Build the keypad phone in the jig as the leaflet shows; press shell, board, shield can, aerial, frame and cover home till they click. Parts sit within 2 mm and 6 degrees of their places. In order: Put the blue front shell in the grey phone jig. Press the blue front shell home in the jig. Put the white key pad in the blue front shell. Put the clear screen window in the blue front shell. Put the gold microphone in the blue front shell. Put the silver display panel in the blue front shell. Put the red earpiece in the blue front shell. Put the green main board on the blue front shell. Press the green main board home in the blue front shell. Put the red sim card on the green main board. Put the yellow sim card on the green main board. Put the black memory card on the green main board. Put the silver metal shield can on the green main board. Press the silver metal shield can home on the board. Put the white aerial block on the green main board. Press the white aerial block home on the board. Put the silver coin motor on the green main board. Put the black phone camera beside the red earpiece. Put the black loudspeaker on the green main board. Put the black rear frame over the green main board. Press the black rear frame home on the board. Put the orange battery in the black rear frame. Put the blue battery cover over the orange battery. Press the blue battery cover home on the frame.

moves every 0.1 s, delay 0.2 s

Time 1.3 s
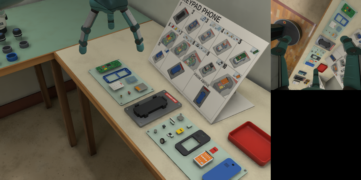C540 R482595417500600500582500557148t500416653i573542653m427542653e481517367

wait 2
R500503502501497499500
R499507504503493499500
R498512505505488498500
R498515508507484497500
R497519509508480496500
R496522509509475496500
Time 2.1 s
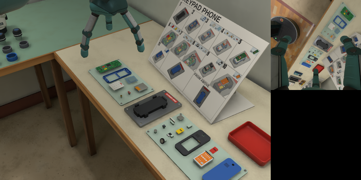C540 R482599420503600507572493569148t500416653i573542653m427542653e479523366

R493524509509471496500
R492525507508468495500
R489526505507465495500e485527492
R488526501505463495500e484532489
R487526496503462495500e484533487
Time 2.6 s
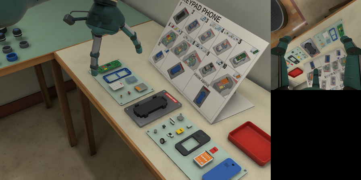C540 R478612424502597524524477594148t500416653i573542653m427542653e472535364

R487524492501461494500e484531486
R488523487499461494500
R489521484497463494500
R492519480495466494500
R494517479493468494500
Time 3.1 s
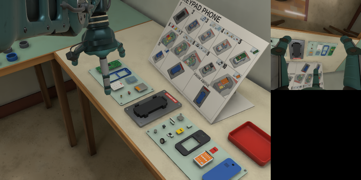C540 R472624420494597523460477589148t500416653i573542653m427542653e464552357

R497514479492472494500
R499511480492476494500
R500508481493480494500
R500505485494484495500
R501504489495489497500
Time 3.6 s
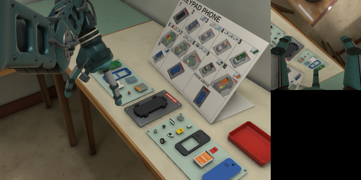C540 R470632409496600507418493557148t500416653i573542653m427542653e458563349

R501503493497493498500
hold
R500500499
hold
hold
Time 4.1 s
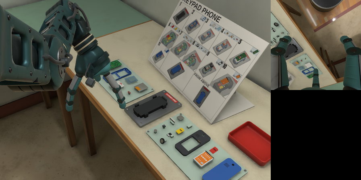C540 R470633405500600500410500544148t500416653i573542653m427542653e457566347

hold
R501500500
hold
B500500502
hold
R501500500 B500500503
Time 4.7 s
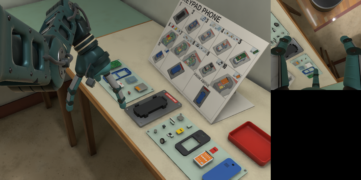C540 R470633405500600500410500544148t500416653i573542653m427542653e457566347

R502500499500501500500 B500500504
R503500499 B500500505
R503500499 B500500505
R504500499500501500500 B500500506
R505500499 B500500507
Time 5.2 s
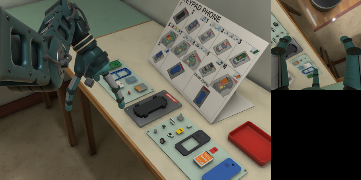C540 R469633405500600500410500544148t500416653i573542653m427542653e457566347

R505500499500501500500 B500500507
R506500499500501500500 B500500507
R507499499500502500500 B500500508
R507499499 B500500509
R507500499500501500500 B500500510
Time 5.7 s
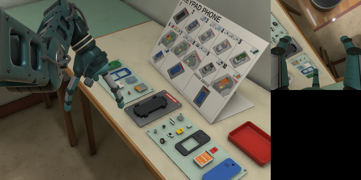C540 R469633405500600500410500544148t500416653i573542653m427542653e456566347

R508500498500502500500 B500500510
R509500498500502500500 B500500511
R510500498500502500500 B500500512
R510500498500502500500 B500500512
R511500498500503500500 B500500512
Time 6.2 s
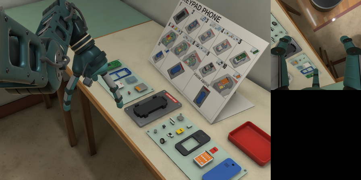C540 R468633405500600500410500543148t500416653i573542653m427542653e456567347

R512500498500503500500 B500500513
R512500498500502500500 B500500514
R512500498500502500500 B500500515
R513500498500503500500 B500500515
R514500497500503500500 B500500516
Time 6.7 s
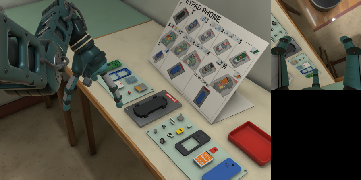C540 R468633405500600500409500543148t500416653i573542653m427542653e455568347

R514500497500503500500 B500500516
R514500498500503499500 B500500517
R515499498500503499500 B500500517
R516500497500504500500 B500500518
R517500497500504500500 B500500518
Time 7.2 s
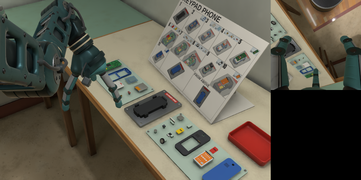C540 R467633405500600500409500542148t500416653i573542653m427542653e454569347

R516500497500503500500 B500500518
R517500497500504500500 B500500519
R518500496500504500500 B500500520
R518500496500504500500 B500500520
R518500497499504500500 B500500520
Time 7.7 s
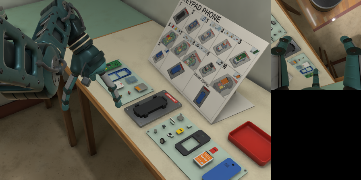C540 R467633405500600500409500542148t500416653i573542653m427542653e454570347

R519500497500504500500 B500500521
R519499497500504500500 B500500522
R519500496500504499500 B500500522
R519499497500504499500 B500500522
R521500496500504500500 B500500522
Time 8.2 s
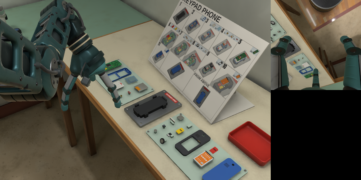C540 R467633405500600500409500542148t500416653i573542653m427542653e453571347

R521500496500505500500 B500500522
R521501496500505500500 B500500523
R521500497500504500500 B500500523
R521500497500504500500 B500500524
R522500496500505500500 B500500524
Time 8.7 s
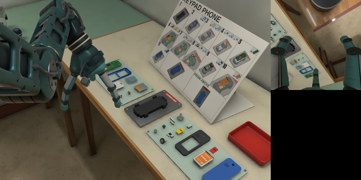C540 R467633405500600500409500542148t500416653i573542653m427542653e452572347

R522500495500505500500 B500500524
R522500496500505500500 B500500524
R523500496500505499500 B500500525
R523500496500505499500 B500500525
R522500496500505500500 B500500525
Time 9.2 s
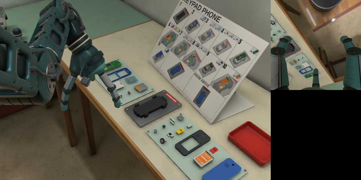C540 R466633405500600500409500542148t500416653i573542653m427542653e451572347

R523500496500505500500 B500500525
R524500496500505500500 B500500525
R524500496500505500500 B500500525
R524500496500505500500 B500500526
R524500496500505500500 B500500526
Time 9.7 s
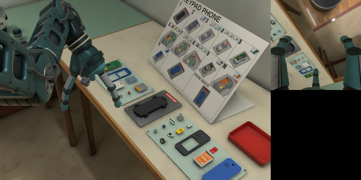C540 R467633405500600500409500542148t500416653i573542653m427542653e451573347

R523500495500505499500 B500500526
R524500495500505499500 B500500525
R524500496500505500500 B500500526
R525499496500506500500 B500500526
R524499496500506500500 B500500526
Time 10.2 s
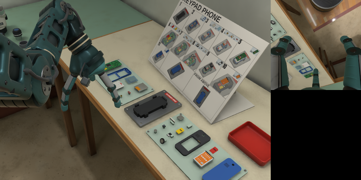C540 R467633405500600500409500542148t500416653i573542653m427542653e450574346

R524500496500505500500 B500500525
R524500495500505500500 B500500526
R524500495500505499500 B500500526
R524500496500505499500 B500500526
R524500496500505500500 B500500525
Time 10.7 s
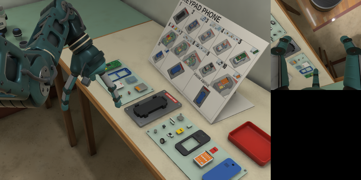C540 R467633405500600500409500542148t500416653i573542653m427542653e448574346

R524500496500505500500 B500500525
R524500496500505500500 B500500525
R524500495500506500500 B500500525
R524499496500506500500 B500500525
R523500496500505499500 B500500525
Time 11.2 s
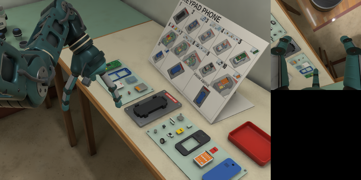C540 R467633405500600500410499543148t500416653i573542653m427542653e448574347

R523500496500504499500 B500500525
R523500495500505500500 B500500524
R523500496500505500500 B500500524
R523500496500505500500 B500500524
R523500496500505500500 B500500523
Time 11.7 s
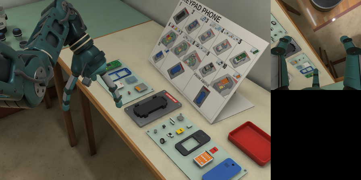C540 R468633405500600500409500542148t500416653i573542653m427542653e447574347

R522500496500505500500 B500500523
R522500496500505500500 B500500523
R521499496500505499500 B500500523
R521500496500505499500 B500500522
R521500496500504500500 B500500522
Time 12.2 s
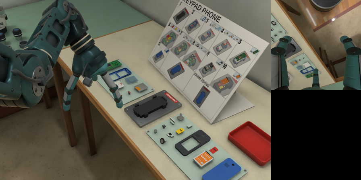C540 R468633405500600500410500543148t500416653i573542653m427542653e446574347

R521500496500504500500 B500500521
R521500496500505500500 B500500521
R520500496500505500500 B500500521
R520500496500504500500 B500500521
R520500496500504500500 B500500520
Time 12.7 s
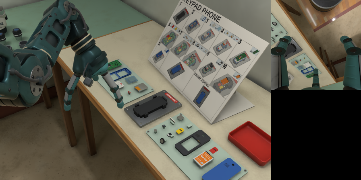C540 R469633405500600500410499544148t500416653i573542653m427542653e446573347

R519500496500504500500 B500500519
R518500496500504499500 B500500519
R518500496500504499500 B500500519
R518500497500504500500 B500500518
R518500497499504500500 B500500517
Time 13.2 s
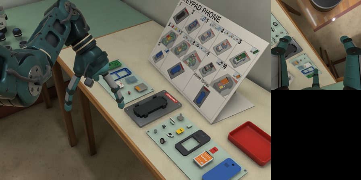C540 R469633405500600500410500544148t500416653i573542653m427542653e445573347

R517500497499503500500 B500500517
R516499497500503500500 B500500517
R516499497501504500500 B500500516
R515500496500504500500 B500500515
R515500497500503500500 B500500515
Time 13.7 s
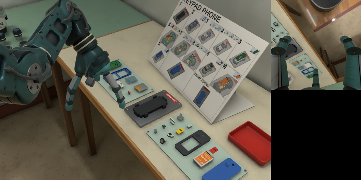C540 R470633405500600500411500545148t500416653i573542653m427542653e445572347

R515500497500503499500 B500500515
R514500497500503499500 B500500514
R513500497500503500500 B500500513
R513500498500503500500 B500500512
R512500498500503500500 B500500512
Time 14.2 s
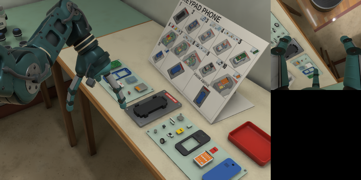C540 R471633404500600500411500545148t500416653i573542653m427542653e445572347

R512500497 B500500511
R511500497500502500500 B500500511
R510500498500503500500 B500500510
R510500498 B500500509
R510500498500502500500 B500500508
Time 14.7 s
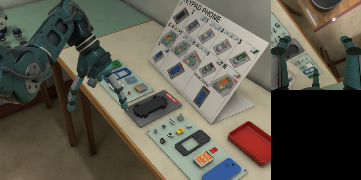C540 R471633404500600500411500545148t500416653i573542653m427542653e445571347

R509500498500502500500 B500500508
R508499499500502500500 B500500508
R507500498 B500500507
R506500498500501500500 B500500506
R506500499500502500500 B500500505
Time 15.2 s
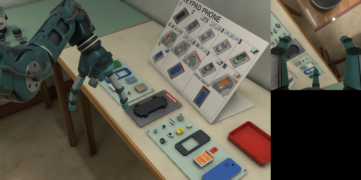C540 R472633404500600500411500546148t500416653i573542653m427542653e445571347

R506499499 B500500505
R506500499500501499500 B500500504
R505500499500501499500 B500500503
R503500499500501500500 B500500503
R502500499
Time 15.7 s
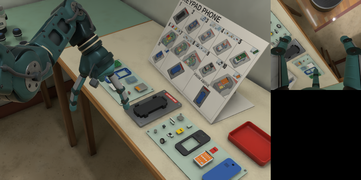C540 R473633404500600500411500547148t500416653i573542653m427542653e445571347

R502500499
R501500500
R493500501500499500500
R488500502500498500500 B501500499
R491500500500498500500 B502500499
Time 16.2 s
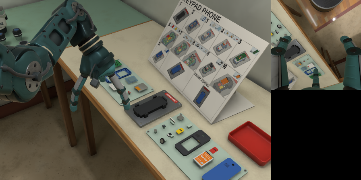C540 R472633404500600500411500546148t500416653i573542653m427542653e445571347

R497500498 B503500498
R500500497 B503500496
R501500497 B504500495
R501500496500499500500 B505500495
R499500496 B506500495
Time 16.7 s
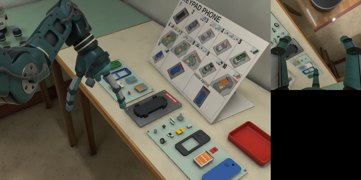C540 R471633404500600500411500545148t500416653i573542653m427542653e444572347

R498500495500499500500 B506500494
R498500495500499500500 B507500493
R498500494500499500500 B508500493
R498500494500499500500 B508500492
R498501493499498500500 B509500491
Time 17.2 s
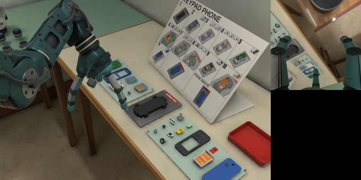C540 R471633404500600500411500546148t500416653i573542653m427542653e443575347

R498500492 B510500491
R497500492500498500500 B511500491
R496500492 B511500490
R497500492500498500500 B512500489
R497500491500498500500 B512500488
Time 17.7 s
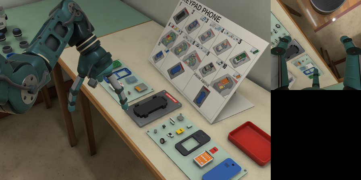C540 R472633404500600500411500546148t500416653i573542653m427542653e442578348

R496500490500498500500 B513500487
R496500490500498500500 B513500487
R495500490500498500500 B514500487
R495500490500497500500 B514500487
R495500490500497500500 B515500486
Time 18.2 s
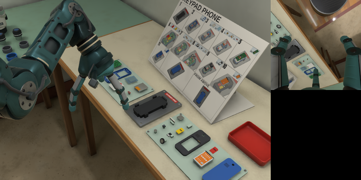C540 R473633403500600500411500546148t500416653i573542653m427542653e440582348

R495500489500497500500 B515500486
R495500488500498500500 B516500485
R495500488500498500500 B516500485
R494501488499497500500 B516500484
R494501488499497500500 B516500484
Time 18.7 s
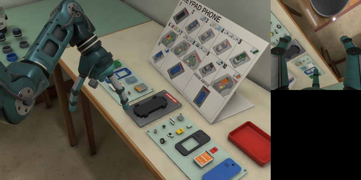C540 R473633403500600501412500547148t500416653i573542653m427542653e438586349

R494500487500497500500 B517500484
R494499487500497500500 B518500484
R494500488500497500500 B518500484
R493501488500497500500 B517500483
R493500488500497500500 B517500483
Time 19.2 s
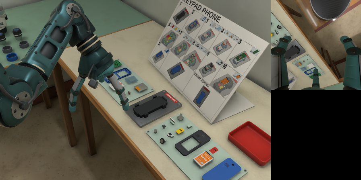C540 R473633403500600500412500547148t500416653i573542653m427542653e435589350

R494500487500497500500 B518500483
R494500487500496501500 B518500484
R493500488500496501500 B517500483
R493500488500497500500 B517500483
R493500487499497500500 B518500483
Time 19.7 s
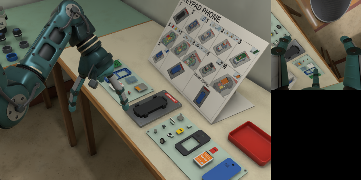C540 R473633403500600501411499546148t500416653i573542653m427542653e432591352

R494500487499497500500 B518500484
R493500487500497500500 B517500484
R493500488500497500500 B517500484
R494500488500497500500 B517500484
R494500488500497500500 B517500484
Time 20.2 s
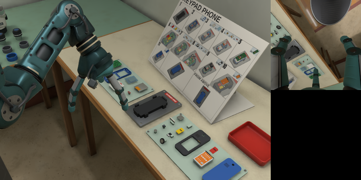C540 R472633403500600500412500547148t500416653i573542653m427542653e429593354

R494500488500497500500 B517500484
R493501489500497500500 B516500484
R493501489500497500500 B516500485
R494500489500497500500 B516500486
R494500489500497500500 B515500486
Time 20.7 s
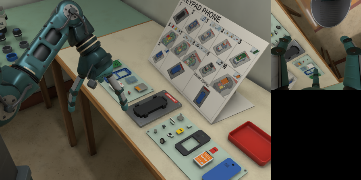C540 R472633403500600500412500547148t500416653i573542653m427542653e426593355

R494500490500497500500 B514500486
R494500490500497500500 B514500487
R494500490500497500500 B514500487
R494500491500497500500 B514500487
R495500491500497500500 B513500488
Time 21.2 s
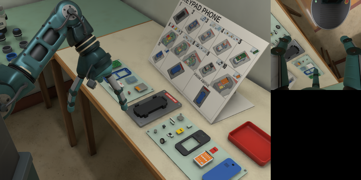C540 R472633403500600500411500546148t500416653i573542653m427542653e423593356

R495500492500498500500 B512500489
R495500492500498500500 B512500489
R495500492500498500500 B511500490
R496500493500498500500 B510500491
R496500493500498500500 B510500491
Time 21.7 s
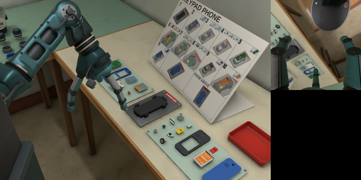C540 R471633403500600500411500546148t500416653i573542653m427542653e420593358

R496499494500498500500 B509500492
R496500494500498500500 B508500492
R497500495500498500500 B508500493
R497500495 B507500494
R497500496500499500500 B506500495
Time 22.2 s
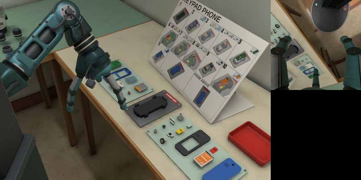C540 R471633404500600500411500546148t500416653i573542653m427542653e418592359

R497500497500498500500 B506500495
R498500497 B505500496
R498500498 B504500496
R498500498500499500500 B503500497
hold
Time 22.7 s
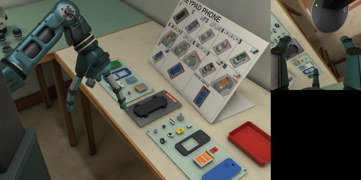C540 R471633404500600500411500545148t500416653i573542653m427542653e417591360

R499500499 B501500499
hold
R499500500
R499500501
hold
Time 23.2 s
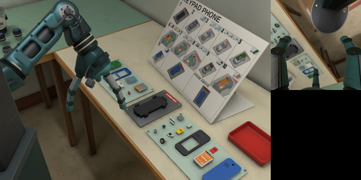C540 R470633404500600500411500545148t500416653i573542653m427542653e417591360

R500500500500499500500
hold
hold
hold
R500503500
R500509500e500509500
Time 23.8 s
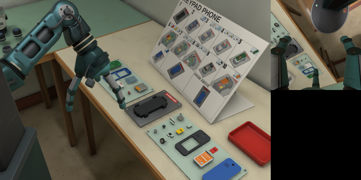C540 R470633404500600500410500544148t500416653i573542653m427542653e416591360

R500517500e500518500
R500523500e500522500
R500525500e500521499
R500525500e500521499
R500522500e500521500
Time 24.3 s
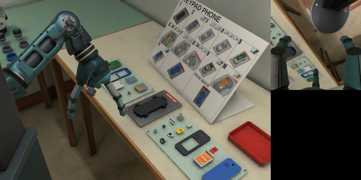C540 R470644404500600500410500544148t500416653i573542653m427542653e416599359

R500520500e500521500
R500517500e501521501
R500512500e501520501
hold
hold
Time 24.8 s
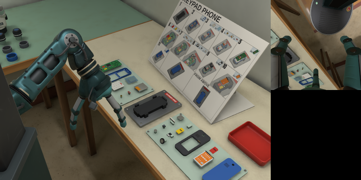C540 R470653404500600500410500544148t500416653i573542653m427542653e416611360

hold
hold
hold
R500500509t500504500i497498500m503498500
R500500518t500509500i492495500m508495500
R501500523t500512500i490494500m510494500
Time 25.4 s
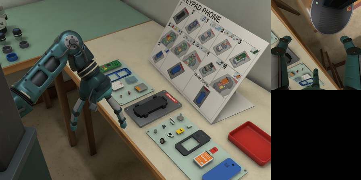C540 R470653404500600500410500544148t500416653i573542653m427542653e417611360

R501500524t500510500i491495500m509495500
R501500524t500507500i491495500m509495500
R501500523t500505500i491495500m509495500
R501501523t500505500i491495500m509495500
R501501523t500506500i491495500m509495500
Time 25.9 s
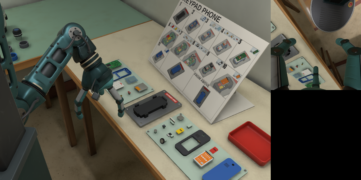C540 R471653417500600500410500544120t500431653i559534653m441534653e425613370

R501500523t500507500i490494500m510494500
R501500523t500508500i490494500m510494500
R501500524t500508500i490494500m510494500
R501500524500499500500t500508500i490494500m510494500
R501500524t500508500i490494500m510494500
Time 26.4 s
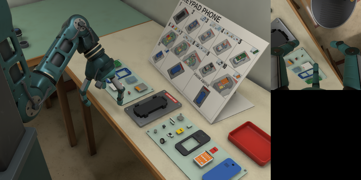C540 R472653431500600500410500544088t500442653i543525653m457525653e430613380

R501500523t500508500i495497500m505497500
R501500523t500511500i496498500m504498500
R501501523t500512500
R501501523t500502499i495497499m505497499
R501500524t500504499i491495498m509495498
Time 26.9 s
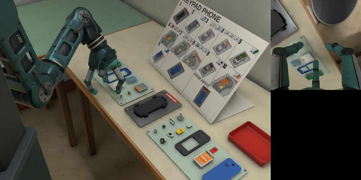C540 R472654442501600500410501543067t500455653i535520653m465520653e434612391

R501500524i499499500m501499500
R501500523t500507499i497498499m503498499
R501501523t500502501i505503501m495503501
R501502524
R501503523t500499501i504502501
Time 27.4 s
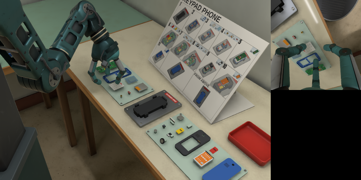C540 R473654456500600500410500544053t500463652i530517652m470517652e437608402

R501504522
R500505519500500501500
R500504516
R500503510
R500501504
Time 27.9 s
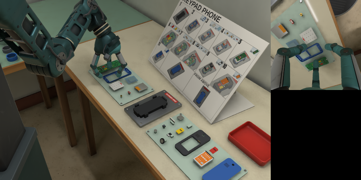C540 R474656466500600499410500543060t500462653i533519653m467519653e439604412

R500500501
hold
hold
R500509500
R500517500
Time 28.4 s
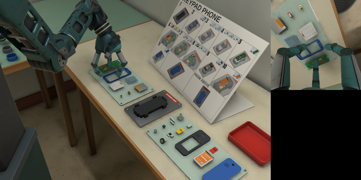C540 R474657468500600500410500543060t500462653i533519653m467519653e439604413

R500517500
R501512500
R500507500
hold
hold
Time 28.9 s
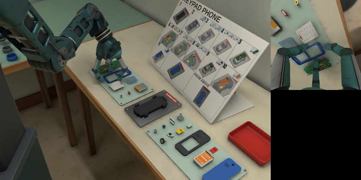C540 R474664468500600500410500543060t500462653i533519653m467519653e439604413

R500500499t500504500i497498500m503498500
Rt500506500i495497500m505497500
Rt500506500
R500500500t500506500i495497500m505497500
Rt500501500i495497500m500500499
Ri495497500
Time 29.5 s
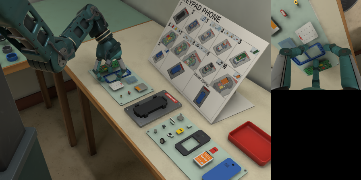C540 R474663468500600500410500543049t500467653i528516653m470517653e439604413

Rt500503499i499499499m502499499
Rt500507498i496498498m507496499
Rt500509497i494496497m509494498
hold
Ri494496498
Rt500505499i494497499m508495498
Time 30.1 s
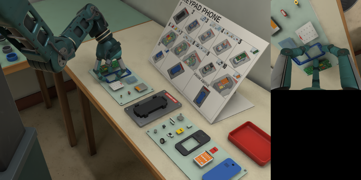C540 R474663468500600500410500543041t500472652i523513651m472516652e439604413

Ri494497498
R500500500
R500491500
R502481497
R510477485
R519481472
R526490462
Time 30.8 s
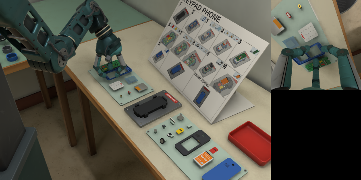C540 R476657466500600500410500543041t500472652i523513651m472516653e439605411

R529497457
R530501456500500499500
R530501456
R529501456
R528501457
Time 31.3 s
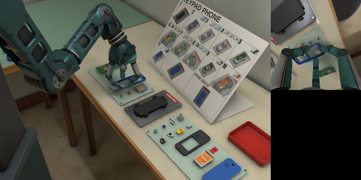C540 R492654441500600500410500543040t500472652i522513651m473516652e440610396

R526502461
R523503467
R517503475
R511502483
R506501491
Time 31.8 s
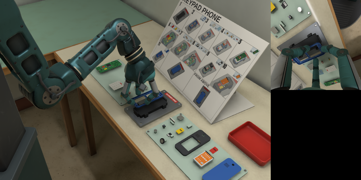C540 R503655424500600500410500543040t500472652i522513651m473516652e440612387

R502500497
R501500499
hold
hold
hold
R500503500500499500500
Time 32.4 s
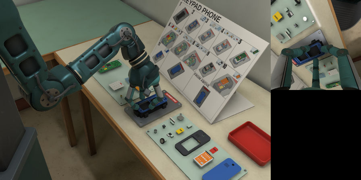C540 R505656421500600500410500543040t500472652i522513651m473516652e440612386

R500506501500498500500
R500507500
R500505500
R500503500
Rt500505498
Rt500502499i498499499m505497498
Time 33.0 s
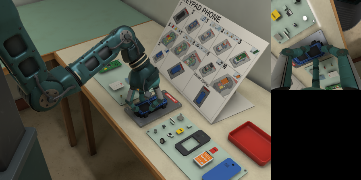C540 R505658421500600500409500542040t500472652i522513651m473516652e440612386

Rt500497500i504502501m500500499
Rt500494500i508505501m497502500
Rt500493500
Rt500495501
R500499500
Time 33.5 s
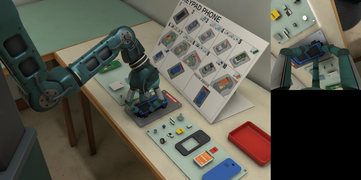C540 R505658421500600500409500542050t500466652i528516652m471517652e439612386

R500496500
R500493500
R500495500
R500498500
hold
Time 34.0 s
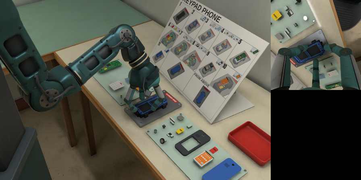C540 R505657421500600500409500542054t500464653i530517652m470517652e440612386

hold
R502500502t500504499i498499500m502499500
R504501503t500506499i496498500m504498500
R505501504t500506500
R505501504500501500500t500504500i496498500m504498500
R506501504t500503500i496498500m504498500
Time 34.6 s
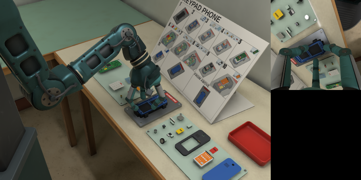C540 R506657422500600500409500542046t500469652i527516652m473516652e441611387

R506503504500501500500t500503499i496498499m504498499
R504505503t500509497i490494496m511494496
R501507501t500501500i499499500m502499500
R500507500t500504499i494497498m506496498
R499508500t500495502i504502502m495503502
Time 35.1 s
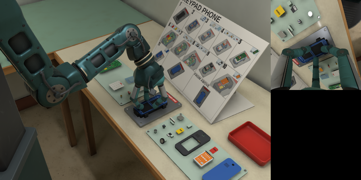C540 R509659424501600500410501543029t500477650i520512650m481511650e443611389

R499509500500500501500t500494503m494503503
R498509500t500493503m493504503
R499510500t500492504i502501501m492505503
Rt500491504m490506504
Rt500490505m489506504
Rt500489505m488507504
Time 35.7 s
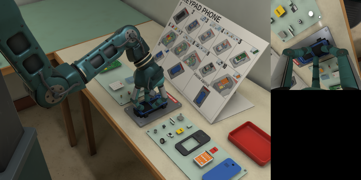C540 R509659424502600500410501543030t500477650i523513652m481511650e443611389

Rt500488505
Rt500487505m486508505
R498509500t500484505i502501500m484509505
R498501500t500482505m482510505
R499494500t500481505m482511504
R499494501t500493501m483510503
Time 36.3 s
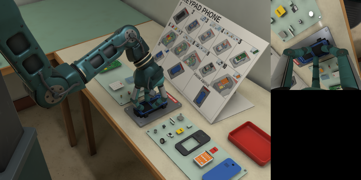C540 R508658423501600500410501543040t500469654i524514652m478513652e443611388

R499496501t500507498m495503500
Rt500510497m507496498
Rt500508498m511494498
Rt500506499i499499500m506497498
R501501500m506496499
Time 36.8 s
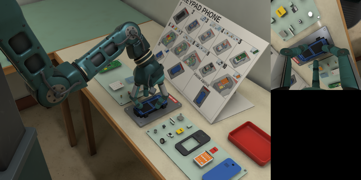C540 R508656424500600500410500543049t500468653i525514652m468519654e443611389

R501502500t500504499i496498499m504497499
R500502500t500507497i492495497m509495497
R499502500t500501500i501500500m501500500
R499505500t500498501i502501501m500500501
R500508500
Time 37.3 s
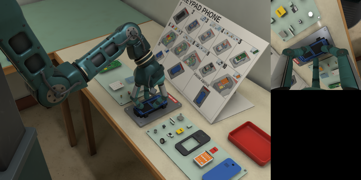C540 R508657424500600500410500543032t500476651i520512651m478513651e443611389

R500509500
R500511500
R500512500
R500514500t500497501
hold
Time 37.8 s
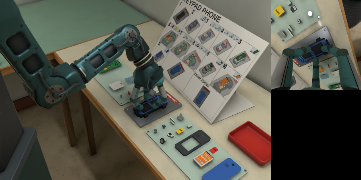C540 R508658424501600501410501543036t500474652i523513652m477513652e443611388

Rt500496502
Rt500497501i499500500m499501501
Rt500501500i495497498m503498499
Rt500504499i492495497m506496498
Rt500506499i490494496m509495498
R499511501t500506499i492495497m509495498
R497501502t500501501i498499499m503499499
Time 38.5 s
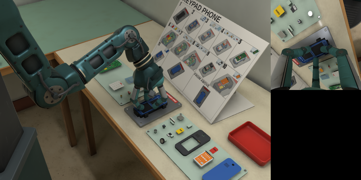C540 R509659423502600501410502543028t500477649i518510650m480512650e443611388

R496492502t500495503i507504502m495503502
R498491501t500492503i512507504m490506504
Ri511506504
Rt500495501m494503502
hold
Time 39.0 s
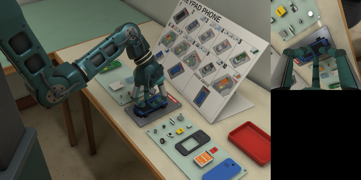C540 R508657424500600500410500543036t500473652i522513652m477513652e443611389

R500499500
R500493501
R500487501
R500490500
hold
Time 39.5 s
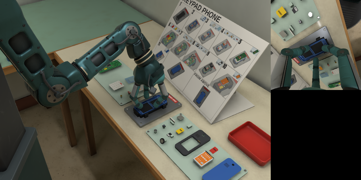C540 R508655424500600500410500543041t500470652i525514653m475514652e444611389

hold
hold
hold
Rt500492502i507504502m493504502
Rt500478505i523513505m477513505
Rt500461503i537522502m462522502
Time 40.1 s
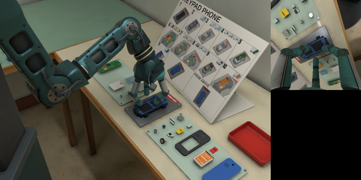C540 R508653424500600500410500543049t500466654i528516654m472516654e444611389

Rt500458499i540523498m460523498
Rt500468496i528516495m472516495
Rt500482496
hold
Rt500497499
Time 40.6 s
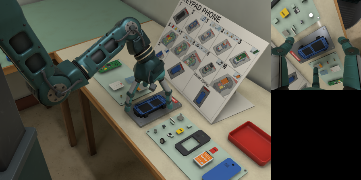C540 R508653424500600500410500543148t500417653i571541653m428541653e444611389

hold
hold
R496500504t500509500i496498500m504497500
R492499508t500513500i491495500m509495500
R491499510t500512500i490494500m510494500
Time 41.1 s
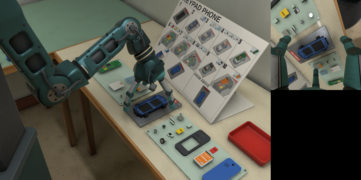C540 R507653425500600500410500543144t500420653i570540653m430540653e444611389

R491500510t500508500i491495500m510494500
R491501510t500505500i491495500m510494500
R491501510t500504500i491495500m510494500
R491500509t500505500i491495500m510494500
R491500509t500507500i491495500m510494500
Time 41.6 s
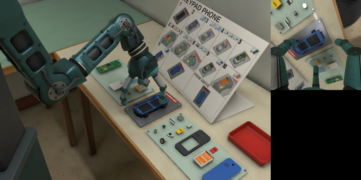C540 R503653430500600500410500543114t500432653i556533653m445532653e443611391

R491500510t500508500i491495500m510494500
R491500510t500508500i491495500m510494500
R491500510t500508500i490494500m510494497
R491501510t500508500i490494496m510494492
R491501510t500508500i490494491m510494488
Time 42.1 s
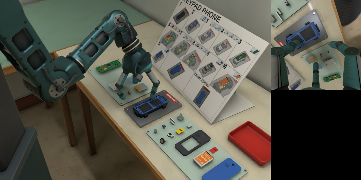C540 R498653435500600500410500543085t500443653i543525653m460523652e442610393

R491500510t500509500i490494487m504497494
R491500510t500512493i496498493m504498493
R491500510t500512490i496498494m503498495
R491500510t500511487i498499496
R491500509t500508495i497498497m502499499
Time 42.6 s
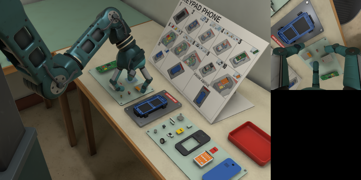C540 R493653441500600500410500543054t500462645i530517640m471517639e441610395

R491501509t500503502i494497496m505497497
R491501510t500498501i500500499m500500499
R491502510t500501495
R491503510
R491503509
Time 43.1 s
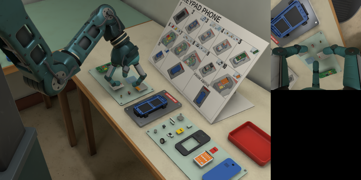C540 R489654446500600500410500543047t500466641i527516637m473515637e440609398

R491504509
R492506509
R492507509
R493507508
R493507508
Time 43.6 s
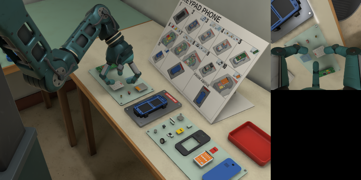C540 R484657451500600500410500543048t500468637i528516637m472516637e440609400

R493507507
R494507506
R496504504
R498502502
hold
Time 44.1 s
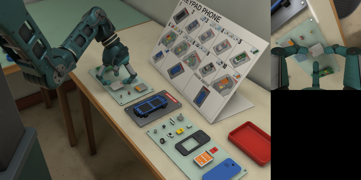C540 R481660455500600500410500543048t500468637i528516637m472516637e439608402

hold
hold
R500507500
R500514500
R500514500
R500510500
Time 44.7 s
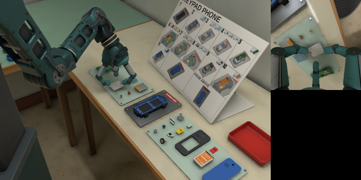C540 R481662455500600500410500543048t500468637i528516637m472516637e439608402

R500505500
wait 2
R500500500t500501499i498499499m502499500
Rt500503499i496498499m504498500
Rm505497500
Rt500503500i496497500m505497500
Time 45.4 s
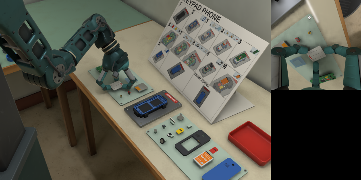C540 R481666455500600500410500543045t500469637i527516636m474515637e439608402

Rt500502500i496498500
Rt500503499i499499499m502499499
Rt500505498i498499498m503498498
hold
Ri497498499m504498498
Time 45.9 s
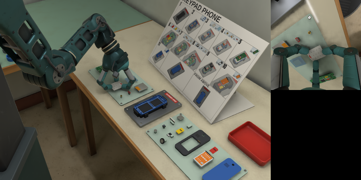C540 R481666455500600500410500543039t500471637i524514636m476514637e439608402

hold
hold
R500491500i498499499m503498498
R502481497t500504499
R512480487
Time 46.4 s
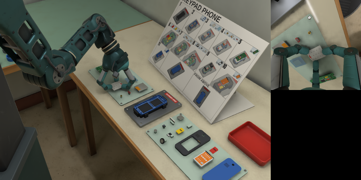C540 R481665455500600500410500543039t500471637i524514636m476514637e439608402

R522485475
R528492466
R530499463
R531502462
R530501464
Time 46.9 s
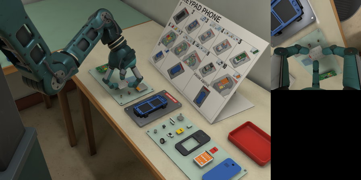C540 R490658443500600500410499543039t500471637i524514636m476514637e440610394

R527502467
R523503473
R517503480
R511501486
R506501492
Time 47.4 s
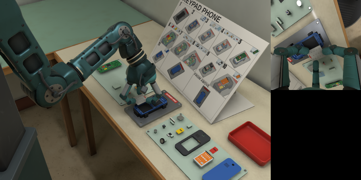C540 R504659426499600500410499543039t500471637i524514636m476514637e441611388

R503500497
R501500499
hold
hold
R500504501500499500500
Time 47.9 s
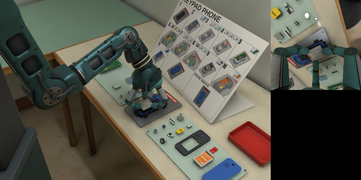C540 R507659422500600500410500543039t500471637i524514636m476514637e441611387

R499507501
R499506500500499500500
R500504500
R500503500t500504497m502498499
Rt500503498i499499499m502498499
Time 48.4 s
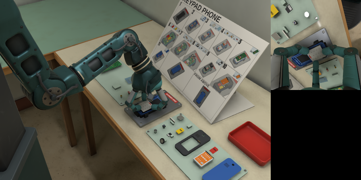C540 R507662423500600500409500542039t500471637i524514636m476514637e441611387

Rt500501500i499500500m501499500
Rt500499500i501500500m499500500
Rt500498500i501501500m499501500
Rt500497500i502501500m498501500
Rt500497500i503502500m497502500
Ri503502500m497502500
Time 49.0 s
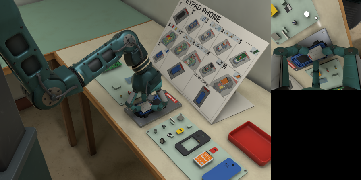C540 R507662423500600500409500542042t500469637i525514636m475514637e441611387

hold
R500499500
R500495500
R500492500
hold
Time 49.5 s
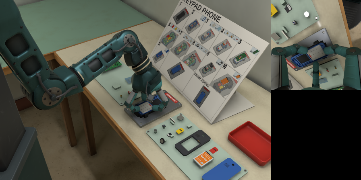C540 R506662423500600500409500542048t500467637i528516637m472516637e441611387

R500498500
hold
hold
R498495507t500502500i499499500m501499500
R496490515500501500500t500502499i497498499m502499499
R492492527500503500500i499499500m501499500
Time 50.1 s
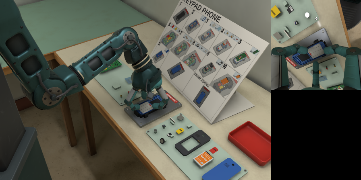C540 R506659424500600500409500542048t500467637i528516637m472516637e441611388

R488498538500504500500t500501499i498499499m502499499
R486500543500503500500i501500500m499500500
R485501545500503500500
R486501544500504500500m499500500
R487502541500504501500
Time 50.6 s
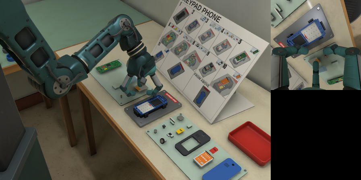C540 R500657443500600500412500547044t500469636i526515636m473515636e445608399

R488503536501503501500
R490505531501502500500
R493505523500502500500
R495503515
R497502508
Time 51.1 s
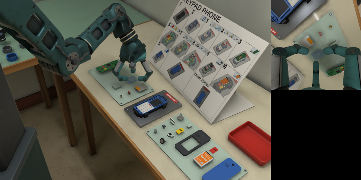C540 R495660462500600500414500552045t500469636i527515636m473516636e448602413

R499501504501500500500
hold
hold
hold
R500508499
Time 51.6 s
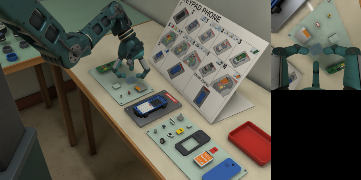C540 R494660464500600500415500552045t500469636i527515636m473516636e448601415

R500516499
R500516499
R500511500
R500506501
R499502500
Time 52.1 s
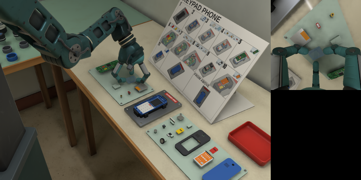C540 R494666464500600500415500552045t500469636i527515636m473516636e449601415

hold
Rt500503500i498499500m502499500
Rt500505500i496498500m504498500
hold
Rt500504500i496498500m504498500
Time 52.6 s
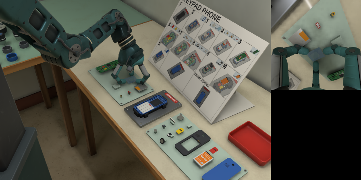C540 R494667464500600500415500552041t500472636i525515636m475515636e449601415

Rt500500501i496498500m501499500
R500500500t500498500i499500500
Rt500500499i498499499m503498498
hold
Rt500502500i498499499m504498499
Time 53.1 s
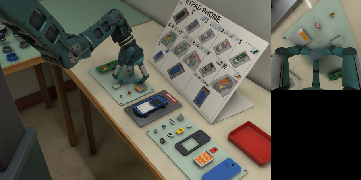C540 R494666464500600500415500552035t500473636i521512636m477513636e449601415

Rm502499500
hold
Rt500502500
hold
hold
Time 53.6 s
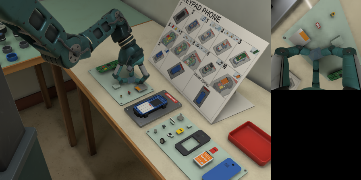C540 R494666464500600500415500552033t500474636i521512635m479512636e449601415

R500491500
R502482497
R509480486500499500500i498499500m502499499
R517483473500498500500
R524491464500497500500
R526498460499496500500
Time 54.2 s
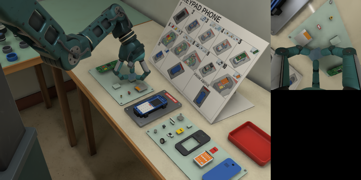C540 R497660460500600500414500551033t500474636i521512636m479512636e449603410

R526501459499496500500
R526502460500497500500
R523502464500497500500
R519502470500497499500
R514502477
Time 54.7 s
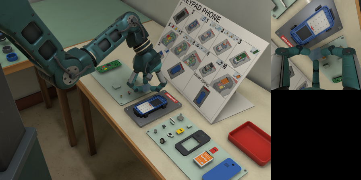C540 R511659437499600500411499545032t500474636i520512636m479512636e450607397

R510502485500499500500
R505502492
R502501497
R501500499499500499500
hold
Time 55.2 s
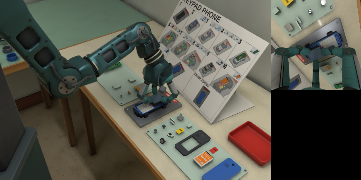C540 R516660429499600501410499543032t500474636i520512636m479512636e450608394

hold
hold
R499503500500499500500
R499506500500498500500
R500507500
R500505500501499500500
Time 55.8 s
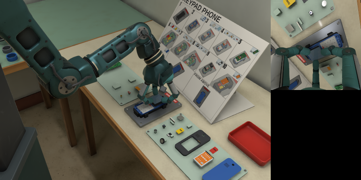C540 R516661429500600500409500542032t500474636i520512636m479512636e449608394

hold
R500501500500500500500i499499499
Rt500500499i501500500m501500500
Rt500497500i504502500m497502500
Rt500495500i506503500m495503500
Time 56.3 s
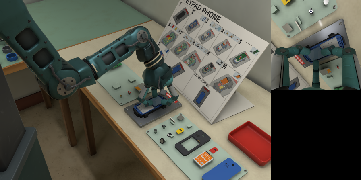C540 R516662429500600500409500541032t500474636i520512636m479512636e449609393

Rt500495501m494503501
hold
R500499500t500499500i502501500
R500495500
R500492500
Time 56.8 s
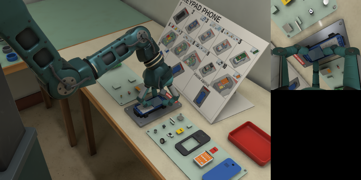C540 R516662429500600500409500541045t500469637i526515636m473516637e449609393

R500494500
hold
hold
R500489499500498500500
R500480498499495500500t500497502i503502503m497502503
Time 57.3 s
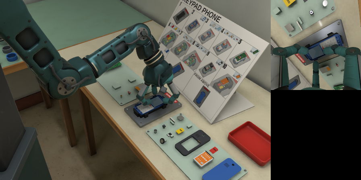C540 R516660429500600500409500541045t500469636i527515636m473516637e449609393

R501485497498491499500t500494508i508504511m492505511
R502495495497488499500t500488516i512507516m491505514
R501500494497486499500t500489513i510506512m493504510
R501501494497486499500m494503506
R501501494497486499500
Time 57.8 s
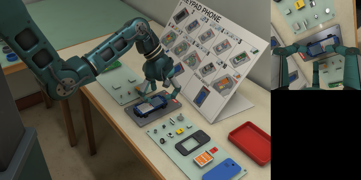C540 R516654427501600497403502524069t500458651i538522651m463521650e448609392

R502501494498486499500
R501501494498486499500t500498500
R501500495498488499500
R501500496498490499500
R501501497498493499500
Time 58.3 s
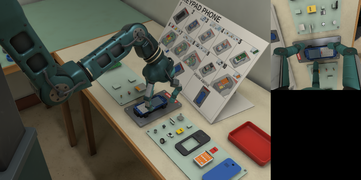C540 R517655424504600493400504501075t500455652i540523652m460523652e445610388

R500505498
R500509499500499500500
R501507498
R502502497
hold
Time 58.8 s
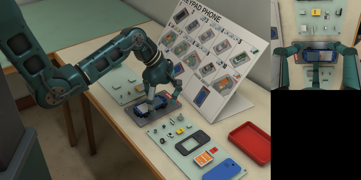C540 R517657422506599491400505492075t500454653i540523652m460523652e444611387

hold
R500499500m502499500
R500498500
R500494501
R500491501
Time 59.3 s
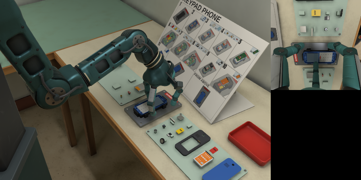C540 R518657422505599491400505492076t500454653i540523652m460523653e444611387

R500490500
R500491500
R500494500
hold
R500499500
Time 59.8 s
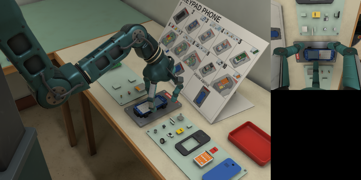C540 R518653422506599491400505492075t500454653i540523652m460523653e445611388

hold
hold
hold
R494501503501504500500t500506495i495497496m505497495
R488501506501508500500t500510489i490494488m510494487
R483500509501511500500t500512485i489494485m511494485
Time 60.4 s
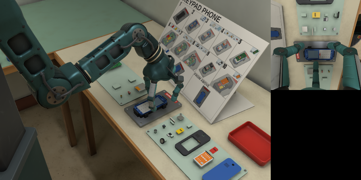C540 R518652422506599492400505493075t500454653i540523652m460523652e444611388

R480500511502513500500t500511489i490494489m509495489
R478501511502514501500t500509494i491495495m509495495
R478501511502514501500i491495498m509495498
R479501511502514501500i490494499m510494499
R479501511502514501500t500502500i491495500m509495500
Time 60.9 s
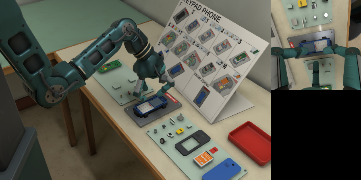C540 R507653428504600494401505516039t500471637i524514637m476514637e441611389

R479500511502514501500t500505500i496497500m504498500
R478501512502514501500t500508500i496498500m504498500
R478504512501514501500t500502499i499499499m501499499
R479507511501513501500t500501499i495497498m505497498
R480511511502513502500t500502500i499499500m501499500
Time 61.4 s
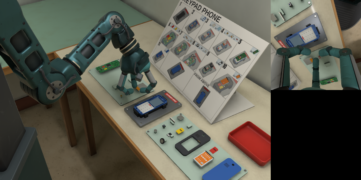C540 R496653434502600497409503541020t500479637i515508637m485509637e440611392

R483514509502512501500t500505500
R487512507501509501500t500505500
R490509505501506501500t500501500i499500500m501500500
R494505503t500502499i496498498m504498498
R497502501500501500500t500501500i500500499m501500500
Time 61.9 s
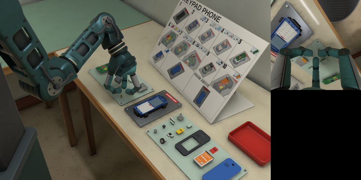C540 R487659439500600499420501559014t500483636i513507636m487507636e439611394

Rt500502501i501501501m499501501
Rt500501501
hold
hold
R500507501
R500513501
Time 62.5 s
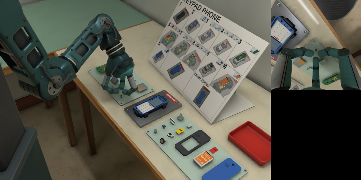C540 R486660440500600500421500561013t500484637i513507637m487507637e439611394

R499513501
R499510500
hold
hold
R501500500
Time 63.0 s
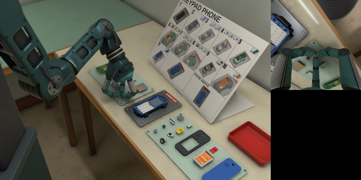C540 R485666440500600500421500561013t500484637i513507637m487507637e438611394

Rt500505500i495497500m505497500
hold
Rt500505500
Rt500505500i495497500m505497500
Rt500505500i495497500m505497500
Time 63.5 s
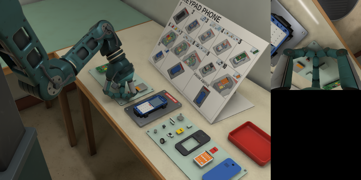C540 R486666440500600500421500561004t500489637i509505637m491505637e438611394

Rt500505500
Rt500501498i497498497m503498497
Rt500502497i496498496
hold
hold
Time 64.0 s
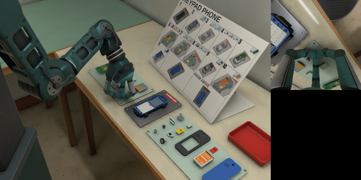C540 R486666440500600500421500561000t500491637i507504638m493504637e438611394

hold
R500492500
R501484498
R509482489
R517486477
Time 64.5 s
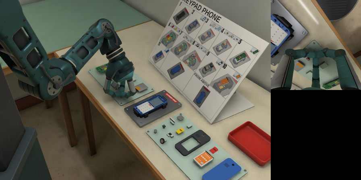C540 R486662440500600500421500561000t500491637i507504638m492504637e438611394

R522492470
R524499468
R522502471i497498497
R518502475500500500500
R513502481
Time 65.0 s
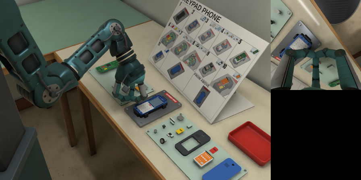C540 R497659425500600500421500561000t500491637i507504637m492504637e439612387

R509502487
R505501494
R503501497
hold
hold
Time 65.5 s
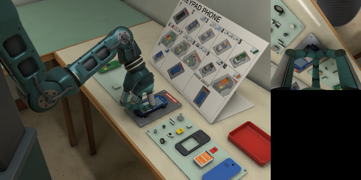C540 R501660419500600500420500561000t500491637i507504637m492504637e439612385

hold
R499503501
R499506501
R500507500
R500505500
hold
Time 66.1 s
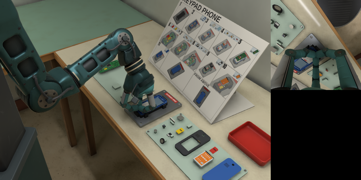C540 R501662419500600500420500561000t500491637i507504637m492504637e439612385

Rt500501499i498499498m503498498
Ri499500499m501499499
Rt500497500i502501500m498501500
Rt500494500i505503499m495503499
hold
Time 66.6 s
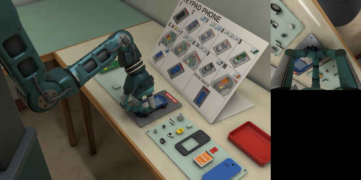C540 R501662419500600500421500561001t500491636i508504637m492504637e438612385

Rt500497500
hold
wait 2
R500496500
R500492500
R500494500
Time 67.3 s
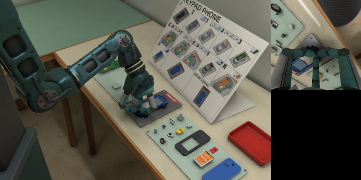C540 R501662419500600500421500561012t500486637i512507636m488507636e438612385

hold
hold
R501494507500499500500t500497500i503501500m498501500
R501490516500498500500t500492500i507504500m493504500
R502492530500495500500t500487500i512507500m488507500
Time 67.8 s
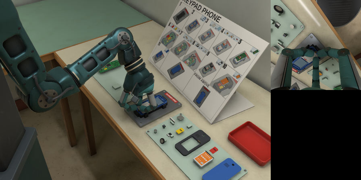C540 R501660419500600500420500561012t500486637i512507636m488507636e439612386

R503498540500493500500t500486501i512507500m488507500
R503501546500492500500
R503503545500492500500
R502504540501493500500t500499499
R502504533501494500500
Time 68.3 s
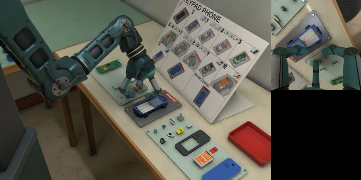C540 R503658440500600499413500550043t500469638i526515636m474515636e446608398

R501504524500496500500
R501504516500497500500
R501503509501498500500
R500501504
hold
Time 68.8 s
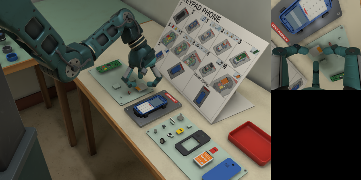C540 R504660452500600500410500543044t500469636i526515636m474515636e450605406

hold
hold
hold
R500507500
R500514500
R500514500
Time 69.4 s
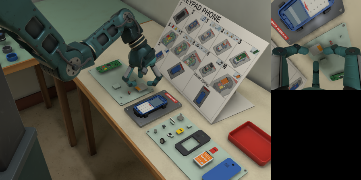C540 R504660452500600500410500543044t500469636i526515636m474515636e450605406

R500510500
R500505500
hold
hold
R500500500t500504500i496498500m504498500
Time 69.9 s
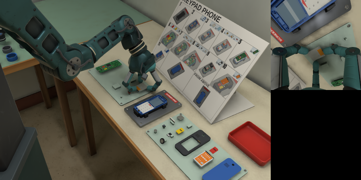C540 R504666452500600500410500543044t500469636i526515636m474515636e450605406

Rt500509500
Rt500506500i496498500m504498500
Rt500499500i496498500m501500500
Rt500500498i499499499m503498498
Rt500502498i497499498m505497497
hold
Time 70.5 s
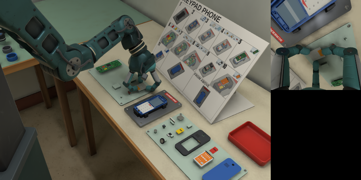C540 R504666452500600500410500543038t500473637i522513636m475514637e450605406

hold
R500491500
R502483497
R507482487i499499500
R513485476
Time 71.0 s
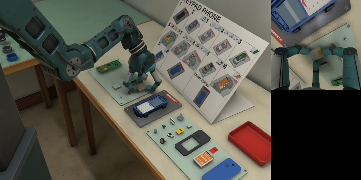C540 R504663452500600500410500543037t500472637i522513636m476514637e450605406

R518492468
R520498465
R519502467m504498498
R516503473
R511503480
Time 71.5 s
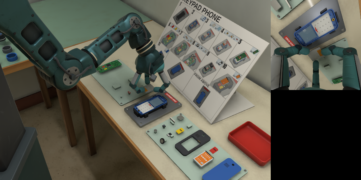C540 R512658438500600501410499543037t500472637i522513636m476514637e450607397

R507501487
R504501493
R502501496
hold
hold
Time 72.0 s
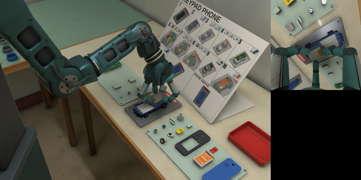C540 R516660429500600500410500543037t500472637i522513636m476514637e450608394

hold
R499503500500499500500
R499505500500498500500
R499506499500498500500
R500505499
R500503500
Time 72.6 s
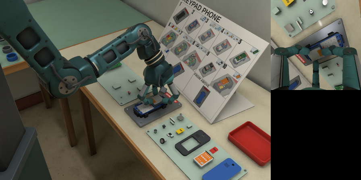C540 R516661429500600500409500542037t500472637i522513636m476514637e450608394

Rt500502499i500499500m503498499
Rt500501500m501499500
R500500500t500499500i501500500m499500500
Rt500498500i501501500m499501500
Rt500497500i502501500m498501500
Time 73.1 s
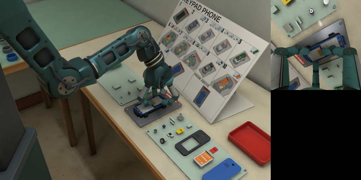C540 R516662429500600500409500541037t500472637i522513636m476514637e450608394

Ri504502500m498501500
hold
Ri503502500
R500499500
R500496500
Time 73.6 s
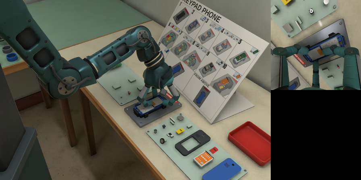C540 R516662429500600500409500541044t500469637i525515636m474515637e450608394

R500492500
R500494500
hold
R500500500
hold
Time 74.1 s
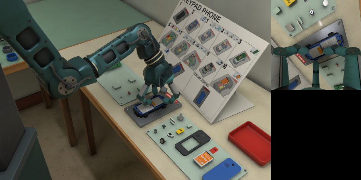C540 R516660429500600500409500541045t500469637i527515636m473515637e450608394

R499499501t500501499i498499500m503498499
R492494505t500507499i493496500m508495499
R484490511t500511500i490494501m511494500
R472494519500501500500t500512500i490494500m510494500
R463500525t500509500i496497500m504498500
R462504525500502500500t500501500i496498500m503498500
R467506522t500501500
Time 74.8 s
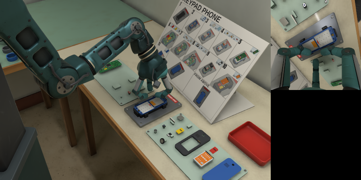C540 R507657435500600500409500542022t500481636i517510637m484509637e445609395

R476506516t500498500i498499499m502499499
R484505511t500502498i495497497m505497497
R491503506500501501500t500500499i499499499m501499499
R496501503t500502499i497498499m503498499
Rt500501501i502501501m498501501
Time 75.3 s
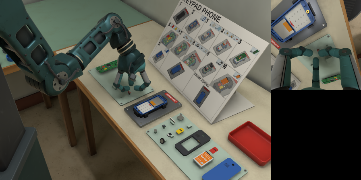C540 R494660445500600500410500544015t500482636i513508635m488507635e442609397

Rt500501500i499500500m501500500
Rt500501501i502501501m498501501
Rm498501501
R500501500t500500501
R500506500500499500500
R500512500500498500500
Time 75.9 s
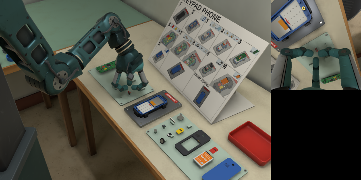C540 R493661445500600500410500544015t500484636i514508636m486508636e442609397

R500513500
R500509500
R500505500
hold
hold
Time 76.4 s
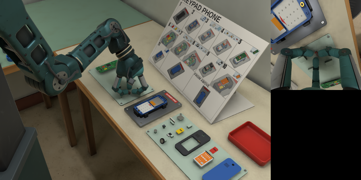C540 R493666445500600500410500543016t500484637i514508636m486508636e442609397

Rt500503500i498499500m502499500
Rt500505500i496498500m504498500
Rt500505500
Rt500505500i496498500m504498500
Rt500505500i496498500m504498500
Rt500505500i496498500m504498500
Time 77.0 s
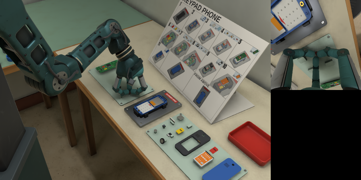C540 R493666445500600500410500543006t500489637i510506636m490506636e442609397

Rt500500499i499500500m501500500
Rt500502497i497498497m503498497
hold
hold
Rt500502499
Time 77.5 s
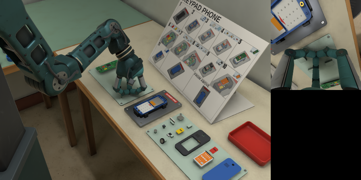C540 R493666445500600500410500543004t500491636i510506637m490506637e442609397

hold
hold
R500490500
R504481499
R518481493
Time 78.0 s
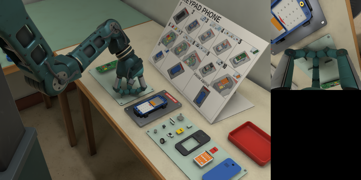C540 R493664445500600500410500543004t500491637i510506637m490506637e442609397

R532487487
R541494483
R543500483
R540502485
R533503487
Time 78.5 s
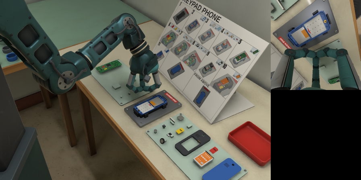C540 R512659437499600500410499543004t500491637i510506637m490506637e449608398

R524502490
R517501493500501499500
R509501496
R504501498
hold
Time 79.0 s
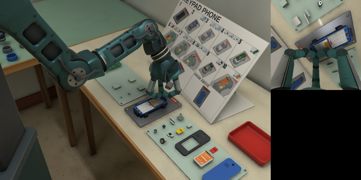C540 R522659433500600500410499543004t500491637i510506637m490506637e455605398

hold
hold
R500503500
R500506500
R500507500
R500505500
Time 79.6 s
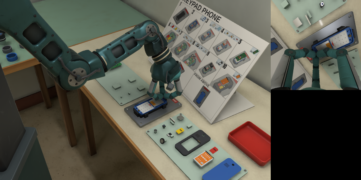C540 R522661433500600500410500544004t500491637i510506637m490506637e455605398

hold
Rt500501500i498499498
R500500500i499500499m501500499
Rt500499500i501500500m499500500
Rt500498499i501501500m498501500
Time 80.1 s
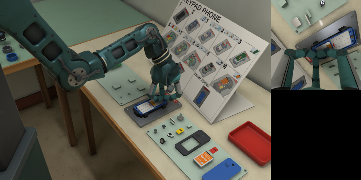C540 R522662433500600500410500544004t500491637i510506636m490506637e455605398

Ri502501500m498501500
Rt500495500i503502500m497502500
hold
hold
R500499500
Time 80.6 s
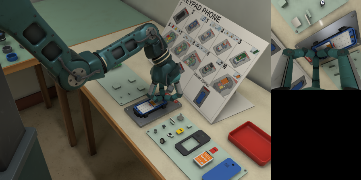C540 R522662433500600500410500544011t500486637i512507636m488507637e455605398

R500495500
R500492500
hold
R500498500
hold
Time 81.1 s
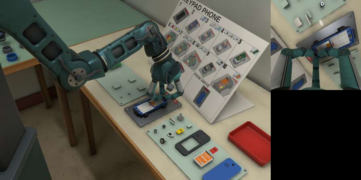C540 R522660433500600500410500544013t500485637i513507637m487508637e455605398

hold
R493494506t500498500i502501500m498501500
R484489513t500492500i507504500m493504500
R473492522t500487500i512507500m489507500
R464498530t500484502i515509503m485508503
R459501534
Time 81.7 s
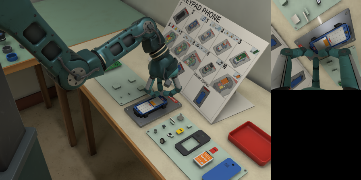C540 R516657438500600501410500544027t500478637i519511636m481511637e453606400

R458501535t500493502m493504502
R459501534
R459500535
R459500535
R459500534
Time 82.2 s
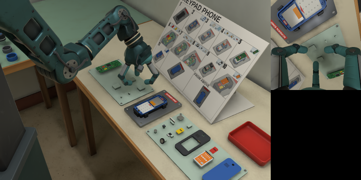C540 R496657455501600500410501544052t500466639i530517639m470517639e446605407

R459501534
R460501533
R464502530
R469504526
R477505520
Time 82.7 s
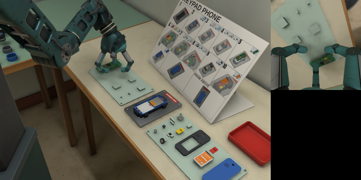C540 R473658476501600500410501544052t500466639i530517639m470517639e440600419

R485505513
R492503506
R496501503
hold
hold
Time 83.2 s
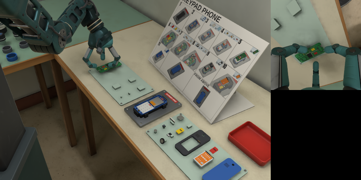C540 R465660482500600500410500544052t500466639i530517639m470517639e437597425

hold
R500508499
R500515499
R500515500
R500510500
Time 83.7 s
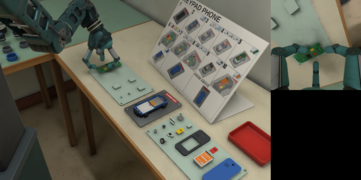C540 R465664482500600500410500544052t500466639i530517639m470517639e437597425

R500505500
hold
hold
Rt500504497i498499497m502499497
Rt500506497i496498497m504497497
Ri496498498
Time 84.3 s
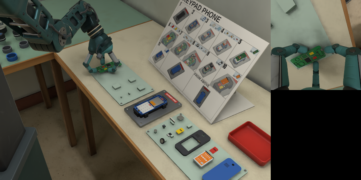C540 R465666482500600500410500544051t500466639i529517639m471517639e437596426

Ri496498499m504498499
Ri495497500m504497500
Rm501500500
Rt500502500i500500499
Ri498499499m502499499
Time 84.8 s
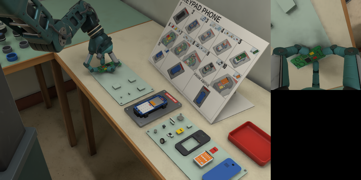C540 R465666482500600500410500544041t500470637i525514637m474515637e437596426

Rt500503499i496498498m504498498
hold
hold
R500491500
R502482498
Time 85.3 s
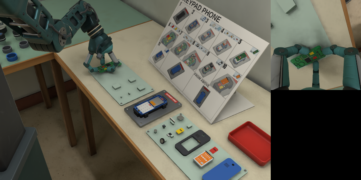C540 R465666482500600500410500544041t500471637i525514637m474515637e437596426

R509480486
R518483473
R524490465
R527497461
R528501459
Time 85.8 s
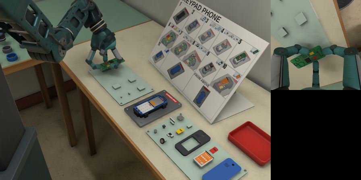C540 R472657473500600501410500543041t500471637i524514637m474515637e439602416

R528502459
R527501459
R527501459
R528501459
R528501459
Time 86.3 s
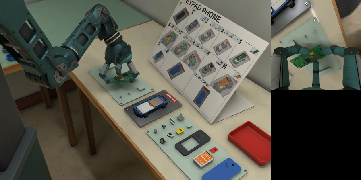C540 R486658450500600501410499544041t500471637i524514637m474515637e440609399

R527501460
R526501462
R524501466
R520502471
R514502478
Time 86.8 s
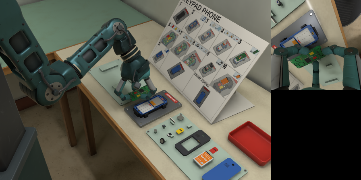C540 R500658429499600501410499544041t500471637i524514637m474515637e440611388

R510502485
R505501492
R502501497
hold
hold
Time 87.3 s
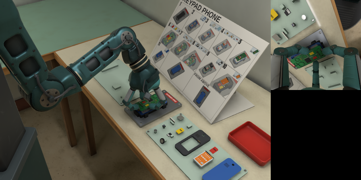C540 R505659421500600500410500543041t500471637i524514637m474515637e440612386

hold
R500503501
R501507501
R501507501
R500505500
R500502500
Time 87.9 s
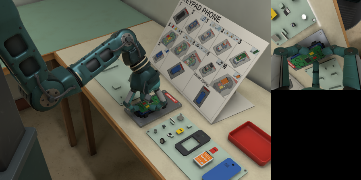C540 R505662422500600500410500544041t500471637i524514637m474515637e440612386

hold
R500500500t500502499i498499499m502499499
Rt500499499i501501499m500500499
Rt500497500i503502500m498501500
Rt500497500i504502500m497502500
Rt500497500
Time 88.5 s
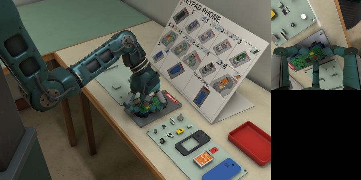C540 R505662422500600500410500544042t500470636i525515636m474515636e440612386

Rt500498502i503502503m496502503
Rt500497504i503502504m497502504
R500499500t500498502
R500499500t500497503i502501503m497502504
R500498500i502501503m497502504
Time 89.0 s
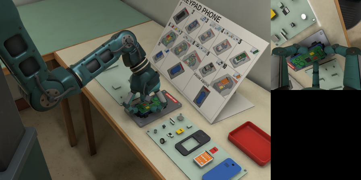C540 R505662422500600500410500544051t500466639i530517640m471517639e440612386

R500495500m497502504
R500492500i501500501
R500493500m501500500
Ri500500499
Rm501499498
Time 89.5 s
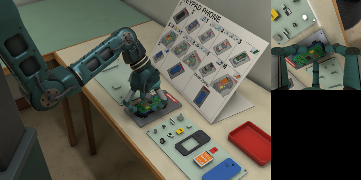C540 R505659422500600500410500544057t500464641i532518643m467519643e440612386

Rt500500501
Rt500501498i497499496m502499496
R501501501t500508495i493496495m507496495
R502501502t500511495i489494495m510494495
R503500502i490494497m510494497
R503500502t500505499i495497499m505497499
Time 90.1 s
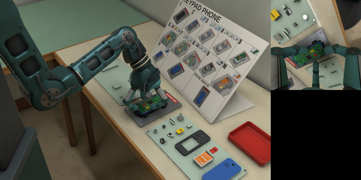C540 R506659422500600500410500544038t500473637i524514637m476514637e441612387

R503501502t500503500i496497500m504497500
R502501502t500503500i496498500m504498500
R502501502t500502500i499500500m501500500
R503500502t500505498i496497497m505497497
R503500502t500501500i499499500m501499500
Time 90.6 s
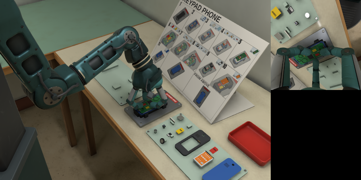C540 R507660423500600500410500544026t500477636i518510636m482511636e442611388

R502501502t500501499i497499499m503499499
R502501502t500504498i493496497m507496497
R503501502t500501500i499500500m501500500
R506502504t500503499i496498498m504498498
R509504506t500499502i504502503m496502503
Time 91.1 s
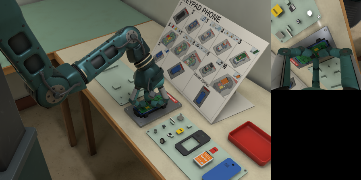C540 R509660424500600500410500544016t500482635i513508634m487508634e443611389

R506506505
R502507502
R500506500
R500508500t500499501m498501501
R500509500i502501501
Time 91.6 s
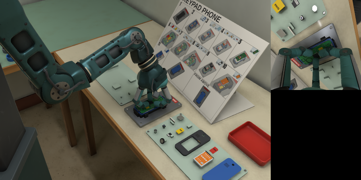C540 R511662426500600500410500544019t500482636i516509635m485509636e445610390

R500510500i502501502m498501502
Rt500498502m497502502
Rt500498503i502501503
Rm497502503
Rt500497503i503502504
Rm496502503
Rt500497504i503502505m496502504
R499507500t500494504i505503505m494504504
R499501500i506503505m493504504
R500493499t500493504m493504504
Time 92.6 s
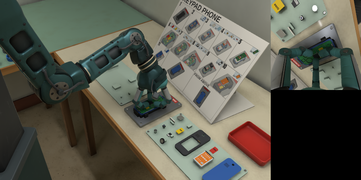C540 R511662426501600501410500544021t500481636i516509636m483510636e445610390

R504484496i506503504
R510478492500499500500t500498500i503502500m499501499
R521484484501499499500t500495498i504503498m497502498
R531493476501500498500t500491499i508505499m493504500
R537499473501500498500t500489506i512507508m488507509
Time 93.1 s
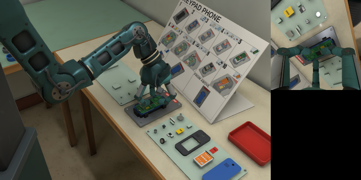C540 R518655420501600501410500543038t500473638i523514638m477514638e448610390

R538501473501500498500t500486514i514508514m485508515
R536501473501500498500t500488513
R536500472501500498500i506504506m494504506
R536500472501500498500
R537500472501500497500
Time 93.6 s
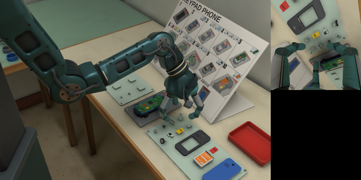C540 R538655405503600503410502543074t500456653i539523652m460523652e457607388

R537501473501500497500t500498499
R536502473501500498500t500499500
R533505475501500498500t500499500
R530509477501500497500
R522510483
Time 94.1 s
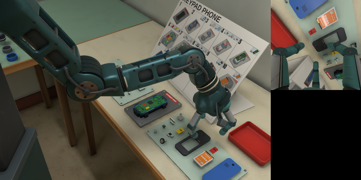C540 R557657391507600506410504543075t500454652i540523652m460523652e471601384

R515508488
R508505494500500499500
R503503498
R500506500
R500509500
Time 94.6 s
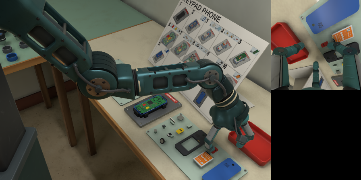C540 R562660386508599506410505542075t500454652i540523652m460523652e476598382

R502507502
R504502503
R505500504
R505500504
R504500504
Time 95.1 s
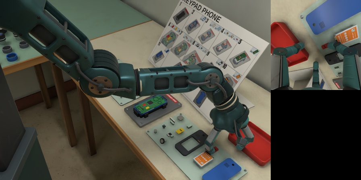C540 R564663387508599506410505543076t500454652i540523652m460523652e478596382

R505500504
R505500504
R504500503
R503500502
hold
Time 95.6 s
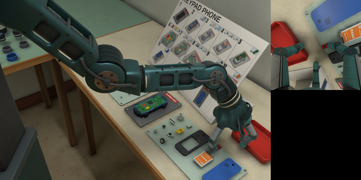C540 R566663389508599506410505543076t500454652i541523652m460523652e481594383

R499499499
R498497499
R499494499
R500491500
R499491500
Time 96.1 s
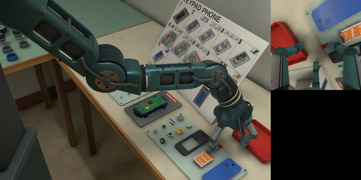C540 R566661389509599506410505543076t500454652i540523652m460523652e481594383

R500491500
R500494500
hold
hold
hold
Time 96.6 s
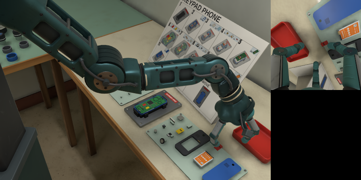C540 R566658389508599506410505543076t500454652i540523652m460523652e480595383

R499491499500502500500t500505495i495497496m505497495
R498484499500504501500t500510490i491495489m510494488
R496488498499509502500t500512486i489493485m511494485
R494495497499514503500t500512489i490494489m510494489
R493500496499516503500t500509493i490494494m509495494
R494502496499516503500i491495498m509495498
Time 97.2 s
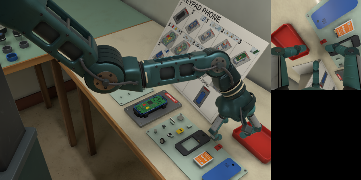C540 R565653388507600505414504551051t500465641i529517640m471517640e481594384

R494506496498516503500t500503499i495497499m505497499
R493510497498515503500t500502500i496498500m504498500
R493512497499514503500t500505500
R495511497499512503500t500503500i499500500m501500500
R497509498499509502500t500504499i497498498m503498498
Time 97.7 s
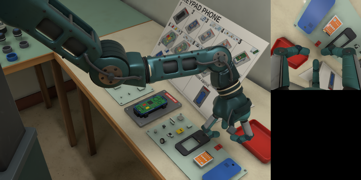C540 R561656386503600501433501574031t500474636i520512637m480511636e484592386

R497507499500506501500t500502500i499499500m501500500
R498504499t500501499i497498499m502499499
R499502499500501501500t500501501i500500501m499500501
hold
hold
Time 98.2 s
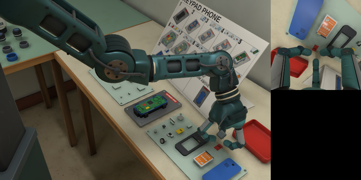C540 R559660385500600500443500582025t500478636i517510636m482510635e486589387

hold
R500507500
R500513500
R500515500
R500514500500501499500
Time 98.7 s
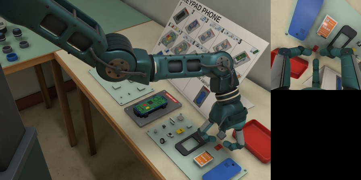C540 R559662385499600500443499582025t500479637i518510636m482511636e487588387

R500511500
R500507501
hold
R500501500
Rt500503500i498499500m502499500
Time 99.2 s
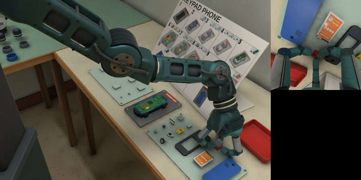C540 R560668385500600500443500582025t500479637i518510636m482511636e489586388

Rt500505500i496498500m504498500
hold
R499501500t500501500i499499500m502499500
Rt500501499i497498498m502499498
Rt500502498m503498497
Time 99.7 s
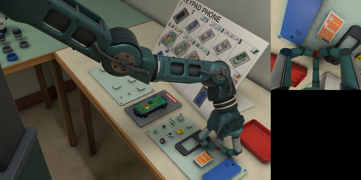C540 R560668385500600500443500582019t500483637i515509637m484509637e489586388

Rm503498498
hold
hold
R500490500t500501499
R498479501i498499499m502499499
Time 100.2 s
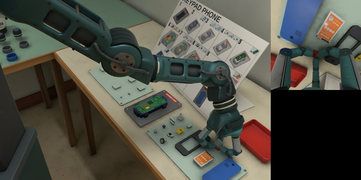C540 R560668385500600500443500582019t500482636i515509636m484509636e489586388

R489474509
R475476518t500501500
R464486526
R457496530
R456501532i499499499
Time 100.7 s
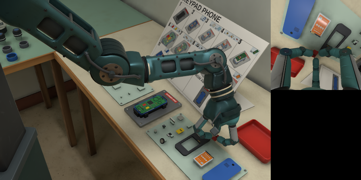C540 R553658390501600500443500582019t500482636i515509636m484509636e476597389

R456501532
R456501532
R455501532
R455501532
R457501531
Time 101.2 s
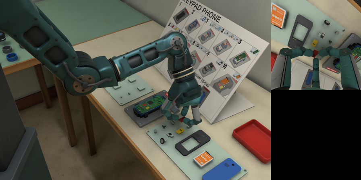C540 R529658408501600500443500582019t500482636i515509636m484509636e459606392

R462502528500501501500
R467503524
R475503518
R483502512
R491501507
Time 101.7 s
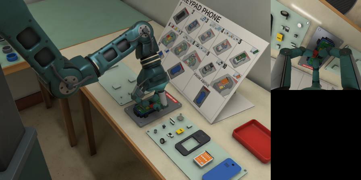C540 R508659423501600500444501583019t500482636i515509636m484509636e449608394

R496501503
hold
hold
hold
R499503501
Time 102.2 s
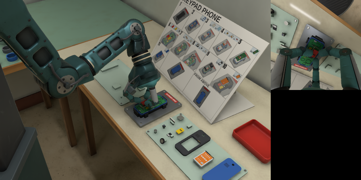C540 R505659425500600500444500583019t500482636i515509636m484509636e448609394

R499506501500499500500
R499507501
R499505500
hold
R500501500i499499500m501499499
Rt500500499i499500500m500499500
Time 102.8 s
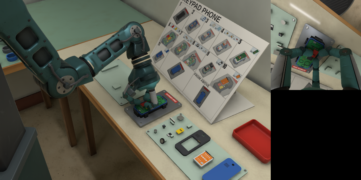C540 R505662426500600500443500582019t500482636i515509636m484509636e447609394

Rt500499500i501500500m499500500
Rt500498500i501501500m499501500
Rt500497501i502501500m498501500
Rt500496500i503502500m497502500
hold
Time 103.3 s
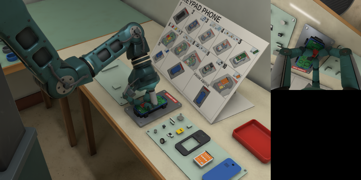C540 R505662426500600500443500582021t500481636i516509636m483510636e447609394

hold
R500499500
R500495500
R500492500
R500494500
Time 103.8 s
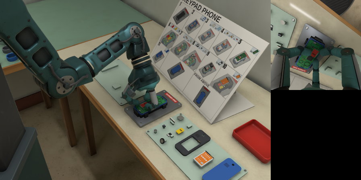C540 R505661426500600500443500582027t500478636i519511636m481511636e447609394

hold
hold
hold
R505496495500497500500t500501500i499500500m501500500
R511492489500494500500t500503499i497498498m503498498
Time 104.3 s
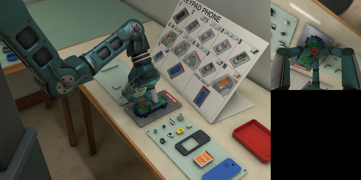C540 R505660426500600500443500582027t500478636i519511636m481511636e448609394

R519494482500490500500t500503500i498499500m502499500
R526498476500487500500t500501500i499499499m501499499
R529500472500485500500t500502499i497498498m503498498
R530501472500484500500t500499500i499500500m501500500
R530502473500484499500t500501499i498499499m502499499
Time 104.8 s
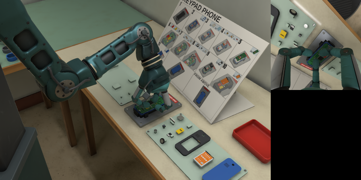C540 R517657414499600500426499567020t500481635i516509635m484509635e450609390

R529502474500485499500t500500501i501501502m499500502
R525503477500487499500t500501500i499500500m501500500
R521505480500489499500t500503500i497498499m503498499
R516505485500492499500t500500501i501500501m500500501
R511503490500494499500
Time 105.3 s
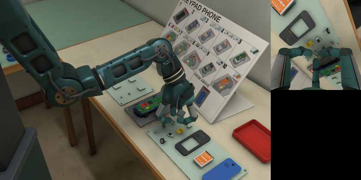C540 R531660401499600500412499547017t500482635i514508635m485508635e454609386

R506501495
R502501498500499500500
hold
hold
R500508500
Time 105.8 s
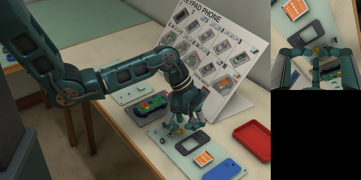C540 R533660399499600500410499543020t500481636i516509636m484509636e455608385

R499515500
R499516500
R500511500
R500506500
hold
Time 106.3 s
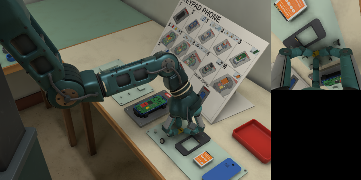C540 R533666399500600500410499543020t500481636i516509636m484509636e455608385

hold
Rt500503500i498499500m502499500
Rt500505500i496498500m504498500
Rt500505500m504497500
Rt500500499i499499499m501499499
Rt500501498i497498497m503498497
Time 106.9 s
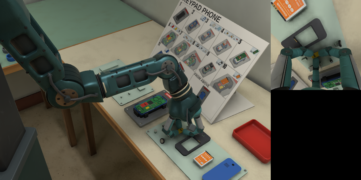C540 R533666399500600500410500544014t500485637i513508637m487508637e455608385

hold
Rt500502500i497498499m503498499
Ri499499500m502499499
hold
hold
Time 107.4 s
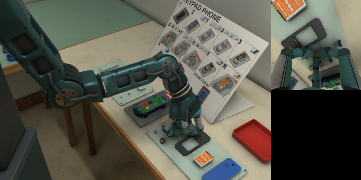C540 R533666399500600500410500544011t500486636i512507635m488507636e455608385

R500489500
R498479502
R486478512
R473484522m502499499
R464492529
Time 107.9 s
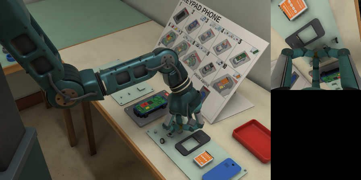C540 R529659402500600500410500544011t500486636i512507635m488507636e453609385

R461498533
R463502530
R469503525
R478503519
R485503513m501499500
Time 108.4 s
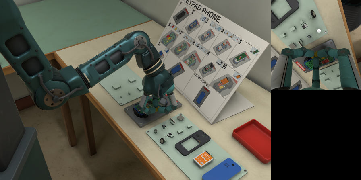C540 R511658418500600500410500544011t500486636i512507635m488507636e443611386

R492502508
R496501504t500500499
Rm501499499
hold
hold
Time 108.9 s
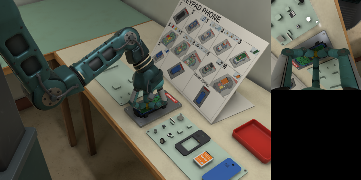C540 R507659421500600500410500544011t500486636i512507635m488507636e441611387

R500502499500499500500
R500505499500498500500
R499507499500498500500
R499506500
R500503500
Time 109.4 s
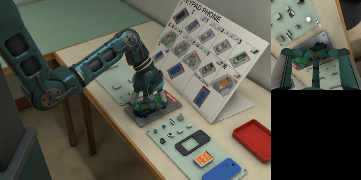C540 R507661420500600500409500541011t500485635i512507635m488507636e441612386

R500501500
Ri500501500m501500500
Rt500499500m499500500
Rt500498500i501501500m499501500
Rt500497500i502501500m498501500
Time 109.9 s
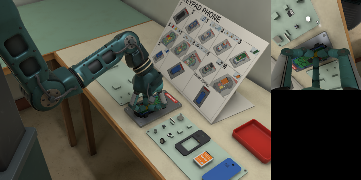C540 R507662420500600500409500541012t500485635i512507636m488507636e441612386

Rt500496500i504502500m496502500
hold
Rt500498501i503502501
R500499500m498501501
R500496500
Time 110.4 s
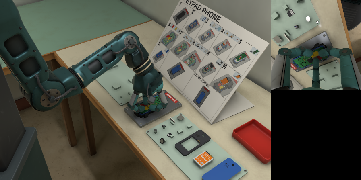C540 R507662420500600500409500541020t500481636i516509636m484509636e441612386

R500492500
R500494500
hold
hold
R503492499
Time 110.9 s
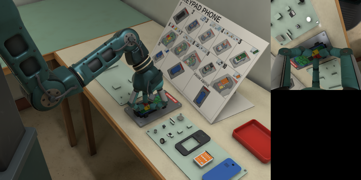C540 R507660420500600500409500542022t500480636i517510636m483510637e441612386

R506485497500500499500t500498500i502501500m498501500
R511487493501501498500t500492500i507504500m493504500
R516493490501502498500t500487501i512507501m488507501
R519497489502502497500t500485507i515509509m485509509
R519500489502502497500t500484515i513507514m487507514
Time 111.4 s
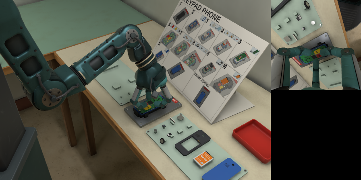C540 R512655418502600501410501543035t500473637i522513637m477513637e443611386

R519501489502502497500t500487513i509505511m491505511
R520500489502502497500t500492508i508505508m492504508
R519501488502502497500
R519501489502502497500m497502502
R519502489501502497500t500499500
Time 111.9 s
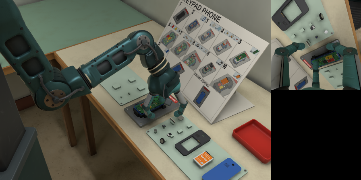C540 R522655411507600505411504546073t500456652i539523652m461523652e446611385

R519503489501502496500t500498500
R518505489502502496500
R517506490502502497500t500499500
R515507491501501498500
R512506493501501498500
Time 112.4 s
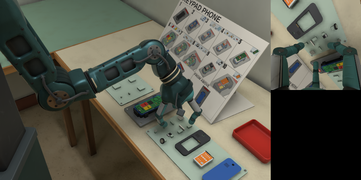C540 R533658405513599508414508550076t500454652i540523653m460523653e449610384

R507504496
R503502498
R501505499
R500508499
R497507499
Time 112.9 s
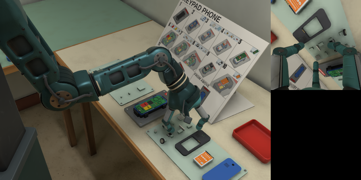C540 R536660403515599509414508550076t500454652i540523653m460523653e451610384

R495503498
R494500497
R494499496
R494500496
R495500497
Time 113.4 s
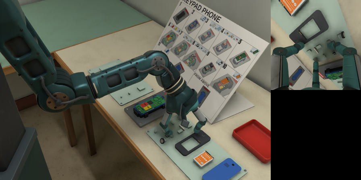C540 R534661402515599509414509550076t500454652i540523653m460523653e448610383

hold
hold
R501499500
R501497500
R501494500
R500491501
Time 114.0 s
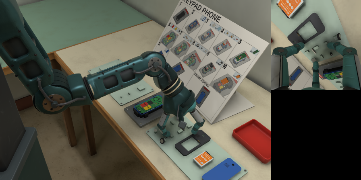C540 R533661401515599509414508550076t500454652i540523653m460523653e447611382

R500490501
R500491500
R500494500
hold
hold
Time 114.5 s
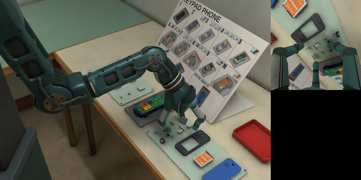C540 R533657401515599509414508550076t500454652i540523653m460523653e448611383

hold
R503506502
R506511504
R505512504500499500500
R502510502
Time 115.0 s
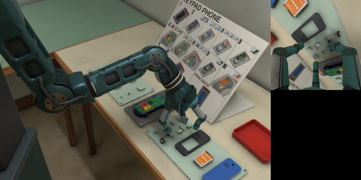C540 R534660402514599508414508550076t500454652i540523653m460523653e449610383

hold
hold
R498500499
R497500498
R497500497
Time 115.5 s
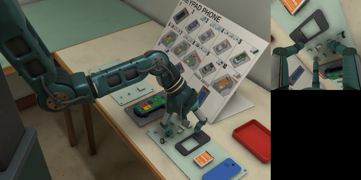C540 R534662402515599509414508550076t500454652i540523653m460523653e449610383

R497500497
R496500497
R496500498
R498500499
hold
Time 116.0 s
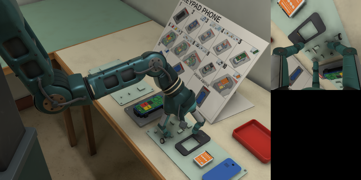C540 R532661401515599509414508550076t500454652i540523653m460523653e447611382

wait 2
R499500499
R498501498
R498501498
R499500499
R500499500
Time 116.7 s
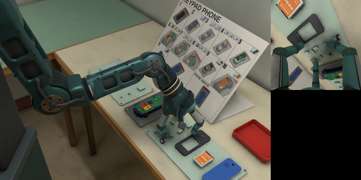C540 R532662401515599509414508550075t500454652i540523652m460523653e446611382

R501498501
R501494501
R500491500
R500490500
R500491500
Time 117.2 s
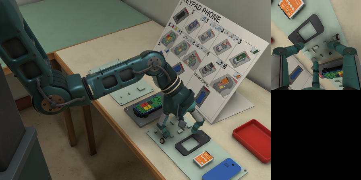C540 R532659401515599509414508550076t500454652i540523653m460523653e447611382

R500494500
hold
hold
hold
R499492499500502500500t500505496i495497495m505497495
R497486499500504501500t500510490i490494487m510494487
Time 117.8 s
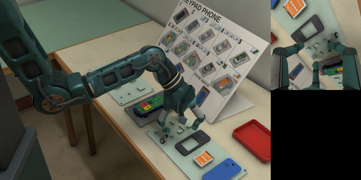C540 R532657401515599509414508550076t500454652i540523653m460523653e447611382

R496489498499505502500t500512486i489494485m511494485
R495496497499507502500t500511488i490494489m510494489
R494500498499507503500t500509493i491495495m509495495
R494501498499507503500i491495498m509495498
R494501497499508503500i490494499m510494499
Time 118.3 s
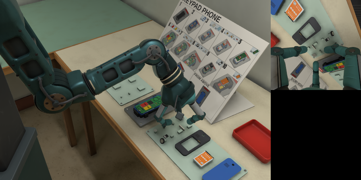C540 R530653400512599506419506558043t500469637i525515637m475515637e448610383

R494501496499508503500t500503500i495497500m505497500
R494501497499507503500t500505500i496498500m504498500
R494502497499507503500t500506500i497498500m503498500
R495503497499508503500
R495504497499508503500t500504500
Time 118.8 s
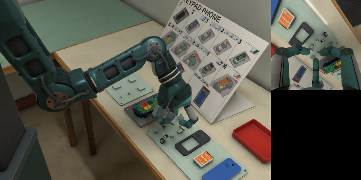C540 R527653398508600504427504568025t500476637i517510636m483510636e449610384

R495506497499507503500t500504500
R494508497499507503500t500502500
R494509497499507503500t500501498i497498498m503498498
R494509498499507502500t500502500i500500501m500500501
R495508498499507502500t500502499i498499499m502499499
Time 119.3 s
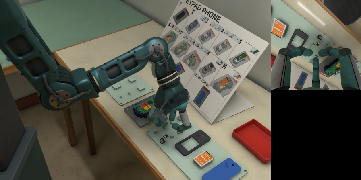C540 R524657396503600501437501578018t500481636i515508636m485508636e450610385

R496507498499506502500t500503499i496498498m504498498
R498504498t500501500i501501500m499501500
R499502499500501501500t500500501
hold
hold
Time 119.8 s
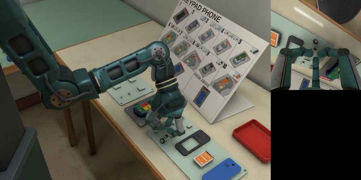C540 R522660395500600500445500583013t500484635i512507635m488507635e451610385

hold
R500506500
R499513500
R499515500
R500514500
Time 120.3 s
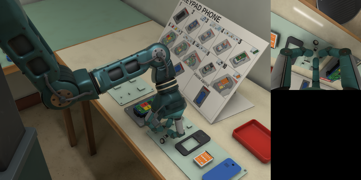C540 R521664395500600500445500584017t500483636i514508636m486508636e451610385

R500511500
R500508500
hold
R500501500
hold
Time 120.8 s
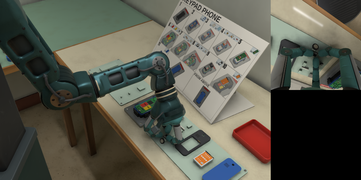C540 R521668395500600500445500583017t500483636i514508636m486508636e451610385

Rt500505500i496498500m504498500
hold
Rt500505500i496498500m504498500
Rt500504500i496498500m504498500
Rt500501498i498499498m502499498
Rt500502498i496498497m504498497
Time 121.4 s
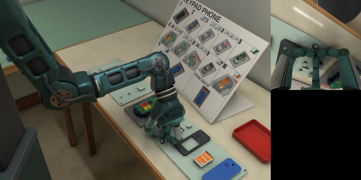C540 R521668395500600500445500583010t500487637i512507637m488507637e451610385

Rt500502497
hold
hold
R500490500t500502499i497498498m503498498
R499480502t500501499
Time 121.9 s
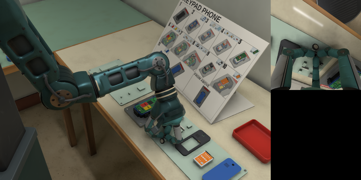C540 R521668395500600500445500583010t500487636i512507637m488507637e451610385

R496475514i498499498m502499498
R492477527500499500500
R488487538
R486497544500499500500t500501500
R487502543500498501500m502499499
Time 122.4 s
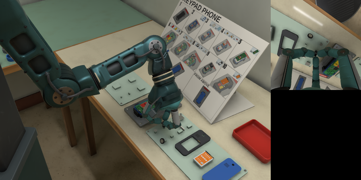C540 R518658406501600500444500583010t500487636i512507636m488507636e451609388

R489503537i498499499
R492502527501499500500
R494502518
R496501510
R498501505
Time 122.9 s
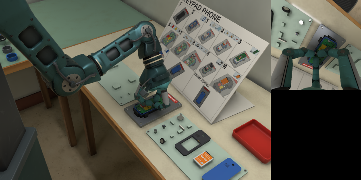C540 R513659424500600500442500582010t500487637i512507636m488507636e452607396

R500500502
hold
hold
hold
R500504500
R500507500
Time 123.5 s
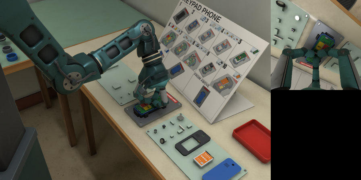C540 R513659424500600500442500582010t500487637i512507636m488507636e452607396

R500507499
R500505499
hold
Ri499499499m501499499
Rt500500499i499500500m501500500
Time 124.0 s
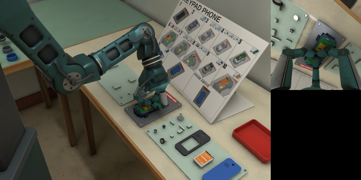C540 R513662424500600500442500582010t500487637i512507636m488507636e452607396

Rt500499500i501500500m499500500
Rt500498500i501501500m499501500
Rt500497501i502501500m498501500
Rt500496500i503502500m497502500
hold
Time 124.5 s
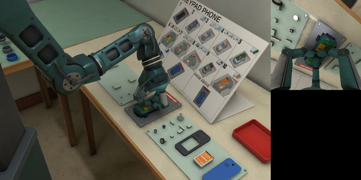C540 R513662424500600500442500582013t500485637i513507636m487507636e452607396

hold
R500499500t500499500
R500496500
R500492500
hold
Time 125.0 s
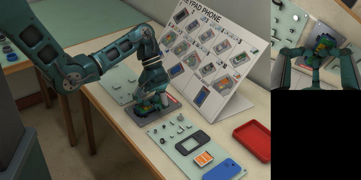C540 R513661424500600500442500582019t500482636i515509636m485509636e452607396

hold
R499500500
hold
R500498500
R500491500
R501483501500499500500t500497500i503501500m497501500
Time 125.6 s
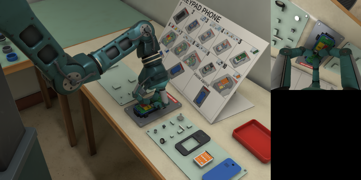C540 R513659424500600500442500582019t500482636i515509636m485509636e452607396

R502484502500496499500t500492500i507504500m493504500
R503489502500494499500t500487500i512507500m488507500
R503494502500493499500t500486505i515509507m485509507
R504498502501492499500t500484513i516509514m484509514
R504501502501492499500t500486515m486508515
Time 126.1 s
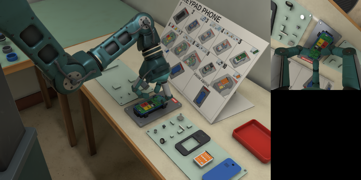C540 R514653425502600500436501577043t500470638i526515638m474515638e452607396

R504501502501493498500t500490510i509505509
R503500502501493498500
R503500502500492498500
R504501502500492498500
R504501502501492498500t500499500
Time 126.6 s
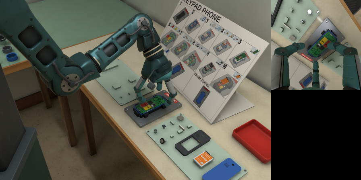C540 R516653426504600502426502567075t500455653i540523652m460523653e451608395

R504501502501492499500t500499500
R503500502501493499500
R503500502501493498500
R503500502501492498500
R504500502500492498500
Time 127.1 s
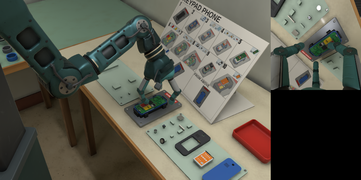C540 R518653427507600504417503556076t500454652i540523652m460523653e450608393

R504500502500493498500
R503501502501494499500
R503501502501494499500
R502505501
R500509500
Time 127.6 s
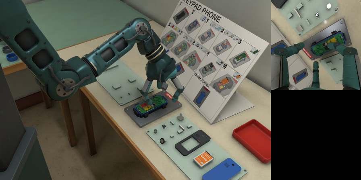C540 R520654429509599506410505544076t500454652i540523652m460523653e449609392

R501507501
R503502502
hold
hold
R499499500
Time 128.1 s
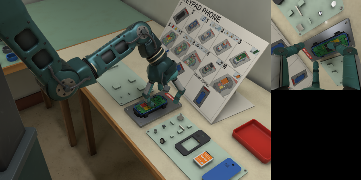C540 R521656429509599506410505544076t500454652i540523652m460523653e449609392

R499497500
R499494500
R499491500
R500490500
R500491500
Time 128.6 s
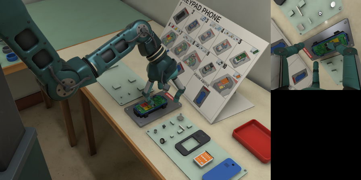C540 R521653429509599506410505544076t500454652i540523652m460523653e449609393

R500494500
hold
hold
hold
R505500495499499501500t500506495i495497496m505497494
R510500491t500510490i490494489m510494487
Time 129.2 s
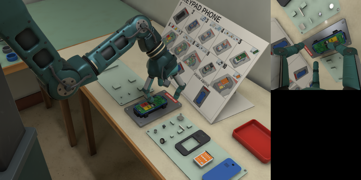C540 R521651429509599506410505544076t500454652i540523652m460523653e450609393

R512501489499500502500t500512486i489494486m511494485
R512501488t500511488i490494488m510494489
R512502488499500502500t500509494i491495494m509495495
R511503489498500502500t500505498i491495498m509495499
R511504489i495497499m505497499
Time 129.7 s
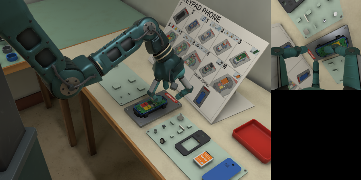C540 R526652424506600504410503543045t500469637i527516638m474515637e454607392

R510505489499500501500t500502499i495497499m505497499
R510507490499500502500t500505500m503498500
R510509491499500502500t500502500i499500500m501500500
R509510491499500501500t500503499i498499499m502499499
R508510492499500501500t500502500i499499501m501500500
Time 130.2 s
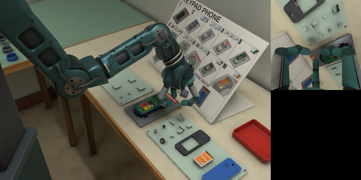C540 R532655417502600502410501543028t500476637i519511636m482510637e458606392

R507510493499500501500t500501500i499499500m501499500
R506509494499500501500t500502499i497498498m504498498
R504505496t500501500i499500500m501500500
R502502498t500502499i497498499m502499499
Rt500502500i501501501m498501501
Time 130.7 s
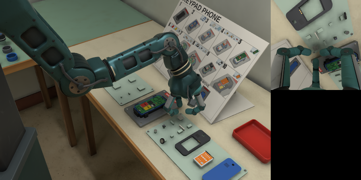C540 R535660414499600500410499543023t500478636i517510635m484509635e461605392

Rt500501501
R500500500
hold
R500501500
R500507500
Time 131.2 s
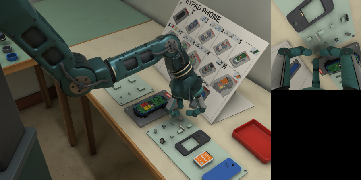C540 R536660414500600500410500543023t500479637i517510636m483510636e461605392

R500514500
R500514500
R500511499
R500506500
hold
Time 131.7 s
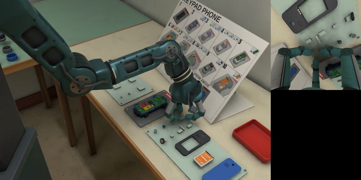C540 R536666414500600500410500543023t500479637i517510636m483510636e461605392

hold
Rt500503500i498499501m502499501
Rt500506500i496498501m504498501
Ri496498500m504498500
Rt500500499i499499499m501499499
Rt500502498i496498497m504498497
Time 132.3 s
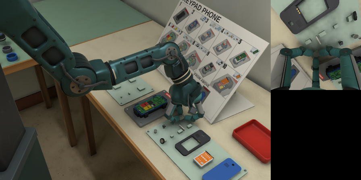C540 R536666414500600500410500543016t500484637i515509637m485508637e461605392

hold
hold
hold
R500491500m503498498
R497482501t500502499i497498499
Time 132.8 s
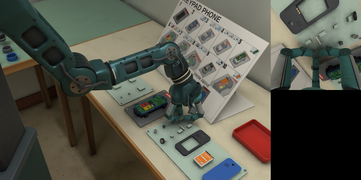C540 R536666414500600500410500543016t500483637i515508636m486508636e461605392

R487479507m503498499
R475482514
R466490519m502499499
R461499521i498499498
R464503520
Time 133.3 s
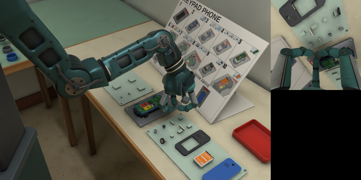C540 R527658419500600500410500543016t500483637i514508637m486508637e455607392

R470503517t500501499
R478502512
R485502508
R492501505
hold
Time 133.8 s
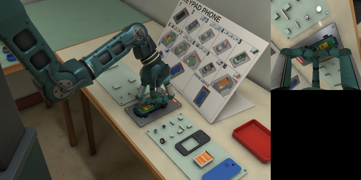C540 R512659427500600500410500543017t500483636i515508636m486508637e447610392

R499500500i498499499
hold
hold
hold
R500504500500501500500
R500507500
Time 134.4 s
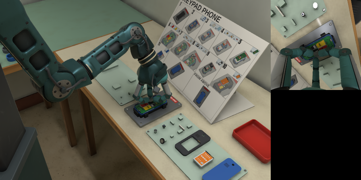C540 R511659428500600500410500543017t500483636i515508636m486508637e446610392

R500507500500501500500
R500505500
hold
hold
R500500500t500501500i499500500m501500500
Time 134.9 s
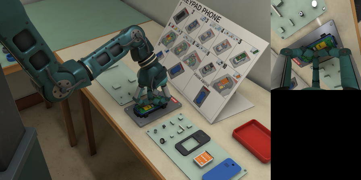C540 R511662428500600500410500544017t500483636i515508636m486508637e446610392

Rt500499500i501500500m499500500
Rt500498500i501501500m499501500
Rt500497500i502501500m498501500
Rt500497500i503502500m497502500
hold
hold
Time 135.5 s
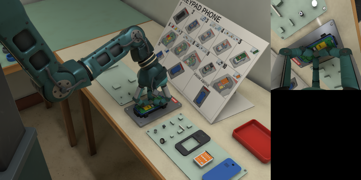C540 R511662428500600500410500544022t500480637i517510637m483510637e446610392

hold
R500496500
R500493500
R500494500
hold
hold
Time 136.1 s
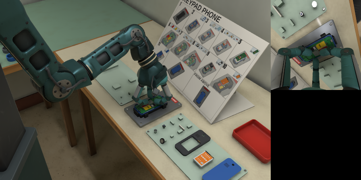C540 R511660428500600500410500544024t500480637i518510637m482510637e446610392

hold
Rt500506500i496497500m505497500
R500501500
Ri495497500
Rt500504500i495497500m505497500
Rt500504500i495497500m505497500
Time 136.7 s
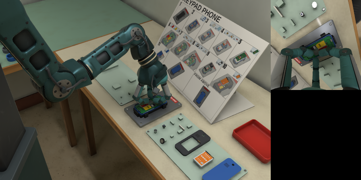C540 R511660428500600500410500544014t500485637i514508637m486508637e446610392

Rt500504500i495497500m505497500
Rt500504500i495497500m505497500
Rt500505500i495497500m505497500
Rt500505500i495497500
Rt500501499i498499498m502499498
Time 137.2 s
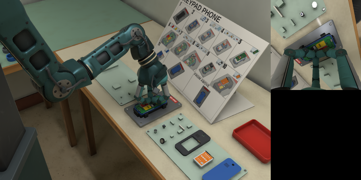C540 R511660428500600500410500544000t500491637i507504638m493504638e446610392

Rt500503498i495497496m505497496
Ri495497496m506497496
R499501500
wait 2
R500501499
hold
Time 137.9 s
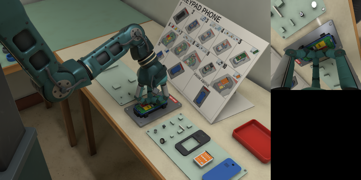C540 R511660428500600500410500544000t500492637i507504638m494504638e446610392

hold
R499502500
R499505500
R500506500
R500507500
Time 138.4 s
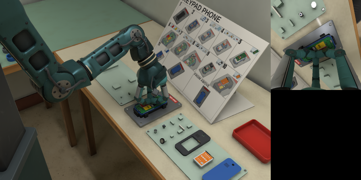C540 R511661428500600501410500544000t500492637i507504637m494504638e446610391

R500508500t500505497i493496495m507496495
R500509500t500507496i491495494m509495493
R500509499
hold
R500508499
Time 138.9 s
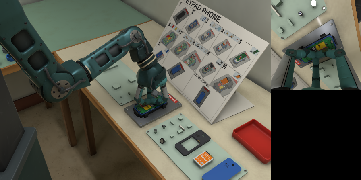C540 R511662428501600501410500544000t500493636i506504636m494503636e446610391

hold
hold
R500500499t500505497i492496495m508496495
R501493498t500502499i496498498m504498498
R506488494t500494500i505503500m495503499
R512487489t500492500i507504500m493504499
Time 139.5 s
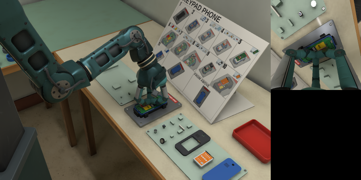C540 R511660427500600500410500544000t500492637i506504637m494504637e446610391

R520492480
R529497472
R534501469
R534502470500499499500
R529504473
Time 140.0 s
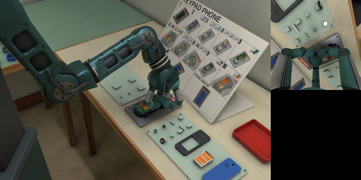C540 R523658416499600501410499544013t500485636i513508636m487507636e451609389

R524505477
R517505483
R512504489499500500500
R507502494
R503501497
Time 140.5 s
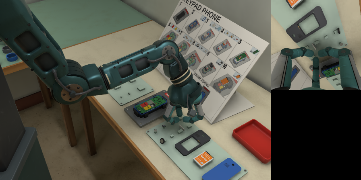C540 R535660404500600500410499543013t500485636i513508637m487508636e458607387

hold
hold
hold
R500508501
R499515501
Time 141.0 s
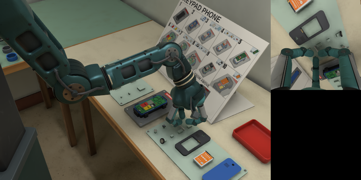C540 R535660404500600500410500543013t500485636i513508637m487508636e458607387

R499515500
R500511500
R500506500
hold
hold
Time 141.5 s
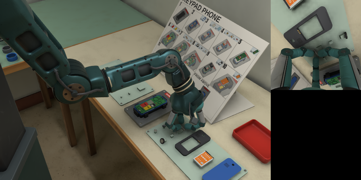C540 R535666404500600500410500543013t500485636i513508637m487508636e458607387

Rt500503500i498499500m502499500
Rt500505500i496497500m504498500
Rt500505500
Rt500505500i496497500m504498500
Rt500505500i495497500m504498500
Rt500499500i499500500m504498500
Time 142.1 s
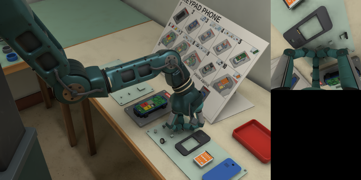C540 R535666404500600500410500543004t500490637i510505637m491505636e458607387

Rm504497500
Rt500502498i496498497m502499498
Rt500504498i495497496m502499497
Rm502499497
hold
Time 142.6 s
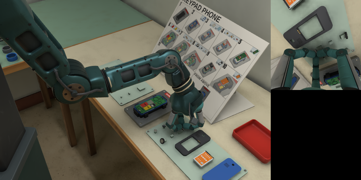C540 R535666404500600500410500543002t500492636i510506638m492504636e458607387

Ri495497497
hold
R500499500
R501493500
R504487501
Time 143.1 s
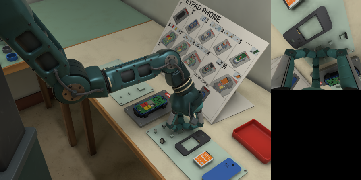C540 R535666404500600500410500543002t500492636i510506638m492504636e458607387

R511488503
R517494505
R516499505
R512502504
R507502502
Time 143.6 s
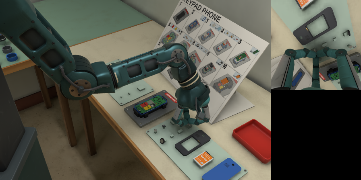C540 R541662405499600500410500543002t500492636i509505638m492504636e464604389

hold
hold
hold
R500500501
hold
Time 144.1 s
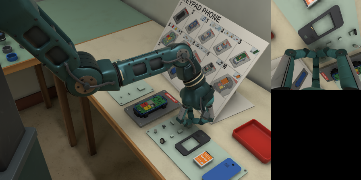C540 R543663406500600500410500543002t500492636i509505638m492504636e465603390

hold
R500501499501500499500
R499501499502500498500
R499502499502500497500
R499502499502500497500
R499502499502500497500
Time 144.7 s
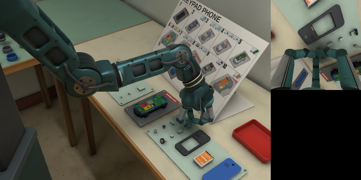C540 R543663406502600502410501543002t500492636i509505638m492504636e464604389

hold
hold
hold
Rt500500499i497499497m500500499
Rt500496500i501501498m497502500
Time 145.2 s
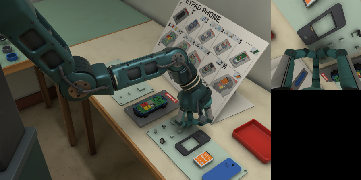C540 R543664406505600504410503543002t500492636i509505638m492504636e462605388

Rt500493500i504502498m495503500
Rt500493501m494503501
Rt500496501
Rt500498500i502501500
R499500499t500498500i502501500m498501500
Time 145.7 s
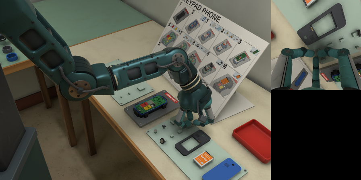C540 R542664406505600504410503543014t500485636i513507636m487508636e462605388

R499498499
R498494499500498500500
R498491500500495500500
R499494500499491500500
R499497500499487501500
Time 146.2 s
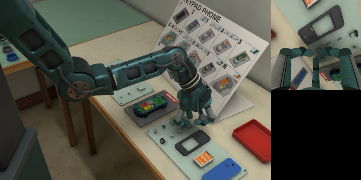C540 R542662405505600504408503540017t500483636i515508636m485508636e461606387

R499499501499484502500
R499499501498484501500
R499499501498484501500
R498499501499484501500
R499498501499486501500
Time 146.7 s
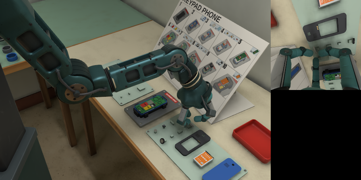C540 R541661406502600501401502513017t500483636i515508636m485509636e460606386

R499499501499488501500
R500499501499491501500
R499500500500494501500
R499500500500497500500
hold
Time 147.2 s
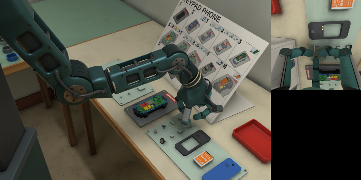C540 R541660406500600500400500493017t500483636i515508636m485509636e460606385

hold
R501505501
R501510501
R501510501
R500508500
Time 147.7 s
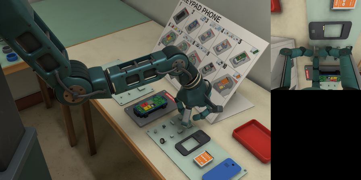C540 R541663406500600500400500492017t500483636i515508636m485509636e460606385

R498504499
R496501497
R496500497
R496500497
hold
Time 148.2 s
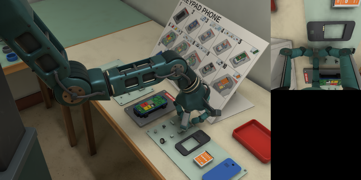C540 R540664405500600500400500492017t500483636i515508636m485509636e459607385

hold
R501497501500499500500
R502494502500498500500
R503494502500498500500
R503496502500498500500
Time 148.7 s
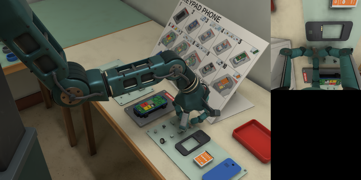C540 R540663405500600500400500491017t500483636i515508636m485509636e459607385

hold
hold
R500499500
hold
R500500500
R500504500
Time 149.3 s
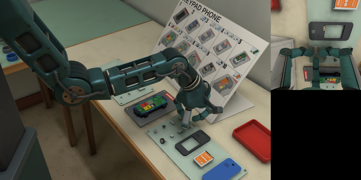C540 R540662406500600500401500489017t500483636i515508636m485509636e459607385

R500508500500499500500
R500508500
R500506500
hold
R500501500
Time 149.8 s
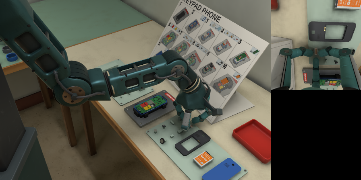C540 R540665406500600500401500488017t500483636i515508636m485509636e460607385

hold
Rt500505500i496498500m504498500
hold
Rt500505500i496498500m504497500
Rt500504500i496498500m504497500
Rt500499500i499500500m504497500
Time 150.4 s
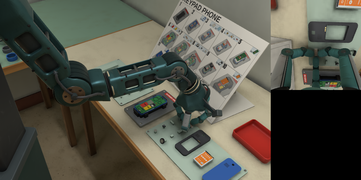C540 R540665406500600500401500488010t500487636i512507636m488507637e460607385

Rm504497500
Ri500500499m505497500
Rt500501499i498499499m501500499
Rt500504498i496498497m502499497
hold
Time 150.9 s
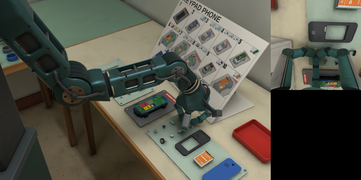C540 R540665406500600500401500488005t500486636i511506636m494503637e459607385

hold
hold
R500490500
R497480501i496498498
R484479506t500503499
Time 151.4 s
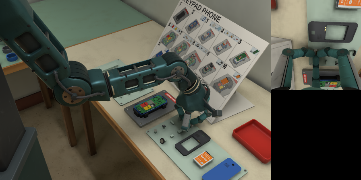C540 R540665406500600500401500488004t500487636i511506637m495503634e459607385

R468485512500501501500m500500501
R458492516
R454498517500501500500
R453502517500502500500
R455502517
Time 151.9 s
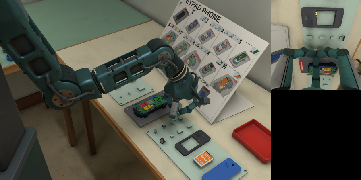C540 R524657413501600500401501490004t500487637i511506637m495503635e447611384

R460502515500501501500
R466503513
R475503510
R482502507
R490501503
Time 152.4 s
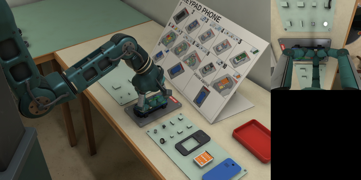C540 R504658420501600500400501492004t500487637i511506637m495503635e434613380

R496501502
hold
R500500500500501501500
hold
R500500500500500500500
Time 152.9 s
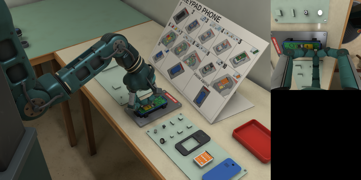C540 R501659421500600500400500492004t500487637i511506637m495503635e433613379

hold
R500501500500502500500
R501502499500504500500
R501503499500505500500
R501503499500505500500
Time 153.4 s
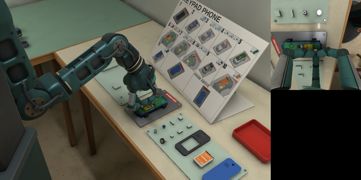C540 R501659421500600500400500495004t500487637i511506637m495503635e433613380

R501505499500504500500
R500506500
R500504500
Rt500502498i497499499
Rt500501500i499500500
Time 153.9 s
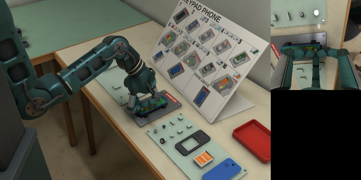C540 R502661421500600500400500501004t500487637i511506637m495503635e433613380

Rt500499500i501500500
Rt500498500i501501500m499501500
Rt500497500i502501500m498501500
Rt500497500i503502500m493504501
Rt500499499i501501499m493504501
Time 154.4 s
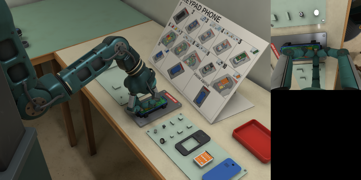C540 R502661421500600500400500501006t500485637i512507637m494503635e433613380

hold
R500499500m497502501
R500496500
R500493500
R500495500
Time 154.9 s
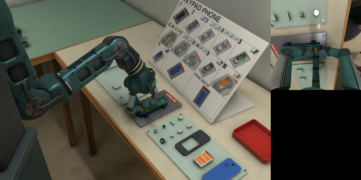C540 R502661421500600500400500501013t500484636i513508636m487507636e433613380

R500498500
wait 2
Rt500503500i498499500m502499500
R501501499t500505500i496498500m504498500
R502501498
R501501498t500504500i496498500m504498500
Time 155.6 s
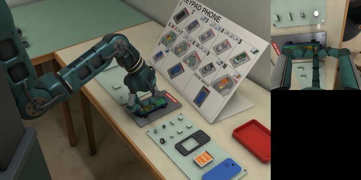C540 R502660421500600500400500501008t500488636i511506636m489506636e434613380

R501501498t500504500i496497500m504498500
R501502498t500504500i496498500m504498500
R501504498t500504500i496497500m504497500
R500506499t500501499i498499498m502499498
R500507500t500503498i496498497m504498497
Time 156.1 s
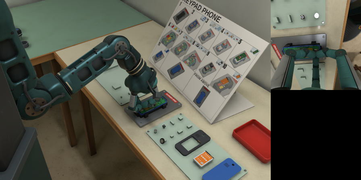C540 R502661420500600500400500501000t500492637i507504638m493504638e433613380

R499508500t500504497i495497496m505497496
R500508500t500506497i492495495m508495495
R499509500t500506497i491495495
hold
hold
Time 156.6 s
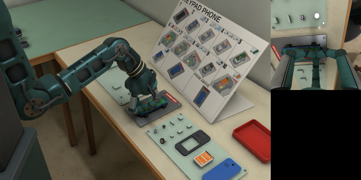C540 R502662420501600500400501501000t500493636i507504636m494503635e433613380

hold
R500499500t500505498i493496496
R500492499t500501499i497498498m502499498
R503487495500503500500t500493500i506503500m494503500
R506488489500507500500t500490500i508505500m492505500
R510493481500511500500
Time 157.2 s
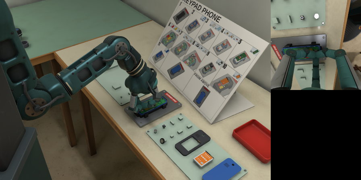C540 R503658418500600500400500504003t500489636i509505636m492505635e434613380

R514498476500515500500
R516502474500516500500t500499500
R515504474499516500500
R513505476499514500500
R511505480500512500500
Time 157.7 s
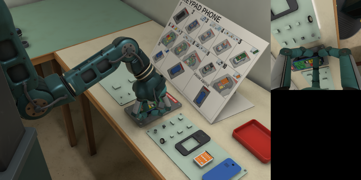C540 R510658406500600500404500528017t500483636i515508637m486508636e436613380

R509504485500509500500
R506503490499506499500
R503502495499504499500
R501501498
hold
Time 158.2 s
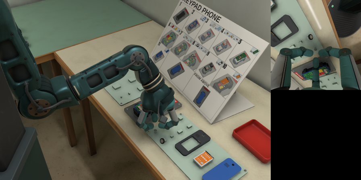C540 R514660399500600500410500543017t500483636i515508637m486508636e438613380

R500500500500500500500
R500500500
hold
R500501500
R500507500
R500512500
R499513499
R500509500
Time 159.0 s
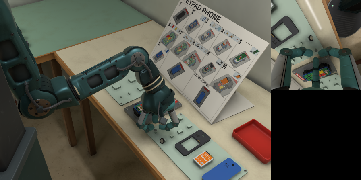C540 R514663399500600500410500543017t500483636i515508637m486508636e438613380

R500505500
hold
hold
Rt500503500i498499500m502499500
Rt500505500i496497500m504498500
Rt500505500
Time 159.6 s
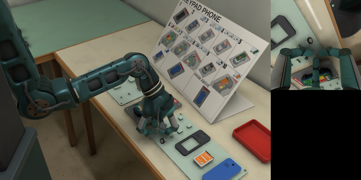C540 R514665399500600500410500543015t500484636i514508637m486508636e438613380

Rt500505500i496497500m504498500
Rt500504500i495497500m504498500
Rt500504500m504498500
Rt500502500i498499500m502499500
Rt500502498i497498496m503498497
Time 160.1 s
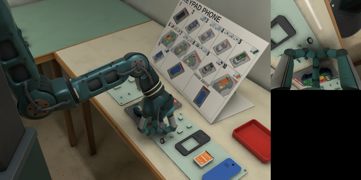C540 R514665399500600500410500543004t500490637i509505638m491505637e438613380

Ri497498496
hold
hold
Ri497498498
hold
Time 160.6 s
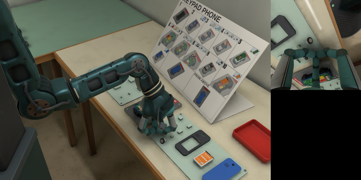C540 R514665399500600500410500543004t500490636i509505637m490505636e438613380

R500499500
R500491500
R500482503
R502480516
R505484530
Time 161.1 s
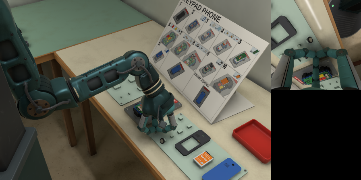C540 R514660400500600500410500543004t500490636i509505637m490505636e438613380

R507492540
R507499544
R506502541
R505503534
R504502525
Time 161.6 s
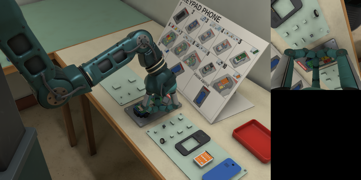C540 R517658419500600499410500543004t500490636i509505637m490505636e448610389

R503501517
R502501509
R501501504
R500500501
hold
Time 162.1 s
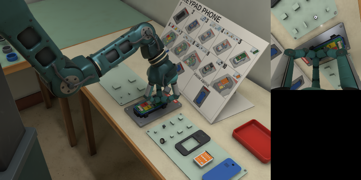C540 R519659427500600500410500543004t500490636i509505637m490505636e451608394

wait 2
R500503500
R500507500
R499507500
R499505500
hold
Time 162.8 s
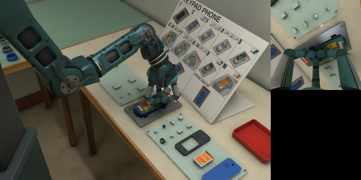C540 R519661427500600500410500543004t500490636i509505637m490505636e451608394

Rt500501499i498499498m502499498
Ri499500500m501500500
Rt500499500i501500500m499500500
Rt500498500i501501500m499501500
Rt500497500i502501500m498501500
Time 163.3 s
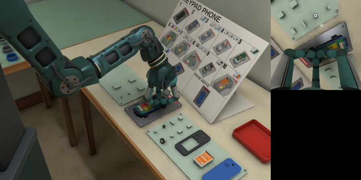C540 R519661427500600500410500543004t500490636i509505637m490506637e451608394

Rt500495500i504502500m497502500
hold
hold
hold
R500496500
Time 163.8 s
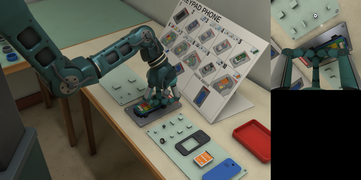C540 R519661427500600500410500543013t500485636i513508637m487507636e451608394

R500492500
R500494500
hold
hold
R501496492t500499500m499501500
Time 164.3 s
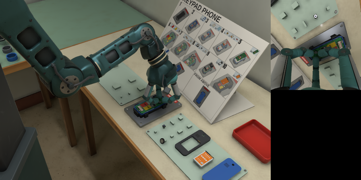C540 R519659427500600500410500543014t500484636i514508637m487507637e451608394

R502492482
R503495470
R504501462
R504505462
R504506468
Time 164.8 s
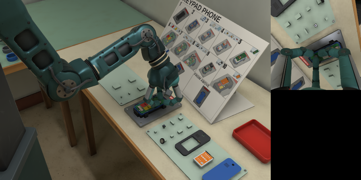C540 R520658416500600500410500543015t500484636i514508637m486508637e449610388

R503505477
R502504484
R501502491
R500501496
hold
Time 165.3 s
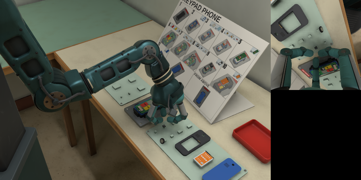C540 R521660404500600500410500543015t500484636i514508637m486508637e446611384

hold
R500500500
hold
R500501500
R500507500
R500513500
R500513500
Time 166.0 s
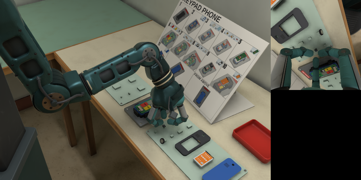C540 R521662404500600500410500543015t500484636i514508637m486508637e446611384

R500509500
R500505500
hold
hold
Rt500503500i497498500m503499500
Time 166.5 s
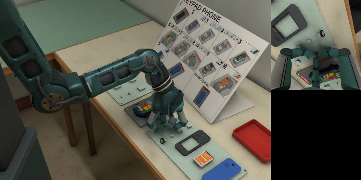C540 R521666404500600500410500543015t500484636i513508637m486508637e445611383

Rt500505500i495497500m504497500
hold
Rt500504500i495497499m505497500
Rt500504500i495497499m505497500
Rt500504500i495497500
Rt500501499i497498498m503499498
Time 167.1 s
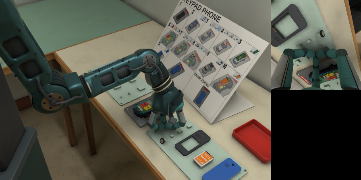C540 R521665404500600500410500543004t500489637i508505637m491505638e445611383

Rt500501497i497498496m503498496
hold
hold
Rt500502499
hold
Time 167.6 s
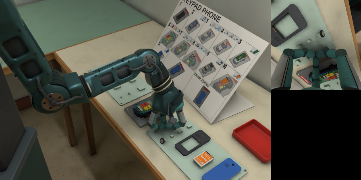C540 R521666404500600500410500543004t500489636i508505637m491505637e445611383

hold
R500491500
R500482503
R500480516
R499484530
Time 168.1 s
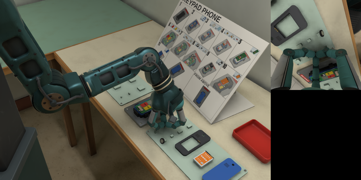C540 R521661405500600500410500543004t500489636i508505637m491505637e445611384

R499491540
R498499543
R498502540
R499503534
R499502525
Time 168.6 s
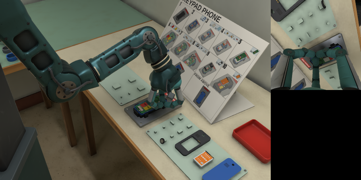C540 R521658424500600499410500543004t500489636i508505637m491505637e452608393

R499501517
R500501509
R500500504
R500500501
hold
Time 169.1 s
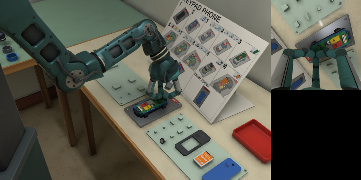C540 R521659432500600500410500543004t500489636i508505637m491505637e454606397

hold
R499503500
R498507500
R499507500
R500505500500501500500
hold
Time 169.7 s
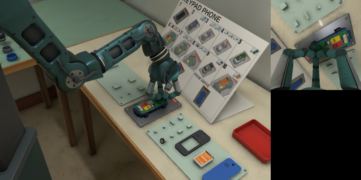C540 R520661432500600500410500543004t500489636i508505637m491505637e454606397

Rt500501499i498498499m502498498
Ri499499500m501499500
Rt500499500i501500500m499500500
Rt500498500i501501500m499501500
Rt500497500i502501500m498501500
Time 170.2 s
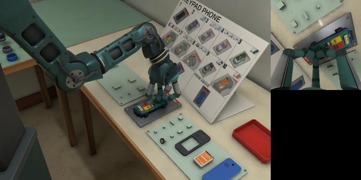C540 R520662432500600500410500544004t500488636i508505637m491505637e454606397

Rt500496500i505503500m496502500
Rt500498500
hold
hold
R500496500
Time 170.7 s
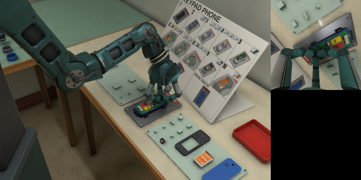C540 R520662432500600500410500544013t500485636i513507637m487508637e454606397

R500492500
R500494500
hold
hold
R499491498
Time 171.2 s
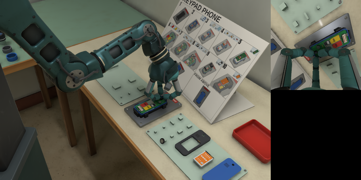C540 R520659432500600500410500544014t500485636i513508637m487508637e454606397

R499483494501502501500t500497500i502501499m498501499
R498485487501505501500t500492500i507504499m493504499
R498491481501507501500t500487501i511507500m488507500
R497496478501507501500t500485503i515509504m485509504
R497500478501508502500t500485508i516509511m484509511
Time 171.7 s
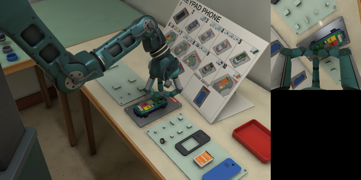C540 R519654428499600501412499548023t500480636i517510636m483510636e453607395

R497501478500508502500t500484515i513508514m487508514
R497501478500508502500t500487512i509505510
R497501478501508501500i507504506m494504506
R497500478501508501500i504502503
R496500477501508502500
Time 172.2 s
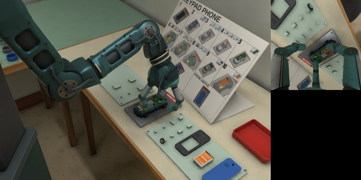C540 R517654415497600504421495562071t500455652i538522651m462522651e451609390

R497501477501508502500t500499500
R497502478501508501500
R497503478500508501500
R497503478500508501500
R497504478501507501500
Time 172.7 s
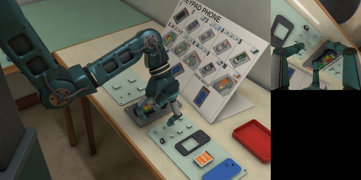C540 R516655404495600506431492572075t500454652i540523652m460523652e448610385

R497505480501507502500
R497505484500506501500
R498504491500503501500
R499502496500501500500
R500505499
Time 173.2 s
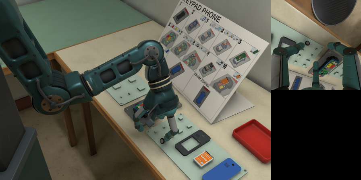C540 R514657394494599509441489580075t500454652i540523652m460523652e446611382

R500509500
R500510500
R500507500
R498504502
R497501504
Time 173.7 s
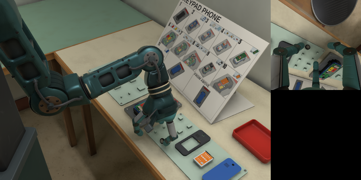C540 R514661393494599508441490580075t500454652i540523652m460523652e445611381

R497500505
R497500505
R496500505
R496499504
R496500504
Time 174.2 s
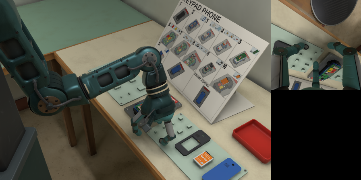C540 R512661396494599508441490580075t500454652i540523652m460523652e444611382

R496500505
R497500505
R497500504
R498500502
hold
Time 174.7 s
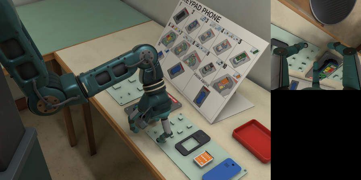C540 R510661398494599508441490580075t500454652i540523652m460523652e443612382

R501500497
R502500495
R502500494
R502500495
hold
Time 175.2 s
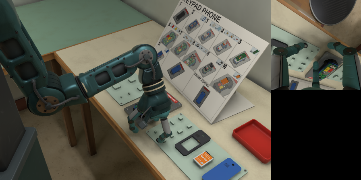C540 R511661397494599508441490580075t500454652i540523652m460523652e443612382

hold
hold
R500488500500501500500
R501477499500502500500t500503499i498499499m502499499
R503479497499506500500t500508493i493496492m507496492
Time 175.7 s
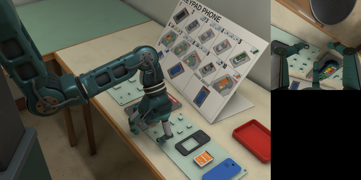C540 R511659396494599508441490580075t500454652i540523652m460523652e443612381

R504488496497509499500t500511488i490494487m512493485
R505495496497510499500t500512486i489494486m510494486
R505500496497511499500t500510491i490494491m509495492
R505504495497511499500t500507495i491495496m509495497
R505507495497511499500i492495498m507496499
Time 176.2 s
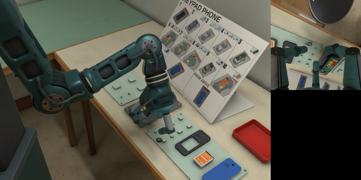C540 R513653394497600505454494589045t500469638i527516638m473515637e447611383

R505510495497511499500t500503499i495497499
R504512495498511499500t500504500i495497500m504498500
R503512496498509499500t500506500
R503509497498506499500
R502505499499503499500t500504500
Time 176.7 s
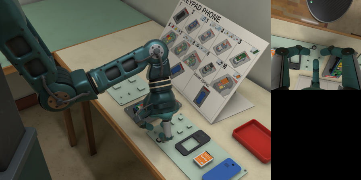C540 R516659391499600501473499596026t500477636i518510637m482510636e450610384

R501503500500502500500t500500499i497498498m503498498
R500501500500501500500t500501500i500500499m501500500
Ri499499499m502499499
Ri501501501m499501501
hold
R499501500
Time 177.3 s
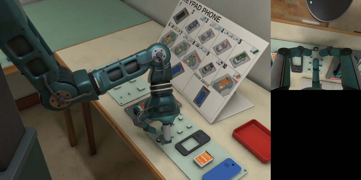C540 R516660391500600500476500597022t500480636i516510636m483510636e451610384

R499506500
R500512500
R500514500
R500513500
R500510500
R500507500
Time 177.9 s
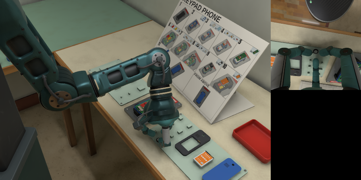C540 R516665391500600500476500597023t500480636i517510636m483510636e450610384

hold
hold
Rt500503500i498499500m502499500
Rt500505500i496498500m504498500
Rt500505500
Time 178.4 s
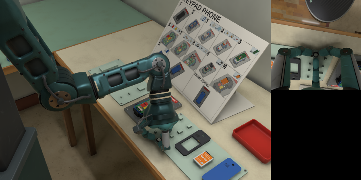C540 R516667391500600500476500597022t500480636i517510636m483510636e450610384

Rt500504500i496497500m504497500
Rt500504500i496497500m504497500
Rt500504500i496497500m504497500
Rt500504500i496497500m504497500
Rt500501498i497498497m503498497
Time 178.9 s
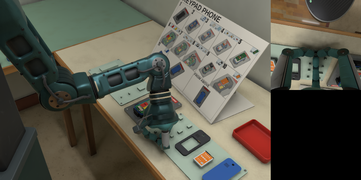C540 R516667391500600500476500597010t500487638i512507638m488507638e450610384

Rt500502497i496498496m504498496
hold
hold
hold
R500490500
R500480502500499500500
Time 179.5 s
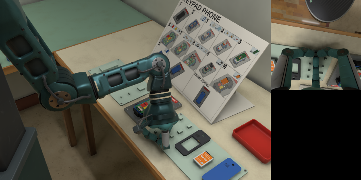C540 R516667391500600500476500597011t500486636i512507637m488507637e450610384

R500476514500496500500
R499478528500491500500
R499487541500487500500
R499496548500485500500
R499501551500484500500
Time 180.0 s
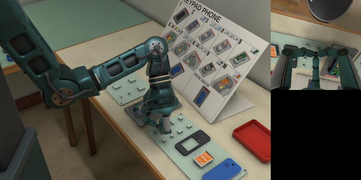C540 R516657404500600500462500592011t500486636i512507637m488507637e452609388

R499501550500485500500
R499502543501487500500
R499502536501488500500
R499502528501491500500
R499502519501494500500
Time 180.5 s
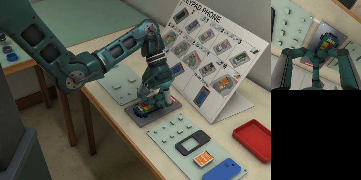C540 R516658426500600500441500581011t500486636i512507637m488507637e455606398

R500501510
R500500504500499500500
hold
hold
hold
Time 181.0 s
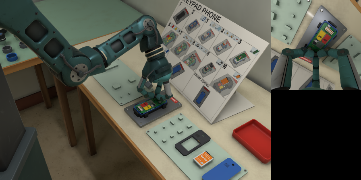C540 R516659432500600500437500577011t500486636i512507637m488507637e456604401

R500504500
R500507500
R500507500
R500504500
R499502500
Rt500501499
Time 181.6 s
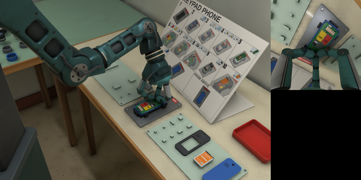C540 R516661432500600500437500577011t500486636i512507637m488507637e456604401

R500500500t500501500i499499499m501499499
Rt500499500i501500500m499500500
Rt500498500i501501500m499501500
Rt500497500i502501500m498501500
Rt500495500i505503500m495503500
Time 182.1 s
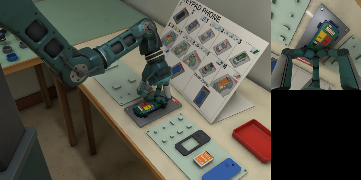C540 R516661432500600500437500577012t500485636i512507637m487507637e456604401

hold
Rt500496500
Rt500498500
hold
Rt500501500
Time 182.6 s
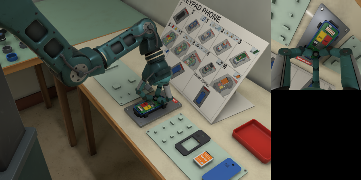C540 R516661432500600500437500577023t500480636i517510637m483510637e456604401

R500496500
R500492499
R500494499
R500498500
Rm501500500
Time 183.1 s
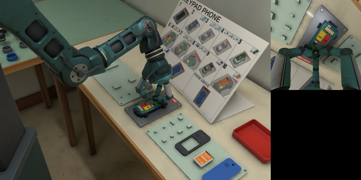C540 R516659432500600500437500577022t500481636i517510637m483510637e456605401

hold
R501499499500499500500t500497500i502501499m498501499
R506496493500497500500t500491500i507504499m493504499
R514493485500495500500t500487501i511506500m489506500
R524495475500492500500
R531499467500488500500
R535501462500487500500
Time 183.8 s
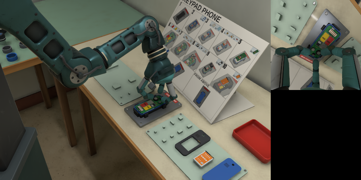C540 R521657425500600500431500572043t500469637i526515637m474515637e457605398

R536501462500487500500
R535501462500487499500
R534501463500487499500
R531503467500488499500
R527505472500490499500
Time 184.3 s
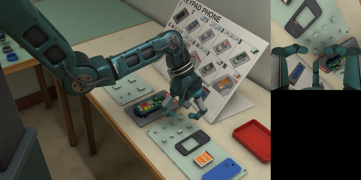C540 R538658407499600500417499555048t500467637i528516637m472516637e464604390

R519505480500493499500
R513504487500495499500
R507503493
R503501497
hold
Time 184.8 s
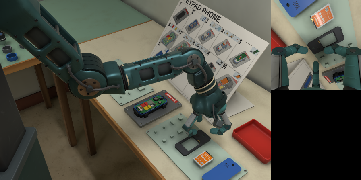C540 R549660395500600500409500542048t500467637i528516637m472516637e470602386

R500500500500500500500
hold
hold
R500508500
R500516500
R499516500
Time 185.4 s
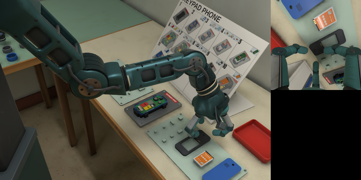C540 R550662394500600500409500542048t500467637i528516637m472516637e470602386

R500511500
R499506500
R500502500
hold
Rt500503500i498499500m502499500
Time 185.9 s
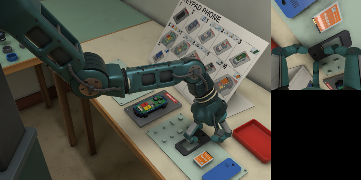C540 R550667394500600500409500542048t500467637i528516637m472516637e470601386

Rt500505500i496498500m504498500
hold
Rt500504499i497498500m501500500
Rt500503498i497498498m503498498
Rt500504498i496498497m504498498
hold
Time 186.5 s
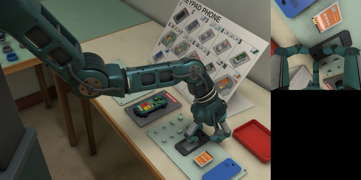C540 R550667394500600500409500542043t500471637i526515637m474515637e470601386

Rm504498498
hold
hold
R500491500
R499481501
R493475509
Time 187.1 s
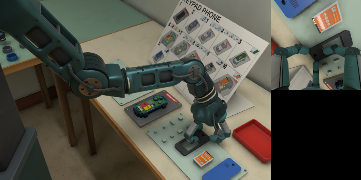C540 R550666394500600500409500542043t500471637i526515637m474515637e470602386

R484476518
R476485528
R471496534
R469501537
R469501538
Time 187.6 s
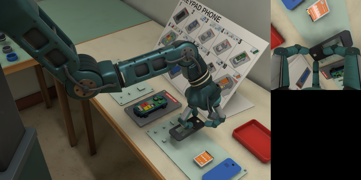C540 R542656404500600500409500542043t500471637i526515637m474515637e463605389

R470501536500501501500
R471501535
R473502531
R478502526
R484502520
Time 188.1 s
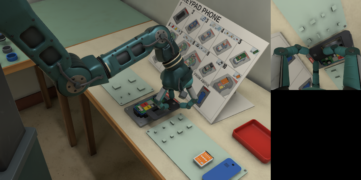C540 R526657423500600500410500543043t500471637i526515637m474515637e455606395

R489502513
R494501507
hold
R499500501
hold
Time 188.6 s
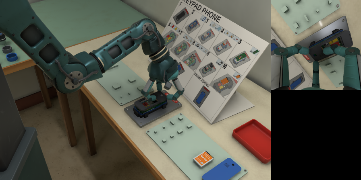C540 R519658431500600500410500543043t500471637i526515637m474515637e453607397

hold
hold
R501504500500501500500
R501507500
R501507500
R501505500
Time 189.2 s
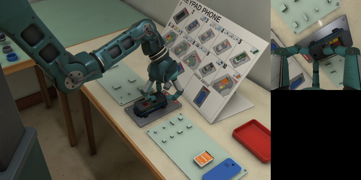C540 R520660431499600500410500544043t500471637i526515637m474515637e453606397

R500503500
Rt500503499i496499499m504499499
Rt500501500i499499500m501500500
Rt500499500i501500500m499500500
R500500500t500498500i501501500m499501500
Rt500497500i502501501m498501500
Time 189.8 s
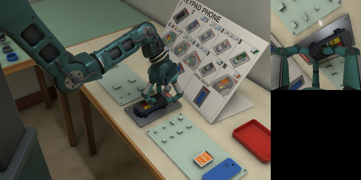C540 R520661431499600500410500544043t500471637i526515637m474515637e453606397

Rt500497500i502501500m498501500
hold
hold
R500499500
R500495500
R500492500
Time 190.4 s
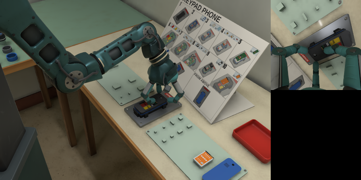C540 R520661431499600500410500544049t500467637i528516637m472516637e453606397

hold
R500498500
hold
hold
R493500495t500503499i497499499m502499499
R485501489t500502499m503498499
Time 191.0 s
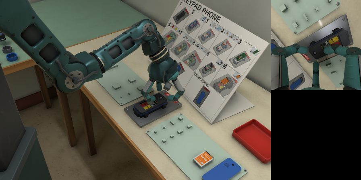C540 R520659431499600500410500544049t500467637i528516637m472516637e454606397

R479502485t500506497i492496496m508496496
R477502484t500499500i499499499m501499499
R481502487500499500500t500503499i494497498m505497498
R487503491t500499501i502501502m498501502
R494505496m498501502
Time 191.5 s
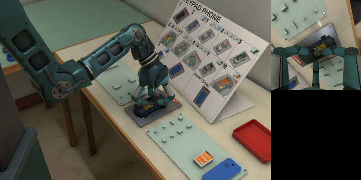C540 R510659425500600500410500543039t500470636i523514635m477514635e444610390

R498506499
R500506500
R500507500t500500501
R500508500
R500509500m498501502
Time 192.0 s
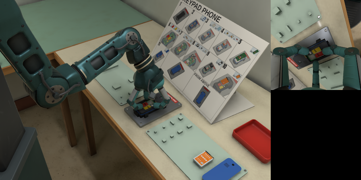C540 R508661424500600500410500543040t500471635i525514636m476514635e443611388

Rt500500502
Rm498501503
Rt500499503i501501502m497501503
hold
Rm497502504
Rt500498503i501501502
R499507501t500496503i503502502m494503504
R499501501
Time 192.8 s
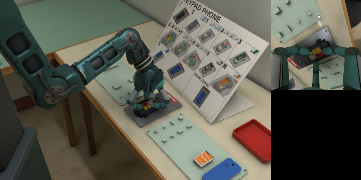C540 R508661424501600500410500543040t500471636i525514636m476514635e443611388

R501494499t500496503i503502502
R506490492t500497503i501501501m495503503
R513489483t500501500i499500499m499500500
R521493471t500502498m503499498
R528498462
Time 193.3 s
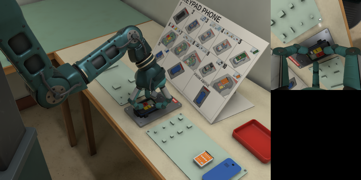C540 R512657419500600500410500543048t500468638i527516637m471517639e444611388

R531501457
R532501457
R532500457
R531500456
R531500456
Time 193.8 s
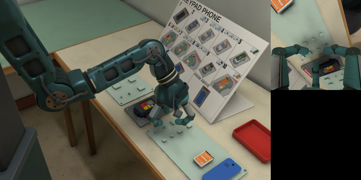C540 R527658398499600500410499543045t500470637i527515636m473516637e450610383

R530501458
R528503462
R523505467
R517505476
R511504484
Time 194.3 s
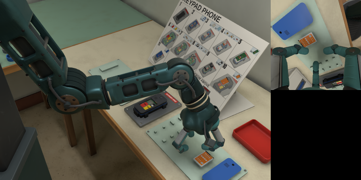C540 R541659376499600500410499543045t500470637i527515636m473516637e461607378

R506503491
R503502497500500499500
R501500499
hold
hold
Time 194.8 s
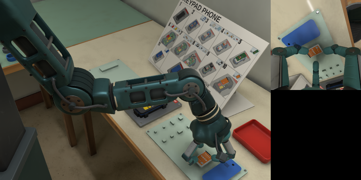C540 R545660371500600500410500543045t500470637i527515636m473516637e463606376

hold
R500507500
R500513500
R500513500
R500510500
hold
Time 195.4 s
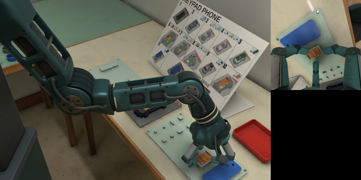C540 R545664371500600500410500543045t500470637i527515636m473516637e463606376

R500501500
R500500500
Rt500502500i496498500m505497500
Rt500508500
Ri496498500
Rt500505500i496498500m505497500
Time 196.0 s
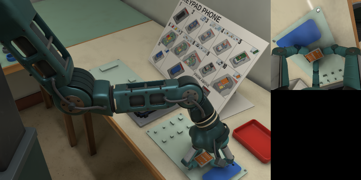C540 R545666371500600500410500543041t500471637i525515636m475514637e463606376

Rt500499499i499500500m502499499
Rt500501498i498499499m505497497
Ri498499498m505497496
Rt500504498i497498498m505497497
hold
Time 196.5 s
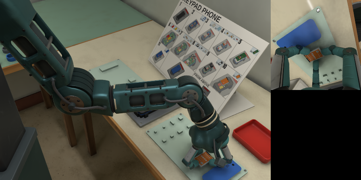C540 R545666371500600500410500543036t500473637i522512636m477514637e463606376

Rt500504498
Ri499499500
R500495500
R500485500
R495479507
R485479519
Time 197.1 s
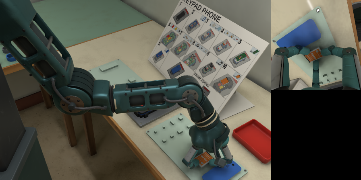C540 R545663371500600500410500543035t500473637i520512635m477513637e463606376

R476485531
R472494538
R470500541
R470501541
R470501541
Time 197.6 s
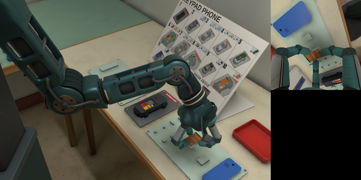C540 R533656388500600500410500543035t500473637i520512635m477513637e453609381

R470501541
R470501541
R469501541i499498499m504497498
R472501538
R476502533
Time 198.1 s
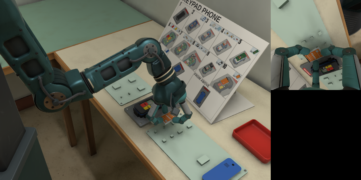C540 R517657410501600500410501543035t500473637i520512635m477513637e445611385

R481502526
R486502519t500503498i500499499m503497498
R491502512i500499499
R496501506i500499499
R499500502i500499500m503497499
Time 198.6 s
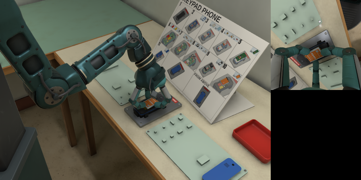C540 R508658423500600500410500543035t500473637i520512635m477514637e442611388

hold
hold
R500503500
R500506500m503497498
R499507499
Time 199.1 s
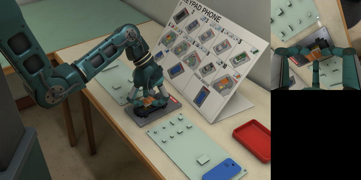C540 R508658423500600500410500543035t500473637i520512635m476514638e443611388

R500505499t500503499m504497498
R500503500
Rt500502499m503497498
Rt500501500m501499500
Rt500500499i501500500m499500501
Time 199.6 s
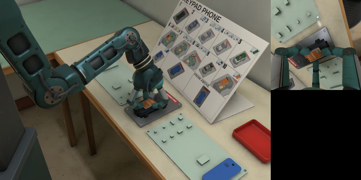C540 R508661423500600500410500543035t500473637i520512635m477513637e442611388

Rt500499500i501501500m498501501
Rt500498499i502501500m497502500
Rt500497500i503502500
Rm496502501
Rm496502501
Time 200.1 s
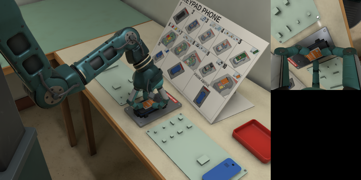C540 R508661423500600500410500543038t500471636i522513635m476514637e442611388

R500499500
R500496500i502501501m499501500
R500493500t500499500i500500501m503498498
R500494500t500501499i498499499m506497497
Rt500501500i501501501m501500500
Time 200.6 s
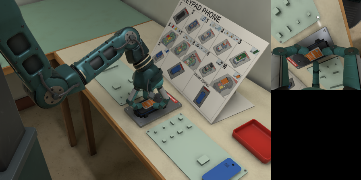C540 R508660423500600500410500543043t500469637i524514636m473516637e442611388

hold
hold
R507497491t500496502i505503503m495503503
R514495479t500493506i507504506m493504506
R522496467
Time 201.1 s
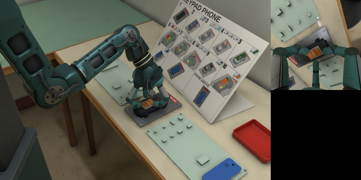C540 R508658423500600500410500543042t500470637i525515637m475515637e443611388

R528499458
R531500455
R531501455
R531501455
R531500454
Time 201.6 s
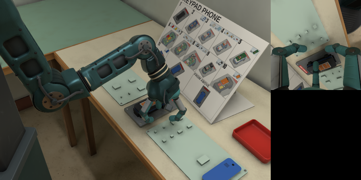C540 R521657403499600501410499543057t500464643i532518642m468518642e447611383

R531500454
R532500455
R532500455
R530501455
R527503459
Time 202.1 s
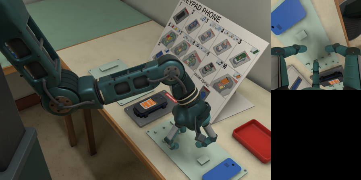C540 R538658378499600501410499543057t500463643i532518642m468518642e459608378

R523504465
R517504475
R512504483
R506503491
R503501496
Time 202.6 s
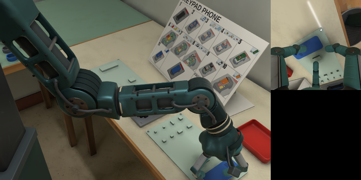C540 R550660358499600501410499543057t500463643i532518642m468518642e469603372

hold
hold
hold
R500507501
R500514501
R500514500
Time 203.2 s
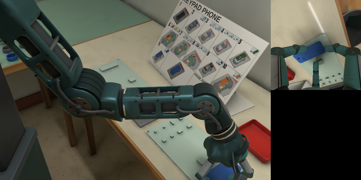C540 R551660357500600500410500543057t500463643i532518642m468518642e469602371

R500509500
hold
R499502500
hold
R500500500t500504495i496497494m504497494
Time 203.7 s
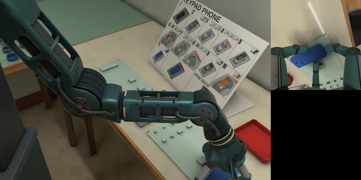C540 R551665357500600500410500543057t500463643i532518642m468518642e470602371

Rt500505494
Ri496498495m502499497
Rt500501502i499499502m502499502
Rt500501503i498499503m504498502
Ri497498500m505497499
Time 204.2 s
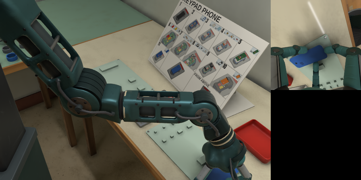C540 R551666357500600500410500543052t500466638i529517637m470518638e470602371

Rt500503498
hold
Rt500504497i498499498m503498498
hold
Rt500503499
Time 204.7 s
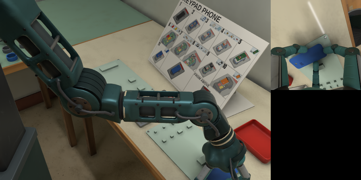C540 R551666357500600500410500543049t500466640i527516639m471517640e470602371

R500494500
R500484500
R494477507
R485477519
R477483531
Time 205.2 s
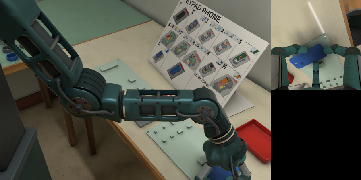C540 R551661357500600500410500543049t500466640i527516638m471517639e468603372

R471492540
R468499543
R468501543
R469501543
R468501543
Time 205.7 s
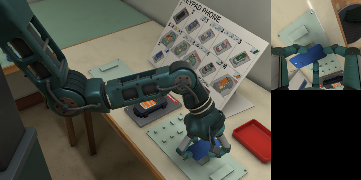C540 R537655376501600500410501543049t500466640i527516638m471517639e455609379

R468501543
R468501543
R469501544
R469501543
R471501540
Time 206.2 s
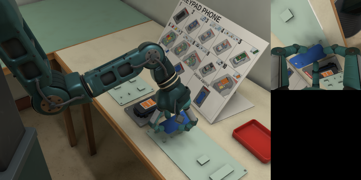C540 R520656400501600500410501543049t500466640i527516638m471517639e444611383

R473502536
R479502529
R485502520
R491502512
R495501506
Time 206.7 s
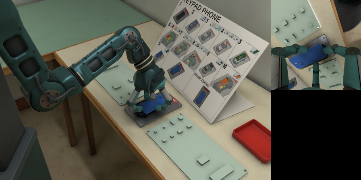C540 R507656419501600500410501543049t500466640i527516638m471517639e441612386

hold
R500500501
hold
hold
hold
R500503499
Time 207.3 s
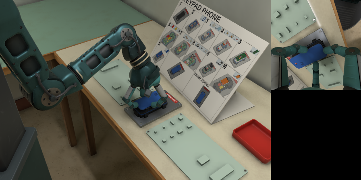C540 R505657422500600500410500543049t500466640i527516638m471517639e440612387

R500507499500501500500
R500507499
R500505500
R500503500
Ri499499500m503498499
Rt500501500i499500500m501499500
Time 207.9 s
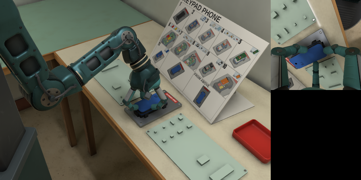C540 R505660422500600500410500544049t500466640i527516638m471517639e440612386

R500499500t500499501i500500501m500500501
R500498500i501501502m499501502
R500497500t500498503i502501503m498501503
R500494500
R500492500i502501502
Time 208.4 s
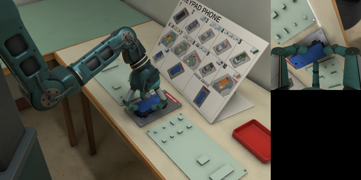C540 R505659422500600500410500544051t500465641i528516639m470517641e440612386

Ri502501501
R500498500t500500499
hold
hold
R501501501t500502497i498499496m502499496
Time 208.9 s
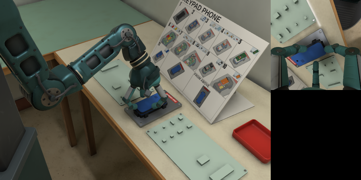C540 R505657422500600500410500544055t500464643i531518642m469518643e441612386

R503501502t500508494i493496495m507496494
R503501503t500511495i490494496m510495495
R503501503t500509497i491495498m509495497
R503501502
R504500502t500503500i496498499m504498499
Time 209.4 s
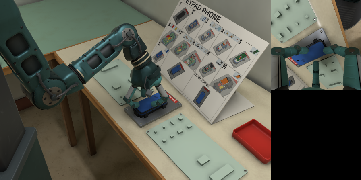C540 R506657423500600500410500544035t500474637i522513637m477513637e442611387

R503501502t500502500
R503501502t500503499m501499499
R503501502t500505498i496498498m504498498
R504501503t500500499i499499500m501500500
R507503504t500501499i496498498m504498498
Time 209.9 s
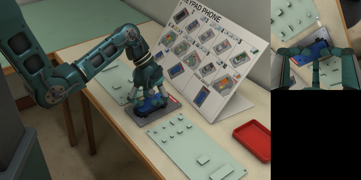C540 R508658424500600500410500544026t500479636i518510636m481511636e443611389

R509504506500499500500t500499501i502501501m499501501
R506507504
R502508502
R500508500
R499510500
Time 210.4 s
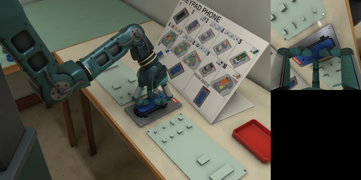C540 R511660426500600500410500543024t500479636i518510636m482510636e446610391

R499511500t500499502m499501502
R499512500i501500502
Rt500499502i501501502m499501502
Rt500501500i498499500m502499500
Rt500503500i496498499m504498499
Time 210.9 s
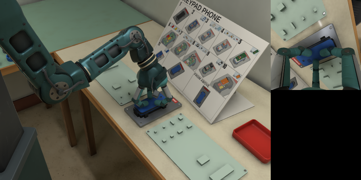C540 R511661426501600501410501543025t500479635i518510634m482510635e445610390

hold
R499511500t500503500i496498499m504498499
Ri498499500
R498508500i499499501m501499501
R498499500t500499502i501501502m499501502
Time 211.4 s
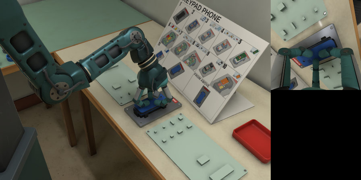C540 R512661426501600501410501543017t500482633i515508632m486508632e445610390

R498489500t500495504i504503504m495503504
R498477500t500488504i511506504m488507504
R497469498t500484506i515509507m484509507
R488464492t500484509i515509511m483510512
R479462485t500483514i517510515m484509514
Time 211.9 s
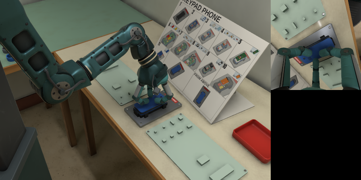C540 R511653425500600500410500543037t500472638i523513637m477513637e446610391

R475467482t500486512i513508512
R475474482m492504506
R480481485t500497502i503502502
R486488490
R492494494t500499500
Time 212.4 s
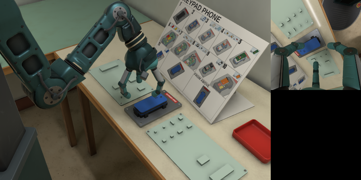C540 R500638418501600501410500543077t500453653i541524653m459523652e440612386

R497497498
hold
R500500500
hold
hold
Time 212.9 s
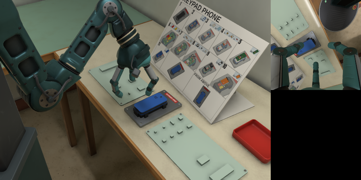C540 R497635416500600500410500543079t500452653i541524653m458524653e439612386

hold
hold
hold
hold
hold
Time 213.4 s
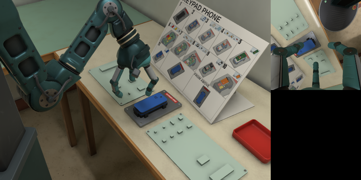C540 R497635416500600500410500543079t500452653i541524653m458524653e439612386

hold
hold
hold
hold
hold
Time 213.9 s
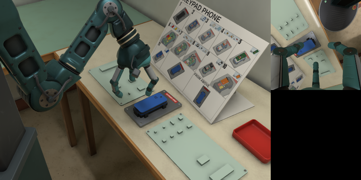C540 R497635416500600500410500543079t500452653i541524653m458524653e439612386

done
